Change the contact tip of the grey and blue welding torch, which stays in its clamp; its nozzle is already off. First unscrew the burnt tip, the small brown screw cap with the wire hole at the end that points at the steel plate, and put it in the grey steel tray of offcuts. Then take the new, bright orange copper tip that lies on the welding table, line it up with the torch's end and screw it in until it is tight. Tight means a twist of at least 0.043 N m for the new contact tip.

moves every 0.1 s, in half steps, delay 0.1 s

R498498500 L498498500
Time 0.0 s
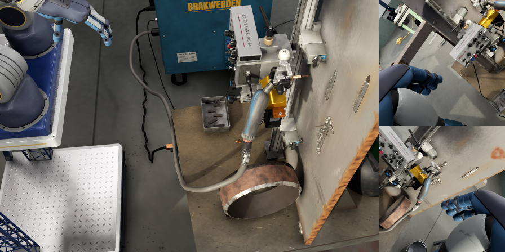C556 R441640400500600500600500507081t513490603i518589604m503590605r489590602e343607430 L434640488500600500400500493081t513510603i518411604m503411605r489410602e328610490

Rm500499500
Ri498500500m500484499r500491501
Ri496500500m500463488r500464495
Ri496500500m501453468r502446473
Ri497500500m502464463r502456456
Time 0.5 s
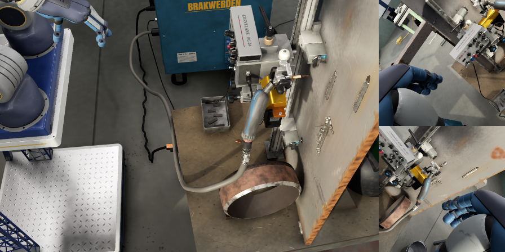C556 R441640400500600500600500506073t513490603i515589604m503562599r489566601e343607430 L434640488500600500400500493081t513510603i518411604m503411605r489410602e328610490

Rm501484473r502480460
Rm501496488r501497478
Rm500498494
Rm500499496r500500497
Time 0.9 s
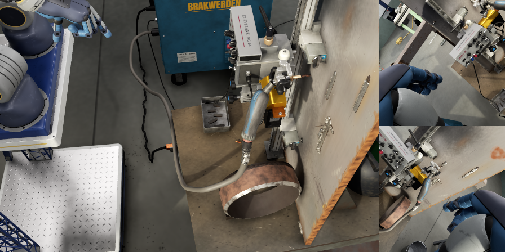C556 R441640400500600500600500506061t513490603i513589604m505537566r492534557e343607430 L434640488500600500400500493081t513510603i518411604m503411605r489410602e328610490

R498494500m500500497r500500499 L498494500
R498480500e500482500 L498480500e500482500
R498464500e500464500 L498464500e500464500
R496454499e498456500 L496454499e498456500
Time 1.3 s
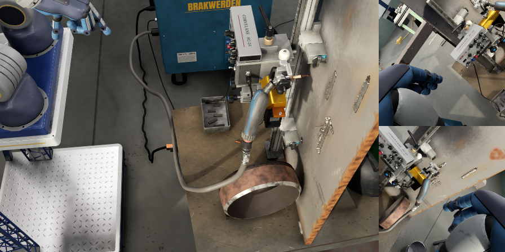C556 R441637400500600500600500506061t513489603i513589604m505537563r492534556e343606430 L434637488500600500400500493081t513510603i518411604m503411605r489410602e329609490

R496458501e498458500 L496458501e498458500
R498468502e498464502 L498468502e498464500
R498484500e500480500 L498484500e500480500
hold
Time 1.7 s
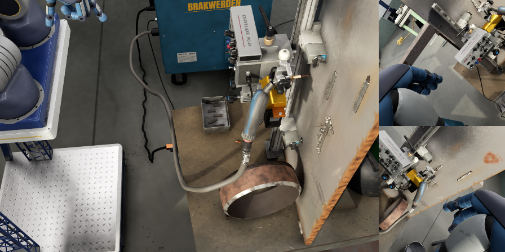C556 R441629401500600500600500506061t513489603i513589604m505537563r492534556e343597430 L434629488500600500400500493081t513510603i518411604m503411605r489410602e328600490

hold
hold
hold
hold
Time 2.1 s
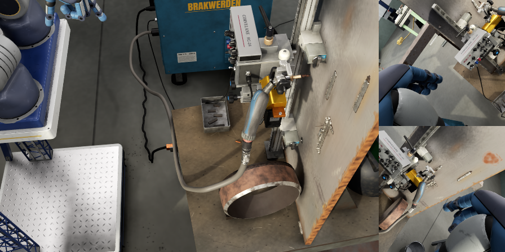C556 R441629400500600500600500507061t513489603i513589604m505537563r492534556e343596430 L434629488500600500400500493081t513510603i518411604m503411605r489410602e328600490

R502498500500498500500
R514498502498494500500
R530498504496488497500
R546498504496480497500e545490494
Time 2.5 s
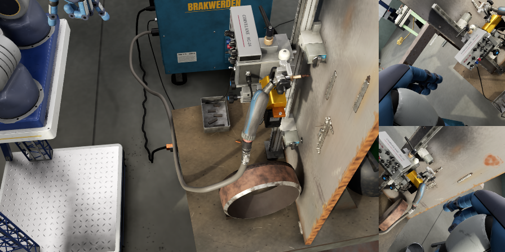C556 R444629401500600499600500510061t513489603i513589604m505537563r492534556e344596429 L434629488500600500400500493081t513510603i518411604m503411605r489410602e328600490

R560500504494474497500e564488492
R574504506492470497500e576488488
R588508508493466493500e585492483
R598514509493462491500
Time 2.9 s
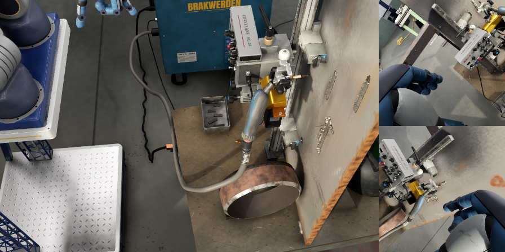C556 R458630401503600495596499529061t513489603i513589604m505537563r492534556e357593427 L434629488500600500400500493081t513510603i518411604m503411605r489410602e328600490

R604520510493460489500
R608524510494460487500
R608530510494462485500
R604536510494462483500
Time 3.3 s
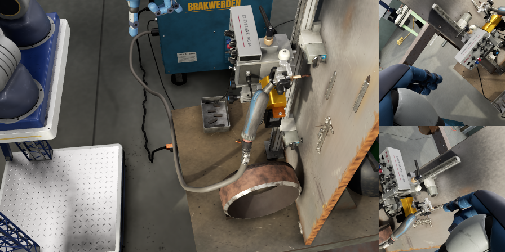C556 R481635403512599492583494556061t513489603i513589604m505537563r492534556e378594422 L434629488500600500400500493081t513510603i518411604m503411605r489410602e328600490

R598538509494464483500
R588538509496468483500
R576536508498474484500
R562532506498478486500
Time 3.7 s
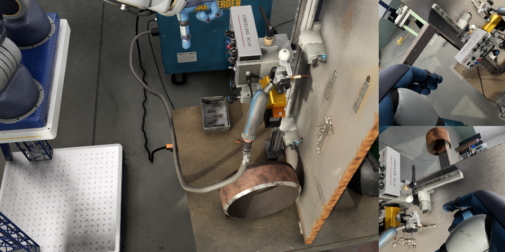C556 R503643405526596493565488575061t513489603i513589604m505537563r492534556e399599417 L434629488500600500400500493081t513510603i518411604m503411605r489410602e328600490

R548526504498484488500
R532518504499490490500
R514508502499494494500
hold
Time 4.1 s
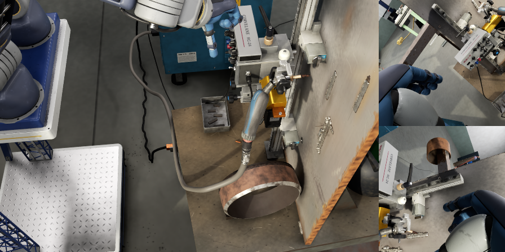C556 R513649406534594495555484582061t513489603i513589604m505537563r492534556e409605413 L434629488500600500400500493081t513510603i518411604m503411605r489410602e328600490

R498498502
hold
hold
hold
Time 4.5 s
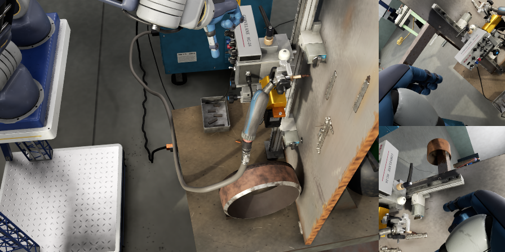C556 R513649406534594495555484582061t513489603i513589604m505537563r492534556e409605413 L434629488500600500400500493081t513510603i518411604m503411605r489410602e328600490

hold
R494496499
R492494499
hold
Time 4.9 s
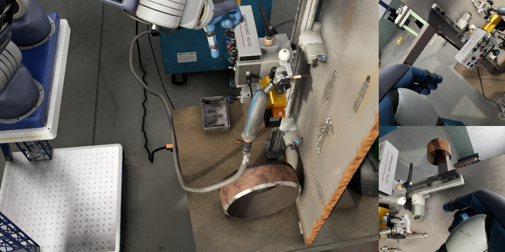C556 R513649406534594495555484582061t513489603i513589604m505537563r492534556e409605413 L434629488500600500400500493081t513510603i518411604m503411605r489410602e328600490

hold
hold
R518520504499492490500t500508501i500492501
R541544507499484480500t500511497i500489497
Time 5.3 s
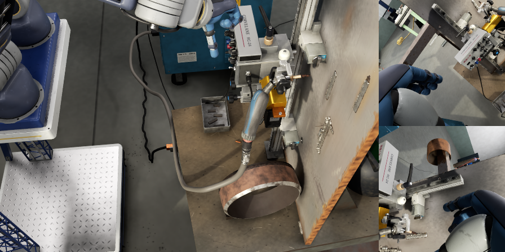C556 R513648406535593495554484583060t513490603i513588604m505537563r492534556e409604413 L434629488500600500400500493081t513510603i518411604m503411605r489410602e328600490

R562566506498478469500t500511495i500486491
R572574507497476463500t500512488i500488486
R574578508495474463500t500512489i500490490
R572574507495474463500t501512492i501491495
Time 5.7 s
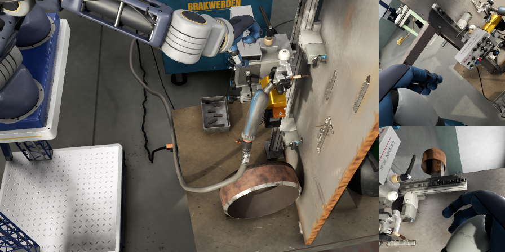C556 R528663408555583501535476590035t513506596i513570594m505537563r492534556e418611407 L434629488500600500400500493081t513510603i518411604m503411605r489410602e328600490

R568568507496478467500t500503499i500498499
R562562506496480471500t500511497i501489496m500500498r500500498
R558556508497484475500t500503499i500498500m500500499r500500499
R552550507499488480500t501513495i502488496m500500498r500500498
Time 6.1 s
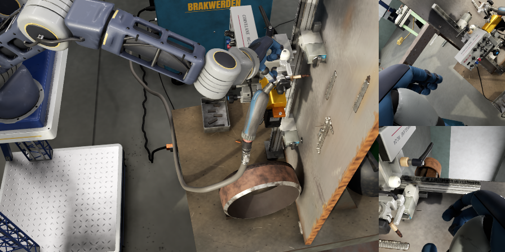C556 R543677409572569509514474595020t513516591i514561590m505537562r492534555e431626399 L434629488500600500400500493081t513510603i518411604m503411605r489410602e328600490

R548544506498490486500t500499500i499503502m500500501r500500501
R543538508497494492500t501504499i501495499m501500500r500501500
R535530507499498496500t500495501i499506502m500500501r500500501
R524520505m500500501r500500501
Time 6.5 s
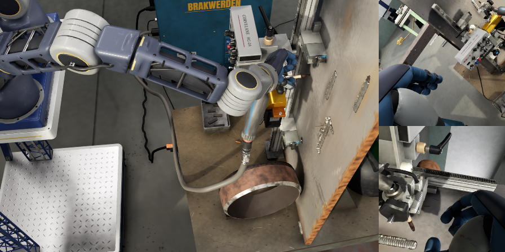C556 R554687411577563512506474596014t514521590i514557590m505537562r492534555e441641397 L434629488500600500400500493081t513510603i518411604m503411605r489410602e328600490

R512510502
hold
hold
hold
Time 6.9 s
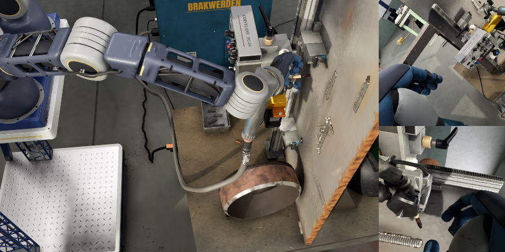C556 R557689411577562512506474596020t514517590i514562591m505537562r492534556e444646397 L434629488500600500400500493081t513510603i518411604m503411605r489410602e328600490

R505498509492502501500t501504500i501495500
R512500520482506502500
R516500528475508503500
R518502529469512504500t500503500i500496500
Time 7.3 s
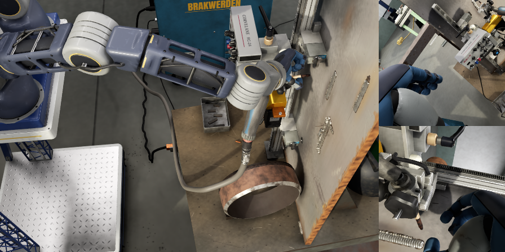C556 R559690413577564505509482598015t514520590i515558591m505537562r492534556e445645400 L434629488500600500400500493081t513510603i518411604m503411605r489410602e328600490

R518506529459516507500
R515510526447518507500t500498500i499500500
R512512520438520508500t500505498i501494497m500500499r500500499e509490604
R506514513436524510500t500502500i500499500m499500500r500499500e509504612
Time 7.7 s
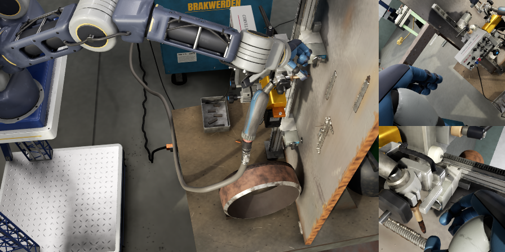C556 R563692418572564475520516597012t514521590i514556591m505537562r492534556e447642414 L434629488500600500400500493081t513510603i518411604m503411605r489410602e328600490

R505518507436524510500t500507498i501493498m500500499r500500499e512528608
R504520499436524508500t502515493i503485493m500500498r500500498
R504516497447520507500t500502500i500497500m501500500r500501500
R503512496461514505500t500495503i499506503m500500501r500500501
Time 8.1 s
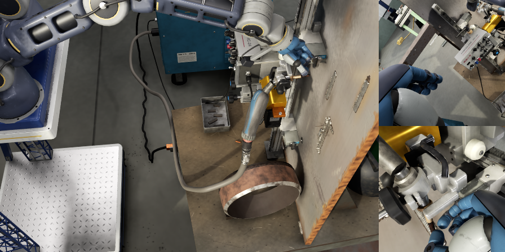C556 R564695417561548437532558575000t515532586i516544587m505536561r492534554e449647436 L434629488500600500400500493081t513510603i518411604m503411605r489410602e328600490

R499508496477508503500
R497504496
hold
hold
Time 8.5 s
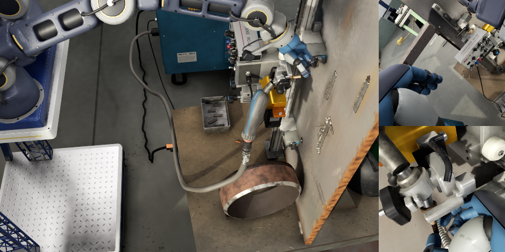C556 R565696416557540428534569564008t515525591i515553591m505536562r492534555e451654442 L434629488500600500400500493081t513510603i518411604m503411605r489410602e328600490

R498498500
hold
hold
R496498499
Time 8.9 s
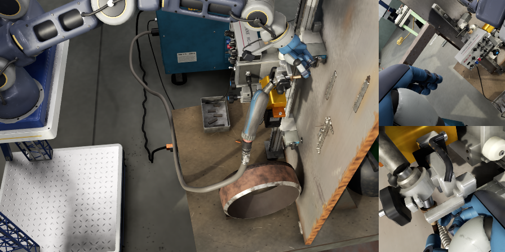C556 R565697416556540428534569564008t515524591i515554591m505536562r492534555e451654442 L434629488500600500400500493081t513510603i518411604m503411605r489410602e328600490

hold
hold
R496498499
Rt500505500i500495500
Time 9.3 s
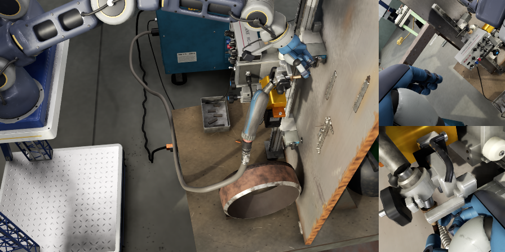C556 R564697416557540428534569564008t515524591i515554591m505536562r492534555e451654442 L434629488500600500400500493081t513510603i518411604m503411605r489410602e328600490

hold
hold
Ri501495500
Rt500497500i501495500
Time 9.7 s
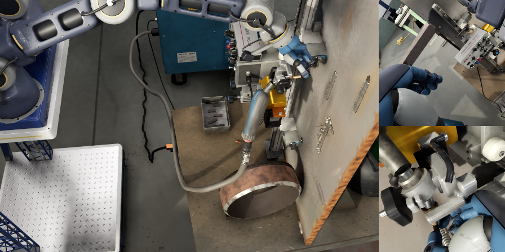C556 R564697416557540428534569564002t515528591i515549592m505536562r492534555e451653442 L434629488500600500400500493081t513510603i518411604m503411605r489410602e328600490

R496498499i501495500
Rt500499500
Rt501508496i501494496m500500499r500500499
Rt502518491i503487490m500500498r500500498
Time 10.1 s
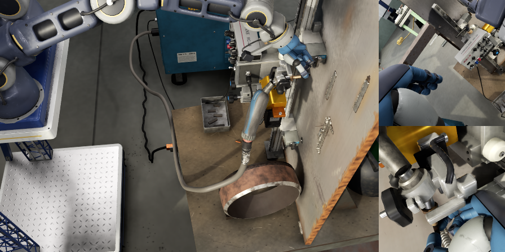C556 R564697416556540428534569564001t515527591i516545592m505536562r492534555e451653442 L434629488500600500400500493081t513510603i518411604m503411605r489410602e328600490

Rt504524484i505481482m500500497r500500497
R498496500506498499500t504525482i505479480
R498496498521492497500t504525483i506479481m500500497r500500498
R496496497531488496500t503521487i504481485r500500498
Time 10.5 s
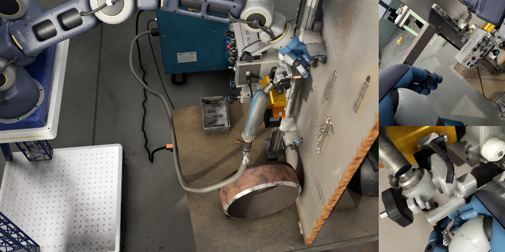C556 R564697416558542430533566567000t515530590i516544591m505537559r492534553e451653442 L434629488500600500400500493081t513510603i518411604m503411605r489410602e328600490

R498496498535488495500t504522485i505480482m500500497r500500498
R498496498535488495500t505524482i506478478r500500498
R498496498535488495500t505525481i506477477m500500497r500500498
R498496498535488495500r500500498
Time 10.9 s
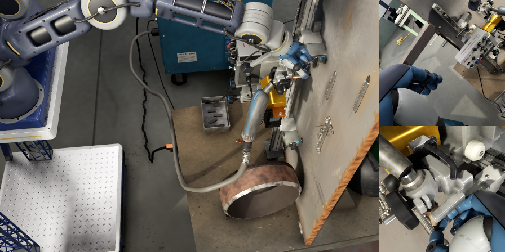C556 R564697416565555447529546584000t514531590i516545592m505537556r492534550e449646432 L434629488500600500400500493081t513510603i518411604m503411605r489410602e328600490

R498496498535486495500t505525482m500500498r500501498
R500496498535486495500i506477476m500501498
R500496500535488495500
R500496500535488495500
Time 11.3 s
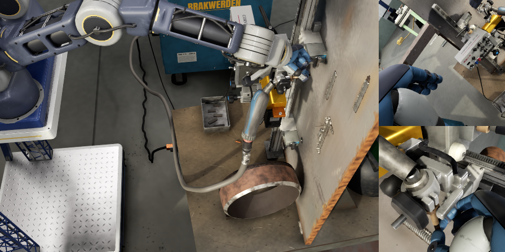C556 R564697417571563468523522595000t513531589i516545593m505537553r492535548e448644420 L434629488500600500400500493081t513510603i518411604m503411605r489410602e328600490

R500496500535486495500t506523484r500501499
R500496500535486495500
R500496500535486495500
R500496500535486495500
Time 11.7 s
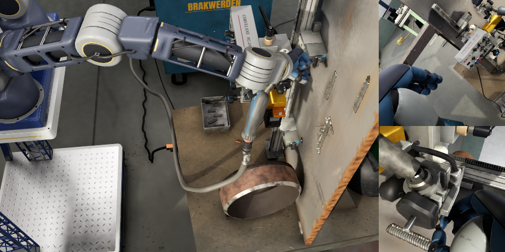C556 R564697417575565491515497599000t512532588i516545593m505538553r492536547e449648409 L434629488500600500400500493081t513510603i518411604m503411605r489410602e328600490

R500494500535486495500
R500494500535486495500t507522487
R500494500535488495500
R498494500529490496500
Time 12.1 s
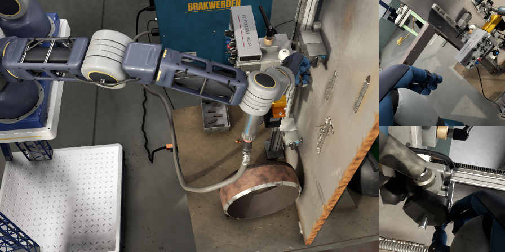C556 R564697417577562514505472596000t512532587i516545593m505538553r492536547e450658401 L434629488500600500400500493081t513510603i518411604m503411605r489410602e328600490

R498494500515494496500
hold
hold
Rt506517492i505480482
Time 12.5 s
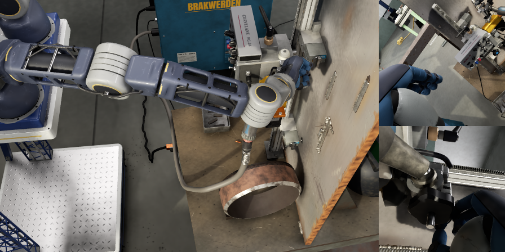C556 R564697417578559522501463593000t512532587i516545593m505538553r492536547e451665399 L434629488500600500400500493081t513510603i518411604m503411605r489410602e328600490

R500494502t502506498i502492495
R500494502498500500500t500499500i500501500
R500498502t499497500i499503500
R497498504496502501500t498495500i496505499
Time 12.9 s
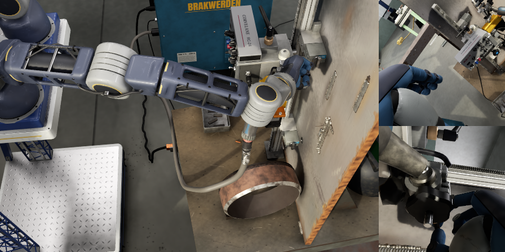C556 R565696417578559521502464593000t514531588i519546593m505538553r492536547e451665399 L434629488500600500400500493081t513510603i518411604m503411605r489410602e328600490

R497498504488504502500t500493502i498508499m500499504r500499504
R497498506455514506500t501496502i498506499m500498506e490424543
R499502508422526512500t502499502i499503499m500499507r500499505
R497496508410532512500m500500505r500499505
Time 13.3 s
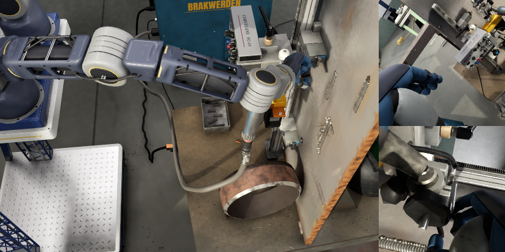C556 R565697418576565502509486599007t513525589i515553592m505536557r492535550e451658403 L434629488500600500400500493081t513510603i518411604m503411605r489410602e328600490

R496500503410532512500m500501504
R498498502414532511500 L498498502
R499498504416530511500r500500501
R499496506430526509500e510550592
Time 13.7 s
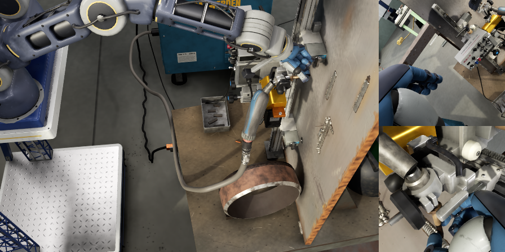C556 R564697416564554446529548582007t514526590i515553592m505537562r492534555e449645428 L434629488500600500400500493081t513510603i518411604m503411605r489410602e328600490

R497496506459516505500
L496498497
hold
R498500500498500500500
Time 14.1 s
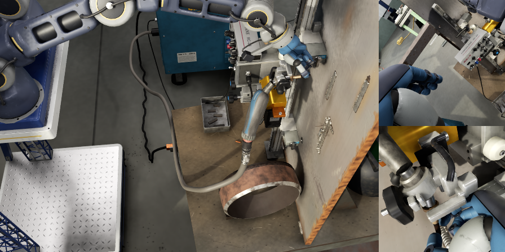C556 R564696416557540428534568564007t514526590i515553592m505537562r492534555e451652440 L434629488500600500400500493081t513510603i518411604m503411605r489410602e328600490

hold
R498498500
hold
hold
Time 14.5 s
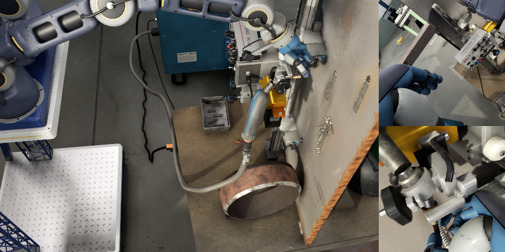C556 R565696416557539427534569564007t514526590i515553592m505537562r492534555e451652441 L434629488500600500400500493081t513510603i518411604m503411605r489410602e328600490

R496498499
Rt500504500i500495500
hold
Ri500495500
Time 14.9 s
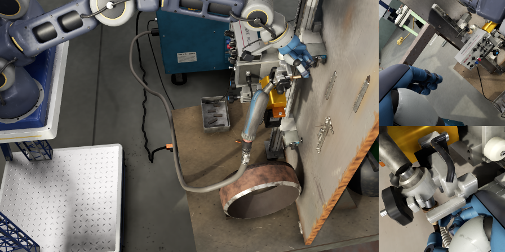C556 R564697416556539427534569564004t514528590i515551592m505537562r492534555e451652441 L434629488500600500400500493081t513510603i518411604m503411605r489410602e328600490

Rt500502500i500495500
Rt500497500i500495500
Ri500495500
Rt501503499i501497498
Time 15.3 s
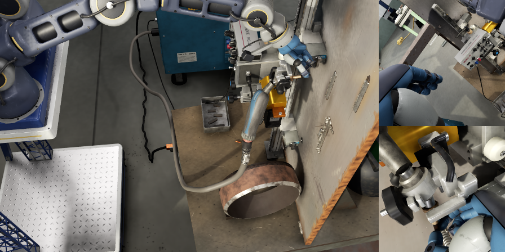C556 R564696416556539427534569564000t514528590i516546592m505537562r492534555e451652441 L434629488500600500400500493081t513510603i518411604m503411605r489410602e328600490

Rt502515493i503488491m500500498r500500498
Rt504524485i505481483m500500497
Rt504525482i506479480r500500497
R498496500508498499500t504526481i506478479m500500497
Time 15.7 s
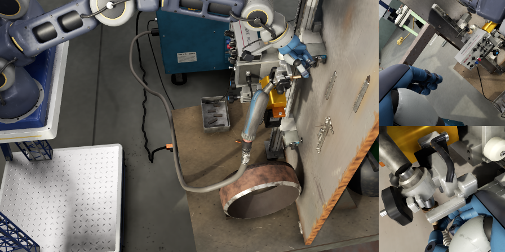C556 R564697416556539427534569564000t515530590i516545591m505537560r492534553e451652441 L434629488500600500400500493081t513510603i518411604m503411605r489410602e328600490

R496496497523492497500i506477479r500500498
R496496497533488496500m500500497r500500498
R498496498535488495500i506477478r500500498
R498498498537486495500
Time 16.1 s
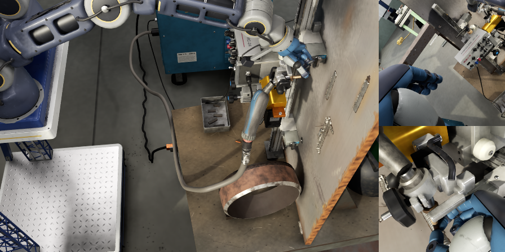C556 R564696416561549438532556576000t514531590i516545592m505537557r492534551e450648435 L434629488500600500400500493081t513510603i518411604m503411605r489410602e328600490

R498498498537486495500i506476476m500500498r500500498
R498498498537486495500
R498498498537486495500
R498498500537486495500t506524482m500501498r500501499
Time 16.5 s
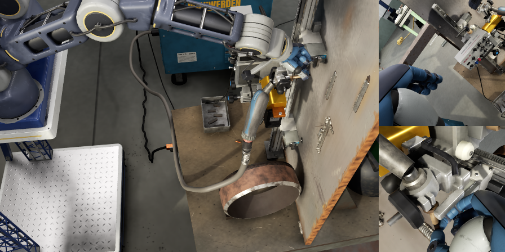C556 R564697416568560459526533591000t513532589i516545593m505537555r492534549e448644423 L434629488500600500400500493081t513510603i518411604m503411605r489410602e328600490

R498498500537486495500 L496498501
R498496500539486495500
R498496500539486495500
R498496500537486493500t506523484i506476475r500501499
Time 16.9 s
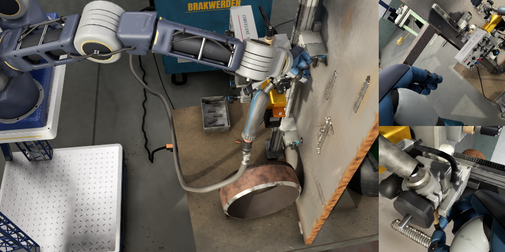C556 R564697417574566483518506598000t513532589i516545593m505538553r492535548e448647410 L434629488500600500400500493081t513510603i518411604m503411605r489410602e328600490

R500496500537486493500
R500496500537488495500
R498494500539492495500t507522486
R498494500539494495500
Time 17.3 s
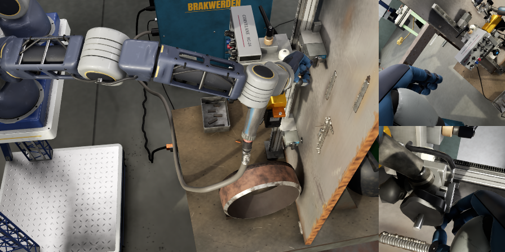C556 R564697417577564507509479597000t512533588i516546593m505538553r492536547e449655400 L434629488500600500400500493081t513510603i518411604m503411605r489410602e328600490

R498496500539496497500
R498494500541496497500
R498494500541494497500
R498494500539494497500
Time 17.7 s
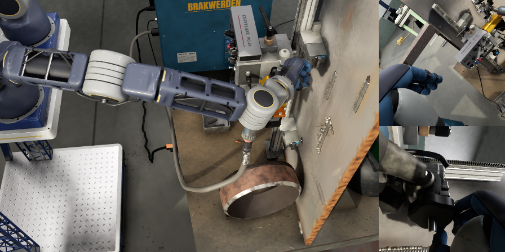C556 R564697417578557526506452587000t512533588i516545593m505538553r492536547e450664394 L434629488500600500400500493081t513510603i518411604m503411605r489410602e328600490

R498496500538496499500t508522487i507476474
R498496498532496500500
R498496500518498500500
R498494500506500499500
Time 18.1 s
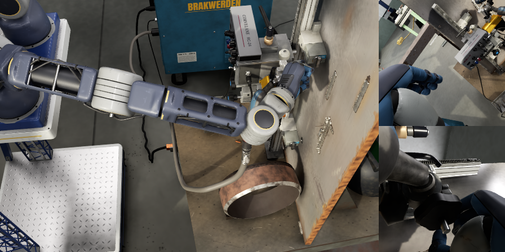C556 R564697417577549542503432573000t512532588i516545593m505538553r492536547e451677394 L434629488500600500400500493081t513510603i518411604m503411605r489410602e328600490

hold
hold
Rt505513493i504484487
Rt500501499i500498499
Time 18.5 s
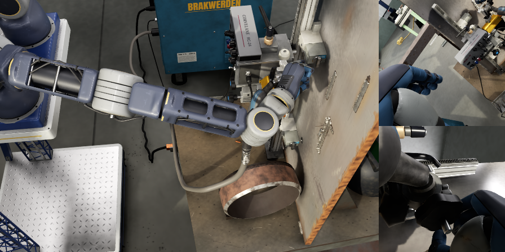C556 R564696417577548542503431572000t512532589i516545593m505538553r492536547e451678394 L434629488500600500400500493081t513510603i518411604m503411605r489410602e328600490

R500496500498500500500t500498500i500502500
R500496500494500499500t500496500i500504500
R498498502492502499500t500493501i499509500m500499502r500499502
R497498504486502500500t501494501i499509499m500499505r500499504
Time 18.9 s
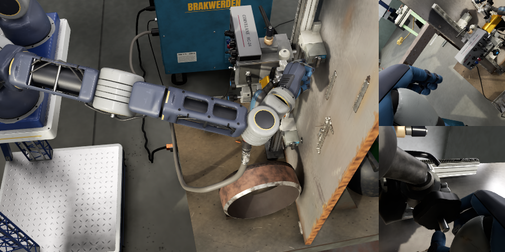C556 R565696417577549541503433574001t512529589i516548593m505538553r492536547e452678395 L434629488500600500400500493081t513510603i518411604m503411605r489410602e328600490

R497496506453504502500t502498501i499505499r500499504
R497498508419508503500i500500499m500500505r500499505
R497496508402514507500m500500505r500499504e486368563
R497500506400520511500t501500501r500499504e487384595
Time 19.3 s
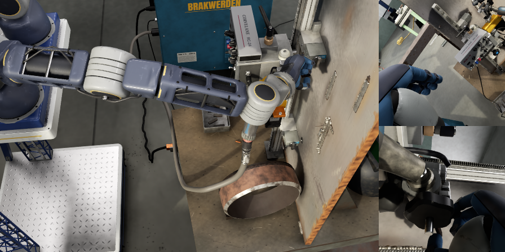C556 R565697418577562514508469595007t514526590i515554592m505537559r492534552e450664396 L434629488500600500400500493081t513510603i518411604m503411605r489410602e328600490

R497498504405526514500
R497498504412530513500
R497498506414532511500e503486630
R497500506414532511500e512526621
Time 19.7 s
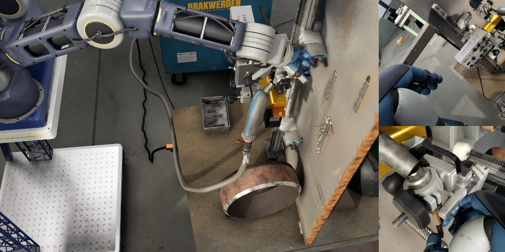C556 R565697416568559456526536590007t515526591i515553592m505537562r492533555e449645419 L434629488500600500400500493081t513510603i518411604m503411605r489410602e328600490

R499500504434524510500
R499498506465514504500
R498500502488506500500e505514511
hold
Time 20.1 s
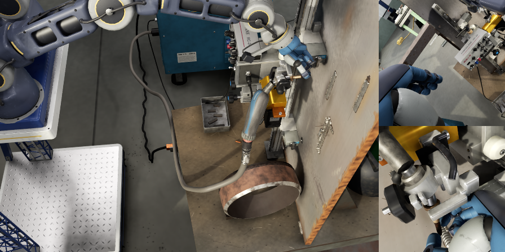C556 R565696416557539428534568564007t515526591i515553592m505537562r492533555e450650437 L434629488500600500400500493081t513510603i518411604m503411605r489410602e328600490

L498500498
hold
R496498501 L498498500
hold
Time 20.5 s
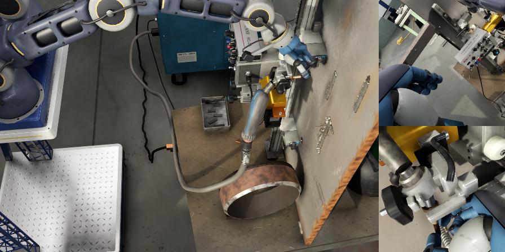C556 R565697416557539428534569564007t515526591i515553592m505537562r492533555e451651437 L434629488500600500400500493081t513510603i518411604m503411605r489410602e328600490

Rt500504500i500495500 L496498499
hold
Ri501495500
R498498500t500503500i501495500
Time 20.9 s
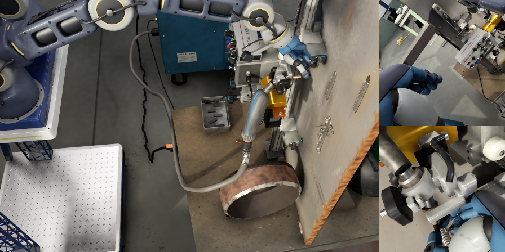C556 R564696416557539428534569564002t515529591i515549592m505537562r492533555e451650437 L434629488500600500400500493081t513510603i518411604m503411605r489410602e328600490

Rt500498500i501495500
R498498500502500500500i500495500
R496498499508496499500t500502498i500498498
R497498496533488496500t501509496i501494495m500500498r500500498
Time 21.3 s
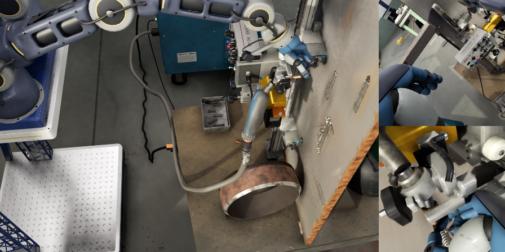C556 R565697416557540428534568565000t515527591i516544592m505537562r492533555e451651436 L434629488500600500400500493081t513510603i518411604m503411605r489410602e328600490

R495498495557480493500t501513493i502491492m500500497
R495496495570476491500t502512494i502491494r500500497
R497496496572474489500t502512494i502489493m500500497
R496496497572474489500r500500498
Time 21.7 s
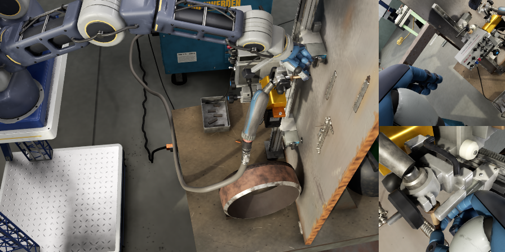C556 R565697416568560458526534590000t514530590i516544591m506537559r492533553e448645420 L434629488500600500400500493081t513510603i518411604m503411605r489410602e328600490

R496496497574474490500m500500497r500500498
R496496497574478490500r500500498
R497496496576482490500
R497496496576488492500m500500498r500500498
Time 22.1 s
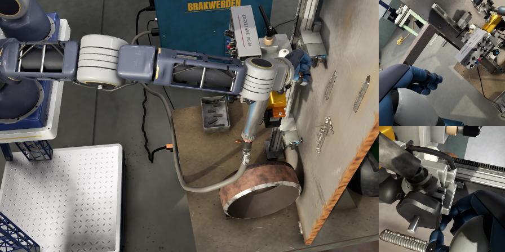C556 R565697417576565504511481598000t514530590i517544591m506537556r492533551e448655397 L434629488500600500400500493081t513510603i518411604m503411605r489410602e328600490

R497498496569492495500t502509496i501492495
R499498496539496497500t501503499i500498499m500501500r500500501
Rt500498500i500501500m500500501
R498496500494500499500t500496500i500503499r500500501
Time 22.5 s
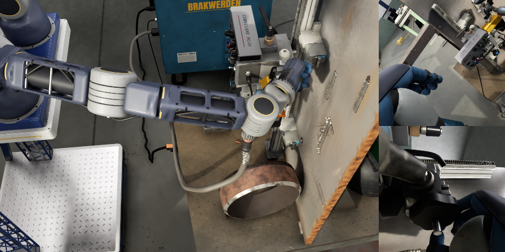C556 R565696417578555531505445584000t514531590i516545592m506537555r492533550e450672391 L434629488500600500400500493081t513510603i518411604m503411605r489410602e328600490

R498498502484502500500t500493501i500506499m500499501
R497500506453504502500t500495501i499508500m500500504r500500502
R497500508425508506500t501499501m500500505r500500504
R497496510412516511500t501501500i499503501m500500505
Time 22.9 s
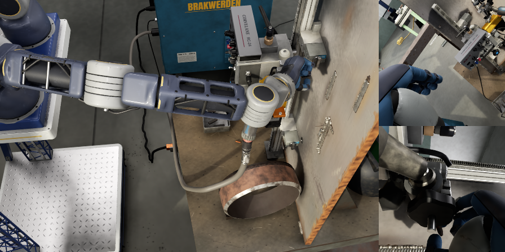C556 R565697417577561516507466594007t514525591i516552591m506537558r492533552e449667392 L434629488500600500400500493081t513510603i518411604m503411605r489410602e328600490

R497500506412526513500
R497500504414528511500r500500501
R498498502416530511500t500505500i500495500m500500501r500500501
R498498502418530511500e511496633
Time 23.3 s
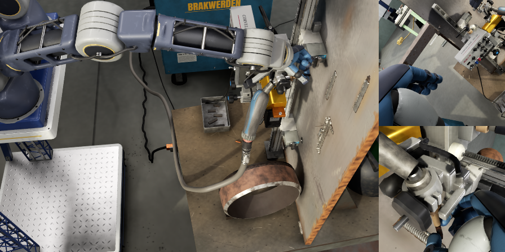C556 R565697417570561462524530592007t515526590i515553592m506536562r492533555e448647410 L434629488500600500400500493081t513510603i518411604m503411605r489410602e328600490

R499498504420530512500i500495500
R497500504447520507500t500498500i501495500
R497498508i501495500
Ri501495499
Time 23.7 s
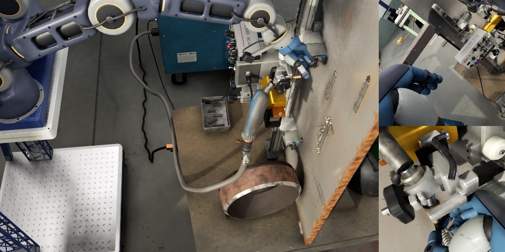C556 R565696416557540428534568565001t515528591i516547592m506536562r492533555e451650433 L434629488500600500400500493081t513510603i518411604m503411605r489410602e328600490

Rt500503499i500497498
R496500499498502500500t501508496i501494495m500500498r500501498
R496498499t502512494i502491493m500500497r500500497
R496498499514496498500t501512494i502490493
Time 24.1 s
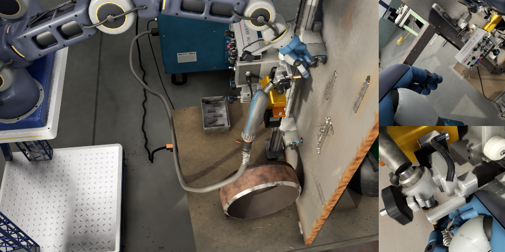C556 R565697416556539427534569564000t515530590i516545591m506537561r492534554e451650434 L434629488500600500400500493081t513510603i518411604m503411605r489410602e328600490

R496498499543484496500t501512494i502489493m500500497r500500498
R494498497564476492500t501511495i502490494m500500497r500500498
R494498497572474491500t502512494i502489493r500500498
R496496497572474489500m500500497r500500498
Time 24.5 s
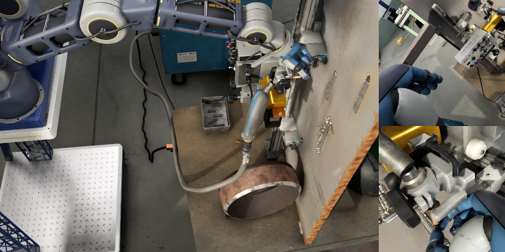C556 R565697416566557450528543586000t514531590i516544591m506537557r492534551e449645422 L434629488500600500400500493081t513510603i518411604m503411605r489410602e328600490

R496496497572474489500t503513494i502488493r500500498
R496496497574476490500m500500498r500500498
R496496497576478488500m500500498r500501498
R497496496576484490500
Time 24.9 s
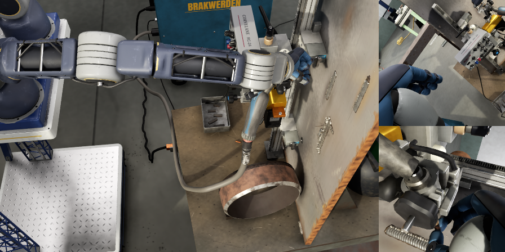C556 R565697417575566496513491599000t514530590i516543592m506537555r492534549e448653398 L434629488500600500400500493081t513510603i518411604m503411605r489410602e328600490

R499498496578488492500
R499498496563492494500t501508497i501494496
Rt500501500i500499500m500500501r500499500
R498498498504500499500t500497500i500502500
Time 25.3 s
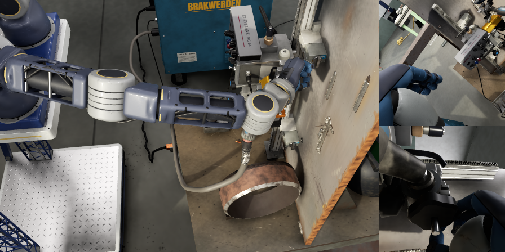C556 R565696418578555531504446584000t514531590i516544592m506537554r492535548e449673390 L434629488500600500400500493081t513510603i518411604m503411605r489410602e328600490

R498498500494502501500t501495500i500503500
R498498502476504501500t500492500i499509499m500500502r500500502
R497498506443504503500t501495500i499509499m500500504r500500504
R497498508420510508500t500499500i499506499m500500505r500499505
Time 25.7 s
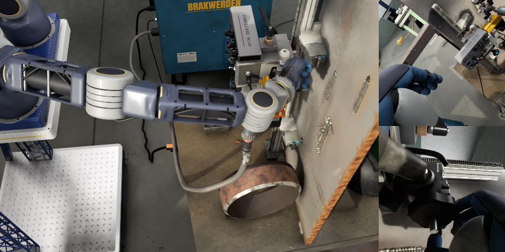C556 R565697417578559522506457590006t514525590i515550592m506537555r492534549e449671389 L434629488500600500400500493081t513510603i518411604m503411605r489410602e328600490

R497498508412520511500t500502500i499501500m500500505r500500505
R497500504412526513500t500502500i500499500m500500504
R497500504414530513500e503430617
R497498504414530513500t500504500i500495500r500500501e510468626
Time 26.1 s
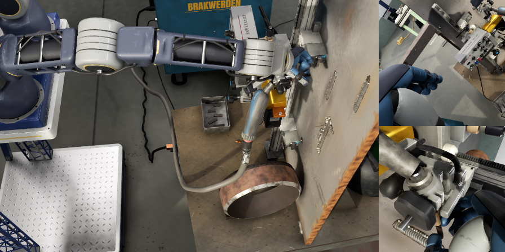C556 R565697417571564471521520596007t514525590i515553592m506536561r492534554e448650402 L434629488500600500400500493081t513510603i518411604m503411605r489410602e328600490

R499498504416530511500
R499498504428526509500i500495500
R497496506459516505500t500502500i500495500
Rt500502500i500495500
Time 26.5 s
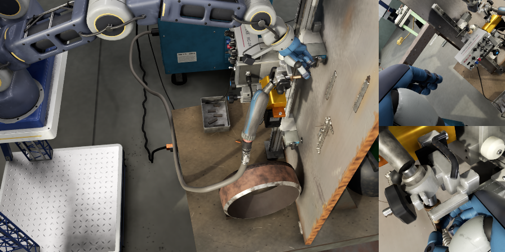C556 R565697416557541429533568566001t514529591i515548592m506536562r492534555e450648428 L434629488500600500400500493081t513510603i518411604m503411605r489410602e328600490

R496500499t500503500i500495500
Rt500504500i500500499
R498500500512496498500t500501499i500498498
R496500497539486495500t501505497i501493496m499500499r500500499
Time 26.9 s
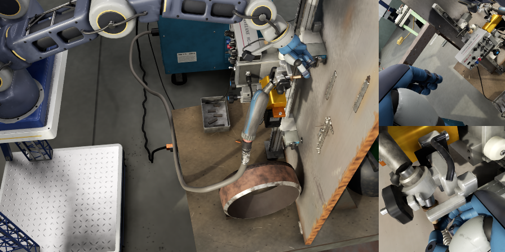C556 R565696416557540428534569564000t514530591i515546592m506536562r492534555e451650431 L434629488500600500400500493081t513510603i518411604m503411605r489410602e328600490

R494500497562478492500t501510494i502489494m500500497r500500497
R496498497572476491500t502512493i502489493
R496496497572474489500t503512493i503489493m500500497
R496496497572474489500m500500497r500500498
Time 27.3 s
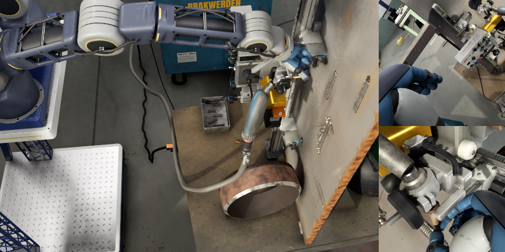C556 R565697417568561460525532591000t514530590i517544591m506536559r492534552e448646413 L434629488500600500400500493081t513510603i518411604m503411605r489410602e328600490

R496496497574474488500r500500498
R497496496576478488500i502490493m500500497r500500498
R497496496576484490500
R497496496576488492500m500500498r500500498
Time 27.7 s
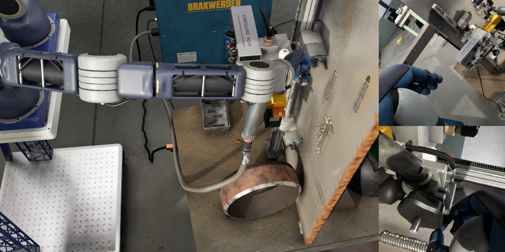C556 R565697417577564506510478597000t514530590i516544591m506537556r492534550e447660391 L434629488500600500400500493081t513510603i518411604m503411605r489410602e328600490

R497496496565492494500t502508496i501494496r500500499
Rt500501500i500499500m500500501r500500501
R498496498506500499500t500498500i500502500
R498498500494500499500t500495500i499503499r500500501
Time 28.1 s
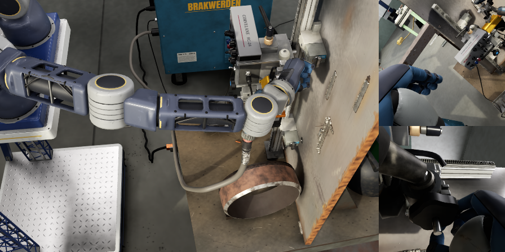C556 R565696418578555531505446584000t513530590i516545592m506537555r492534550e449677388 L434629488500600500400500493081t513510603i518411604m503411605r489410602e328600490

R498498502480502501500t500493501i499508499m500500502r500500501
R497498506447504503500t501495500i499508499m500500504r500500503
R497498508421510506500t501500500i499506500m500500505r500500504
R497500508412518511500i500502501m500500504
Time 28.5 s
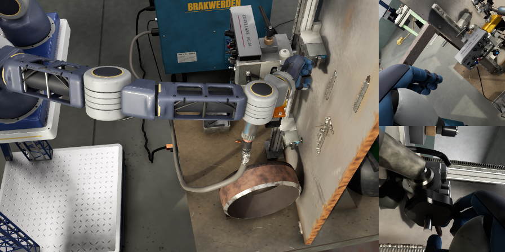C556 R565697418577562514507470595008t514524590i515553591m506536558r492533552e448670388 L434629488500600500400500493081t513510603i518411604m503411605r489410602e328600490

R497500504412526513500m500500503r500500502
R497498504412530513500e504418609
R497498504414532513500t500504500i500495500r500500501e510456620
R499500504416532511500
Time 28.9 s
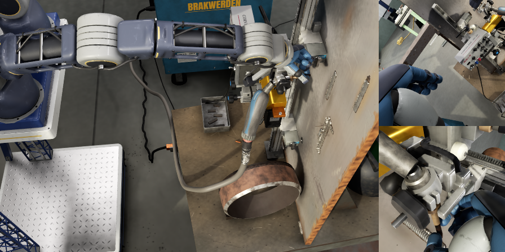C556 R565697416566558452527541587005t514527590i515553592m506536562r492533555e448647411 L434629488500600500400500493081t513510603i518411604m503411605r489410602e328600490

R499498504426528508500i500495500
R497496506457516504500t500502500i500495500
R496498503486506502500t500497500i501495500
Ri501495499
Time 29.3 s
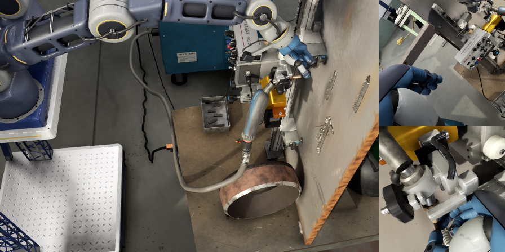C556 R565696416557539428534568564000t514530590i515548592m506536562r492533555e451649427 L434629488500600500400500493081t513510603i518411604m503411605r489410602e328600490

R498500500t501502499i501497498
R498500500t501509496i501493494m500500498r500500498
Rt501513494i502490492m500500497
Ri502490493r500500497
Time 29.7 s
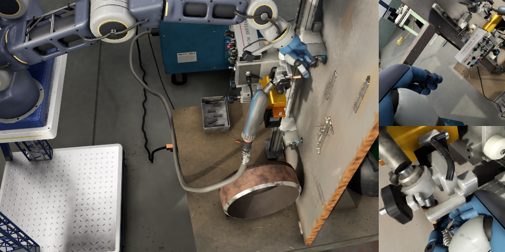C556 R565696416556539427534569564000t515530590i516545591m506536561r492534554e451650427 L434629488500600500400500493081t513510603i518411604m503411605r489410602e328600490

Rt501512494i502489493m500500497
Rm500500497r500500498
R496500499i502488493r500500498
Rm500500497r500500498
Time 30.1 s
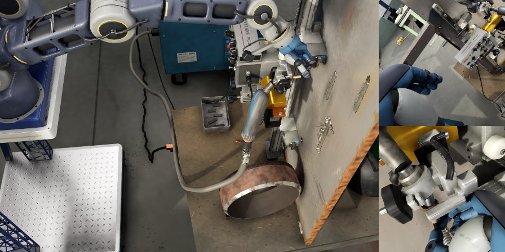C556 R565696416556539427534569564000t515530590i517545591m506536557r492534552e451650427 L434629488500600500400500493081t513510603i518411604m503411605r489410602e328600490

hold
Rm500500498r500500498
hold
R496500497520492499500m500501498r500501498
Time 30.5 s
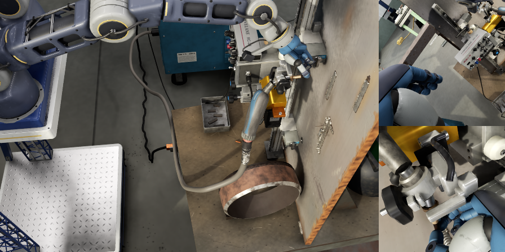C556 R565696416556539427534569564000t514530590i516545592m506536555r492534550e451650427 L434629488500600500400500493081t513510603i518411604m503411605r489410602e328599490

R496500497549482494500
R495500495568476491500
R495498495574474490500
R496498497574474490500t503512494r499501499
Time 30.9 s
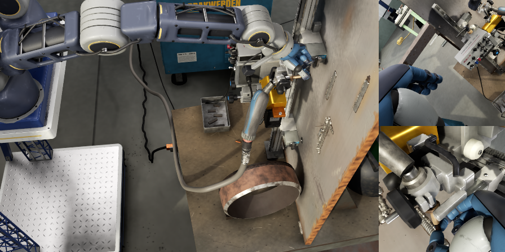C556 R565697416566558453527540588000t513530590i516544591m506537553r492534548e449647413 L434629488500600500400500493081t513510603i518411604m503411605r489410602e328599490

R496496497574474490500
R497496496574476488500
R497496496574480488500
R497496494576486490500
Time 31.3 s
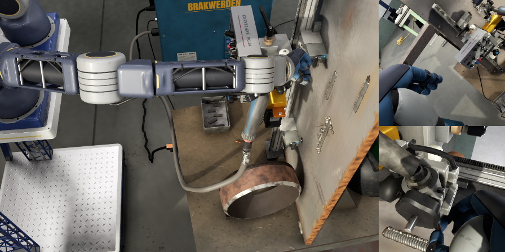C556 R565697417576565499512487598000t514530590i516544591m506537553r491535547e447660391 L434629488500600500400500493081t513510603i518411604m503411605r489410602e328600490

R497498494577490494500t503511494i502491494r500501500
R497498494553494495500t501505498i501496498
Rt500499500i500501500r500499500
R496498497500500498500t500496500i500502499r500499500
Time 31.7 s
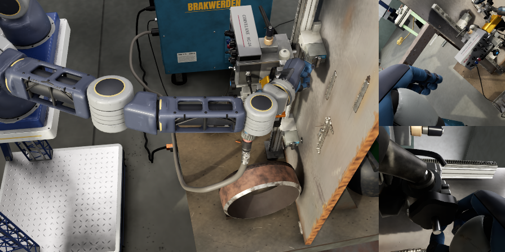C556 R565696417578555531505446584000t514531590i516545592m506537553r491536547e449679387 L434629488500600500400500493081t513510603i518411604m503411605r489410602e328600490

R498498500492502499500t500494500i499503499
R498498502467504502500t501493500i499507499m500499503r500499503
R497496506435506504500t501498501i499508500m500499506r500499504
R497496508416512509500i499506500m500499506r501499506
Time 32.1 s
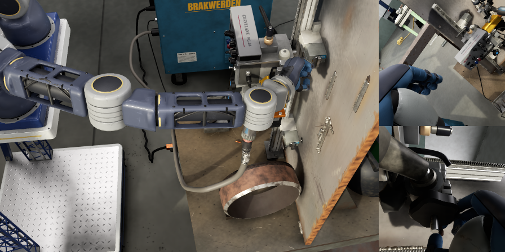C556 R565697417578560520507461592006t514525590i515550591m506537554r491535549e448676386 L434629488500600500400500493081t513510603i518411604m503411605r489410602e328600490

R497500508412522513500i500501500m500500505
R497498506414528511500i500499500m500500504r500500504e501396585
R497498504418528511500
R500500502422528512500t500504500i500495500r500500502
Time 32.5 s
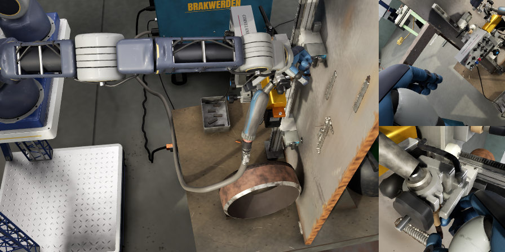C556 R565698416569561461524531592007t514526591i515553591m506536561r491534555e448649404 L434629488500600500400500493081t513510603i518411604m503411605r489410602e328600490

R499500504420530512500
R499496504432526507500i501495500
R497494506463514503500t500502500i501495500
Rt500497500i501495500
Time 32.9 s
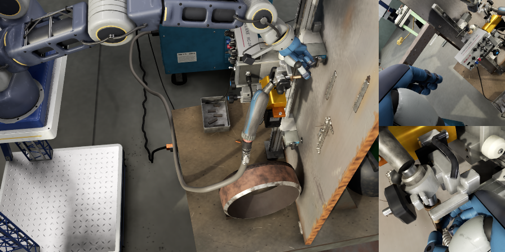C556 R565696415557540428534568565001t515529591i515549592m506536562r492534556e451649424 L434629488500600500400500493081t513510603i518411604m503411605r489410602e328600490

Rt500498500i500499500
R498500500t500502498i500498498r500500499 L498500500
Rt501508496i501494495m500500498r500500498
R496500501t501512494i502490493m500500497r500500497 L496498499
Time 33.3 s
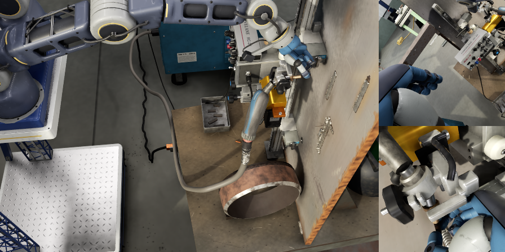C556 R565697416556539427534569564000t514529590i516546591m506536562r492534555e451650426 L434629488500600500400500493081t513510603i518411604m503411605r489410602e328600490

R496498501i502490494 L496498499
Rt502511495i502489494m500500497r500500498
R496498501514494500500m500500497r500500498
R496498499541484495500t501508497i501492496r500500498
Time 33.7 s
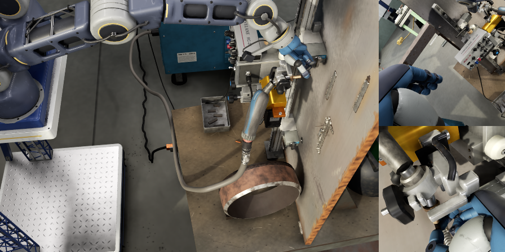C556 R565697416557540428534568565000t514531590i516545591m506536558r492534552e451650426 L434629488500600500400500493081t513510603i518411604m503411605r489410602e328600490

R494498497564478492500t501509496i501492495m500500497r500500498e485486387
R494498497572476489500t502510494i502491494r500500498
R496498497572474489500t503512494i501490493m500500497r500500498 L498498500
R496496497572474489500m500501498r500501498
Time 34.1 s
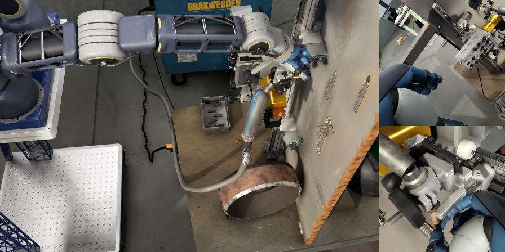C556 R565697417570563466523525594000t514531590i516544591m506536554r492534549e448651401 L434629488500600500400500493081t513510603i518411604m503411605r489410602e328600490

R496496497574476490500
R496496497576478488500r500501499
R497496496576484490500
R497498496578488492500
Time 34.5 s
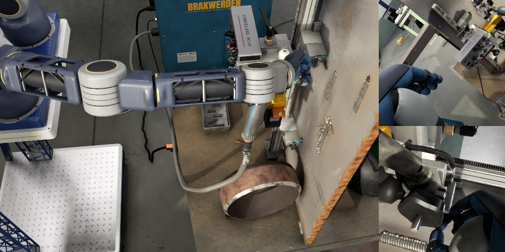C556 R565697417577564508510477597000t514531590i516544591m506537553r492535548e447666388 L434629488500600500400500493081t513510603i518411604m503411605r489410602e328600490

R497498496561494496500t501507497i501494497
R497498496529498498500t500501500i500499500
R496498497504500499500t501497500i500502500
R498498500494500499500t500495500i499503499
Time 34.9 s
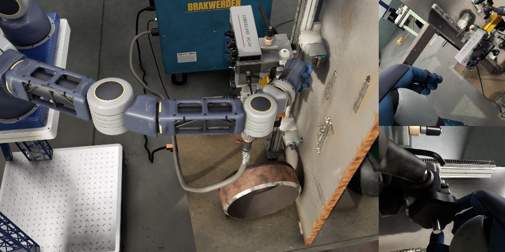C556 R565696417578555531505446584000t514531590i516546592m506537553r492535548e449680387 L434629488500600500400500493081t513510603i518411604m503411605r489410602e328600490

R498498502476502501500t500494500i499507499m500500502r500499502
R497498506443506503500t500496500i499507499m500500505r500499504
R497496508420510508500t500499501i499505500m500499506r500499505
R497498508412518511500i499501500m499499506r500500505
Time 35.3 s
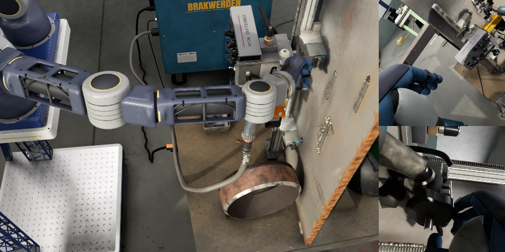C556 R565697417577562512508472596007t514526590i515553591m506537556r492534551e448674386 L434629488500600500400500493081t513510603i518411604m503411605r489410602e328600490

R497500506414526511500m499500504
R497500504418528511500m500500503r500500502
R497500504420528512500t500505500i500496501r500500501e512444625
R499500504420530512500
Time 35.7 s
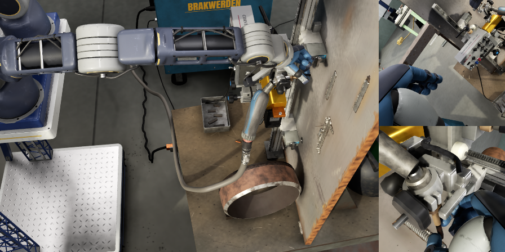C556 R565697416567558453527540588005t514527591i515552592m505536562r492534555e448648408 L434629488500600500400500493081t513510603i518411604m503411605r489410602e328600490

R500498502426528510500i501495500r500500501
R497494506453518506500t501498500i501494500
Ri501494500
R496502499i500497500
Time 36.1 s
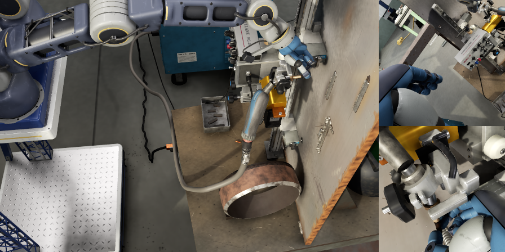C556 R565696416557539428534569564000t515529591i516547592m506536562r492534556e451650424 L434629488500600500400500493081t513510603i518411604m503411605r489410602e328600490

Rt500503498i500497497r500500499 L496498499
R496500499506498499500t500509496i501494495m500500498r500500497
R496498499533488496500t501513493i502490492m500500497
R496498499557480493500 L496500499
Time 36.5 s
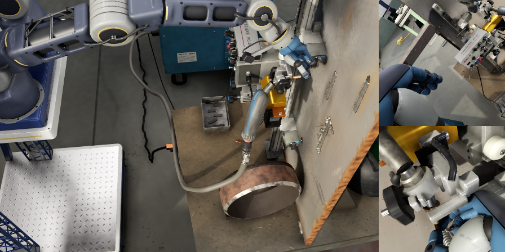C556 R565697416558542430534566567000t514530590i516545591m506536561r492534554e451650424 L434629488500600500400500493081t513510603i518411604m503411605r489410602e328600490

R496498497570476491500t502512494i502489493m500500497r500500498
R494496499574474490500t502511495m500500497r500500498
R494496499574472490500i501490494r500500498 L498498500
R496496499574474488500m500500497r500500498
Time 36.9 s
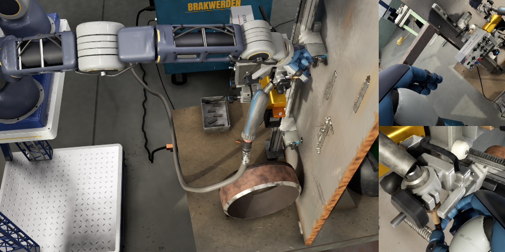C556 R565697417571564469523522595000t514531589i516544591m506536557r492534551e448650402 L434630488500600500400500493081t513510603i518411604m503411605r489410602e328600490

R496496497574478488500r500500498
R496496497574482490500
R497496496576488492500m500501498r500501498
R497498496569492495500t502508496i502493495m500500499
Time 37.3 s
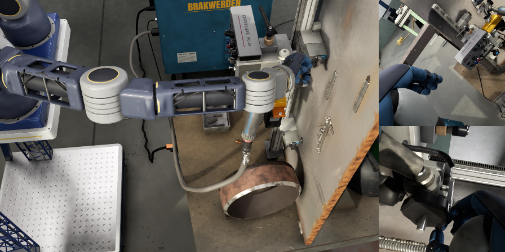C556 R565697417577562515508468594000t514531590i516544591m506536555r492534549e447670387 L434629488500600500400500493081t513510603i518411604m503411605r489410602e328600490

R497498496539496497500t501502499i501498499r500500501
Rt500498500i500501500m500499501
R498496500496500499500t500496500i500503499m500500501
R498498500484502502500t500494500i499506499m500500501
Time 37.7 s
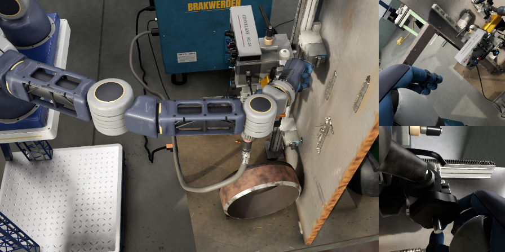C556 R565696417578555531505446584000t514530590i516546592m506536554r492534550e448681387 L434629488500600500400500493081t513510603i518411604m503411605r489410602e328600490

R497498504453504504500i499507499m500500504r500499503
R497498508425508506500t501498501i499506500m500500505r500499504
R497498510412516509500i499502501m500500505r500500504
R497500508412524511500t500501501i500500501m500500504r500500503
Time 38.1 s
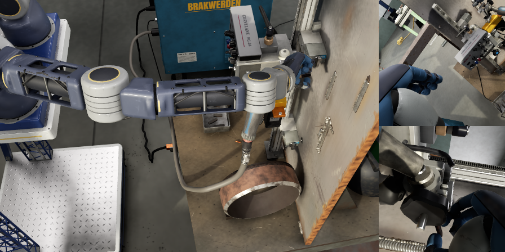C556 R565697417576565504510483598007t515525590i515553591m506536559r492533553e448670388 L434629488500600500400500493081t513510603i518411604m503411605r489410602e328600490

R497500504416528511500e502402591
R498500502420530512500t500505500i501496500
R500500502418530511500i500495500
R499498504420530512500i500495500
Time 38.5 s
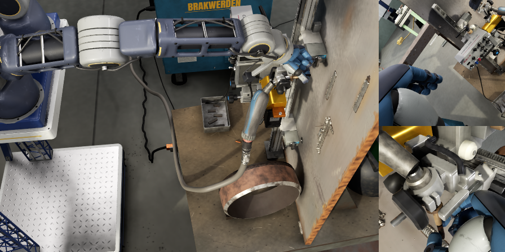C556 R565698416566557450528543586003t515528591i515551592m506536562r492533555e448650405 L434629488500600500400500493081t513510603i518411604m503411605r489410602e328600490

R497496506445520507500t500498500i501495500
R497496506t500497500i501495500
R496498501496502501500i501495500
R497500504t500503499i500497498
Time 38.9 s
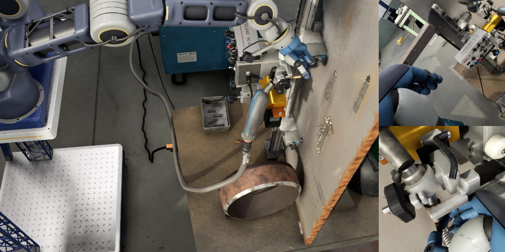C556 R565696415557539428534569564001t515528591i516546593m506536562r492533555e451650424 L434629488500600500400500493081t513510603i518411604m503411605r489410602e328600490

R496500499t501508496i501494495m500501498r500501498
R496498499t501512494i502491492m500500497r500500497
R496498499504500501500t501512494i502491493
R496498499527490497500t501512494i502489493m500500497r500500498
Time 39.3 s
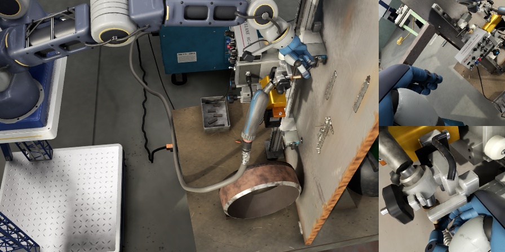C556 R565697416556540428534569564000t515530589i516545591m506536560r492534553e451651425 L434629488500600500400500493081t513510603i518411604m503411605r489410602e328600490

R496498499553480493500t501510495i502490494r500500498
R494498497570476489500t502511495i502490494m500500497r500500498
R494498497574474490500i502489493r500500498
R494498497572474489500t502511494m500500497r500500498
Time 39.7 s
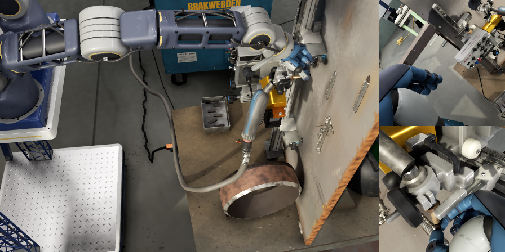C556 R565697416567559455527537589000t514531590i516544591m506536556r492534551e449648409 L434629488500600500400500493081t513510603i518411604m503411605r489410602e328600490

R496496497572474489500r500500498
R496496497574478490500
R497496496576482490500m500501498r500501499
R497496496576486490500t502508496i502493495r500501499 L496498501
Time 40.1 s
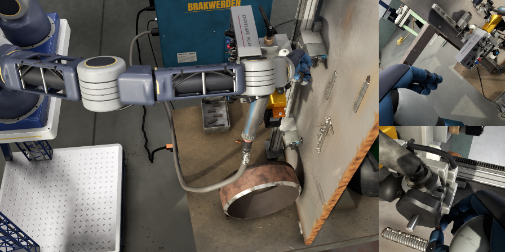C556 R565697417576565501512484598000t514531590i516544591m506537554r492534548e447663389 L434629488500600500400500493081t513510603i518411604m503411605r489410602e328600490

R497498496573490494500t501507497i501494496
R497498496547496496500t501503499i501497499m500500501
R498498498514500498500t500499500i500501500m500499501r500499501
R498498498496500499500t501496500i500502499
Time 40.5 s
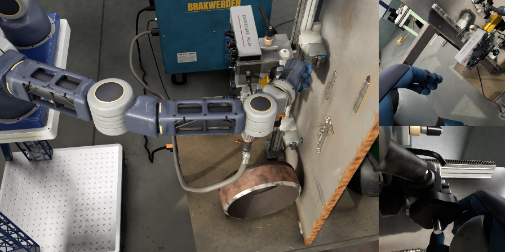C556 R565696417578554531505445583000t514531590i516545592m506537553r492535548e449681387 L434629488500600500400500493081t513510603i518411604m503411605r489410602e328600490

R498498500488500500500t500494500i499504499
R497498504461504503500t500494500i499507499m500500504r500500503
R497498508429508505500t500498501i499507500m500500505r500500504
R495498509412514509500m500500505r500500505
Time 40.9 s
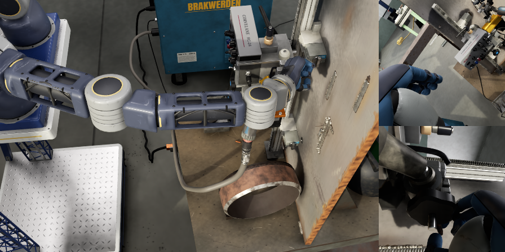C556 R565697417577561518507463593006t514525590i515551591m506536556r492534550e448677387 L434629488500600500400500493081t513510603i518411604m503411605r489410602e328600490

R497500508412522513500i500501501m499500505r500500504
R497500506414528513500i500499500e503398587
R497500504416530511500t500504500i500497500m500500503r500500502
R498502502416530511500t500505500i500495500
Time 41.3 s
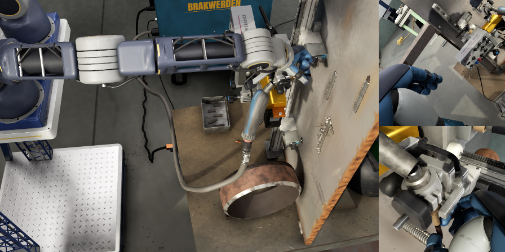C556 R565697417570562464523527593007t514526591i515554592m505536561r492534555e448654398 L434629488500600500400500493081t513510603i518411604m503411605r489410602e328600490

R500498502418530511500t500503500
R499494504443522507500t500498500i500495500
R497496506475510503500i500495500 L498498500
R496500499494504501500i500495500
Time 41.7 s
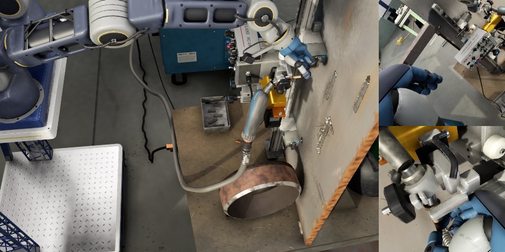C556 R565696415557540428534568565002t514528591i515548592m506536562r492534556e451650423 L434629488500600500400500493081t513510603i518411604m503411605r489410602e328600490

Rt500501499i500499499
Rt501505498i501496497m500500499r500500499
R496498501502498500500t502510495i502492494m500500497r500500497
R496498499525490497500t502512494i503489493
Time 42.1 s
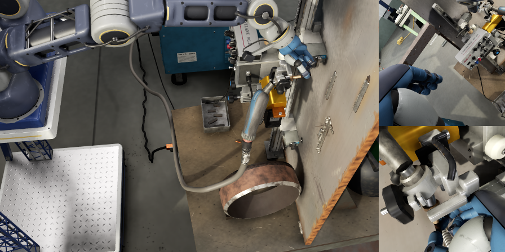C556 R565697416556539427534569564000t515529590i516545591m506536562r492534555e451651424 L434629488500600500400500493081t513510603i518411604m503411605r489410602e328600490

R496498499553482495500i502491494m500500497
R494498497568476491500t501512495i502490494m500500497r500500498
R494496497572474489500r500500498
R496496497574474490500i502490494m500500497r500500498
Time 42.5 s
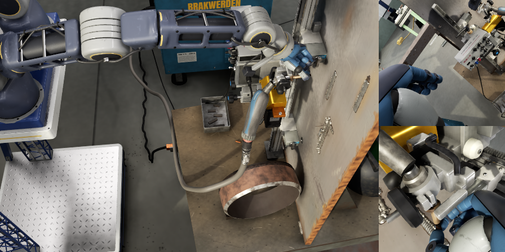C556 R565697416567558454527538588000t514531589i516544591m506536558r492534552e449648410 L434629488500600500400500493081t513510603i518411604m503411605r489410602e328600490

R496496497574474490500r500500498
R496496497574476488500
R496496497576482488500m500500498r500500498
R497496496576486492500
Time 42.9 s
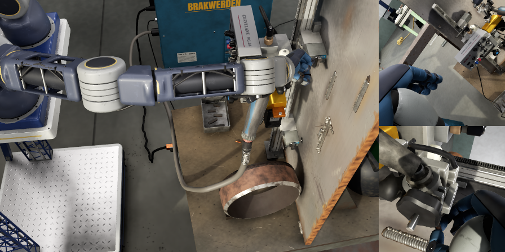C556 R565697417576565501512485598000t514531590i516544591m506536555r492534550e447664389 L434629488500600500400500493081t513510603i518411604m503411605r489410602e328600490

R497496494573490494500t502510495i502491494
R497498496549494496500t501504498i501496498
R496498497516498498500t500499500i500501500m500500501r500500501
R498496500498502500500t500497500i500502499
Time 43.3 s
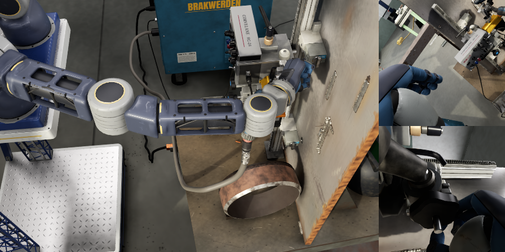C556 R565696417577555532505445584000t514531590i516545592m506536554r492534549e449681387 L434629488500600500400500493081t513510603i518411604m503411605r489410602e328600490

R498498500490502501500t500495500i499504499
R498498502464502501500t500494500i499507499m500500503r500500503
R497498506431506503500t501497501i499507500m500500505r500500504
R497496510414514509500m500500505r500500504
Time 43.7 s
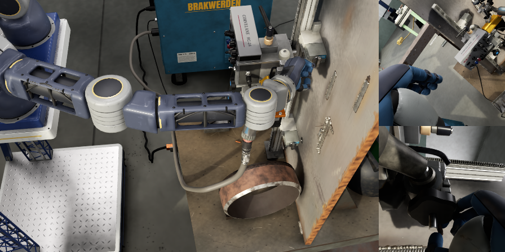C556 R565697417578560519506462592005t514526590i515551591m506536556r492534551e448678387 L434629488500600500400500493081t513510603i518411604m503411605r489410602e328600490

R497500508412524513500i500501501m499500504r500500503
R497500506414528513500m499500503e501396583
R498500502416530511500t500503500i500498500r500500502
R500502502416530511500t500505500i500495500
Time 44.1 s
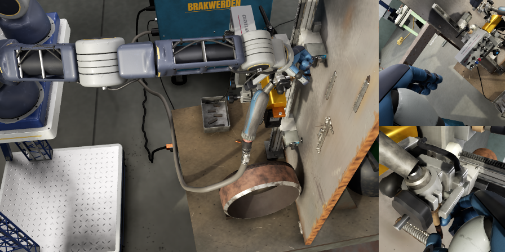C556 R565697417570562466523526594007t515526591i515554592m505536562r492533555e448655397 L434629488500600500400500493081t513510603i518411604m503411605r489410602e328600490

R499498504416530511500t500504500i500495500
R497494506438522508500t500503500i501495500
R497496506473512505500t500497500i501495500
R496500499494504501500i501495500
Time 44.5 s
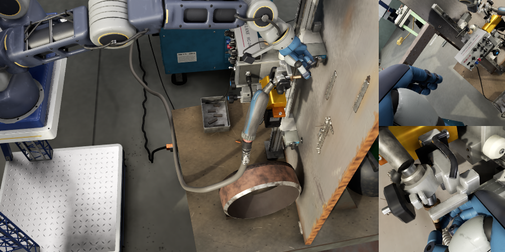C556 R565696415557540428534568565000t515530591i515548592m505536562r492533556e451650422 L434629488500600500400500493081t513510603i518411604m503411605r489410602e328600490

Rt500499499i500499499
Rt500504498i500497497r500500499
R498500502t501510496i501493495m500500498r500500498
R496500499522492499500t501513494i502489493m500500497r500500497
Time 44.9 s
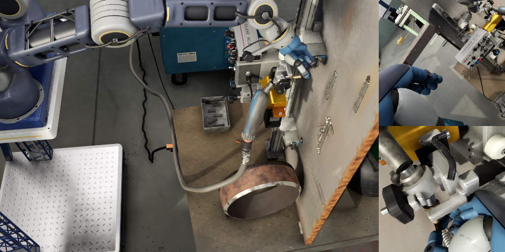C556 R565697416556539427535569564000t515529590i516546591m505536562r492534555e451651424 L434629488500600500400500493081t513510603i518411604m503411605r489410602e328600490

R496498499551482495500
R494498497568476491500t501512494i502490494m500500497r500500498
R496496497572474489500r500500498
R496496499572474489500m500500497r500500498
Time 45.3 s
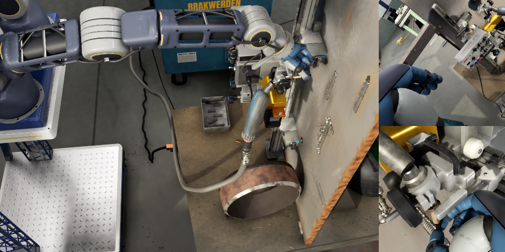C556 R565697416566558453527539588000t514531589i516544591m505536558r492534552e449649410 L434629488500600500400500493081t513510603i518411604m503411605r489410602e328600490

R496496497572474489500t502512494i502490494r500500498
R496496497574476488500m500500497r500500498
R496496497576480488500
R497496496576486492500m500500498r500500498
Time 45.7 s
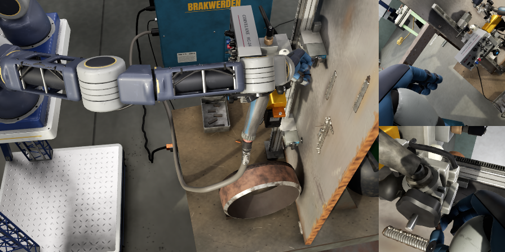C556 R565697417576565500512487598000t514531590i516544591m505536555r492534550e447663389 L434629488500600500400500493081t513510603i518411604m503411605r489410602e328600490

R497496496575490494500t502511494i502491494r500501498
R497498496553494497500t501505498i501496498r500500499
R498498498518498498500t500499500i500501500m500500501r500500501
R498496500498500500500t500497500i499502499
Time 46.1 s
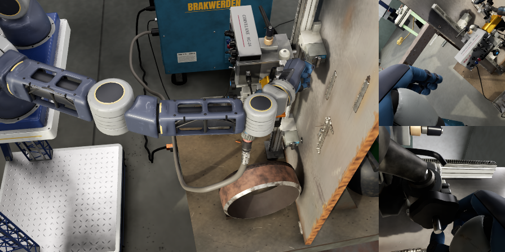C556 R565696417577555532505445584000t514531589i516545592m505536554r492534548e449682387 L434629488500600500400500493081t513510603i518411604m503411605r489410602e328600490

R498498500492502499500t500495500i499504499
R498498502467504502500t500494501i499507499m500500502r500500503
R497498506433506503500t501497501i499507500m500500503r500500504
R497496508414512507500m500500505r500500504
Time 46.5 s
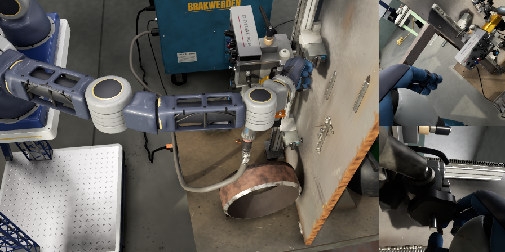C556 R565697417577560520507461592005t514526590i515551591m505536556r492534551e448679387 L434629488500600500400500493081t513510603i518411604m503411605r489410602e328600490

R497500508412522511500i500501501m500500505r500500503
R497500506414528513500m500500504r500500502
R497500504416530513500t500502500m500501503r500500502e508418608
R498500502418530513500t500505500i500495500
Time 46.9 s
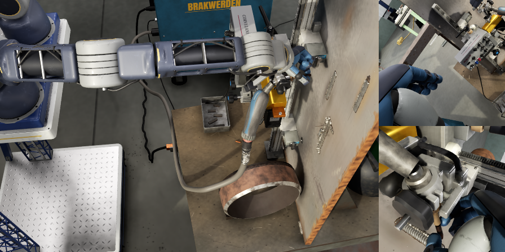C556 R565697417571563467522524594007t515526590i515554592m505536561r492534555e448655396 L434629488500600500400500493081t513510603i518411604m503411605r489410602e328600490

R500502502416530511500t500504500
R499496504434524508500t500503500i501495500
R497494506469512504500t500497500i501495500
Ri501495500
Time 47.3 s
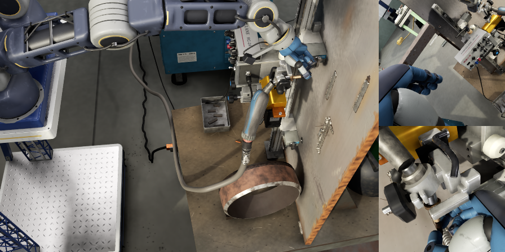C556 R565696415557540428534568565001t515530591i515549592m505537562r492534556e451651421 L434629488500600500400500493081t513510603i518411604m503411605r489410602e328600490

R496502499i500497500
Rt500504499i500497498m500500499r500500499
R496500499518494498500t501509496i501494495m500500497r500500498
R496498499547484494500t501513493i502490492r500500497
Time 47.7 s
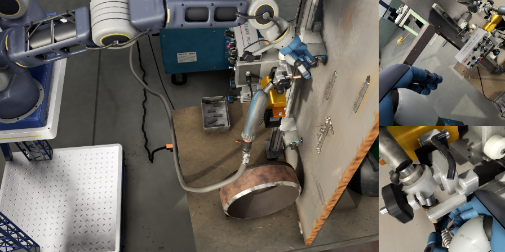C556 R565697416557541429533568565000t515528590i516545592m505537562r492534555e452652423 L434629488500600500400500493081t513510603i518411604m503411605r489410602e328600490

R494498497566478490500t502512494m500500497
R494496497572474489500i502490494m500500497r500500498
R494496499572474489500t502511495r500500498
R496496499574474490500m500500497r500500498
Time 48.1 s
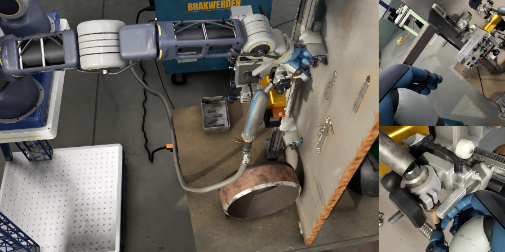C556 R565697416569562463524528593000t514531589i516544590m505537558r492534552e448650404 L434629488500600500400500493081t513510603i518411604m503411605r489410602e328600490

R496494497574476490500i502490494r500500498
R496496497574480488500m500500498r500500498
R497496496576484490500m500500498r500500498
R497496494575490494500t502508497i501493496m500500498r500500498
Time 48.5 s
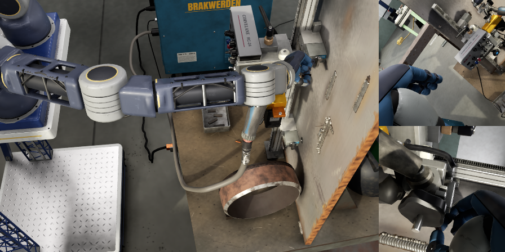C556 R565697417577562515508467594000t514531590i516544591m505537555r492534549e448674387 L434629488500600500400500493081t513510603i518411604m503411605r489410602e328600490

R499496494557494495500t502504498i501496497m500500498r500501498
R501496496527498497500t502505498i501495497m500501498
R502496498t502506497i501493495
R502496498t501507497i501492495r499501499
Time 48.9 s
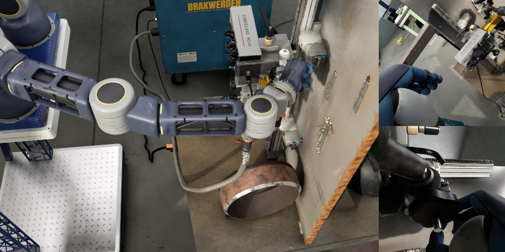C556 R565696417578554532505444583000t515531589i517545591m505538553r492535548e449683388 L434629488500600500400500493081t513510603i518411604m503411605r489410602e328600490

Rt501508496i500491494
Rt501510495i498490493r500501499
Rt501511495i499489493r500501500
hold
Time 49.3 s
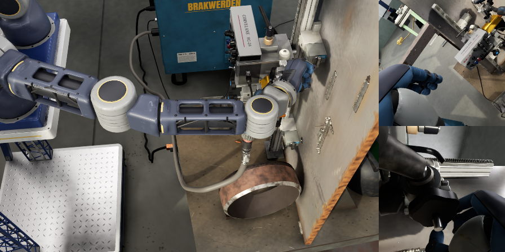C556 R566696417578554533504444583000t515531589i516545591m505538552r491536547e450683390 L434629488500600500400500493081t513510603i518411604m503411605r489410602e328600490

hold
hold
R496498497
hold
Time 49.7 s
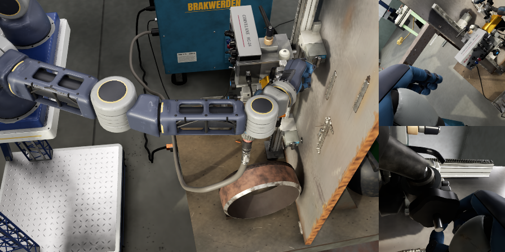C556 R565696418578554533504444583000t515531589i516545591m505538552r491536547e450683390 L434629488500600500400500493081t513510603i518411604m503411605r489410602e328600490

R494498499
hold
hold
Rt503509495
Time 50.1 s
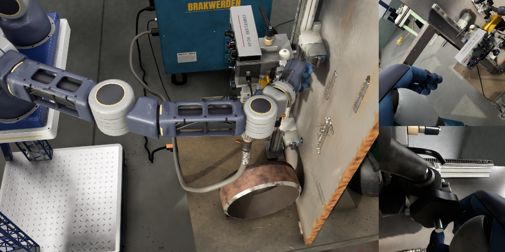C556 R565696417578554532505444583000t514532590i516545592m505538552r491536547e449683388 L434629488500600500400500493081t513510603i518411604m503411605r489410602e328600490

R496498499496500499500t501505498i501494496
R496498499494500499500t500499500i500501500
R496498499492502501500t500498500i500502500
R498498500486502500500t500495500i499504500
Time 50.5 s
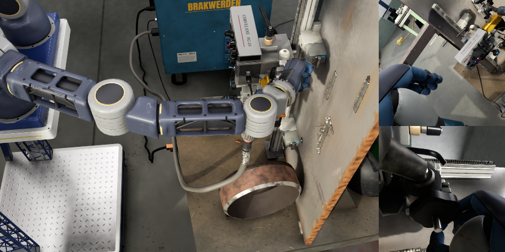C556 R565696417578555531505446584000t514531590i515546592m505538552r491536547e449682387 L434629488500600500400500493081t513510603i518411604m503411605r489410602e328600490

R497496504457504502500t500494500i499507499m500499503r500499502
R499496508427508504500t500496500i499507499m500498506r500499504
R497496508414516509500t501499501i500504500m500499507r500499504
R497502508414524513500i500501500m500499506r500499505
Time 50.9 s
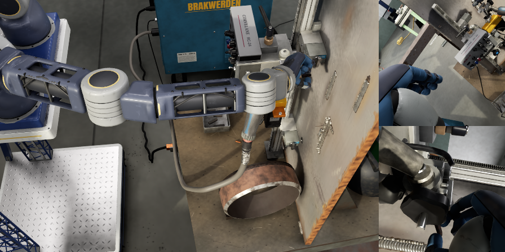C556 R565697417577564504510481598007t514526590i515553591m505536556r491535550e448672387 L434629488500600500400500493081t513510603i518411604m503411605r489410602e328600490

R497502506416528513500i500499500m500500504r500499504
R497500504416528513500i500499500m500500503r500499504
R498498502416530513500e517464635
R500498502418530511500t500504500i501496500
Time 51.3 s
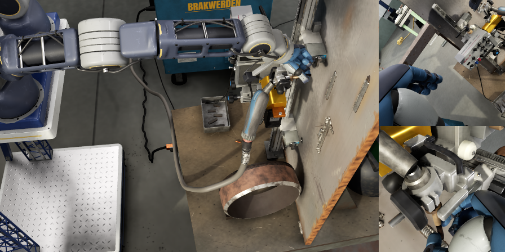C556 R565697416566557451527543586006t515526591i515553592m505536562r491534555e448650405 L434629488500600500400500493081t513510603i518411604m503411605r489410602e328600490

R499496504445520507500i501495500
Ri500495500
Rt500498500i500495500
Ri500495500
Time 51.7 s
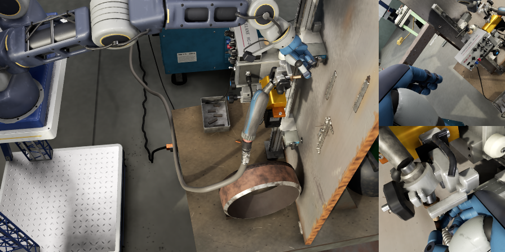C556 R565696415557540428534569564000t515530591i515548592m505536562r491534555e452652423 L434629488500600500400500493081t513510603i518411604m503411605r489410602e328600490

R496500501i501495500
R496500499504500499500t500501499i500499499
R496500497527492495500t501506498i501496497m500500499r500500499
R496498497553480493500t501510495i502493494m500500497r500500497
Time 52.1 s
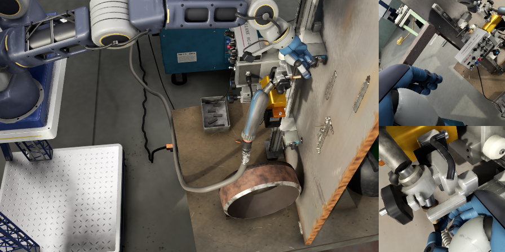C556 R565697416558542430534566567001t515528590i516545592m505536562r491534555e452651423 L434629488500600500400500493081t513510603i518411604m503411605r489410602e328600490

R494496497570474491500t501513493i502490493
R494494497572474489500t501511494m500500497
R496494499572474489500t502511495i500490494m500500497r500500498
R496494499574474490500r500500498
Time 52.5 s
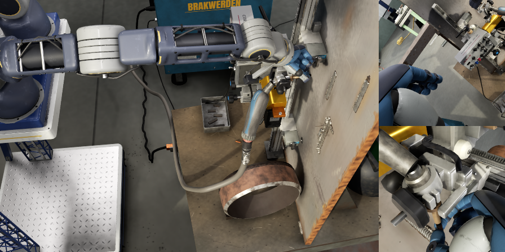C556 R565697416570563467523524594000t514531589i517544591m505536559r491534552e448651402 L434629488500600500400500493081t513510603i518411604m503411605r489410602e328600490

R496494497574478490500m500500497r500500498
R497494496574482490500i502490493r500500498
R497494496574488492500
R497496494571492493500m500500498r500501498
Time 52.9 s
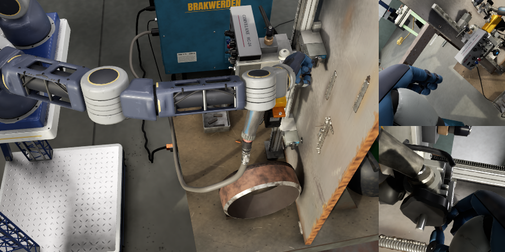C556 R565697417577563513508470595000t514531589i516544591m505536555r491534550e448671387 L434629488500600500400500493081t513510603i518411604m503411605r489410602e328600490

R499496494549496496500
R501494496
R500494498i502489492m500501499r500501499
R500494498
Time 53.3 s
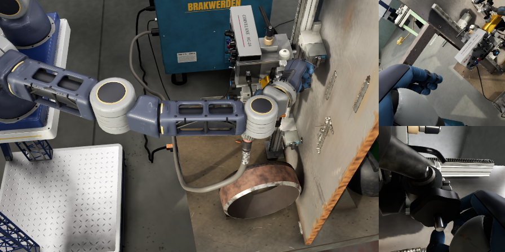C556 R566696417578554532505444583000t514532589i516544591m505536554r491535548e449683389 L434629488500600500400500493081t513510603i518411604m503411605r489410602e328600490

hold
hold
R498498502
hold
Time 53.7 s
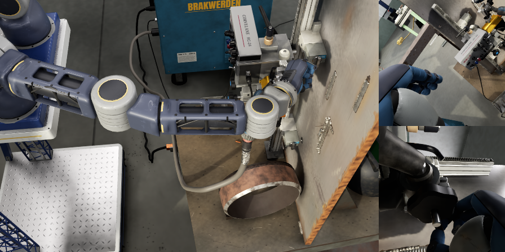C556 R566696417578554532505444583000t514532589i516544591m505537553r491536548e450683390 L434629488500600500400500493081t513510603i518411604m503411605r489410602e328600490

hold
hold
hold
R498496502
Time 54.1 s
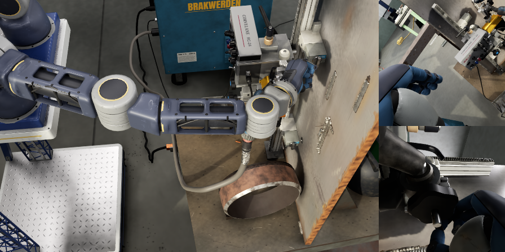C556 R566696417578554532505444583000t514532589i516544591m505537553r491536548e450683391 L434629488500600500400500493081t513510603i518411604m503411605r489410602e328600490

hold
hold
hold
R496492499494500499500t503509496i502490493m500501499r500501499
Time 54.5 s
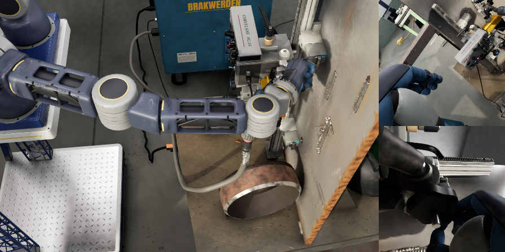C556 R566696417578554532505444583000t514532589i516544591m505537553r491536548e450682391 L434629488500600500400500493081t513510603i518411604m503411605r489410602e328600490

R492484499486502500500t503508497i502491494
R482468498468504500500t503507498i502492495
R468454496454506500500t502506498
R444450485454504500500i501493495
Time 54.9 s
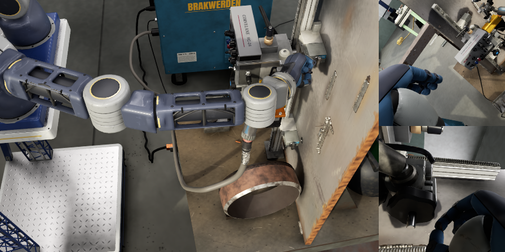C556 R564692416578559521507459591000t515531590i516544591m505538552r491537547e448677386 L434629488500600500400500493081t513510603i518411604m503411605r489410602e328600490

R421454473464502499500i502494496
R403472453486498498500t502506497i501493495e414448406
R393490440510492499500t502505498i497495496
R388502433524490501500i498494496
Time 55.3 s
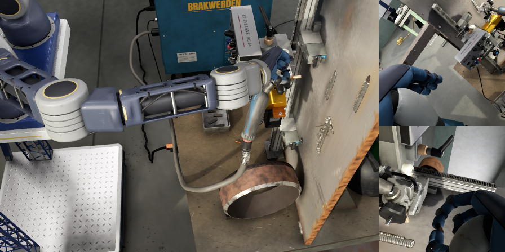C556 R547684408579561508507477597000t514531590i518543590m505538552r491537547e433658369 L434629488500600500400500493081t513510603i518411604m503411605r489410602e328600490

R387504441526492505500t502506497i500494497
R391516470519502521500i501495498
R401532503513514538500
R413544531506520547500
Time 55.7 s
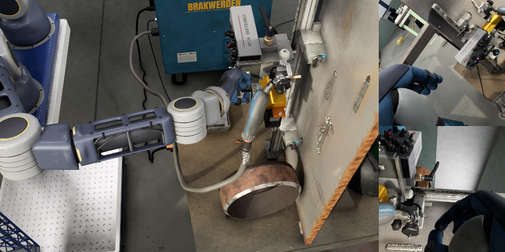C556 R524688400572566519510463592000t515530590i516544591m505538552r491537547e412661351 L434629488500600500400500493081t513510603i518411604m503411605r489410602e328600490

R424548544499524550500
R429548549497526554500
R431548547497526554500
R433548548497524552500
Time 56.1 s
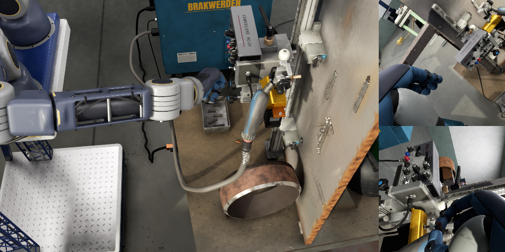C556 R507699408545589508540472587000t515530590i517544591m505538552r491537547e405640356 L434629488500600500400500493081t513510603i518411604m503411605r489410602e328600490

R433548548497524552500
R436550558495524550500t501504499i500496498
R440554571496522544500t501503499i500497498
R456554591498516530500i500498499m500499501r500499501
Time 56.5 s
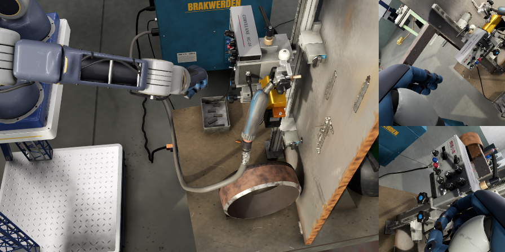C556 R493711419510599501562493578000t515530591i516544591m505538552r491537547e408623373 L434629488500600500400500493081t513510603i518411604m503411605r489410602e328600490

R472552607498508514500m500499502
R483550617499502504500r500499502
R486550619t500503499m500500502
R486550619
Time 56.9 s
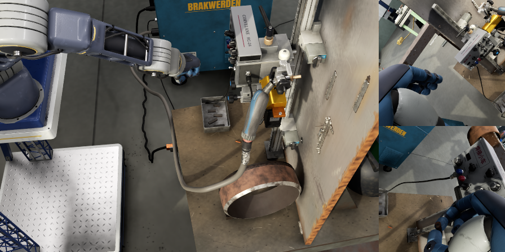C556 R487723442500600500566500575000t516530591i516544591m505537554r491536548e420620389 L434629488500600500400500493081t513510603i518411604m503411605r489410602e328600490

R487548617
R487546613
R488544609
R488542605
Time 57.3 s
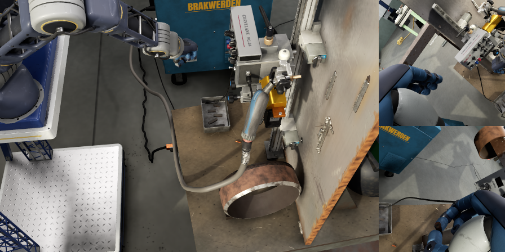C556 R485735470500600500566500575000t515529591i516544591m505537555r491535549e435625411 L434629488500600500400500493081t513510603i518411604m503411605r489410602e328600490

R489540599
R491532582
R492524561
R495512536500500500500
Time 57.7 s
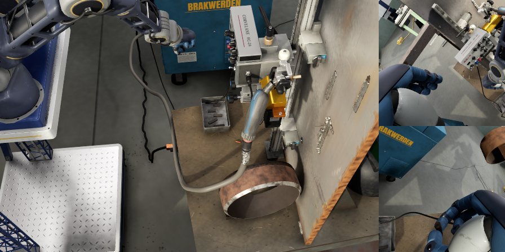C556 R484742486500600500566500575000t515529591i516544591m505537555r491535549e440629424 L434629488500600500400500493081t513510603i518411604m503411605r489410602e328600490

hold
hold
hold
hold
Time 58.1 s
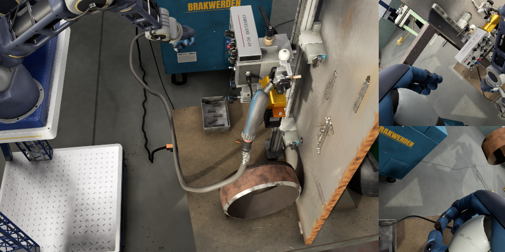C556 R484743489500600500566500575000t515529591i516544591m505537555r491535549e441631428 L434629488500600500400500493081t513510603i518411604m503411605r489410602e328600490

hold
hold
hold
R498500500 L496500499
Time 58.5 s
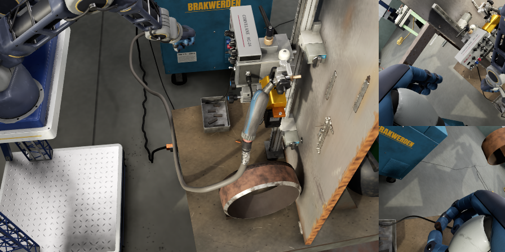C556 R483743489500600500566500575000t515529591i516544591m505537555r491535549e441631428 L434629488500600500400500493081t513510603i518411604m503411605r489410602e328600490

R498504500 L496504499
R498510500e503516494 L498510500e500512500
R498518498e501524494 L498518500e502522500
R498524498e498528498 L498524500e502528500
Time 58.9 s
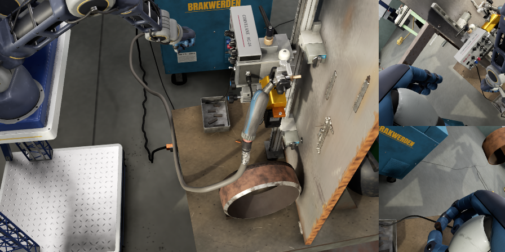C556 R483745489500600500566500575000t515529591i516544591m505537555r491535549e441632428 L434631488500600500400500493081t513510603i518411604m503411605r489410602e328600490

R498528500e498530500 L496528499e500532500
R498534500e500538500 L496534499e500538500
R498542500e502544500 L496542499e500542500
R498546500e504548501 L498548500e500542500
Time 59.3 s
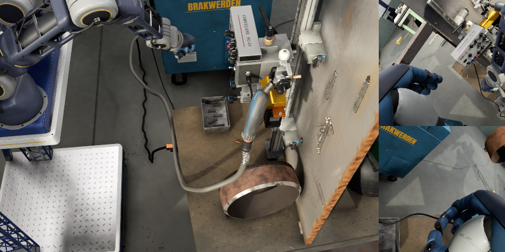C556 R483752489500600500566500575000t515529591i516544591m505537555r491535549e441639428 L434639488500600500400500493081t513510603i518411604m503411605r489410602e328608490

R498550500e506550501 L498550500e498542500
R500546500e504546501 L498546500e500542500
R498542500e502544500 L496542499e500542500
R498540500e500542500 L496540499e500542500
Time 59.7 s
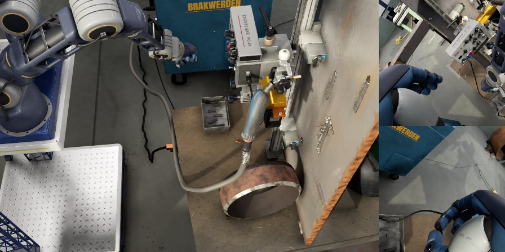C556 R484763489500600500566500575000t515529591i516544591m505537555r491535549e442650428 L434649488500600500400500493081t513510603i518411604m503411605r489410602e328617490

R498538500e500542500 L496540499e500542500
R498540500e500542500 L498540500e500542500
R498540500e500542500 L498540500e500542500
R498538500e500540500 L498538500e500542500
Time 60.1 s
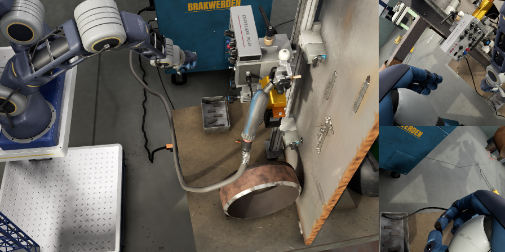C556 R484772489500600500566500575000t515529591i516544591m505537555r491535549e442659428 L434658488500600500400500493081t513510603i518411604m503411605r489410602e328626490

R498540500t500504497i500498499e500542500 L496540499e500542500
R498538500e500542500 L496540499e500542500
R498542500e500542500 L498542500e500542500
R498540500e500542500 L498540500e500542500
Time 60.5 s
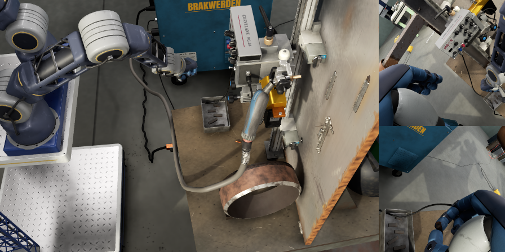C556 R484781489500600500566500575000t515530590i516545591m505537555r491535549e442668428 L434667488500600500400500493081t513510603i518411604m503411605r489410602e328635490

R498538500e500542500 L498538500e500542500
R498536500t500502499e498540500 L496536499e500542500
R498542498e500542500 L496542499e500542500
R498542498e500544500 L498542500e500542500
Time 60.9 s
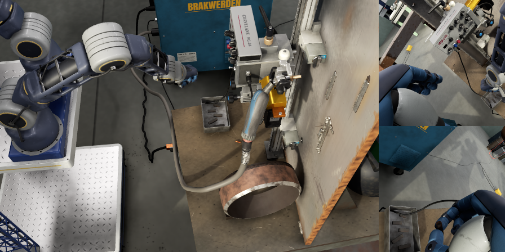C556 R484791489500600500566500575000t515530590i516545591m505537555r491535549e442679428 L434677488500600500400500493081t513510603i518411604m503411605r489410602e328646490

R498538500e500542500 L498540500e502542500
R498540502e500542500 L498542500e500542500
R498542500e500544500 L498542500e500542500
R498540500e500542500 L498538500e500542500
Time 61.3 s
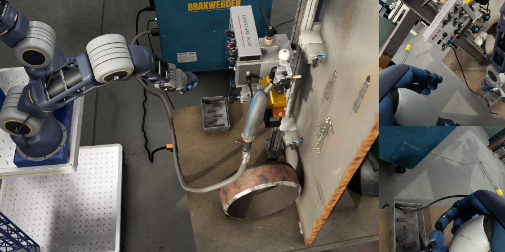C556 R483799489500600500566500575000t515530590i516545591m505537555r491535549e442686428 L434686488500600500400500493081t513510603i518411604m503411605r489410602e328653490

R498540500e500542500 L496540499e500542500
R498538500e500542500 L496540499e500542500
R498540500e500544500 L498542500e500542500
R498538500e500542500 L498540500e502542500
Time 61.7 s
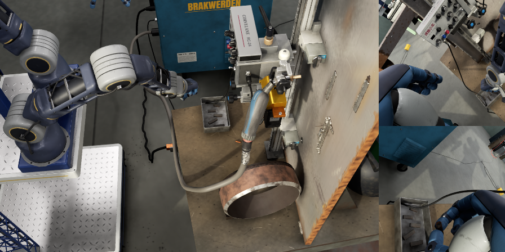C556 R483808489500600500566500575000t515530590i516545591m505537555r491535549e442695428 L434694488500600500400500493081t513510603i518411604m503411605r489410602e328662490

R498540500e500542500 L498540500e500542500
R500540500e500542500 L498540500e500542500
R500542500e500544500 L498540500e500542500
R498542500e502544500 L496542499e500542500
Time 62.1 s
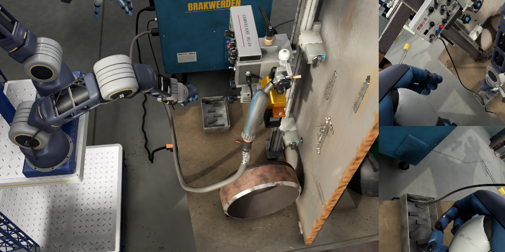C556 R484817489500600500566500575000t515530590i516545591m505537555r491535549e442704427 L434704488500600500400500493081t513510603i518411604m503411605r489410602e328671490

R498540500e500542500 L496540499e500542500
R498540500e500542500 L498540500e500542500
R498540500e500542500 L498540500e502542500
R498538500e500540500 L498540500e500542500
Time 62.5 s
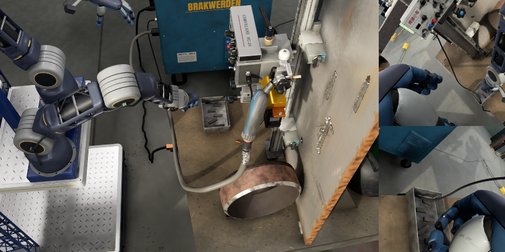C556 R484826489500600500566500575000t515530590i516545591m505537555r491535549e442713427 L434713488500600500400500493081t513510603i518411604m503411605r489410602e328680490

R498538500e500540500 L498538500e500542500
R500540500e500542500 L498540500e500542500
R500542500e500542500 L498542500e500542500
R498538500e498540500 L498538500e500542500
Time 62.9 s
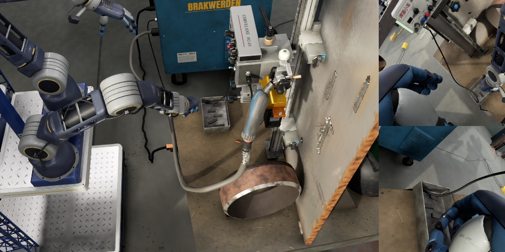C556 R484835489500600500566500575000t515530590i516545591m505537555r491535549e442722427 L434722488500600500400500493081t513510603i518411604m503411605r489410602e328689490

R498530500e494534499 L498530500e502542500
R498522500e494526501 L498524500e502536500
R500516500e496520501 L498518500e502524500
R498510500 L498512500e500512500
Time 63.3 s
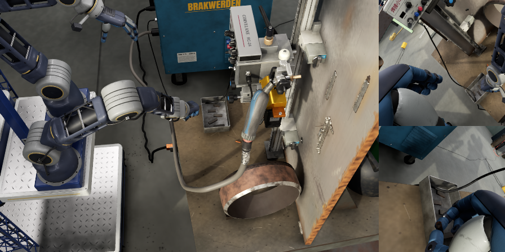C556 R483842489500600500566500575000t515530590i516545591m505537555r491535549e441730428 L434728488500600500400500493081t513510603i518411604m503411605r489410602e328698490

R498506500t501502500i501497498
hold
hold
hold
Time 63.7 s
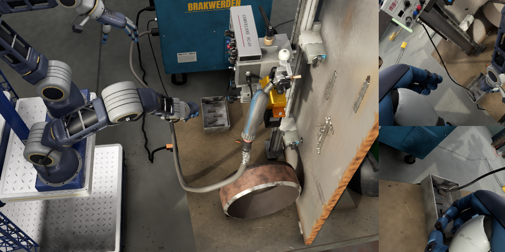C556 R483843489500600500566500575000t515529590i516545591m505537555r491535549e441731428 L434729488500600500400500493081t513510603i518411604m503411605r489410602e328700490

R524504515
R550510533
R568516547
R576520550
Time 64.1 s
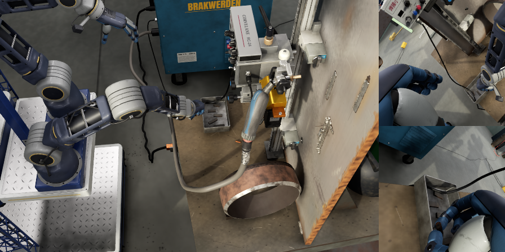C556 R491844494500600500566500575000t515529590i517545591m505537555r491535549e442734431 L434729488500600500400500493081t513510603i518411604m503411605r489410602e328700490

R570528548
R556538538t501503499i500497499
R535546523
R521548513
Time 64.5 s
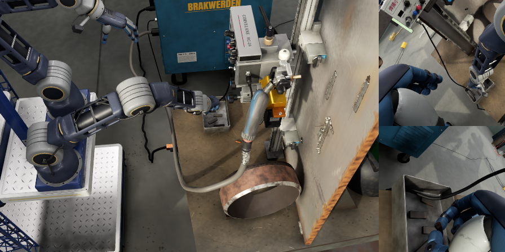C556 R505852503499600500566500575000t515529590i516544591m505537555r491535549e447745443 L434729488500600500400500493081t513510603i518411604m503411605r489410602e328700490

R511544506
R503538504
R502528502
R502522500
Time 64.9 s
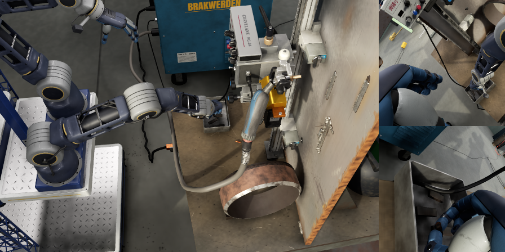C556 R507861504500600500566500575000t515529590i516544591m505537555r491535549e451754445 L434729488500600500400500493081t513510603i518411604m503411605r489410602e328700490

R502510500
hold
Rt500504498
Rt500505498i500497499m500500499
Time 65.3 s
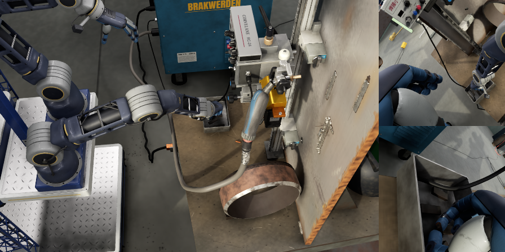C556 R507863504500600500566500575000t515529591i516544591m505537555r491535549e451757445 L434729488500600500400500493081t513510603i518411604m503411605r489410602e328700490

Rt500504498r500500499
Rt500501500i500499500r500500499
Rt500499500i500501500m500500501r500500501
Rt501496500i500504500m500500501r500500501
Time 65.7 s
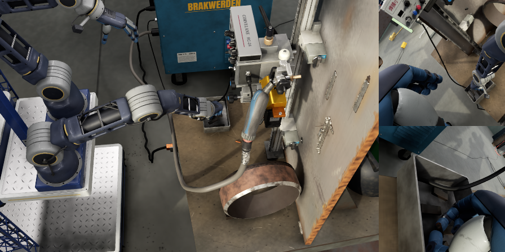C556 R507863504500600500566500575000t515529591i516544591m505537554r491535548e451757445 L434729488500600500400500493081t513510603i518411604m503411605r489410602e328700490

Rt501495500i500506500
hold
Rt500499500
Rt500501500
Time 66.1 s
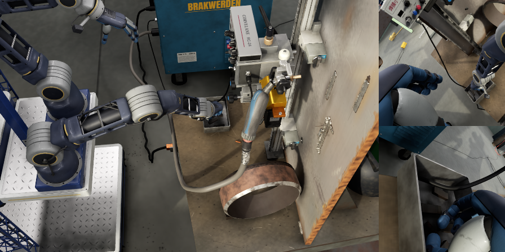C556 R507863504500600500566500575006t516524591i516548590m505537555r491535549e452757445 L434729488500600500400500493081t513510603i518411604m503411605r489410602e328700490

hold
R498498500i499502501
R498494500t499496500i498509502m500500502r500499501
R498478500t499496500i498511502m500499504r500499504
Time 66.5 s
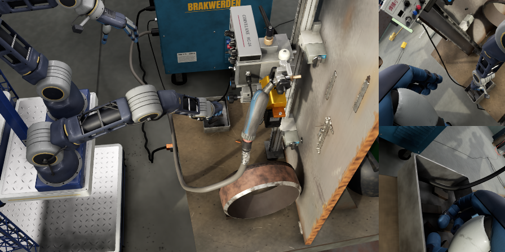C556 R507863504500600500566500575006t515525591i516550590m505537555r491535549e452757445 L434729488500600500400500493081t513510603i518411604m503411605r489410602e328700490

R500458498t499497500i499507501m500500505r500499504
R510438485i500501500m500500504r500499504 L496498499
R521432466m500500503r500500503
R536450444r500500502
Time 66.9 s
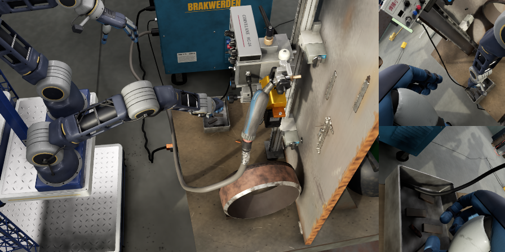C556 R509853502500600500566500575013t515522591i514558592m505537560r491534554e450751444 L434729488500600500400500493081t513510603i518411604m503411605r489410602e328700490

R546476429m500500502
R550494424
R548500428
R543506433
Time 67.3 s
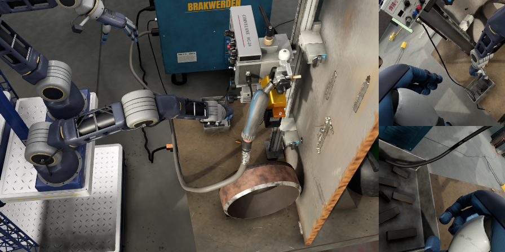C556 R518849487500600500566500575013t514522591i515557592m505537562r491534555e450749434 L434729488500600500400500493081t513510603i518411604m503411605r489410602e328700490

R540510439
R538516442
R535516446
R528512455
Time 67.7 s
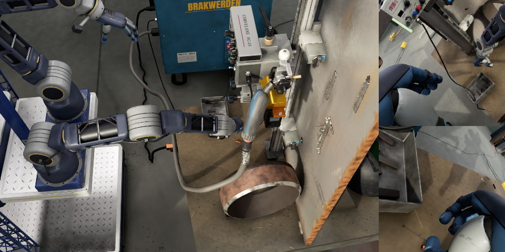C556 R527852474500600500566500575013t514522591i515557592m505537563r491534555e453756426 L434729488500600500400500493081t513510603i518411604m503411605r489410602e328700490

R520508468
R511502481
hold
hold
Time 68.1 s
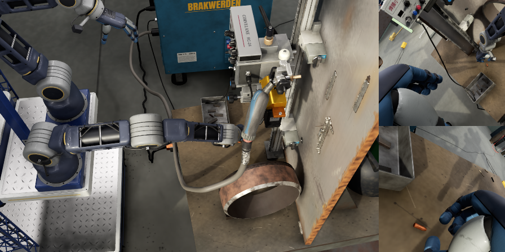C556 R531854468500600500566500575013t514522591i515557592m505537563r491534555e454760422 L434729488500600500400500493081t513510603i518411604m503411605r489410602e328700490

hold
R500498500
R500500502500496500500i500499500
R503510506500484500500t500503499i500497499m500500499e505524507
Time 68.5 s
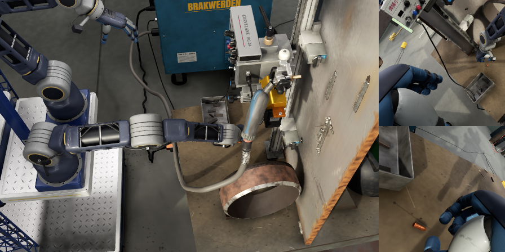C556 R531854468500600500566500575013t514522591i515557592m505537563r491534555e454760421 L434729488500600500400500493081t513510603i518411604m503411605r489410602e328700490

R506520513500470500500t500501500i500499500m500499500e509546509
R508528515500462500500t500501500e513568508
R508530513500460498500
R505532507500466498500
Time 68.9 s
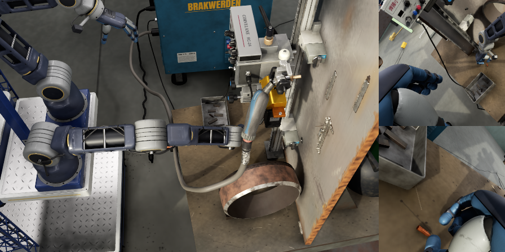C556 R533859471500600500548500588010t514523590i515556592m505536563r491534555e456769423 L434729488500600500400500493081t513510603i518411604m503411605r489410602e328700490

R502530502500474500500m500501500
R500522502500486500500
R498516502
R498508500
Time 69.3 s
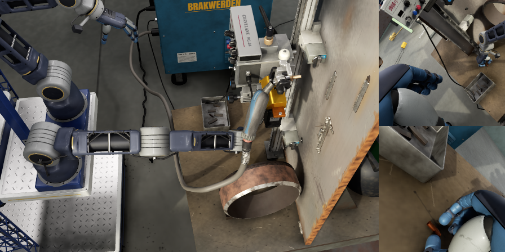C556 R533865472500600500533500594010t514523591i515556592m505537563r491534555e457782425 L434729488500600500400500493081t513510603i518411604m503411605r489410602e328699490

hold
hold
R498502500498498500500
Rt500505500i500496501
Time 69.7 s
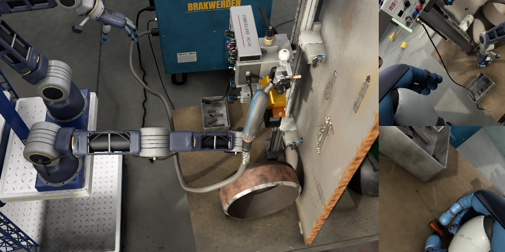C556 R533865472500600500533500594010t514523590i515556591m505537563r491534555e457783425 L434729488500600500400500493081t513510603i518411604m503411605r489410602e328699490

R498502500500498500500
Ri500496501
Ri500495500
hold
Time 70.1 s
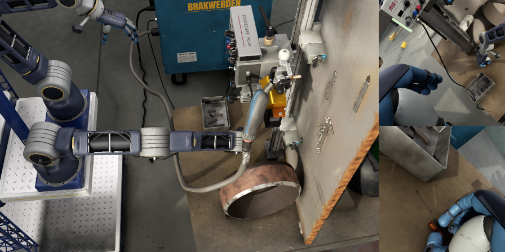C556 R533865472500600500531500595003t514528591i515551591m505537563r491534555e458784426 L434729488500600500400500493081t513510603i518411604m503411605r489410602e328699490

Rt500501500i500495500
Rt500496500i500496501
Ri500496501
Ri500496500
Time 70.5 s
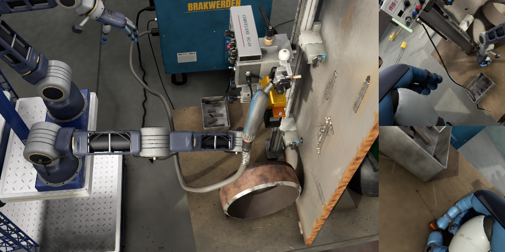C556 R533865472500600500531500595002t514527590i516546591m505537563r491534555e458784426 L434729488500600500400500493081t513510603i518411604m503411605r489410602e328699490

Rt500502499i500500499
Rt501506498i501498498m500500498r500500498
Rt501507498m500500497
Rr500500498
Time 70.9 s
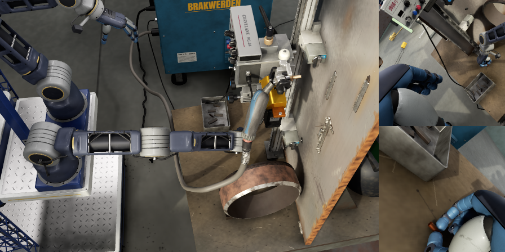C556 R533866472500600500531500595000t515528589i516544590m506537562r491534554e458784426 L434729488500600500400500493081t513510603i518411604m503411605r489410602e328699490

R498494500i500497499m500500497r500500498
R498488500m500500497r500500498
R498482500i500496499r500500498
R500478500t500504499m500500497r500500498
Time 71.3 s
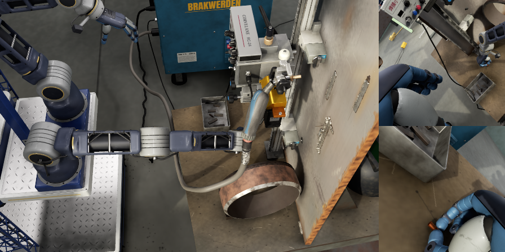C556 R533864472500600500531500595000t515529589i516544591m506537558r491534552e457783426 L434729488500600500400500493081t513510603i518411604m503411605r489410602e328699490

R500476500i501496498r500500498
R498480500i501495498m500500498r500500498
R498486500m500500498r500501498
R500490500
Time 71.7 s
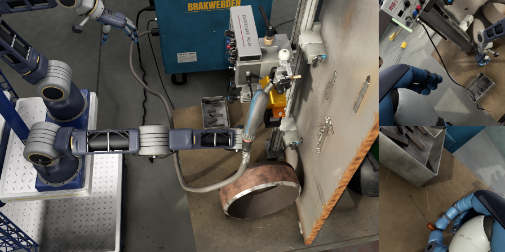C556 R533860472500600500532500595000t515529590i516543592m506537555r491534549e457779425 L434729488500600500400500493081t513510603i518411604m503411605r489410602e328699490

hold
Ri501495497m500501498r500501499
hold
hold
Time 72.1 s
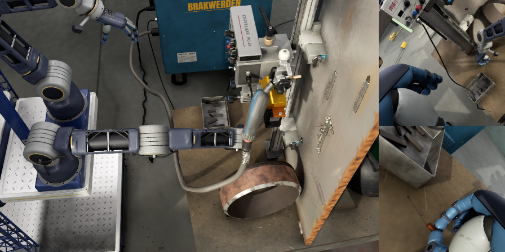C556 R533860472500600500532500595000t515529590i517543592m506538553r491536548e457779425 L434729488500600500400500493081t513510603i518411604m503411605r489410602e328699490

R490500485
R484502468
R481502459
R479502461
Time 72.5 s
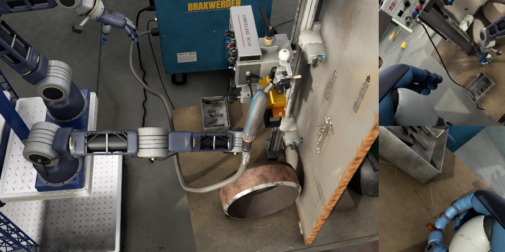C556 R531861467500600500532500595000t515529590i517543592m506538552r491536548e457777422 L434729488500600500400500493081t513510603i518411604m503411605r489410602e328699490

R482504465
R486508472
R490512481
R494514487
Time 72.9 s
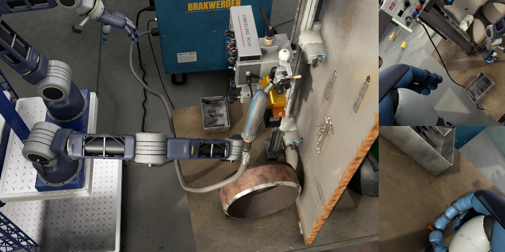C556 R528862461500600500532500595000t515529590i517543592m506538552r491536548e456774414 L434729488500600500400500493081t513510603i518411604m503411605r489410602e328699490

R497514496
R498510500
R498506500499500496500
R498502500497500492500
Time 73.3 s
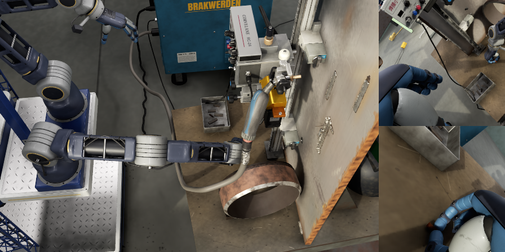C556 R527865460501600500531500595000t515529590i517543592m506538552r491536548e456775413 L434729488500600500400500493081t513510603i518411604m503411605r489410602e328699490

R498500500494500485500
R498500500493500477500
R498500500492500471500
R498500500490500468500
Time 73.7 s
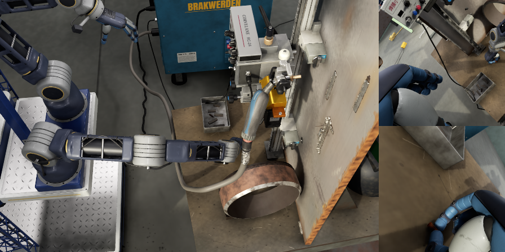C556 R528865460516599495532500595000t514529590i517543591m506538552r491536548e455770410 L434729488500600500400500493081t513510603i518411604m503411605r489410602e328699490

R496500499488500468500
R496500499488500468500
R498500500490500468500
R498500500490500468500
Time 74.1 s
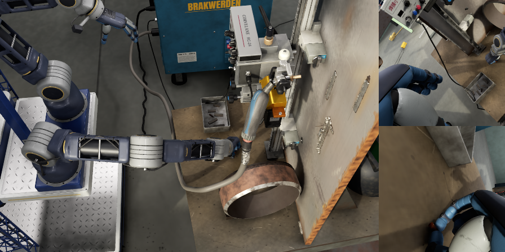C556 R528864459536593488531500595000t514529590i517543591m506538552r491536548e454767408 L434729488500600500400500493081t513510603i518411604m503411605r489410602e328699490

R498500500492500471500
R496500499493500475500
R496500499494500483500
R498500500495500489500t502505499i500495496r500500499
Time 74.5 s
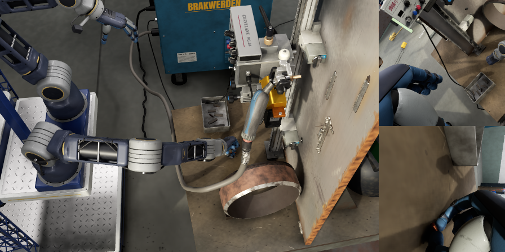C556 R528864459553583483532500595000t514529590i517543592m506538552r491536548e453767405 L434729488500600500400500493081t513510603i518411604m503411605r489410602e328699490

R500500500497500494500
R498498500
R498490502
R500484500
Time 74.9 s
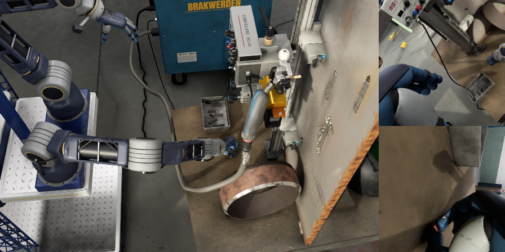C556 R528864459556581481531501595000t514529590i516543591m506538552r491536547e453767405 L434729488500600500400500493081t513510603i518411604m503411605r489410602e328699490

R500478500
R500474500
R498478500
R498484500
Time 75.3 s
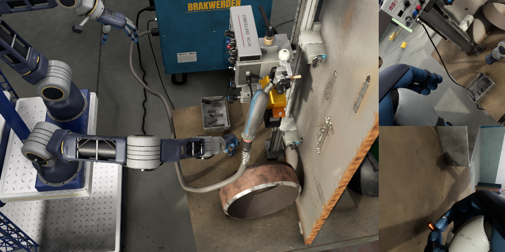C556 R529860459556581481531500595000t515529591i516543591m506538552r491536547e453763405 L434729488500600500400500493081t513510603i518411604m503411605r489410602e328699490

hold
hold
hold
hold
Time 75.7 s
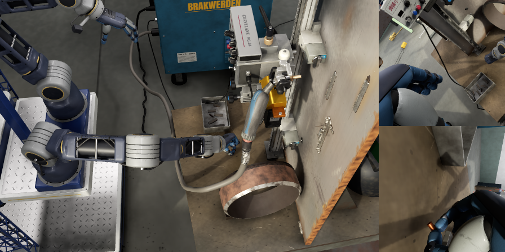C556 R528858459556581481532500595000t515529591i516543591m506538552r491536547e452761405 L434729488500600500400500493081t513510603i518411604m503411605r489410602e328699490

R486498496502488518500
R471500492505474537500
R461500487505466551500
R457502486504460559500
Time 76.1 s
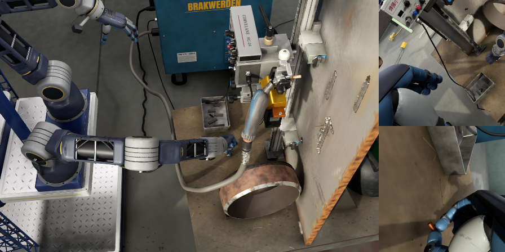C556 R523859458538592491516503599000t515529591i516543591m506538552r491536547e452762402 L434729488500600500400500493081t513510603i518411604m503411605r489410602e328699490

R457502488505460557500e512536516
R461506489505464551500
R473512492503472537500
R482522498501482520500
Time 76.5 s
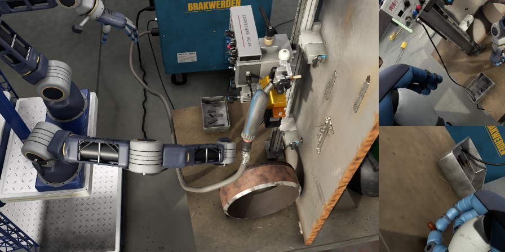C556 R515861456506600499491501600000t515529591i516543591m506538552r491536547e454769405 L434729488500600500400500493081t513510603i518411604m503411605r489410602e328700490

R490522501501490508500
R496518499
hold
R500502500
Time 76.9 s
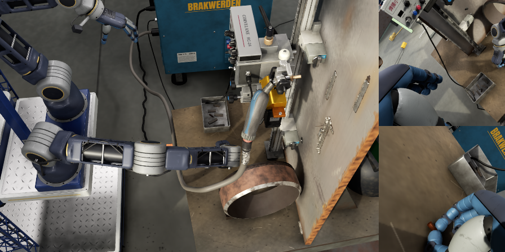C556 R513865456500600500485500599000t515529591i516543591m506538552r491536547e455776407 L434729488500600500400500493081t513510603i518411604m503411605r489410602e328699490

hold
hold
Rt500504499i501496498
Rt500501500i500498499
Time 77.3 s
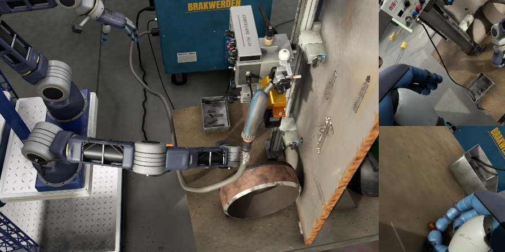C556 R513865456500600500485500599000t515529591i516543591m506538552r491536547e455776408 L434729488500600500400500493081t513510603i518411604m503411605r489410602e328699490

Rt500499500i500501500
Rt500497500i499503500
Rt500495500i499505500
Rt499490501i498513500m500499504r500499503
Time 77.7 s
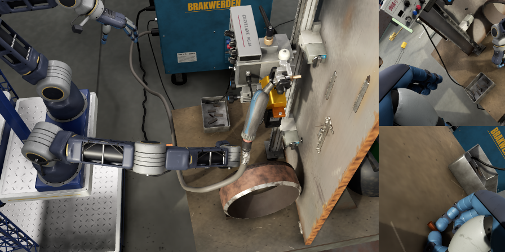C556 R514865456500600500485500599002t515527590i516545591m506538552r491536547e455776408 L434729488500600500400500493081t513510603i518411604m503411605r489410602e328699490

R498498500t499490501m500499505r500499504
Rt499492500i499509500m500500505r500500505
Rt499495500i500502501m500500505r500499505
Rt499500500m500499506r500499505
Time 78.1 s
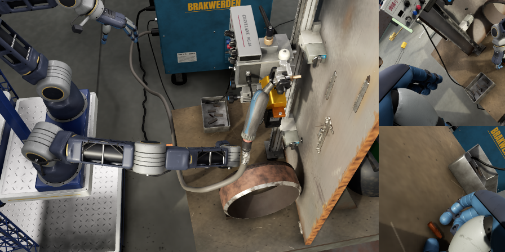C556 R513865456501600500485500599017t514517590i514557591m506537558r491535552e455776407 L434729488500600500400500493081t513510603i518411604m503411605r489410602e328700490

R498496500i500499500m500499504
R498486498500508500500t500505499i500497499m499500500r500500499
R498476498500518500500t501506498i501495498m500500497
R498474498500546500500
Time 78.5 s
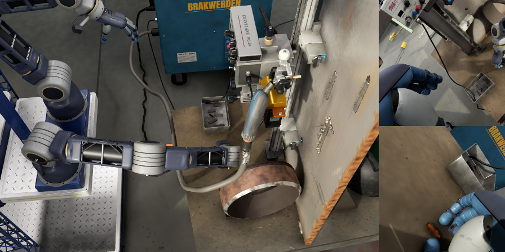C556 R513864456500600500489500599013t514520590i515555591m505537561r491534554e455775407 L434729488500600500400500493081t513510603i518411604m503411605r489410602e328700490

R498480498500576500500t501502501i500502501m500500502r500500502
R499486496500592500500t500500501
R498490498500594500500
R500490498500594500500
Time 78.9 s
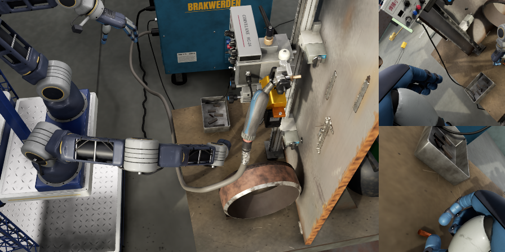C556 R513860455500600500543500590010t515523590i515555591m505536562r491534555e451762402 L434729488500600500400500493081t513510603i518411604m503411605r489410602e328700490

R500490498500594500500
R498490498500594498500
R498490498500594498500e492454588
R498492498500594500500e493464602
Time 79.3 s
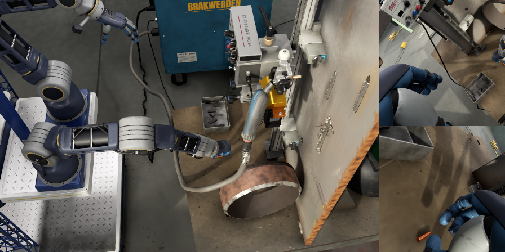C556 R513859455500600501591500542011t514523590i515556591m505537562r491534555e449749411 L434729488500600500400500493081t513510603i518411604m503411605r489410602e328699490

R498496498498596500500e494480610
R498500500498596500500
R498506502498594500500e499514587
R500506502498594500500
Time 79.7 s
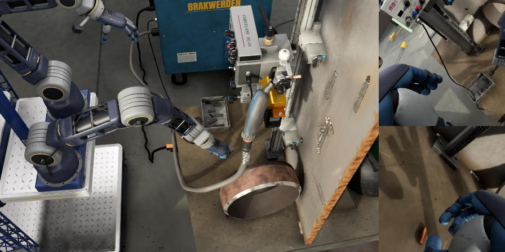C556 R513858454500600500596500472011t514523590i515556591m505537562r491534555e448744433 L434729488500600500400500493081t513510603i518411604m503411605r489410602e328700490

R498508502500594500500
R496508503500594500500
R496510503500592500500
R496514501500584500500
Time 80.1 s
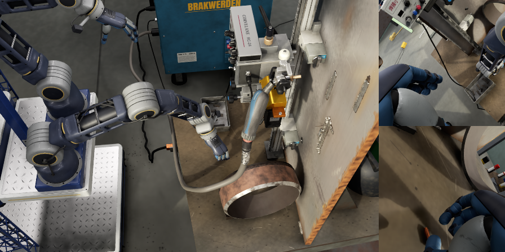C556 R513860454500600500556500417011t514523590i515556591m505537562r491534555e450752443 L434729488500600500400500493081t513510603i518411604m503411605r489410602e328700490

R496518501500572500500
R498520502500546500500
R498518500
R498510498500502500500
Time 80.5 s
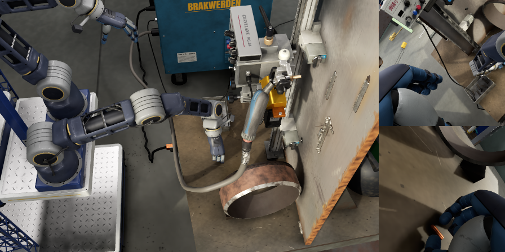C556 R512865455500600500515500401011t514523590i515556591m505537562r491534555e453765447 L434729488500600500400500493081t513510603i518411604m503411605r489410602e328700490

hold
R500502500
hold
Ri499501501
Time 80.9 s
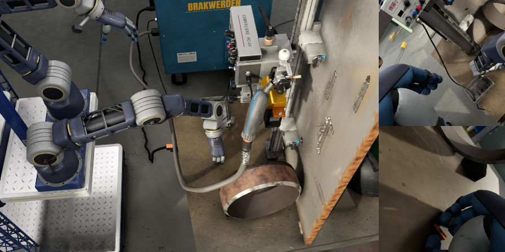C556 R512865455500600500515500401010t514523590i515555591m505537562r491534555e453766447 L434729488500600500400500493081t513510603i518411604m503411605r489410602e328700490

Rt500500501
R498500500i499501502
R496502499500504500500
R496502497500508500500t500504500i500497501
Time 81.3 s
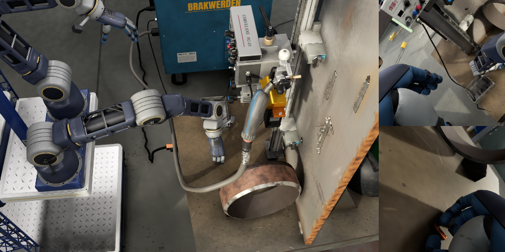C556 R512865455500600500515500401010t514523590i515555591m505537562r491534555e453766447 L434729488500600500400500493081t513510603i518411604m503411605r489410602e328700490

Rt500505500i500496501
Ri500496501
Ri500496500
Ri500496500
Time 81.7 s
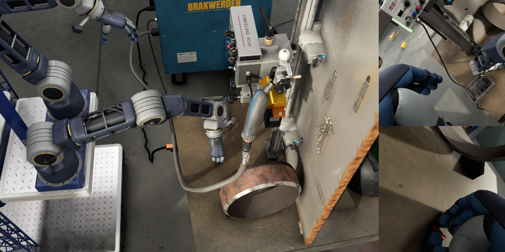C556 R512865454500600499512499401004t514528590i515551591m505537562r491534555e453767447 L434729488500600500400500493081t513510603i518411604m503411605r489410602e328700490

Rt500501500i500496501
Rt500496500i500496501
Ri500496501
Ri500496500
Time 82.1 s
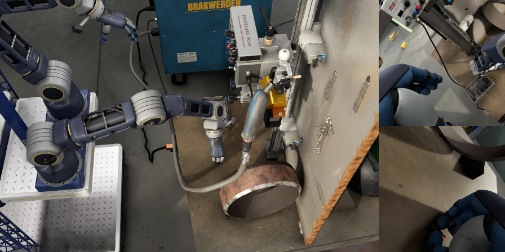C556 R512865454500600499512499401002t514527590i516547591m505537562r491534555e453767447 L434729488500600500400500493081t513510603i518411604m503411605r489410602e328700490

Rt500499500i500500501
Rt500503499i500499499m500500499
Rt501506498i501497498m500500497r500500497
hold
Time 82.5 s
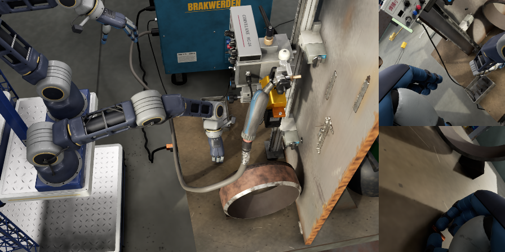C556 R512865454500600500512499401002t514526590i516544590m505537562r491534555e453767447 L434729488500600500400500493081t513510603i518411604m503411605r489410602e328700490

R500496502m500500497
R500490502t500503500i500497500m500500497r500500498
R500482500r500500498
R498476500t500504500i500496499m500500497r500500498
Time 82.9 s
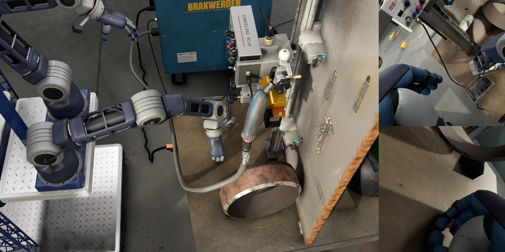C556 R512865455500600500512500401000t515529589i516543591m505537558r491534552e453766447 L434729488500600500400500493081t513510603i518411604m503411605r489410602e328700490

R494466499t501505499i501495498r500500498
R488452496m500500498r500500498
R461438493i501495497m500500498r500501498
R427434488t500505498r500501498
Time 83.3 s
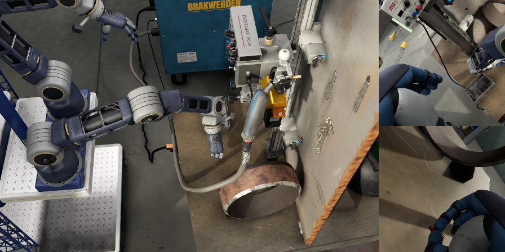C556 R510856454500600500512500401000t515529590i517543592m505537555r492534549e452760446 L434729488500600500400500493081t513510603i518411604m503411605r489410602e328700490

R407438484m500501498
R404448481
R417458485r500501499
R437468490
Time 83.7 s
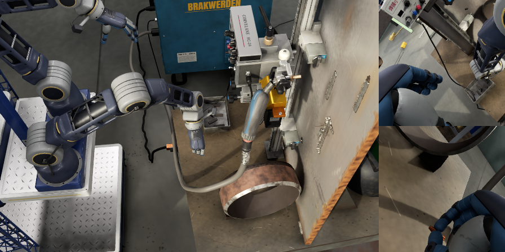C556 R491844451501600500512500401000t515529590i516543592m505538553r491535548e444739442 L434729488500600500400500493081t513510603i518411604m503411605r489410602e328700490

R464482495
hold
R498498500
hold
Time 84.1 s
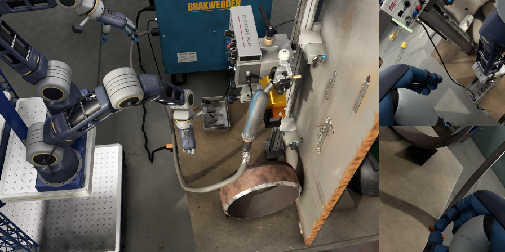C556 R485841450500600500512500401000t515529590i516543592m505538553r491536547e440732441 L434729488500600500400500493081t513510603i518411604m503411605r489410602e328700490

hold
R498496500 L498496500
R498490500e500492502 L498490500e500490500
R500482500e500484502 L498482500e500482500
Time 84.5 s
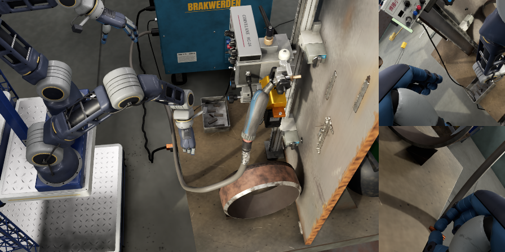C556 R485841450500600500512500401000t515529590i516543592m505538553r491536547e440732441 L434729488500600500400500493081t513510603i518411604m503411605r489410602e328700490

R500476500e502478500 L498476500e500476500
R498472500e502474500 L498472500e500472500
R498464500e500466500 L498466500e500464500
R498458500e500460500 L498458500e500460500
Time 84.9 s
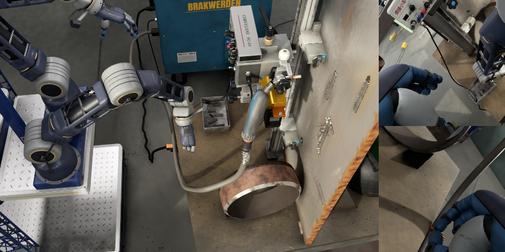C556 R485836450500600500512500401000t515529590i516543592m505538553r491536547e440728441 L434723488500600500400500493081t513510603i518411604m503411605r489410602e328695490

R498452500e498456500 L498452500e502458500
R498446500e496454497 L498448500e502458500
R498450500i501494496e498456498 L498450500e502458500
R498454500e500458500 L498454500e500458500
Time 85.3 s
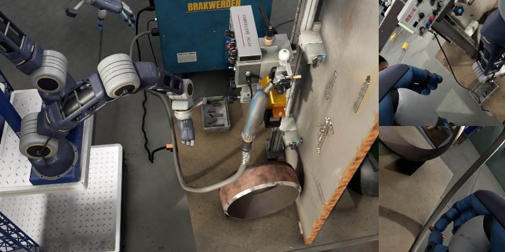C556 R485825450500600500512500401000t515529590i516543592m505538553r491536547e440718441 L434713488500600500400500493081t513510603i518411604m503411605r489410602e329686490

R498458500e502460502 L498458500e500458500
R500458500e502460500 L498458500e500458500
R500458500e502460500 L498458500e500458500
R498456500e500458500 L496458499e500458500
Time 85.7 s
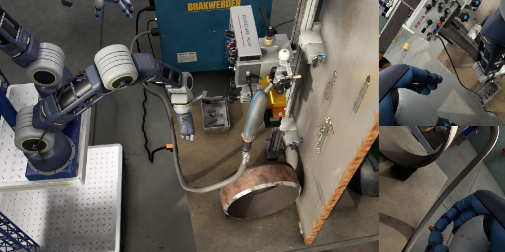C556 R485816450500600500512500401000t515529590i516543592m505538553r491536547e440709441 L434704488500600500400500493081t513510603i518411604m503411605r489410602e329677490

R498456500e500458500 L496456499e500458500
R498458500e502460500 L498458500e500458500
R498456498e500458500 L498456500e502458500
R498458500e500460500 L498458500e500458500
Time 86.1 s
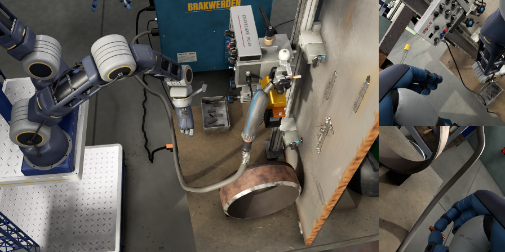C556 R485807450500600500512500401000t515529590i516543592m505538553r491536547e440700441 L434695488500600500400500493081t513510603i518411604m503411605r489410602e329668490

R498456500e500458500 L498454500e500458500
R498456500e500458500 L498456500e500458500
R498456500e500460500 L496458499e500458500
R498458500e502460500 L496460499e500458500
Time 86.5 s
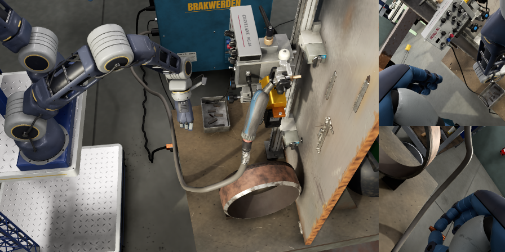C556 R485798450500600500512500401000t515529590i516543592m505538553r491536547e440691441 L434686488500600500400500493081t513510603i518411604m503411605r489410602e329659490

R498456500e500458500 L498456500e500458500
R498456500e500458500 L498456500e502458500
R498458500e500460500 L498458500e500458500
R498458500e502460500 L498458500e500458500
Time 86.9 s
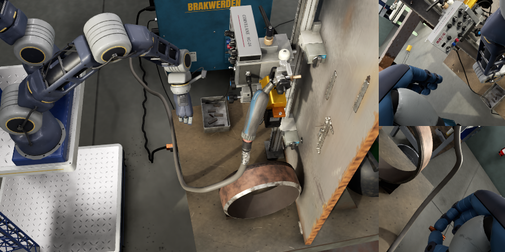C556 R485789450500600500512500401000t515529590i516543592m505538553r491536547e440682441 L434677488500600500400500493081t513510603i518411604m503411605r489410602e329650490

R498454500e500458500 L498454500e500458500
R500456500e500458500 L496456499e500458500
R498458500e502460500 L496458499e500458500
R498456500e500458500 L498458500e500458500
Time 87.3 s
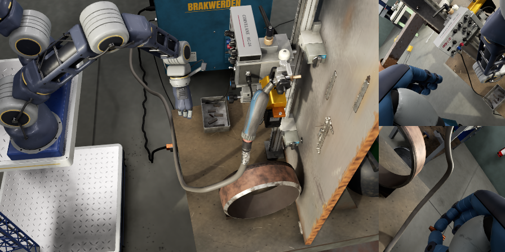C556 R485780450500600500512500401000t515529590i516543592m505538553r491536547e440673441 L434668488500600500400500493081t513510603i518411604m503411605r489410602e329641490

R498456500e500458500 L498458500e500458500
R498456500e500458500 L498456500e500458500
R498456500e500458500 L496454499e500458500
R498458500e502460500 L496458499e500458500
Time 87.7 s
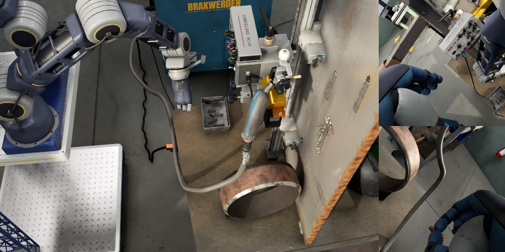C556 R485771450500600500512500401000t515529590i516543592m505538553r491536547e440664441 L434659488500600500400500493081t513510603i518411604m503411605r489410602e329632490

R498456500e500458500 L498456500e500458500
R498456500t500504498i502494495e500458500 L498456498e502458500
R498458500e500460500 L498458498e500458500
R498458500e500460500 L496460499e500458500
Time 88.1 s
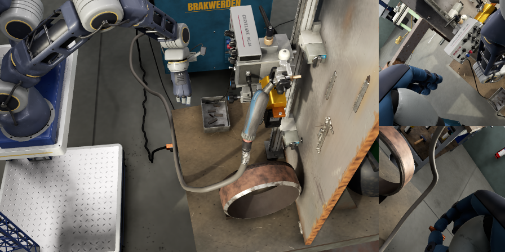C556 R485762450500600500512500401000t515529590i516543591m505538553r491536547e440655441 L434650488500600500400500493081t513510603i518411604m503411605r489410602e329623490

R498456500e500458500 L496458499e500458500
R498456500e500458500 L496456499e500458500
R498456500e500460500 L498456500e500458500
R498458500e500460500 L498456500e502458500
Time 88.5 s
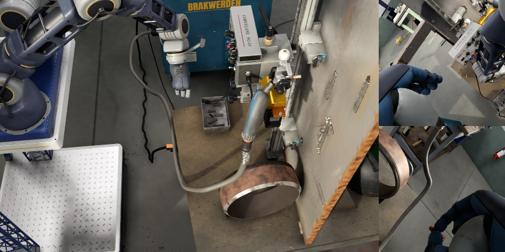C556 R485753450500600500512500401000t515529590i516543591m505538553r491536547e440646441 L434641488500600500400500493081t513510603i518411604m503411605r489410602e329614490

R498458500e500460500 L498458500e500458500
R498462500e502462500 L496462499e500458500
R498466500e504464503 L496468499e498458500
R498472500e504472503 L498474500e498466500
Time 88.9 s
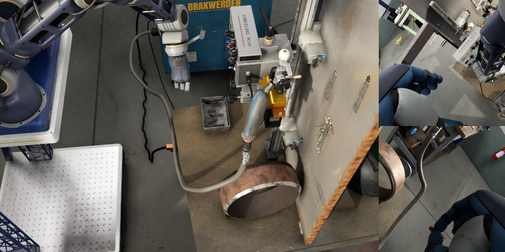C556 R485745450500600500512500401000t515529590i516543591m505538553r491536547e440637441 L434633488500600500400500493081t513510603i518411604m503411605r489410602e329605490

R498480500e502480500 L498480500e500478500
R498486500e500488500 L496486499e500488500
hold
hold
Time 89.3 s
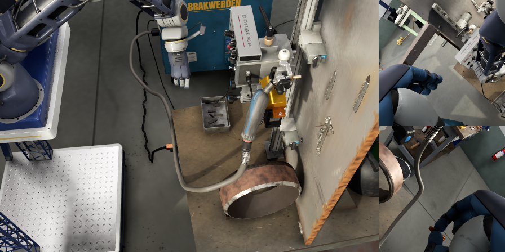C556 R485742450500600500512500401000t515529590i516543591m505538553r491536547e440633441 L434629488500600500400500493081t513510603i518411604m503411605r489410602e328600490

hold
hold
R505484478505500491500
R514470453513502481500
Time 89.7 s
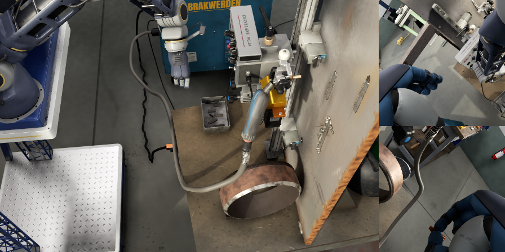C556 R485741450501600500512500401000t515529590i516543591m505538553r491536547e440633441 L434629488500600500400500493081t513510603i518411604m503411605r489410602e328600490

R524452424522502471500
R530438407527500461500
R525426400536500456500
R514422407542500457500
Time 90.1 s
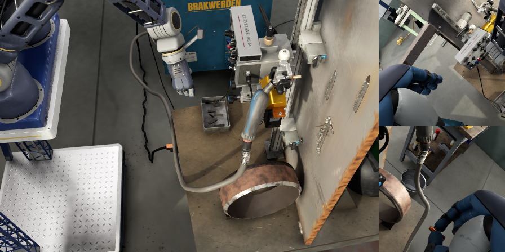C556 R492731434525595517513514402000t515529590i516543591m505538553r491536547e432621431 L434629488500600500400500493081t513510603i518411604m503411605r489410602e328600490

R507416418550500460500
R503418434551498466500
R502434454541496479500
R504454472530496490500
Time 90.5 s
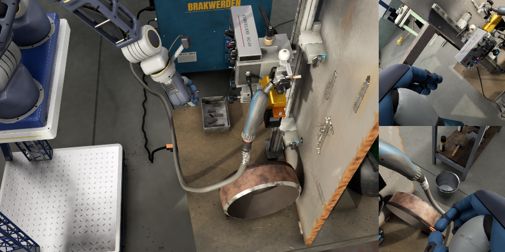C556 R494713418548574546521542412000t515529590i516543591m505538553r491536547e414607418 L434629488500600500400500493081t513510603i518411604m503411605r489410602e328600490

R509464481523496491500
R509466481521498493500
R508466483521498493500
R513462478521498495500e470522391
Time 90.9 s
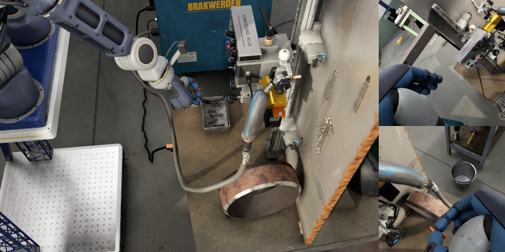C556 R496705415551562559525555420000t515529590i516543591m505538553r491536547e408605406 L434629488500600500400500493081t513510603i518411604m503411605r489410602e328600490

R522458473521496497500e471538381
R530454468521496497500e476552378
R532454468519496496500
R545450462518496498500
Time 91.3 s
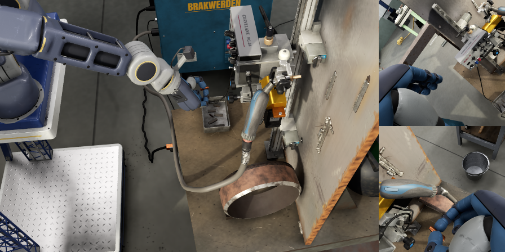C556 R503695408551550570529567431000t515529590i516543591m505538553r491536547e401615377 L434629488500600500400500493081t513510603i518411604m503411605r489410602e328600490

R565446450516496500500
R585446439512498500500
R593452440506500501500
R596466460502502500500
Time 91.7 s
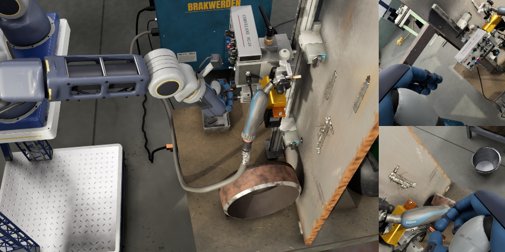C556 R517686397550544575530572438000t515529590i516543591m505538553r491536547e404628365 L434629488500600500400500493081t513510603i518411604m503411605r489410602e328600490

R600484495
R592500524498504498500
R579510545
R564514551
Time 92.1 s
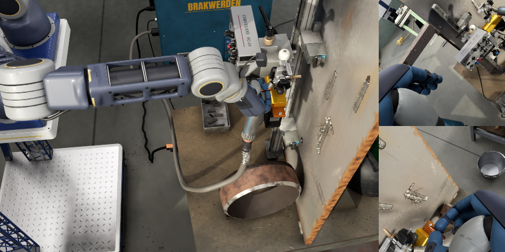C556 R537684397551544574529573437000t515529590i516543591m505538553r491536547e421640368 L434629488500600500400500493081t513510603i518411604m503411605r489410602e328600490

R556516550
R549514545
R543514540500500500500
R534510535
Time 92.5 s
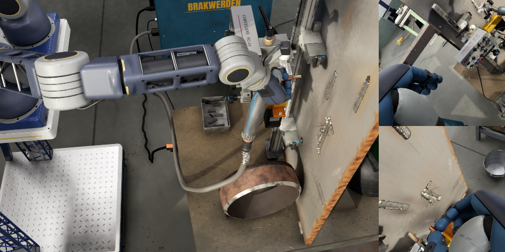C556 R550688407551544574529572437000t515529590i516543591m505538553r491536547e434646378 L434629488500600500400500493081t513510603i518411604m503411605r489410602e328600490

R522510529
R512506518
R503504508
hold
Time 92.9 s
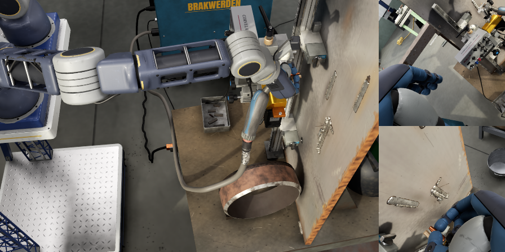C556 R555690412551544574529573437000t515529590i516543591m505538553r491536547e440651384 L434629488500600500400500493081t513510603i518411604m503411605r489410602e328600490

hold
hold
R498496500
R500498500
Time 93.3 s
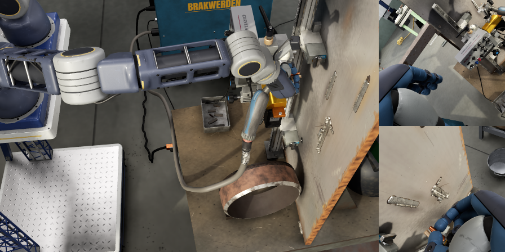C556 R555690412551544574529572437000t515529590i516543591m505538553r491536547e440651384 L434629488500600500400500493081t513510603i518411604m503411605r489410602e328600490

R510504501502498500500
R520510503504496503500
R528514504506494503500
R528516504506494503500
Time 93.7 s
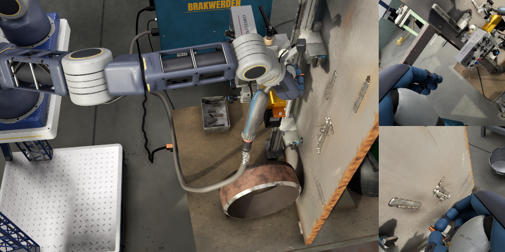C556 R558692413549543576529574439000t515529590i516543591m505538553r491536547e443654387 L434629488500600500400500493081t513510603i518411604m503411605r489410602e328600490

R523514507504496503500
R517512512502496502500
R512510516
R508508515
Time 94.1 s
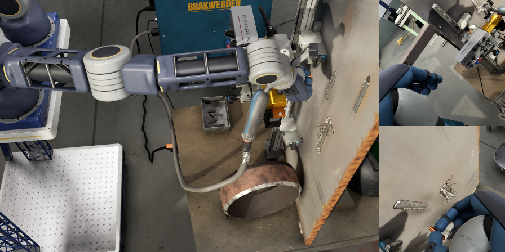C556 R563695414545542579529576442000t515529590i516543591m505538553r491536547e450663397 L434629488500600500400500493081t513510603i518411604m503411605r489410602e328600490

R504504513500500500500
R501504510
R497502506500498502500
hold
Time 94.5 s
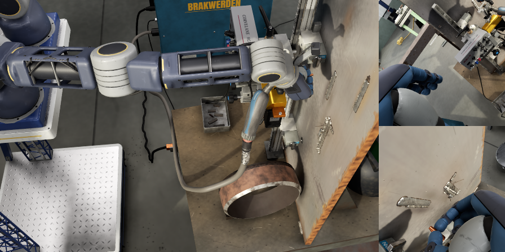C556 R564697417545542579529576442000t515529590i516543591m505538553r491536547e452666402 L434629488500600500400500493081t513510603i518411604m503411605r489410602e328600490

R494498501498498502500
R494498501496498501500
R494498501496498501500
R494498501494500501500
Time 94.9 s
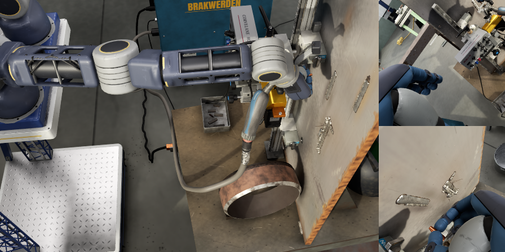C556 R564697417543544579529576441000t515529590i516543591m505538553r491536547e453667404 L434629488500600500400500493081t513510603i518411604m503411605r489410602e328600490

R494498501492500503500
R494498501490500503500
R494496501487502504500
R494496501483504504500
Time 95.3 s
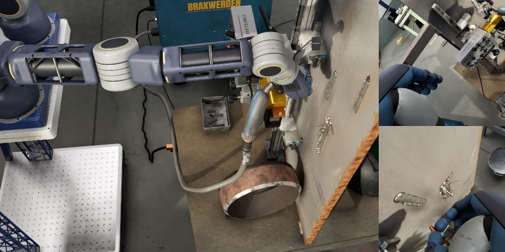C556 R563697417542550576528572437000t515528591i516543591m505538553r491536547e453666405 L434629488500600500400500493081t513510603i518411604m503411605r489410602e328600490

R494496501479506503500
R494496501475508505500
R494496503471510504500
R496496503469512504500
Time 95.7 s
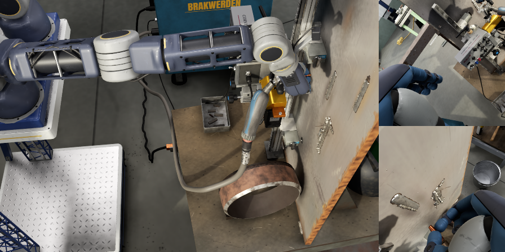C556 R563698417543563564522562424000t515528591i516543591m505538553r491536547e454664409 L434629488500600500400500493081t513510603i518411604m503411605r489410602e328600490

R496496503469512504500
R496496503467514502500
R497496504466514500500
R497496504468514498500
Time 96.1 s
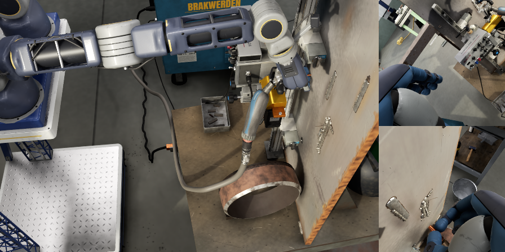C556 R563697416547577543513543411000t515528591i516543591m505538553r491536547e454662416 L434629488500600500400500493081t513510603i518411604m503411605r489410602e328600490

R500496502480510497500
R502496500492504497500
R504496501499502496500
R504496501499502494500
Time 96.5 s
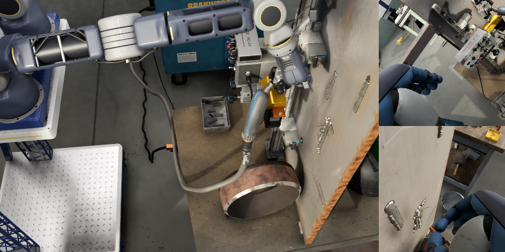C556 R563697416550581531508531405000t514528591i516543591m505538553r491536547e455662422 L434629488500600500400500493081t513510603i518411604m503411605r489410602e328600490

R502496500
hold
hold
Rt501503499i501497498
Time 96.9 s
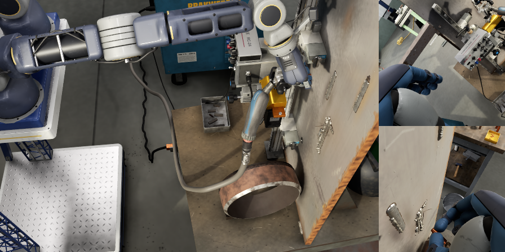C556 R564697416552580530508531405000t512528590i516543590m505538553r491536547e455662421 L434629488500600500400500493081t513510603i518411604m503411605r489410602e328600490

Rt501500500i500499500
Rt500498500i500502500
Rt500495500i499504500
Rt500493500i498511500m500500502r500499502
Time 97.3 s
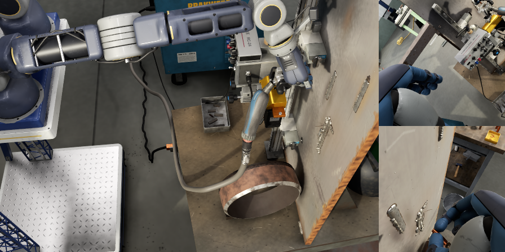C556 R564697416552580530508531405001t513527590i516543591m505538553r491536547e455662421 L434629488500600500400500493081t513510603i518411604m503411605r489410602e328600490

Rt501496500m500500505r500498505
Rt502501500i499507501m500498506r500498506
Rm500499506r500499505
R494498499m500500505r500500504
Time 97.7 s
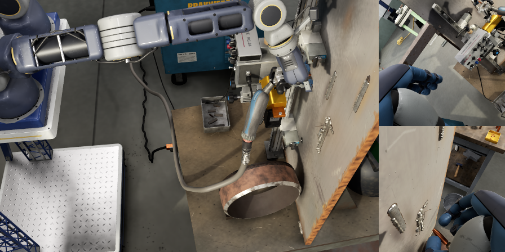C556 R564697416552580530508531405009t514523590i515554591m505536558r492534552e455662421 L434629488500600500400500493081t513510603i518411604m503411605r489410602e328600490

R492498501
R490492497
R489486494m500500501
R483470490504504499500
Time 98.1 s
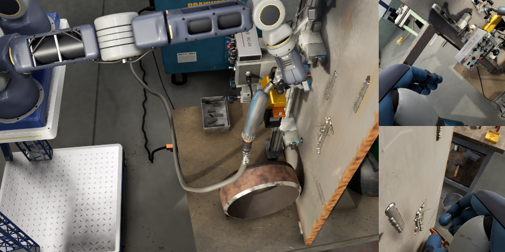C556 R563696416552580530508531405008t514525590i515554592m505537562r492534555e453658418 L434629488500600500400500493081t513510603i518411604m503411605r489410602e328600490

R474452484513510496500
R474448484529524492500
R482456485548542486500
R489468492563552484500e482474467
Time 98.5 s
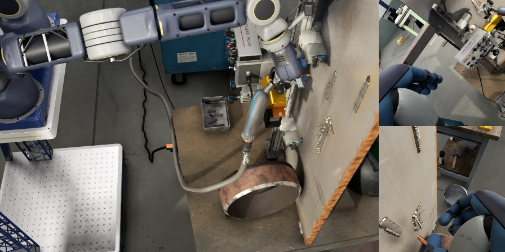C556 R559687413560572535498545411008t514525590i515554592m505537562r492534555e450650411 L434629488500600500400500493081t513510603i518411604m503411605r489410602e328600490

R493474495569556485500
R494476497570556487500
R496480497572554491500
R498482500573554496500
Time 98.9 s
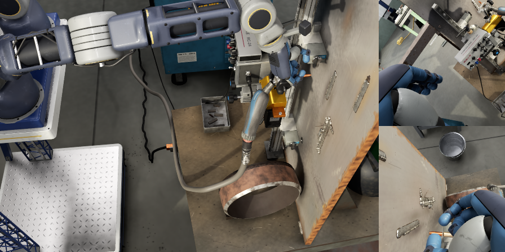C556 R559681412582546534475583450008t514525590i515554592m505537562r492534555e446645404 L434629488500600500400500493081t513510603i518411604m503411605r489410602e328600490

R498486502573552497500
R497490504574550502500
R499494504574550506500
R501498506575548510500e498526467
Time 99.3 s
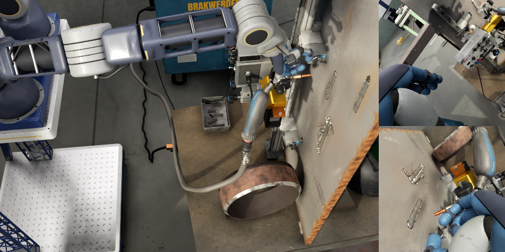C556 R560679412593530520468594512008t514525590i515554592m505537562r492534555e444646397 L434629488500600500400500493081t513510603i518411604m503411605r489410602e328600490

R501500508575546512500e499534462
R501504506577544516500e501542464
R501508506576544520500e504546468
R501512506576542524500e502550472
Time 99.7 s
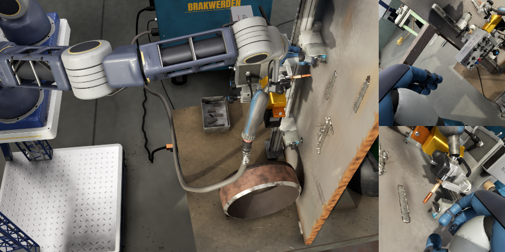C556 R561679413595532504474567569008t514525590i515554592m505537562r492534555e444652390 L434629488500600500400500493081t513510603i518411604m503411605r489410602e328600490

R503514506575540526500e505550478
R505518507575538530500e506554487
R505522507574538532500e506552487
R505528507567532531500e507552493
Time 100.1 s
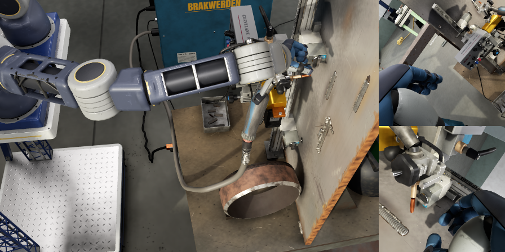C556 R562684414586550500492515599008t514525590i515554592m505537562r492534555e445663385 L434629488500600500400500493081t513510603i518411604m503411605r489410602e328600490

R507534509553524525500e510554499
R509538509536516519500
R509534507517508508500
R507526507506502503500
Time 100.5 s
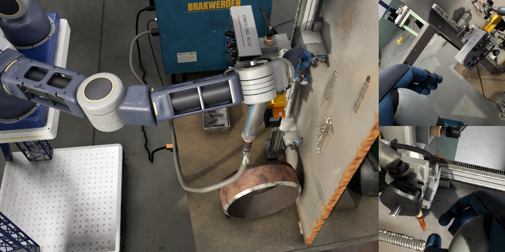C556 R564692416577563506509480598008t514525590i515554592m505537562r492534555e447673384 L434629488500600500400500493081t513510603i518411604m503411605r489410602e328600490

R503520504
R501512504
hold
hold
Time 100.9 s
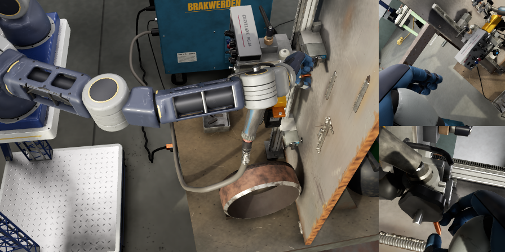C556 R565696417577564507509479597008t514525590i515554592m505537562r492534555e448677386 L434629488500600500400500493081t513510603i518411604m503411605r489410602e328600490

R496498499
hold
hold
hold
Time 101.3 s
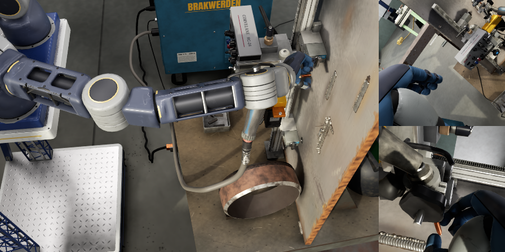C556 R565696417577564507509479597008t514525590i515554592m505537562r492534555e448677386 L434629488500600500400500493081t513510603i518411604m503411605r489410602e328600490

R498498502t500504500i500495500
R498498502498500500500
Ri501495500
Rt500502500i501495500
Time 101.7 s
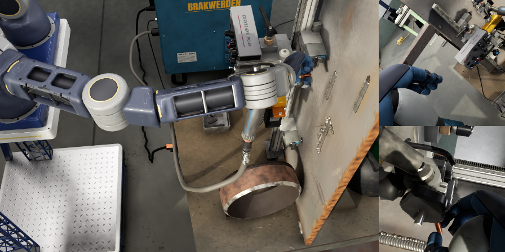C556 R565697417577564506509480598003t514528590i515550592m505537562r492534555e448677387 L434629488500600500400500493081t513510603i518411604m503411605r489410602e328600490

Ri501495500
R498496502494502501500t500502500i500495500
R497498504471508504500t500503500i500500499
R497498506449516507500t500504500i500501499
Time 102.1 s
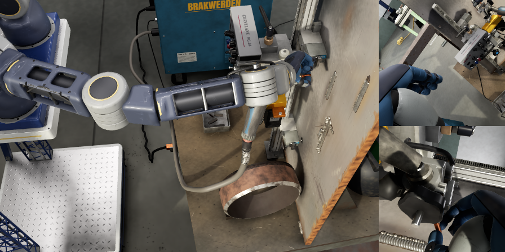C556 R565697417576565503510484598000t515530591i516546592m505537562r492534555e448676387 L434629488500600500400500493081t513510603i518411604m503411605r489410602e328600490

R497498506438522508500t501503498i501495497m500500499
R497500506436522508500t501508495i502490495m500500497r500500498
R497500506434522510500t502512492i503487492
R497500504434524510500i502489494m500500497r500500498
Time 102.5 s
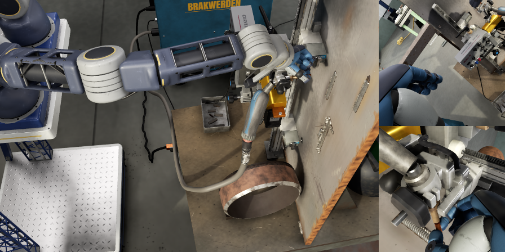C556 R565697416568560458526535590000t514531590i516544591m505537560r492534554e449657398 L434629488500600500400500493081t513510603i518411604m503411605r489410602e328600490

R497500504434524510500i502489494m500500497r500500498
R497498504440522508500t501509496i502492496m500500498
R497496506463514505500t500503499i500497498m500500501r500501500
R497496504490504503500t500498500i500501499r500500501
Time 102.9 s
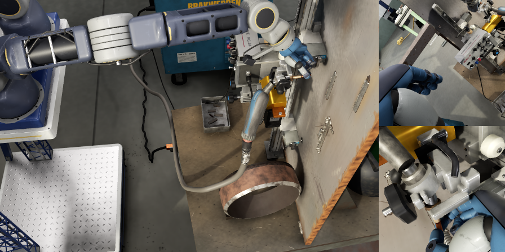C556 R565697416557541429534567566000t515531590i516544591m506537557r492534552e452655413 L434629488500600500400500493081t513510603i518411604m503411605r489410602e328600490

R496496499502500500500t500496500i500503499
R496498499510496497500t500495500i500504499
R496498499539486495500
R496500497570474491500t500499500i499504500m500500501r500500501
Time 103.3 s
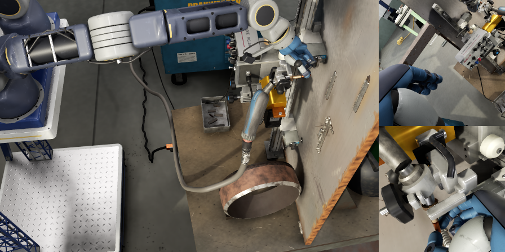C556 R565697416559544432533563570003t514527590i516548590m506537559r492534553e452655415 L434629488500600500400500493081t513510603i518411604m503411605r489410602e328600490

R495496495584470487500i499503501m500500502r500500502
R495492495588470487500i499503501m500500502
R497492494590470488500t500499500
R499494492591474486500t500505501i500496501m500500502
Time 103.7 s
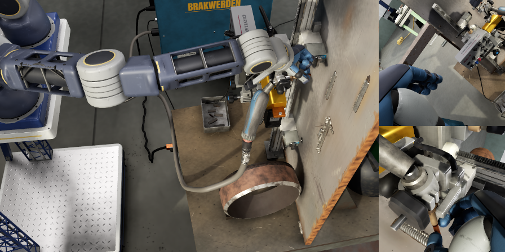C556 R565697417573566481518508598005t514527590i515552591m506537561r492534555e448662392 L434629488500600500400500493081t513510603i518411604m503411605r489410602e328600490

R497498492592482488500
R497500492588488491500i500495500 L498498502
R497502496557494495500t500498500i501494500
Ri501495499
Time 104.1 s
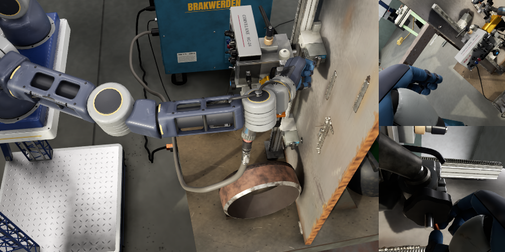C556 R565696417578556529505448585000t514531591i515548592m506537563r492534555e449684387 L434629488500600500400500493081t513510603i518411604m503411605r489410602e328600490

Rt501501498i501497498
R498500500t501508496i501494495m500500498r500500499 L496500499
Rt502512494i502490493m500500497r500500498
Rt501511494i502489492
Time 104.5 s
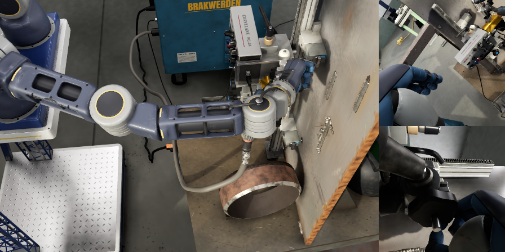C556 R565696417578554532505444583000t515531589i516546592m506537562r492534554e449687388 L434629488500600500400500493081t513510603i518411604m503411605r489410602e328600490

R496498499496500499500t502511494i503488492m500500497r500500498
R496498501469504502500m500500497r500500498e495484489
R496498503441506502500r500500498
R497496506427510504500t502510495m500500497r500500498
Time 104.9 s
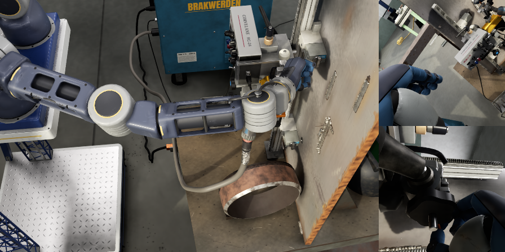C556 R565696417577559522507458590000t514532589i515546592m506537558r492534552e449686387 L434629488500600500400500493081t513510603i518411604m503411605r489410602e328600490

R497496506424514508500
R497498508426520510500t502511495m500500497r500500498
R497500508428522511500e506418547 L498498502
R497502508430524511500e511432568
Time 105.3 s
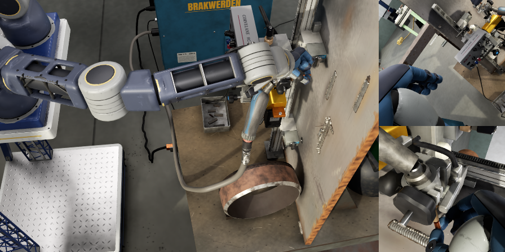C556 R565697416572564472521518596000t515532590i516546592m506537554r492534549e448665391 L434629488500600500400500493081t513510603i518411604m503411605r489410602e328600490

R497502506430526511500m500501498r500501498
R497502506428526511500
R499502504432524509500t501508496i502491495
R497500504459514505500t500503499i500497499m500499501r500499501
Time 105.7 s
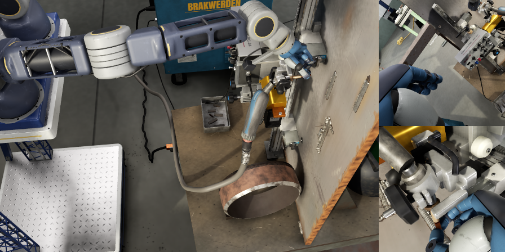C556 R565697416560547436532560574000t515532590i516545591m506538553r492535548e451657406 L434629488500600500400500493081t513510603i518411604m503411605r489410602e328600490

Rt500499500i500501500
R496498499502500500500t500497500i500503500
R496498499512496500500t500494500i499505499 L496498499
R496500499541486495500
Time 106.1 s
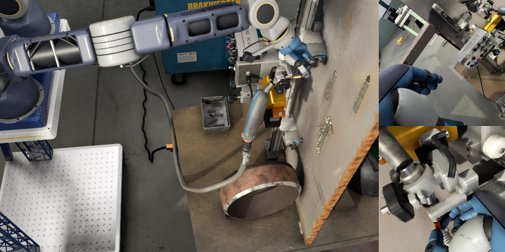C556 R565696416557541429534567566000t515530590i516548592m506537554r492534549e453657414 L434629488500600500400500493081t513510603i518411604m503411605r489410602e328600490

R496498497570476491500t500497500i499504500m500500501r500500501
R497494496586470489500m500500504r500500504
R496492497589468485500t500500501m500500505r500500505
R497492496589472485500m500500505
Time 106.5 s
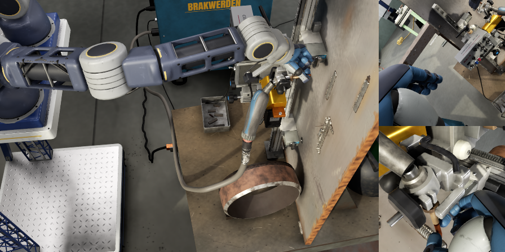C556 R565697417570563467523524594006t515526590i515552591m506536556r492534551e449661396 L434629488500600500400500493081t513510603i518411604m503411605r489410602e328600490

R497494492591476486500t500504501i501496501m499500505r500500503
R497498492592482488500t500505500 L498500502
R497500492588488491500i501495500
R496500497557494495500t500503500i500494500r500500501
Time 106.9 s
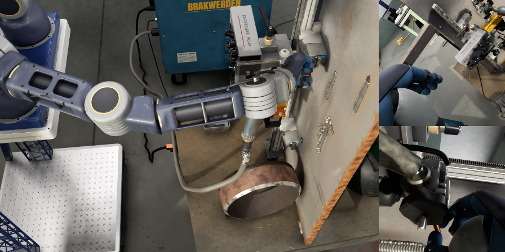C556 R565696417577560521507459591001t515529591i516549592m505536562r492534555e448682386 L434629488500600500400500493081t513510603i518411604m503411605r489410602e328600490

Rt500503500i500495499
R498498502i500500499
Rt500503498i501495497r500500499 L496498499
R498498500t501507495i502491494m500500498r500500497
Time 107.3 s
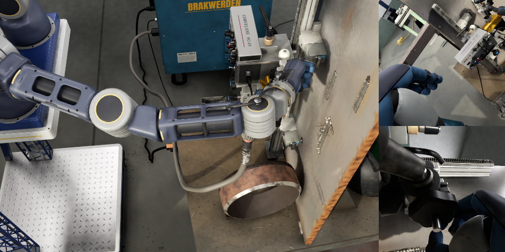C556 R565696417578554532505444583000t515531591i515547592m505536562r492534556e449689388 L434629488500600500400500493081t513510603i518411604m503411605r489410602e328600490

Rt502510493i503487492
R496498499496500499500m500500497
R496498501469502502500t502511494i503487492m500500497r500500498
R497496504439506504500i503487492r500500498
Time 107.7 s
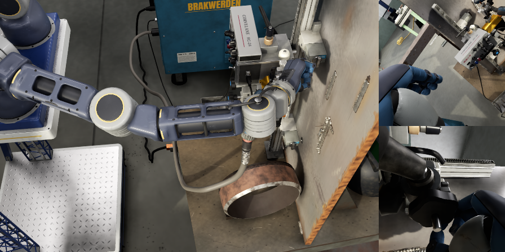C556 R565696417578555530505447585000t514532589i515546592m505536559r492534553e449689388 L434629488500600500400500493081t513510603i518411604m503411605r489410602e328600490

R497496506427510504500m500500497r500500498
R497498506427514506500r500500498e496424501
R497500506428520511500
R497500508428524511500m500500498r500501498
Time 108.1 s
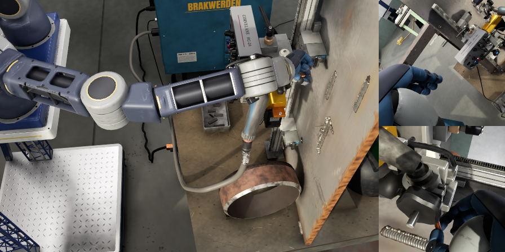C556 R565697417575565490515498599000t515532590i516545592m505536556r492534550e448675386 L434629488500600500400500493081t513510603i518411604m503411605r489410602e328600490

R497500506428524511500
R497502506428524511500
R497502506428526511500m500501498r500501498 L498498502
R497502504434524510500t501509495i502491494m500501499r500501499
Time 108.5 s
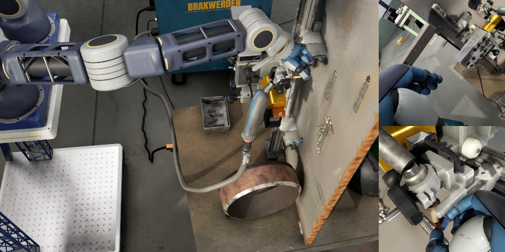C556 R565697416564553445529549582000t515532590i516545592m505536554r492535549e450659400 L434629488500600500400500493081t513510603i518411604m503411605r489410602e328600490

R497500504461516507500t501503499i501497499m501500500r500499500
R498498502488506502500t500499500i500501500m500499501r500499501
R496498499502500500500t500497500i500503500
R496498499510496497500t500495500i499505499 L496498499
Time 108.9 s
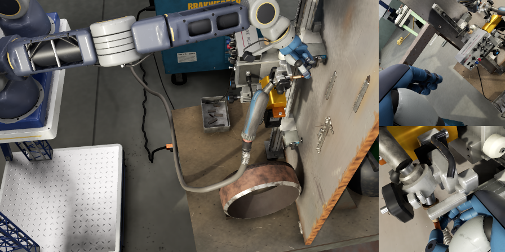C556 R565696416557541429534567566000t515530590i516547592m505536554r492535548e453658414 L434629488500600500400500493081t513510603i518411604m503411605r489410602e328600490

R496500499539486495500t500493500i499507499m500500504r500500503
R496498497570474491500m500500505r500499505
R495494493586470487500t500499500i500503500m500500505
R497492496589470485500m500500504r500500504
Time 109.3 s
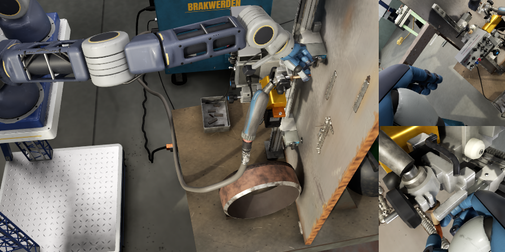C556 R565697416566558453527539588008t515524590i515553591m505536558r492534552e450658402 L434629488500600500400500493081t513510603i518411604m503411605r489410602e328600490

R497492496589470485500m500500503
R497494494590474488500t500504501i500496501m500501503r500500502
R497496492592482490500 L496500501
R497500494588488491500i500495500
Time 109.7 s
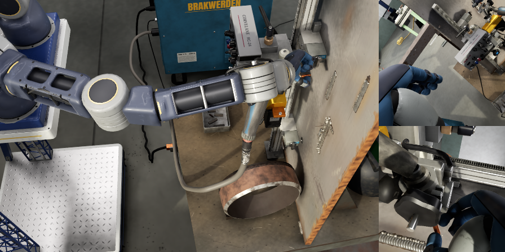C556 R565696417576564509510475596005t515527590i515552592m505536562r492534555e448677386 L434629488500600500400500493081t513510603i518411604m503411605r489410602e328600490

R497502496555494495500t500503500i501494500
R498502500520498499500i501494500 L498498500
Rt500503500i500500499
R498498500t500503500
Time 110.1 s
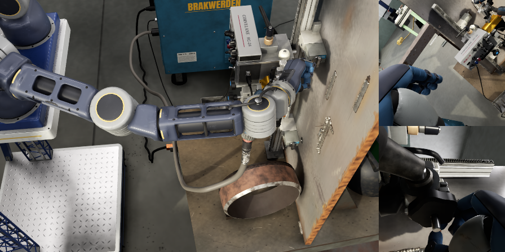C556 R565696417577555532505444583000t515530591i516546593m505537563r492534555e449688389 L434629488500600500400500493081t513510603i518411604m503411605r489410602e328600490

Rt501503498i501494497m500500499
Rt501507495i502488495m500500497r500500498
Rt501510493i503485492
Rm500500497r500500497
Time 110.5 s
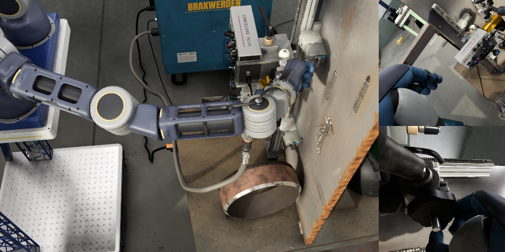C556 R565696417577555532505445583000t515531590i516546592m505537561r492534554e449688389 L434629488500600500400500493081t513510603i518411604m503411605r489410602e328600490

R496498499484502500500t502511494m500500497
R496498501454504500500r500500498
R497496504433508503500i503487491m500500497r500500498
R497498506427512506500t502509495i503488492r500500498
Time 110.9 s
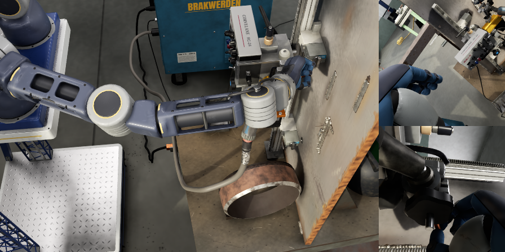C556 R565696417578561518507464593000t514532590i516546592m505537558r492534552e449685387 L434629488500600500400500493081t513510603i518411604m503411605r489410602e328600490

R497498506426518510500t502511494i503487492m500500498r500500498
R497500508426522510500m500500498r500500498
R497500506428524511500m500500498r500501498
R497502506428524511500m500500498r500501498e514438578
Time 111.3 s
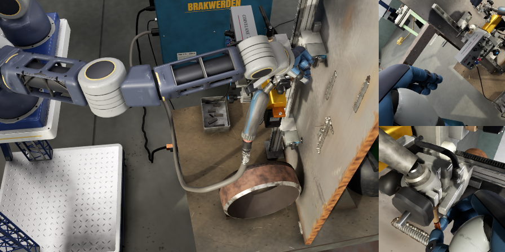C556 R565697416570563467523524594000t515531590i516544592m505537555r492534549e449663393 L434629488500600500400500493081t513510603i518411604m503411605r489410602e328600490

R497502506428526511500
R497502504428526511500
R497500504445520507500t501506497i501494496
Rt500500501i500499500m500500501r500500501
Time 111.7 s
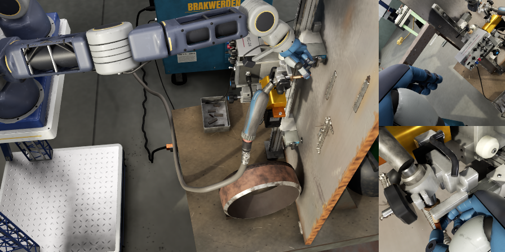C556 R565697416559544432533564569000t515531590i516544592m505537553r492535548e452657409 L434629488500600500400500493081t513510603i518411604m503411605r489410602e328600490

R496498501498502502500t500498500i500502500
R496498499506498501500t500496500i500504500 L496498499
R496500497525492497500t500493500i499508499m500500502r500499502
R496498497556480491500m500499505r500499504
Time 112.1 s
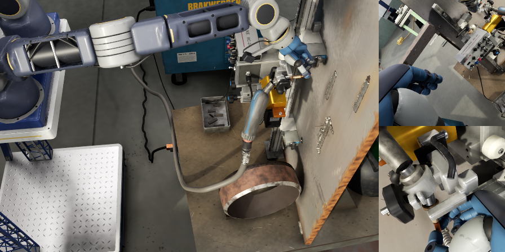C556 R565697416558543430533566568002t515528590i516548592m505537554r492535549e453658413 L434629488500600500400500493081t513510603i518411604m503411605r489410602e328600490

R496496497578472488500t500497500i499504499m500499506r500499505
R496494497588468487500t500501500i500501500m500500505r500500504
R496492497590470488500m500500503r500500503
R497492492591472486500
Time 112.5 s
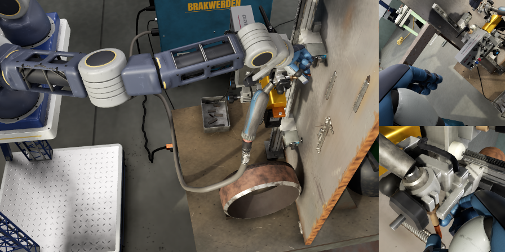C556 R565697417572565474520516597008t514525590i515553591m505536561r492534554e449663393 L434629488500600500400500493081t513510603i518411604m503411605r489410602e328600490

R497496494591478486500t500504500i500495500m500500502
R497498492592486490500r500500501 L496498501
R497500494573492494500i501495500
R498502498537496497500t500502500i501495500
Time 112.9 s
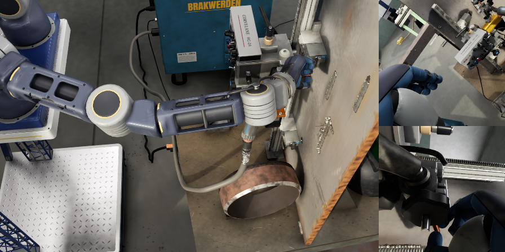C556 R565696417578556529506448585002t515529590i515549592m505536563r492534555e449688387 L434629488500600500400500493081t513510603i518411604m503411605r489410602e328600490

Rt500502500i501495500
Rt500503500i500500499 L498500502
R496498499t500504500i499502500
Rt500499499i500498499
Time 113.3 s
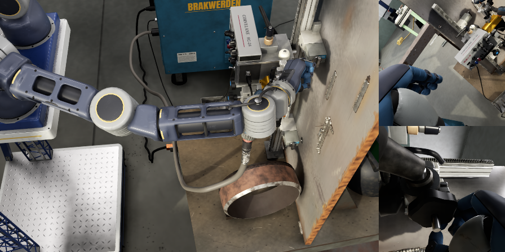C556 R565696417578554532505444583000t514530591i516547592m505536563r492534556e449689388 L434629488500600500400500493081t513510603i518411604m503411605r489410602e328600490

Rt501503497i501493497m500500498r500500499
R498498502484502500500t501505496i502491495m500500497r500500497 L496498499
R497498504453504502500i502492496
R497498504433508505500t501506498i502492496m500500497
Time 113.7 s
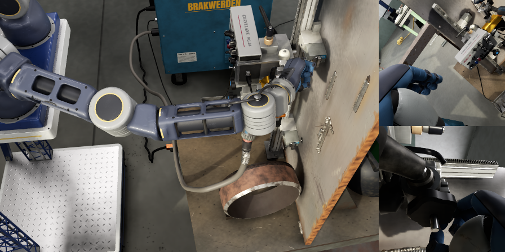C556 R565696417578557526506452588000t515531589i516546592m505536561r492534554e449688388 L434629488500600500400500493081t513510603i518411604m503411605r489410602e328600490

R497498506427512506500i501492496m500500497r500500498
R497498506426516508500t501508497i500491495r500500498
R497500506428520511500t501509495i499490494m500500497r500500498
R497502506428524511500t501511494i500489493r500500498 L498498502
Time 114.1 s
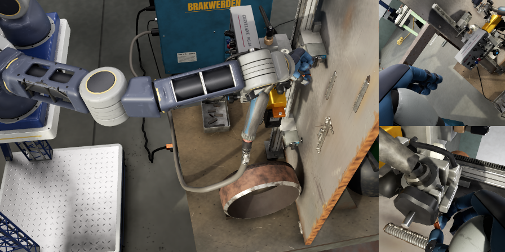C556 R565697417574565485517504599000t515531590i517545591m505536557r492534551e448672387 L434629488500600500400500493081t513510603i518411604m503411605r489410602e328600490

R497502506428526511500m500500497r500500498
R497502504428526511500r500500498
R497504504428526511500t502512493m500501498r500501498
R497500504445520507500t501506497i500494497m500500499r500500499
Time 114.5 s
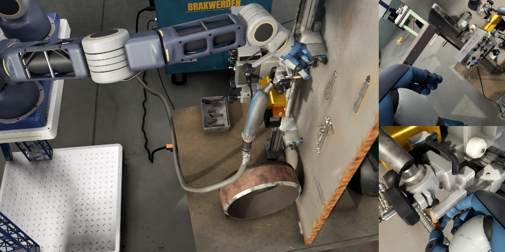C556 R565697416562550440531555578000t515531590i517544591m506536554r492534549e450657403 L434629488500600500400500493081t513510603i518411604m503411605r489410602e328600490

Rt500499500i500499500m500500501r500500501
R496498499498502502500t500498500i500502500
R496498497506498501500t500496500i501504500 L496498499
R496500497525490497500t500494500i500507499m500500503r500500502
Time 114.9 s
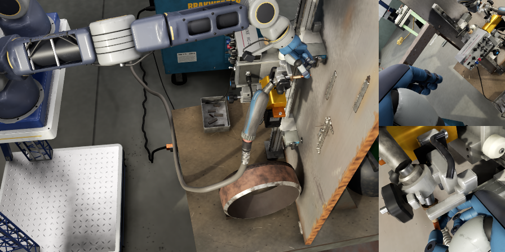C556 R565696416557541428534568565000t515530590i517547592m505537555r492534549e453657414 L434629488500600500400500493081t513510603i518411604m503411605r489410602e328600490

R496500497555480493500t500496500i499507499m500500505r500500504
R495496495580472490500t499499500i498504500m500500505r500500504
R494494497588468487500m500500504r500500504
R497492496589470485500t500501501m500500503
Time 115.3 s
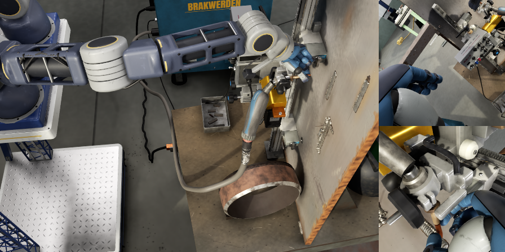C556 R565697416568561460525532591007t515526590i516553591m505536560r492534553e450659399 L434629488500600500400500493081t513510603i518411604m503411605r489410602e328600490

R499492494591472486500i499500500
R497496492592478488500t500504500i500495500r500500501
R497498492594486490500t500504500 L498500502
R497500494573492494500t500504500
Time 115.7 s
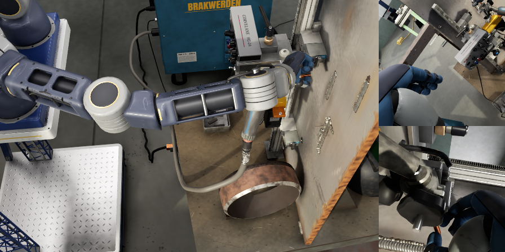C556 R565696417577562516508467594003t515528590i515551592m505536562r492534555e448679386 L434629488500600500400500493081t513510603i518411604m503411605r489410602e328600490

R496502497537496497500i501495500
R498498502t500502500i501495500
Rt500503500i500501500 L496498499
Rt500500499i500498499 L496498499
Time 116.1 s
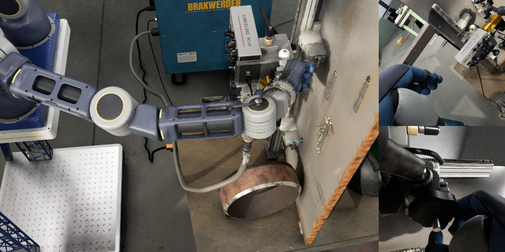C556 R565696417577555532505444583000t515531591i516547592m506536562r492534556e449688389 L434629488500600500400500493081t513510603i518411604m503411605r489410602e328600490

R496498499t501505496i501494496m500500499r500500498
Rt501509494i502489494m500500497
Rt501507496i502491495r500500497
R498498502484502500500t501508496i502490494m500500497
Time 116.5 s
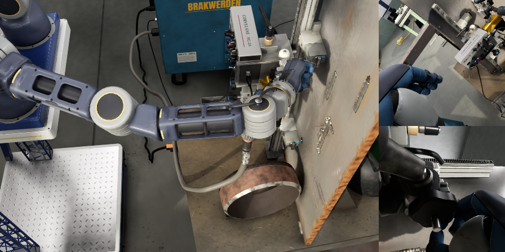C556 R565696417577555532505444583000t515532590i516547592m506537560r492534554e449688389 L434629488500600500400500493081t513510603i518411604m503411605r489410602e328600490

R497498504453506502500t501509496i501489494m500500497r500500498
R497496506433508503500t502510495i500489493r500500498
R497496506427512506500t502511494m500500497r500500498
R497498506426516508500r500500498
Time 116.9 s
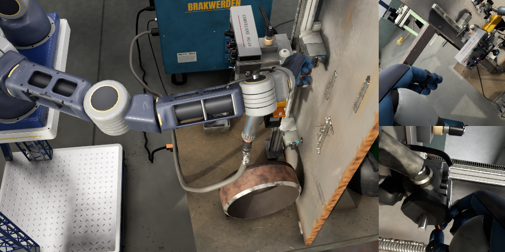C556 R565697417577564507510477597000t514532590i516545591m506537557r492534551e448681386 L434629488500600500400500493081t513510603i518411604m503411605r489410602e328600490

R497498506426522510500m500500498r500500498
R497500506428524511500t502510495m500500498r500501498
R499500506430524511500t502512494r500501498e514438580
R499502506430526511500m500501498
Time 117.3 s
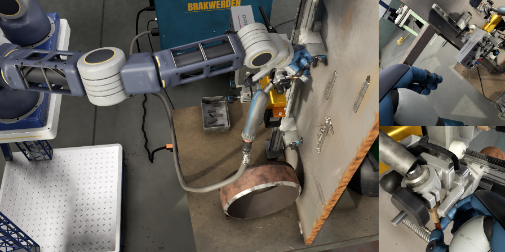C556 R565697416567559456526537589000t515532590i516545591m506537554r492535548e449659397 L434629488500600500400500493081t513510603i518411604m503411605r489410602e328600490

R499502504428526509500r500501499
R497500504445520507500t501506497i501494497
Rt500499500i500500501m500499501r500500501
R498498500498502502500t500497500i500502500r500499501
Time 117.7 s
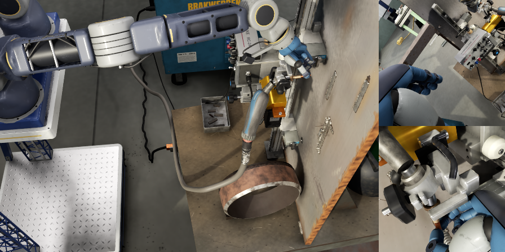C556 R565696416557540428534568565000t515531590i516545592m506538553r492536548e452657412 L434629488500600500400500493081t513510603i518411604m503411605r489410602e328599490

R496498499504498501500t500496500i500504500
R496500499523492497500t500494500i499507499m500500503r500499502
R496500497557480493500t500496501m500500505r500499504
R497498496580472490500t500498500i499504500m500500505r500499505
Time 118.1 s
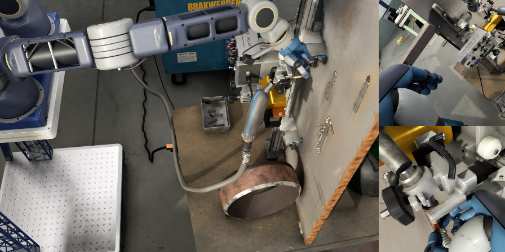C556 R565697416562552441530553579006t515526590i515552591m506536556r492534550e451657405 L434629488500600500400500493081t513510603i518411604m503411605r489410602e328599490

R497494496588470487500m500500505r500500504
R496492497589470485500m500500504r500500503
R497492494591472486500
R497494492593478486500t500505500i501495500
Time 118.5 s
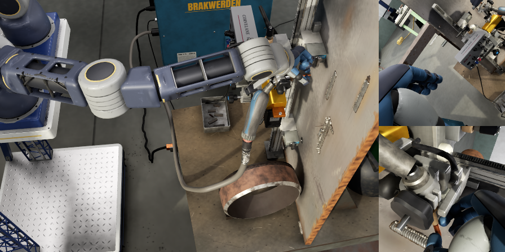C556 R565697417574566488516500599007t515526590i515553591m506536561r492534554e448667389 L434629488500600500400500493081t513510603i518411604m503411605r489410602e328599490

R497498492594486490500r500500501 L498498502
R497500494573492494500t500504500i501495500
R496502497537496497500i500495500
Rt500501500i500495500
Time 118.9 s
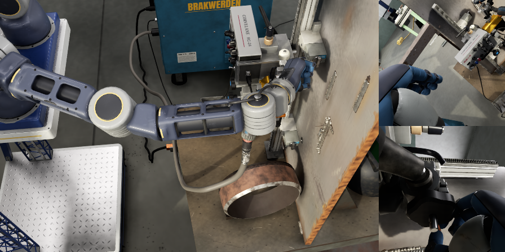C556 R565696417578555531505446584000t515530590i516548592m506536562r492534556e449687387 L434629488500600500400500493081t513510603i518411604m503411605r489410602e328599490

Rt500502501i499500500
Rt500503500i500501499 L496500499
R498500502484502500500t500501499i501496498
R497498504453504502500t501505496i502491495m500500498r500500498
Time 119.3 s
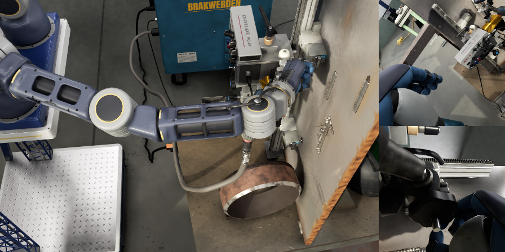C556 R565696417578555531505445584000t514532590i515548592m506536562r492534556e449689388 L434629488500600500400500493081t513510603i518411604m503411605r489410602e328599490

R497496506431508503500t501506496i502489495m500500497e498440488
R497496506427512506500t502508496r500500497
R497498506426516510500t501509496i501490495m500500497
R497500506428522511500t501510495i501490494m500500497r500500498
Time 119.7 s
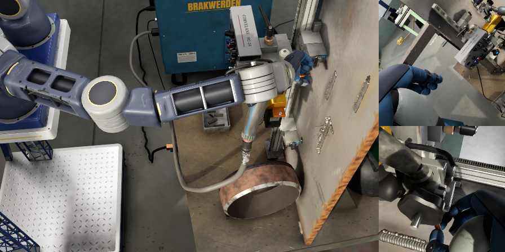C556 R565697417576565496513491599000t515531590i517545591m506536559r492534553e448677386 L434629488500600500400500493081t513510603i518411604m503411605r489410602e328600490

R497502506428524511500t501511493i501490493r500500498 L498498502
R497502506428524511500i501490493m500500497r500500498
R497502504428526511500r500500498
R497502504428526511500m500500498r500500498
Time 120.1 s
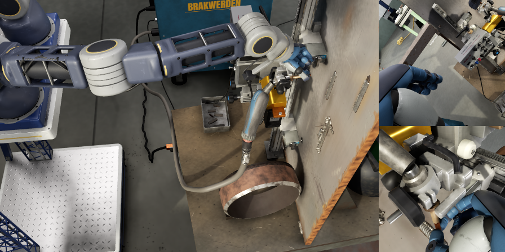C556 R565697416566556450528543586000t514531590i516545591m506536556r492534551e449660397 L434629488500600500400500493081t513510603i518411604m503411605r489410602e328600490

R497500504447520507500t501506497i501495497r500500499
Rt500500501i501500500m500500501r500500501
Rt500497500i500502500
R496498499504498501500t500495500i500504500 L496498499
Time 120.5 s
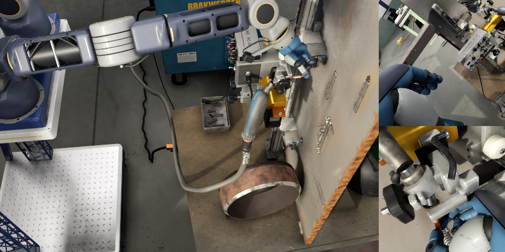C556 R565696416557540428534568565000t515531590i516546592m506536555r492534550e453657414 L434629488500600500400500493081t513510603i518411604m503411605r489410602e328600490

R496498499525490497500t500495500i500504499
R496498497557480493500t500497500i500503500
R497496496580472488500t500499500i499504500m500500503r500500502
R497494496586470487500t500500501m500500505r500500503
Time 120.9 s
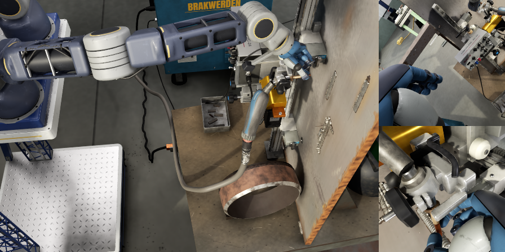C556 R565697416564556447529546584005t514526590i516550591m506536556r492534551e451657405 L434629488500600500400500493081t513510603i518411604m503411605r489410602e328600490

R497492496589470485500m500500505r500500504
R497494494591472486500
R497496492590478488500t500505500i500496500m499500502r500500502
R497498492592486490500i500496501 L496500501
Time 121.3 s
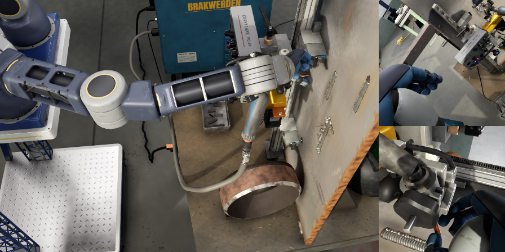C556 R565696417576565503511483598006t514526591i515553591m506536561r492534555e448674387 L434629488500600500400500493081t513510603i518411604m503411605r489410602e328600490

R497500494573492494500t500505500i500496501
R498500498539496497500t500498500i500495500
R498498502t500497500i500495500
Rt500499499i500499499
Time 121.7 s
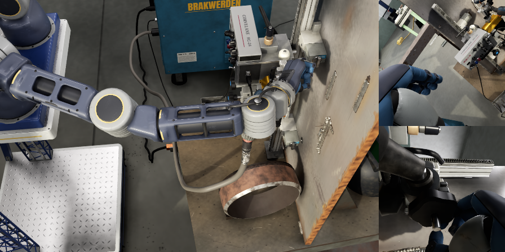C556 R565696417578554532505444583000t514530591i515547592m505536562r492534555e449689388 L434629488500600500400500493081t513510603i518411604m503411605r489410602e328600490

Rt501506498i501496497m500500499r500500499 L498498500
Rt501511495i502491494m500500498r500500497
Rt502512494i503488493m501500497
R496498501
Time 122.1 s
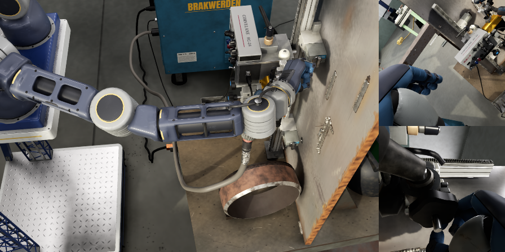C556 R565696417578554532505444583000t515532589i516547592m505536560r492534554e449689388 L434629488500600500400500493081t513510603i518411604m503411605r489410602e328600490

Rt502511494i503488492m500500497r500500498
Rr500500498
Rm500500497r500500498
Rr500500498
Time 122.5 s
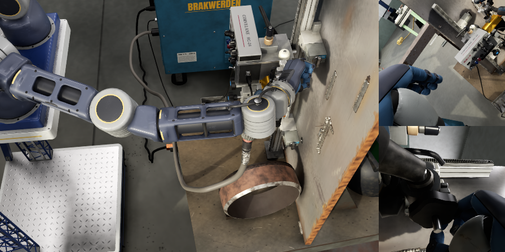C556 R565696417578554532505444583000t514532590i515546592m505536557r492534551e449689388 L434629488500600500400500493081t513510603i518411604m503411605r489410602e328600490

R498498502494500499500
R497498504468502500500m500500498r500500498
R497498506441506502500
R497498508429510507500
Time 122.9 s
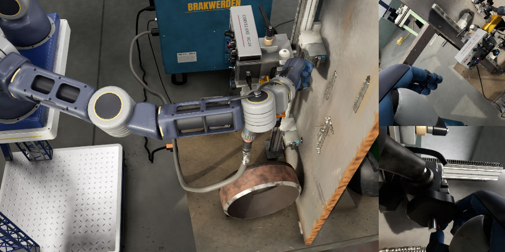C556 R565696417578559522506458590000t514532589i515546592m506536555r492534549e449687387 L434629488500600500400500493081t513510603i518411604m503411605r489410602e328600490

R497500508426514508500m500501499r500501499
R497500510426520510500
R497502510426524510500
R497502510428524511500
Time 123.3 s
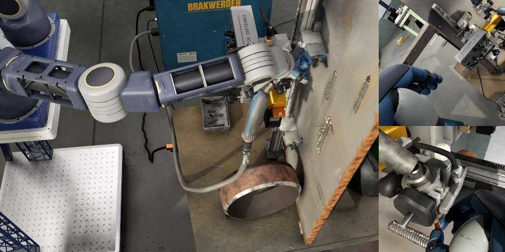C556 R565697417573565479519511598000t515531590i516546591m506537553r492535548e448669388 L434629488500600500400500493081t513510603i518411604m503411605r489410602e328600490

R497502508428524511500m500501499r500501499
R497502508428526511500
R497502506432524509500t501509495i501492495 L496498501
R497498506459516505500t500503499i500497499m500499500
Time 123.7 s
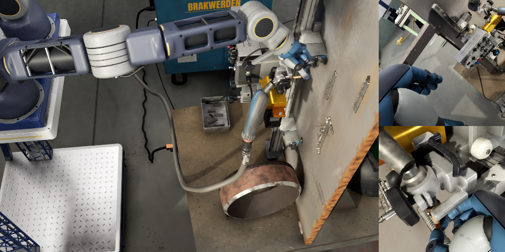C556 R565697416560547436532559574000t515531590i516545591m506538553r492535547e451657406 L434629488500600500400500493081t513510603i518411604m503411605r489410602e328600490

R497498504488506500500t500499500i499501500m500499501r500499501
R496498501502500500500t500497500i496504500
R496498501510496499500t500495500i498505499
R496500499539486495500i499504500e489504430
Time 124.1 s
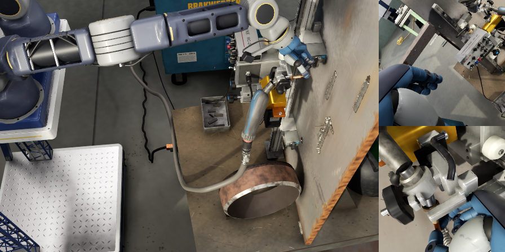C556 R565697416557542429534567567001t515529590i516547591m506537553r492535548e453657414 L434629488500600500400500493081t513510603i518411604m503411605r489410602e328600490

R496498497570476491500t500497500
R495494493584470487500
R497492496589468485500t500501500i499502500m500500504r500499503
R497492494591472486500r500499504
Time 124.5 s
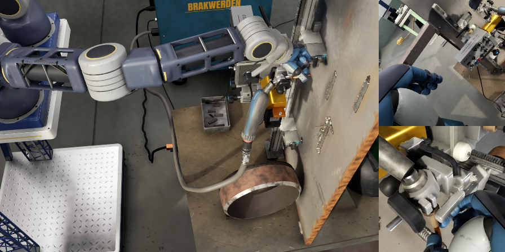C556 R564697417570563467523524594006t514525590i515551591m506537554r492535548e449661395 L434629488500600500400500493081t513510603i518411604m503411605r489410602e328600490

R497494492590476488500t500502501i500496501m500500508r500500507
R497496492590482490500t500499501r500500505
R499500494586488491500i501495500
R499502496557494495500i501494499
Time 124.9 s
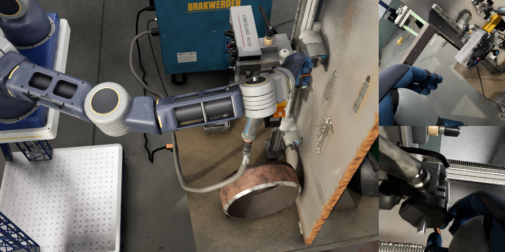C556 R565696418577560521507459591004t514526591i515548592m506537561r492534555e448682386 L434629488500600500400500493081t513510603i518411604m503411605r489410602e328600490

Rt500502499i500498499
Rt501507498i501495497m500500499r500500499
R496498499t501511495i502492494m500500497r500500497
Rt501512494i502489492
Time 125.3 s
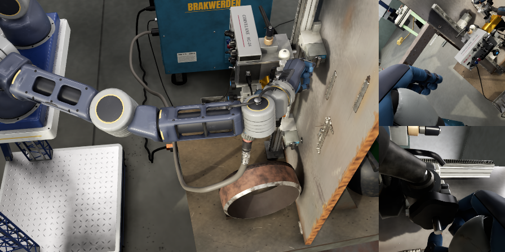C556 R565696418577555532505444583000t515529590i516545591m506537561r492534555e449689388 L434629488500600500400500493081t513510603i518411604m503411605r489410602e328600490

R496498499496500499500m500500497
R496496501470502500500t501510495i500489493m500500497r500500498
R497496504439506502500t502510496i501488493r500500498
R497496506427510504500m500500497r500500498
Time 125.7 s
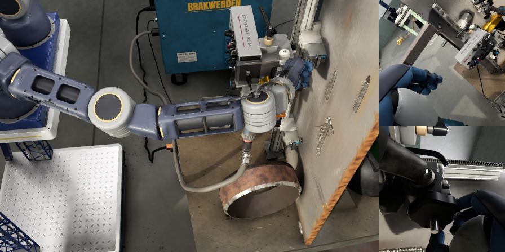C556 R565697417577559523506457590000t515531589i517545591m506537557r492534552e449687387 L434629488500600500400500493081t513510603i518411604m503411605r489410602e328600490

R497496506426514508500t502510495r500500498
R497498506426520510500i502489493m500500498r500500498
R497498508428524511500m500500498r500501498
R497500506428524511500
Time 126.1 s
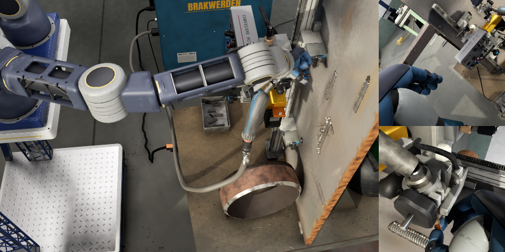C556 R565697417573565478519512598000t515531589i516544591m506537555r492534549e448670388 L434629488500600500400500493081t513510603i518411604m503411605r489410602e328600490

R497502506428524511500
R497502506428526511500m500501499r500501499
R499500506434524510500t501508496i501492495
R497498504461516505500t500503499i500497499m499500500
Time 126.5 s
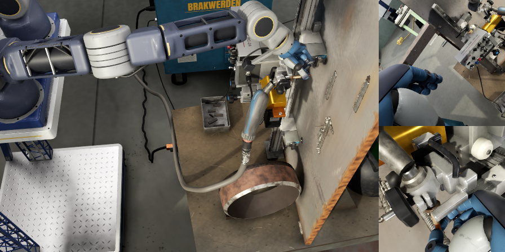C556 R565697416560547436532560574000t515531589i516544591m506538553r492535548e451657406 L434629488500600500400500493081t513510603i518411604m503411605r489410602e328600490

Rt500499500i500501500m500499501r500499501
R496498499502500500500t500497500i500503500
R496498499510494499500t500495500i500504499
R496500499539484495500t499494500i499508499m500500504r500499503
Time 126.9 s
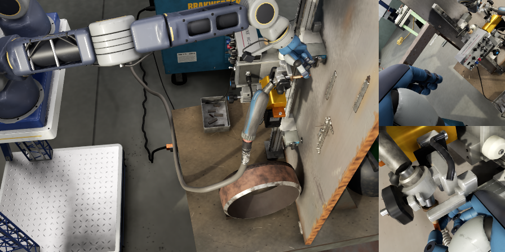C556 R565696416557541429534567566001t515529590i517546592m506537554r492534548e453657414 L434629488500600500400500493081t513510603i518411604m503411605r489410602e328600490

R496498499570476491500t499496501i498506500m500500505r500499505
R495496495586470489500t500500501m500500505
R497494496590470488500t500502501m500500505r500500504
R497492494591472486500
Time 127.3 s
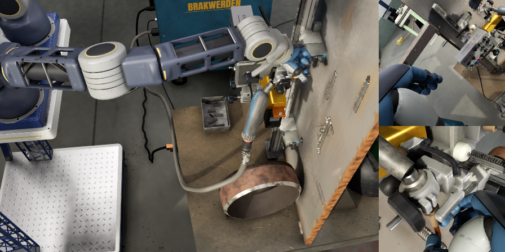C556 R564697417570563467522524594007t515525591i515553591m506537559r492533553e449660395 L434629488500600500400500493081t513510603i518411604m503411605r489410602e328600490

R497494494591474486500t500505500i501495500r500500502
R497496492592482488500t500500499
R499500494588488491500t500499500
R498502498555494495500i500495500
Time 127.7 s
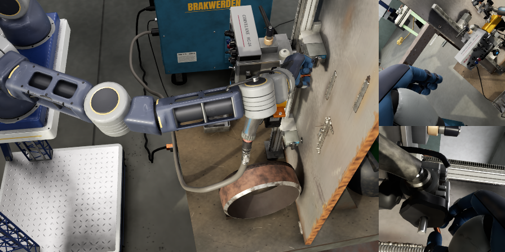C556 R565696417577560521507459591003t515527590i516549592m506537562r492533555e448682386 L434629488500600500400500493081t513510603i518411604m503411605r489410602e328600490

R496502499520498499500i500495500
R496496501i500497500
Rt500504498i500498498
R498498500496500499500t501509496i502494495m500500498r500500498
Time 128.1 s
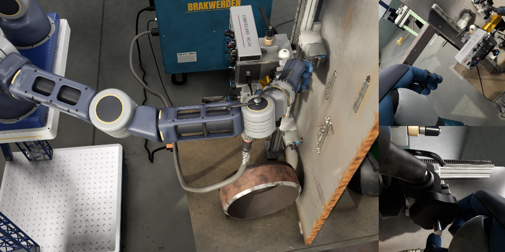C556 R565696418578554532505444583003t515526591i515546592m506537562r492533555e449689388 L434629488500600500400500493081t513510603i518411604m503411605r489410602e328600490

R498498502470504500500t501513494i502490493m500500497
R497496504439506502500i502490493r500500497
R495496505427510506500t501510496i501489494m500500497
R495496505426514508500r500500498
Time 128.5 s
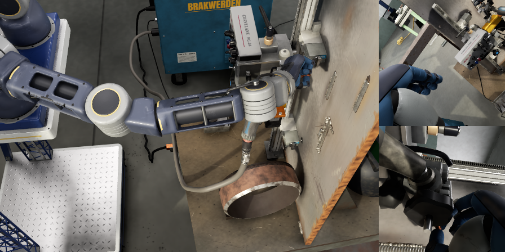C556 R565697417577562513508471595000t515531589i517544590m506537559r492533553e448683386 L434629488500600500400500493081t513510603i518411604m503411605r489410602e328600490

R497498508428518511500t501511495m500500497r500500498
R497500508428524511500i502489493r500500498
R497500508428526511500
R497502506428524511500m500500498r500500498
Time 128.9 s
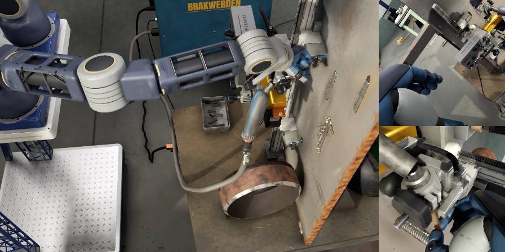C556 R565697417570563467523524594000t515531590i516544591m506537556r492533550e448664391 L434629488500600500400500493081t513510603i518411604m503411605r489410602e328600490

R499502506428524511500
R499500506432524509500t502508496i502492495
R497498504459516505500t500503499i500497499m500500501r500500501
R496496503488506500500t500499500i500501500
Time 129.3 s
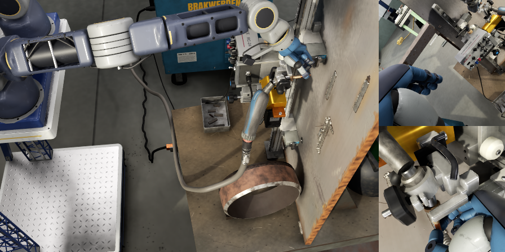C556 R565697416558541429533567566000t515530590i516544591m506537554r492533549e452656411 L434629488500600500400500493081t513510603i518411604m503411605r489410602e328600490

R496496501502500500500t499497500i500503500
R498498500512496500500t499495500i499504499 L496498499
R496500497541486495500t499494500i499508499m500500503r500500503
R494500497570474491500t500498500i499506500m500500505r500500504
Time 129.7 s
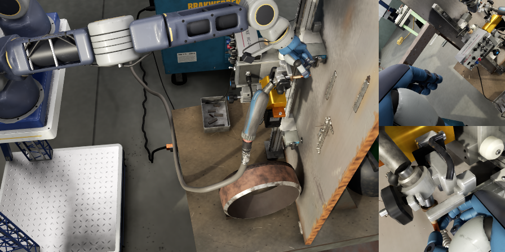C556 R565697417559545433533563570003t515527590i515548591m506537556r492533550e452656413 L434629488500600500400500493081t513510603i518411604m503411605r489410602e328600490

R495496495584470489500r500500504
R496494497588470487500t500501501m500500504
R497492496591472486500r500500502
R497494492591474486500i500495500 L498500502
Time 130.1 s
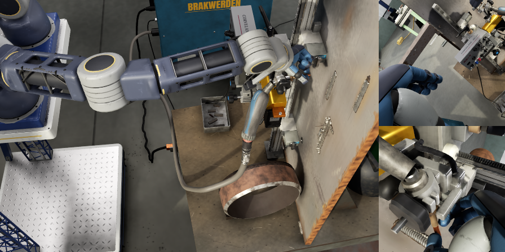C556 R565697418573566481518508598007t514526590i515553591m506537561r492533554e448664391 L434629488500600500400500493081t513510603i518411604m503411605r489410602e328600490

R497498492592480488500
R497500494588488491500
R496502497557494495500i500495500
Ri500495500
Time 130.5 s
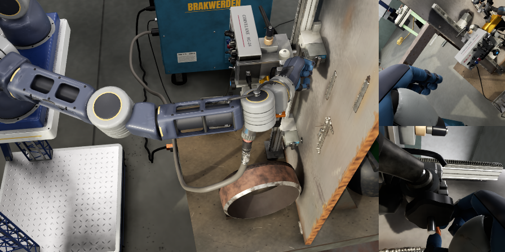C556 R565696417578556530505447585004t514526591i515548592m506537562r492533556e448686386 L434629488500600500400500493081t513510603i518411604m503411605r489410602e328600490

R498498502
Rt500502499i500499499 L496498499
Rt501506497i501496496m500500499r500501498
R496498499494502501500t501511495i502492494m500500497r500500497 L498498500
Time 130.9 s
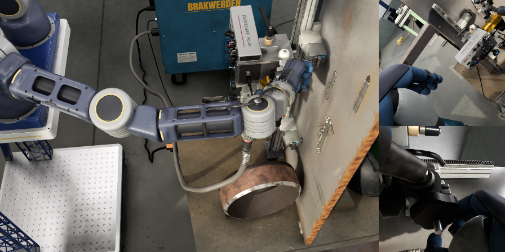C556 R565696418578554532504444583002t514527590i516546592m506537562r492533555e449689388 L434629488500600500400500493081t513510603i518411604m503411605r489410602e328600490

R496498501469504502500t501512494i502489493e496482487
R496496503441506502500t501509496m500500497r500500498
R497496506427510504500t501510496i501488494m500500497r500500498
R497496506424514508500r500500498
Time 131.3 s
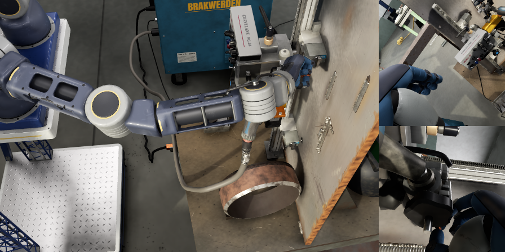C556 R565697417577563507510477597000t515531589i517544591m506537558r492534552e448680385 L434629488500600500400500493081t513510603i518411604m503411605r489410602e328599490

R497498508426518510500t501511495m500500497r500500498
R497500506428522511500i502489493r500500498
R497500506428524511500
R499502506428526511500t501512493m500500498r500501498
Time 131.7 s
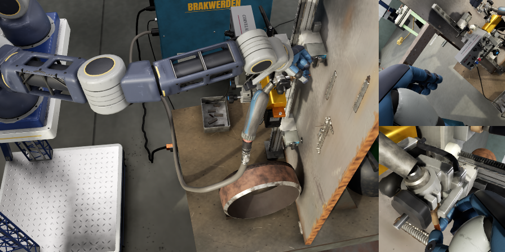C556 R565697417571563467522524594000t515530590i516544591m506537555r492534550e448665390 L434629488500600500400500493081t513510603i518411604m503411605r489410602e328599490

R499502504428526511500
R497500504434524510500t501509495i502492495
R497496504459516505500t500503498i500497499m500500501r500499501
R497494504488506500500t500499500i500501501
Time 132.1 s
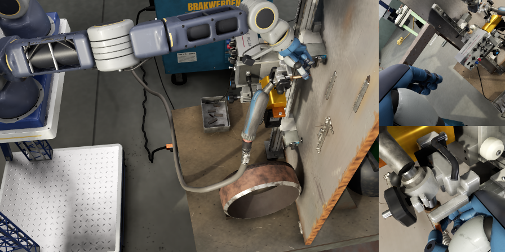C556 R565697416557542430533567567000t516530590i516543591m506537554r492535548e452657411 L434629488500600500400500493081t513510603i518411604m503411605r489410602e328599490

R496494501502500498500t499497500i499503500
R496496499512496500500t499495500i499505500
R496500497545484496500t499494500i499509500m500501503r500500503
R496502497578472490500t499499500i499507500m500500505r500500504
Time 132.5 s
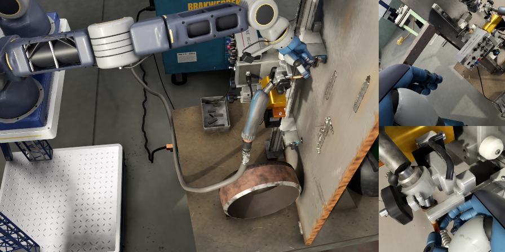C556 R565697417559545433533563571004t515526591i515548591m506537555r492533549e452657412 L434629488500600500400500493081t513510603i518411604m503411605r489410602e328599490

R495494493595466486500t500501500m499500505r500500504
R497492496599466485500t500502500i500501500m499499504r500500503
R497492494601472485500m500500503
R497496492603478485500m500500502r500500502
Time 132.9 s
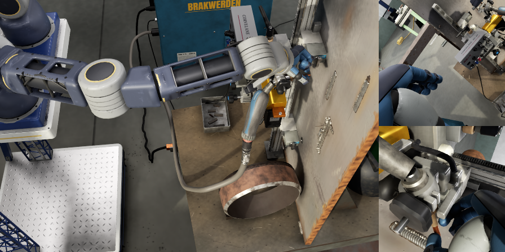C556 R565697418574566488516500599007t515526591i515553591m505536561r492533554e448667389 L434629488500600500400500493081t513510603i518411604m503411605r489410602e328599490

R497498490602482489500 L496498501
R497502492596488494500
R496504497563494496500
R496502499529498498500
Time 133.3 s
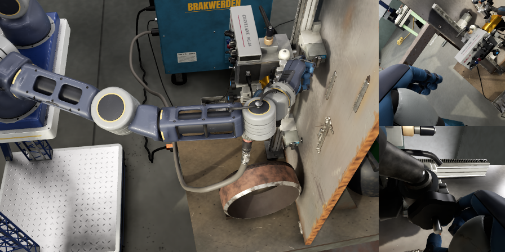C556 R565696417577550540504434575007t515526591i515554591m505536562r492533556e450691390 L434629488500600500400500493081t513510603i518411604m503411605r489410602e328599490

hold
R498498502 L498500500
hold
hold
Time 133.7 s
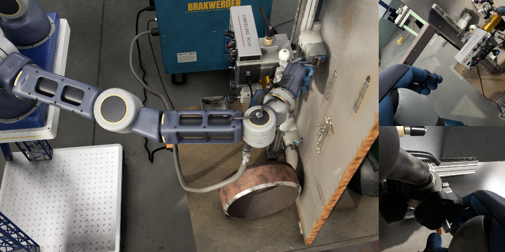C556 R565696417577548542503431572007t515526591i515554591m505536562r492533556e450692391 L434629488500600500400500493081t513510603i518411604m503411605r489410602e328599490

R494498499
R494496499t500504500i500495500
hold
hold
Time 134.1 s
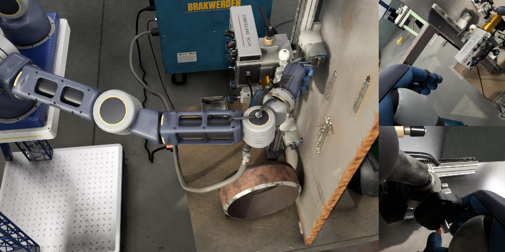C556 R564696417577548542503431572004t515528591i515551592m505536562r492533556e450692391 L434629488500600500400500493081t513510603i518411604m503411605r489410602e328599490

Rt500503500i501495500
Ri501495500
Rt500498500i501495500
Rt500499499i500499499 L496498501
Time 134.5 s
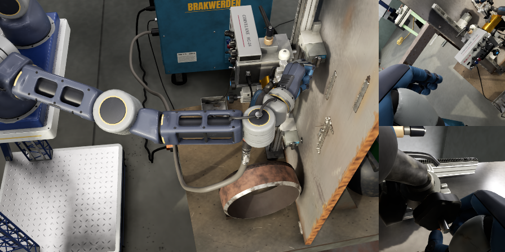C556 R564696417577548542503431572000t515530591i516546592m505536562r492533556e450692391 L434629488500600500400500493081t513510603i518411604m503411605r489410602e328599490

Rt501510494i501491494m500500499r500501499
Rt503520487i504483486m500500497r500500497
Rt504525481i506478479
R496498499498500500500t504524482m500500497
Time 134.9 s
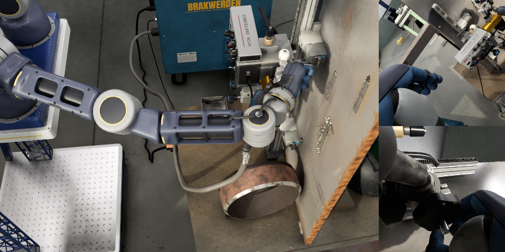C556 R564696417577548542503431572000t514531590i516546592m505537560r492534554e450692391 L434629488500600500400500493081t513510603i518411604m503411605r489410602e328599490

R496498499484502500500t505525482i506477479m500500497r500500498
R498496502470504500500r500500498
R497496504462504501500i506476478m500500497r500500498
R497498504462504501500t504524481r500500498
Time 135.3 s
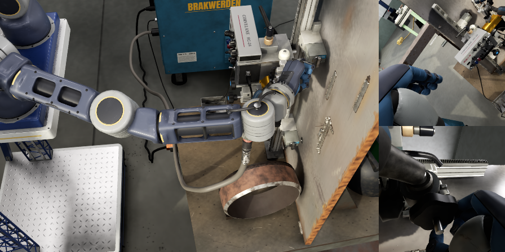C556 R564696417578554533505443582000t515532590i516546592m505537557r492533551e449690388 L434629488500600500400500493081t513510603i518411604m503411605r489410602e328599490

R497498504462504501500
R497498504462504501500t504524480m500500498r500500498
R497498504461504503500
R497500504461504503500
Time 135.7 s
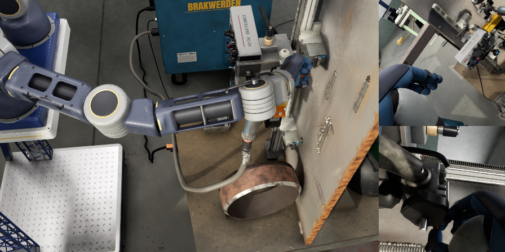C556 R564696417578561514508468595000t516531591i516546592m505537555r492533549e448683385 L434629488500600500400500493081t513510603i518411604m503411605r489410602e328599490

R497500504463506505500t503525479i506477479m500501499r500501499
R497500504463510505500
R497500504463512505500
R496502503463512505500
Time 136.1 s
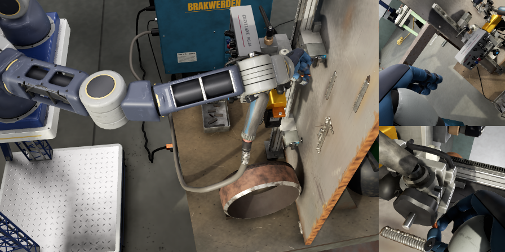C556 R565696417575565492514496599000t517531591i516545591m505537553r492534548e448674386 L434629488500600500400500493081t513510603i518411604m503411605r489410602e328599490

R496502503463512505500t502525478i506478480r500501499
R496502503465514505500
R496502503465514505500
R496502503463514505500
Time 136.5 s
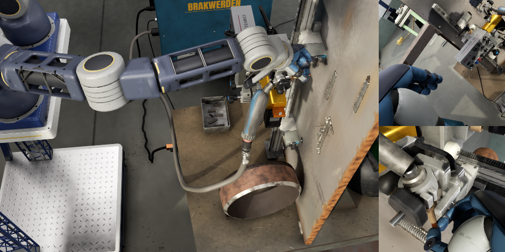C556 R565696417571563468522523595000t518531592i516544591m505538553r492535547e448663391 L434629488500600500400500493081t513510603i518411604m503411605r489410602e328599490

R496504503463514507500
R496504503463514507500
R496504503463514505500
R496504501465514505500
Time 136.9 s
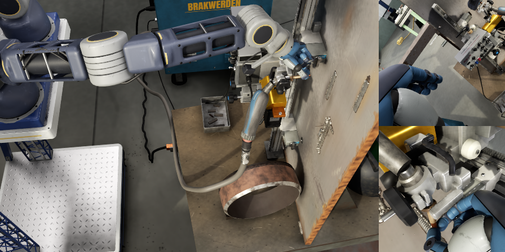C556 R565696417564554446529548583000t518531592i516544591m505538553r492535547e450657401 L434629488500600500400500493081t513510603i518411604m503411605r489410602e328599490

R496504501465514505500t500525477i505479482r499501500
R496504501465514505500
R496502501477508503500
R494502499492504501500
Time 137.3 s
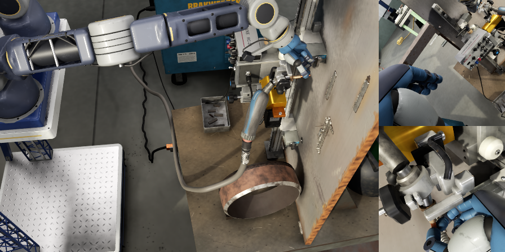C556 R565696417557540428534568565000t518531592i516544590m505538553r491536547e452656413 L434629488500600500400500493081t513510603i518411604m503411605r489410602e328599490

hold
hold
Rt500521484i504483488
Rt499508495i501493497
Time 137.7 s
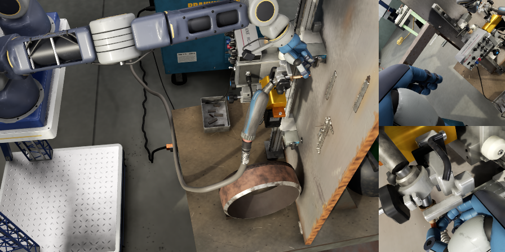C556 R565696417556539427534569564000t518531592i516544590m505538553r491536547e453657415 L434629488500600500400500493081t513510603i518411604m503411605r489410602e328599490

R496502497502500500500t500499500i500501500
R497502496504498501500t501497500i500503500
R499502496506498501500t501495500i500505500
R498502498512496500500t499493499i499508500m500499504r500499504
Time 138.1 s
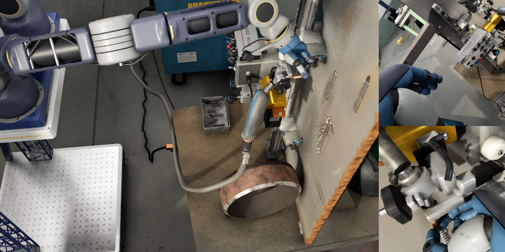C556 R565696416557541429534568566002t518528592i516547591m505538553r491536547e453657414 L434629488500600500400500493081t513510603i518411604m503411605r489410602e328599490

R496500499543484494500t498496499m500500505 L498498500
R494496499578472490500t497499499i499504501m500500505r500499504
R495492495597466486500i500501501m500500505r501499504
R497492496601466485500m500499504r501499504
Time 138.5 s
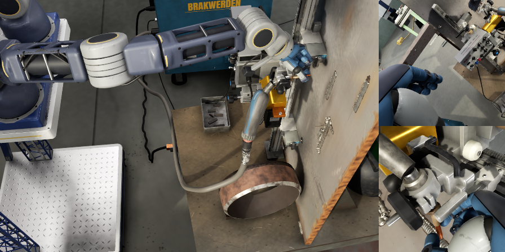C556 R564697417567560457526536590008t516525591i515553591m505537558r491535551e450657400 L434629488500600500400500493081t513510603i518411604m503411605r489410602e328599490

R497490492601472483500t499501500
R497494492603478485500m500500502
R497496490602484489500
R499500494596488494500
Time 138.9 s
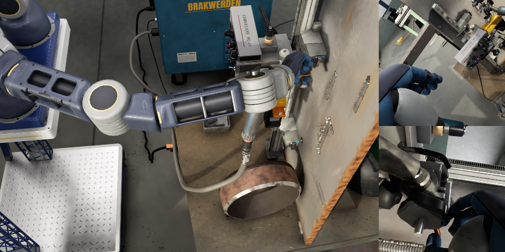C556 R565696418577561518508463593007t515526591i515553592m505536562r492534555e448680385 L434629488500600500400500493081t513510603i518411604m503411605r489410602e328599490

R498502498563492498500
R496502501527496497500
hold
R496498499502500500500
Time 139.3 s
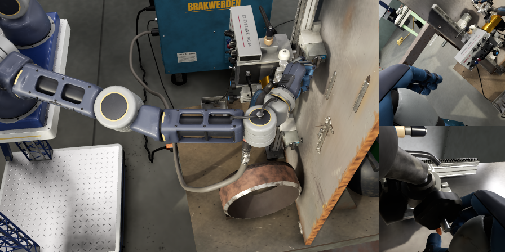C556 R565696417577548542503431573007t515526591i515553592m505537562r492534555e450691392 L434629488500600500400500493081t513510603i518411604m503411605r489410602e328599490

hold
R498498502
hold
hold
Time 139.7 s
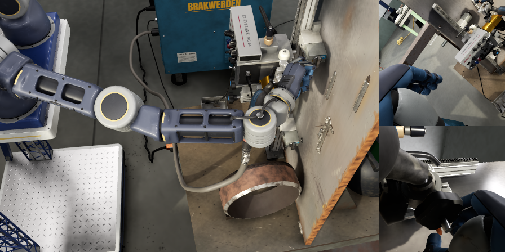C556 R565696418577548543503431572007t515526591i515553592m505537562r492534555e451691392 L434629488500600500400500493081t513510603i518411604m503411605r489410602e328599490

hold
hold
hold
R496496499
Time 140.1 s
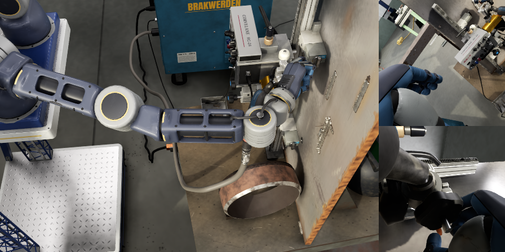C556 R565696418577548543503431572007t515526591i515553592m505537562r492534555e451691392 L434629488500600500400500493081t513510603i518411604m503411605r489410602e328599490

hold
hold
hold
R496498499
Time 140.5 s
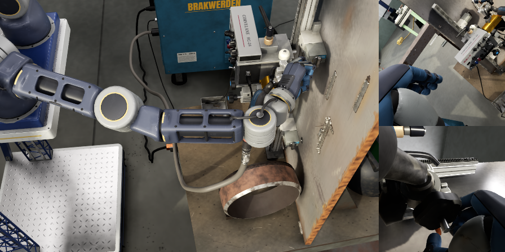C556 R565696417577548543503431572007t515526591i515553592m505537562r492534555e450691392 L434629488500600500400500493081t513510603i518411604m503411605r489410602e328599490

Rt500504500i500495500
hold
Ri500495500
Rt500503500i501495500
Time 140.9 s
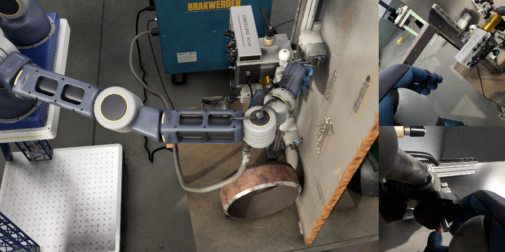C556 R565696417577548543503431572002t515529591i515549592m505537562r492534555e450691392 L434629488500600500400500493081t513510603i518411604m503411605r489410602e328599490

Ri501495500
Rt500503499i501495499
Rt501503497i501495497
Rt502514491i503486490m500500498r500500499
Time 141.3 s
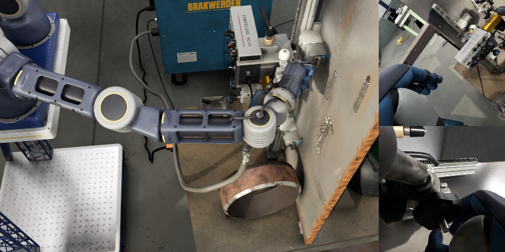C556 R564696417577548543503431572000t515531591i516546593m505537562r492534555e450691392 L434629488500600500400500493081t513510603i518411604m503411605r489410602e328599490

Rt504522484i505479481m500500497r500500497
Rt504524482i506477478
R496496499496502499500t505524482i507476478m500500497
R496496499484502500500t505524482i506476477m500500497r500500498
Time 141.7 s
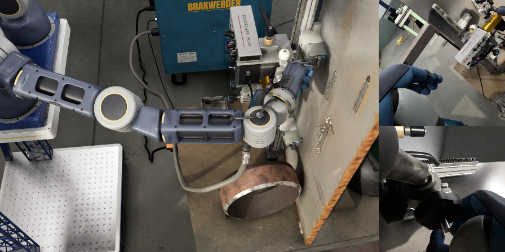C556 R565696417577548542503431573000t514532590i516546592m505537560r492534552e450691392 L434629488500600500400500493081t513510603i518411604m503411605r489410602e328599490

R496496499470504500500r500500498
R498494502464504499500m500500497r500500498e490482481
R496494501462504499500
R496494501462504501500m500500498r500500498
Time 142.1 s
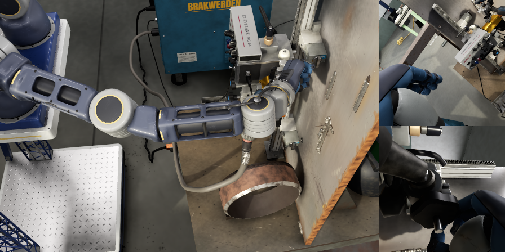C556 R565697417577556529505448585000t514533590i516545592m506537556r492534550e449689388 L434629488500600500400500493081t513510603i518411604m503411605r489410602e328600490

R496494501462504501500m500500498
R496494501461504503500
R496494503459504503500m500501498r500501499
R496494503461506503500
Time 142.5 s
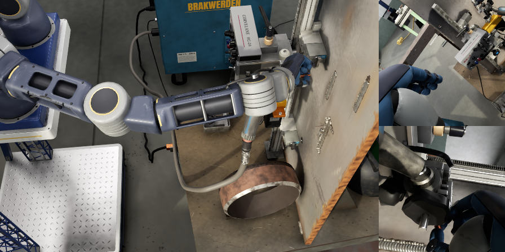C556 R565697417577563510509475596000t515533590i516545592m506537554r492534548e448682386 L434629488500600500400500493081t513510603i518411604m503411605r489410602e328600490

R496494503463510505500
R496494503463512505500i506477478r499501499
R496496503463512505500
R496496503463512505500
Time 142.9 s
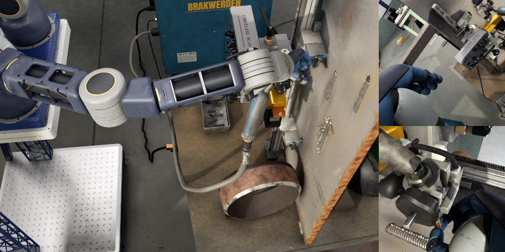C556 R565697417574565486516502599000t515533590i516545592m506538553r491536547e448672387 L434629488500600500400500493081t513510603i518411604m503411605r489410602e328600490

R495496505463514505500
R497496506463514505500
R497496506463512505500
R497496506463512505500
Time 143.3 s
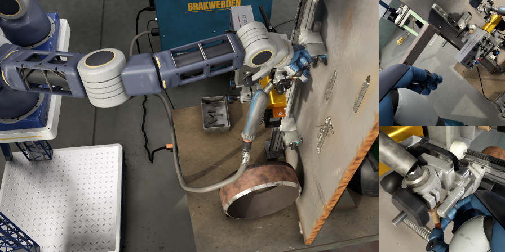C556 R565697416569561460525532591000t515533590i516544592m506538553r491536547e449661395 L434629488500600500400500493081t513510603i518411604m503411605r489410602e328600490

R495498505463514505500
R495498505463514505500
R497496506463514505500
R497496506463514505500
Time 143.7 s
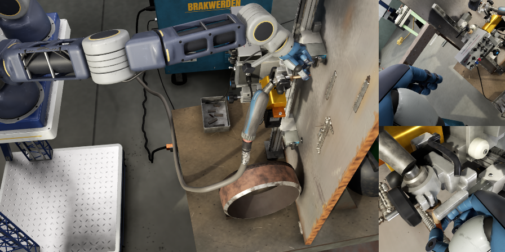C556 R565697416561550438531556577000t516532590i516544591m506538553r491536547e451657406 L434629488500600500400500493081t513510603i518411604m503411605r489410602e328600490

R495496505465512504500i506478481
R495494507477508503500
Rt504524480i506478479
R494490513498500500500
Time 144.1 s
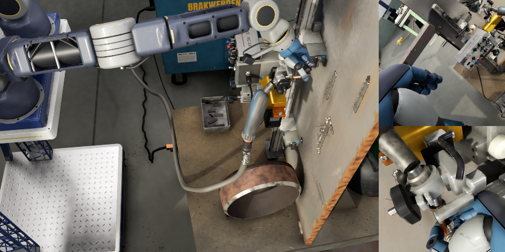C556 R565697414556540427534569564000t516535590i516542591m506538553r491536547e453658413 L434629488500600500400500493081t513510603i518411604m503411605r489410602e328600490

Rt504525479i506478478
Rt504525478
hold
Rt502519486i504484485m500500502r500499502
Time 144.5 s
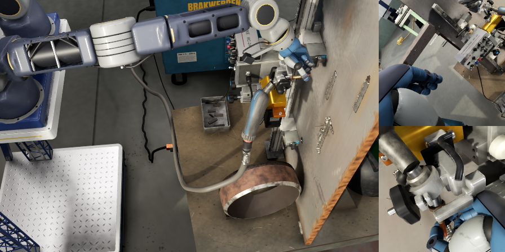C556 R564697414556539427534569563000t516535591i516542591m506538553r491536547e453658414 L434629488500600500400500493081t513510603i518411604m503411605r489410602e328600490

R496492514t500504496i501498495m500500504r501498505
Rt499492501i499510500m500499508r500499506
Rt498491501i498511500m500499504r500499505
R496492512504498499500t498491501i498510501m500500505r500500504
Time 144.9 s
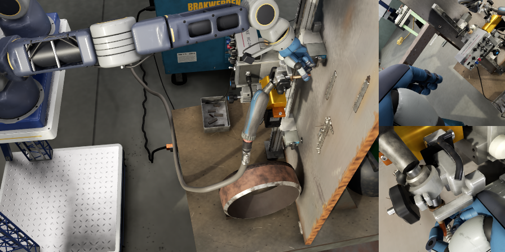C556 R564697415556539427534569563000t516531591i516547591m506537558r491534552e453658414 L434629488500600500400500493081t513510603i518411604m503411605r489410602e328600490

Rt499494499m500500503
R498498498506498501500t500498499i500501500
R498498500510496499500t500500499
R496498497535488495500t500501500
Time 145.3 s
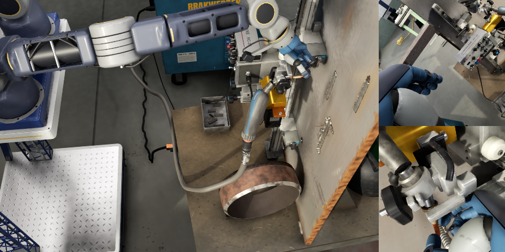C556 R565696416557542429533567567008t515525591i515554592m506537562r492534555e453657413 L434629488500600500400500493081t513510603i518411604m503411605r489410602e328600490

R494496497562478492500t500501500
R495494493576474490500
R497494496578472488500
R497494496576472488500
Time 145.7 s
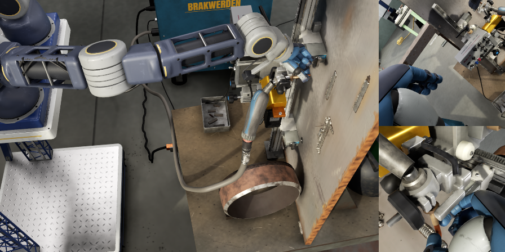C556 R565697417571564469522522595007t515526590i515553591m506537562r492534555e448663392 L434629488500600500400500493081t513510603i518411604m503411605r489410602e328600490

R497494494570476489500
R497496494545484492500
R497498496521494497500
hold
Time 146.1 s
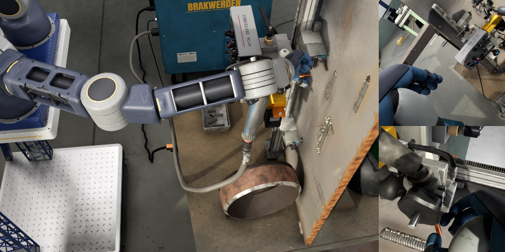C556 R565696417576565500511488599007t515526590i515553591m506537562r492534555e448675386 L434629488500600500400500493081t513510603i518411604m503411605r489410602e328600490

hold
R498498502
hold
hold
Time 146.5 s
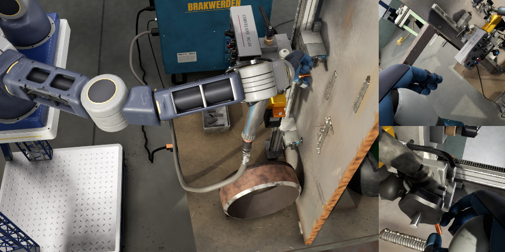C556 R565697417576565500511487599007t515526590i515553591m506537562r492534555e448676386 L434629488500600500400500493081t513510603i518411604m503411605r489410602e328600490

hold
R496496501t500504500i500495500
hold
R496496501i501495500
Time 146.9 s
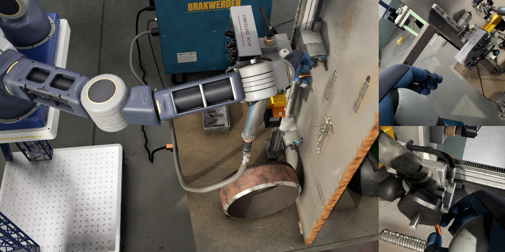C556 R564696417576565501511487599004t515527591i515551592m506537562r492534555e448676386 L434629488500600500400500493081t513510603i518411604m503411605r489410602e328600490

Rt500502500i501495500
Rt500502500i501495500
Rt500503500i500495500
Rt500503498i500496498
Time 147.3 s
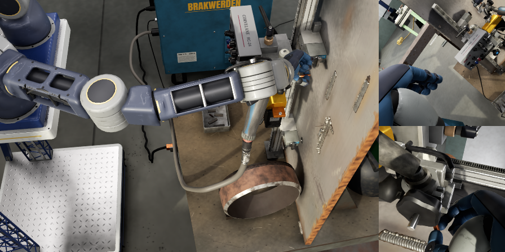C556 R564696417576565500511487599000t515530591i516546592m506537562r492534555e448676386 L434629488500600500400500493081t513510603i518411604m503411605r489410602e328600490

Rt502513491i503487490m500500498r500500498
Rt504522483i505480482m500500497
Rt504524481i506478479r500500498
R498498500498500500500t504523484i505479482m500500497r500500498
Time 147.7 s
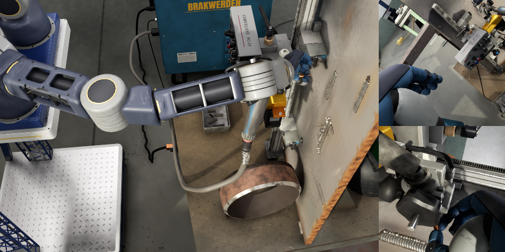C556 R564696417576565500511487599000t515530590i516545592m506537560r492534554e448676386 L434629488500600500400500493081t513510603i518411604m503411605r489410602e328600490

R498498502486504500500t503519487i504482486r500500498
R498498502473508503500t502515491i503485490m500500497r500500498
R497498504469512504500t502513492i503487491r500500498
R497500504467512506500t501513492m500500497r500500498
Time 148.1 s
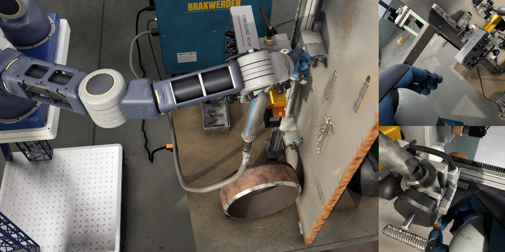C556 R564696417575565489515500599000t515531591i516545592m506537557r492534551e447672386 L434629488500600500400500493081t513510603i518411604m503411605r489410602e328600490

R498500502467512506500r500500498
R498500502467512504500i503488492m500500498r500501498
R498500502467512504500t501516489i503486490m500501498r500501498
R496500501467510506500t502519487i504484488r500501498e507476535
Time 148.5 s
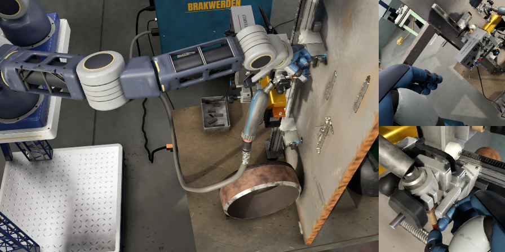C556 R564696417571563467523524594000t516530591i516545591m506537554r492535549e448663391 L434629488500600500400500493081t513510603i518411604m503411605r489410602e328600490

R496500501467510506500t502521484i504482486
R496500501469512504500t503523482i505480484r500501499
R496500501467512504500t503525479i506478482
R496500501467512504500t503526478i506478481
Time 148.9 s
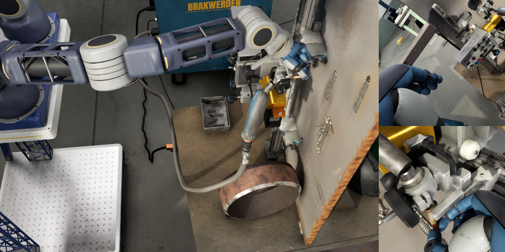C556 R564696417565555448529546584000t516530592i516544591m506538553r492536547e450658399 L434629488500600500400500493081t513510603i518411604m503411605r489410602e328600490

R496500501467512504500t503526477
R496500499469512504500
R496500499481508504500
hold
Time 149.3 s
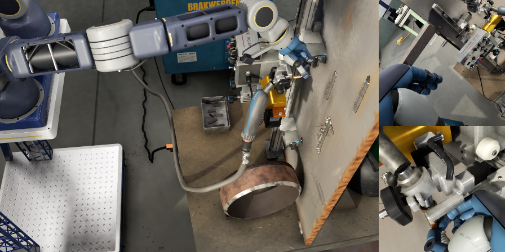C556 R564696417559543431533565569000t517531592i516544591m506538553r492536547e452657410 L434629488500600500400500493081t513510603i518411604m503411605r489410602e328600490

R496498497498502500500
hold
R496498497500500500500
hold
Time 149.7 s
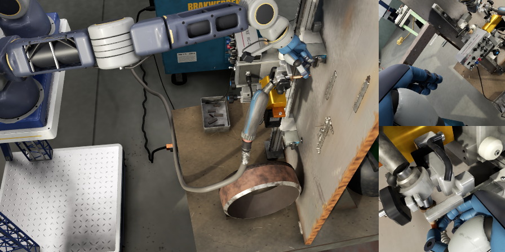C556 R564696417558542430534566568000t517531592i516544591m506538553r492536547e452657412 L434629488500600500400500493081t513510603i518411604m503411605r489410602e328600490

hold
Rt501522483i504482487
Rt500508495i501493496
Rt500499500i500501500
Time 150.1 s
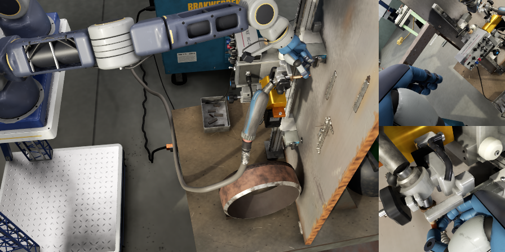C556 R564696417558542430533566568000t517531592i516544591m506538553r492536547e452657412 L434629488500600500400500493081t513510603i518411604m503411605r489410602e328600490

R496498497t500497500i499503500
R496498499t501495500i500505500
R496496503t499485498i498517500m500499504r500499504
R495490509t498488499i498516500m500500505
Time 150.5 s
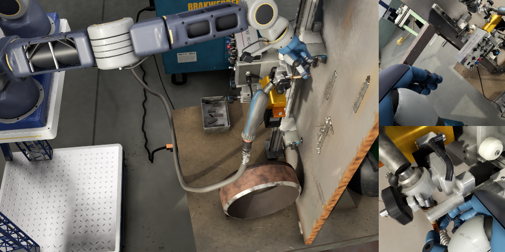C556 R564696416558542430534566568004t517527592i516548591m506538553r492536547e452657412 L434629488500600500400500493081t513510603i518411604m503411605r489410602e328600490

R491480519t497492499i498510500m500500505r500499504
R481460534510496499500t498499499m499500505r500499504
R468442544523492497500m499499504r500499504
R456442528537488495500m500499503
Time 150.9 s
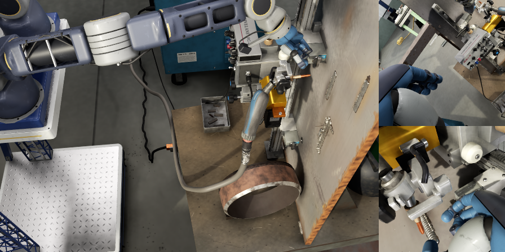C556 R562690422559546434533562571020t514517591i514561591m505537560r492535553e451654412 L434629488500600500400500493081t513510603i518411604m503411605r489410602e328600490

R446452509547484494500m500500502r500499502
R437458486551482493500
R431460469549482492500r500500501
R432464451545484494500
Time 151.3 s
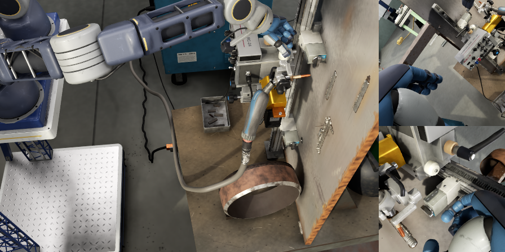C556 R551681424568560459526533591019t514518590i514561591m505537562r492533555e441644392 L434629488500600500400500493081t513510603i518411604m503411605r489410602e328600490

R433468441539486495500
R438472435535488495500
R440472438533488494500
R443474442531488496500
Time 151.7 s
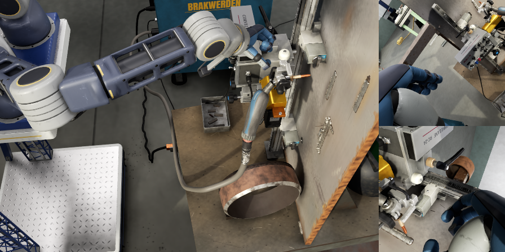C556 R537675412574565483517506598019t514518590i514561591m505537562r492534556e426647368 L434629488500600500400500493081t513510603i518411604m503411605r489410602e328600490

R447476445529490496500
R448478447527490495500
R452480451525492497500
R461484461520492499500
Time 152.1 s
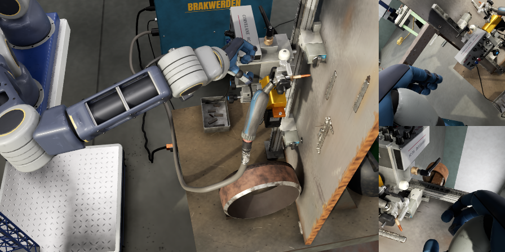C556 R526670401577564502510485598019t514518590i514561591m505537562r492534556e415658354 L434629488500600500400500493081t513510603i518411604m503411605r489410602e328600490

R469486472516494498500
R482492484
R493496495
hold
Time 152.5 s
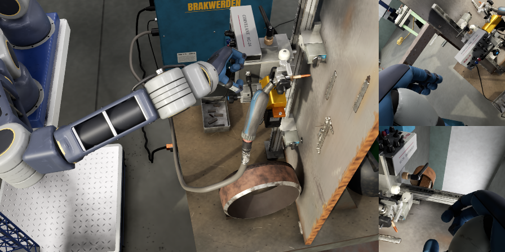C556 R521668396577563511506475597019t514518590i514561591m505537562r492534556e410665348 L434629488500600500400500493081t513510603i518411604m503411605r489410602e328600490

hold
hold
hold
R497498504
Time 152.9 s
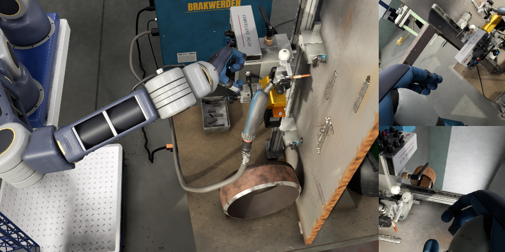C556 R521668396577563511506476597019t514518590i514561591m505537562r492534556e410665348 L434629488500600500400500493081t513510603i518411604m503411605r489410602e328600490

hold
hold
hold
hold
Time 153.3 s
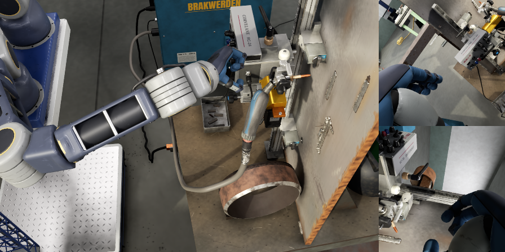C556 R521668397577563511506476597019t514518590i514561591m505537562r492534556e410665348 L434629488500600500400500493081t513510603i518411604m503411605r489410602e328600490

hold
hold
hold
hold
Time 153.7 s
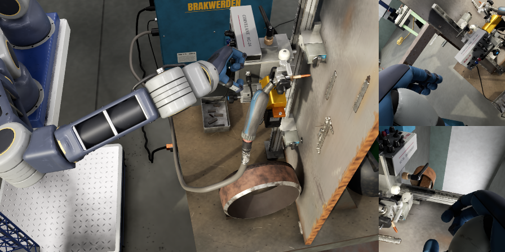C556 R521668397577563511506476597019t514518590i514561591m505537562r492534556e410665348 L434629488500600500400500493081t513510603i518411604m503411605r489410602e328600490

hold
hold
hold
hold
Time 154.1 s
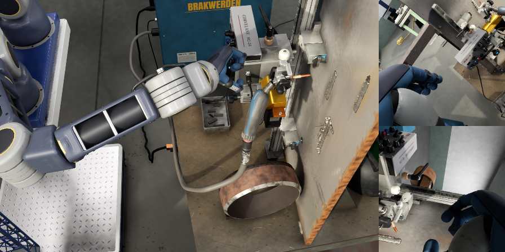C556 R521668397577563511506476597019t514518590i514561591m505537562r492534556e410665348 L434629488500600500400500493081t513510603i518411604m503411605r489410602e328600490

hold
hold
hold
hold
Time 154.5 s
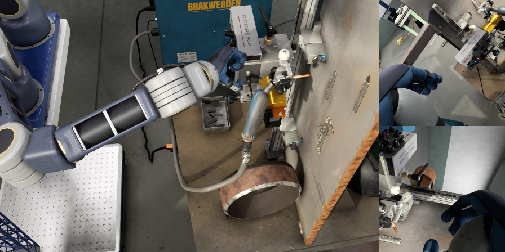C556 R521668397577563511506476597019t514518590i514561591m505537562r492534556e410665348 L434629488500600500400500493081t513510603i518411604m503411605r489410602e328600490

done
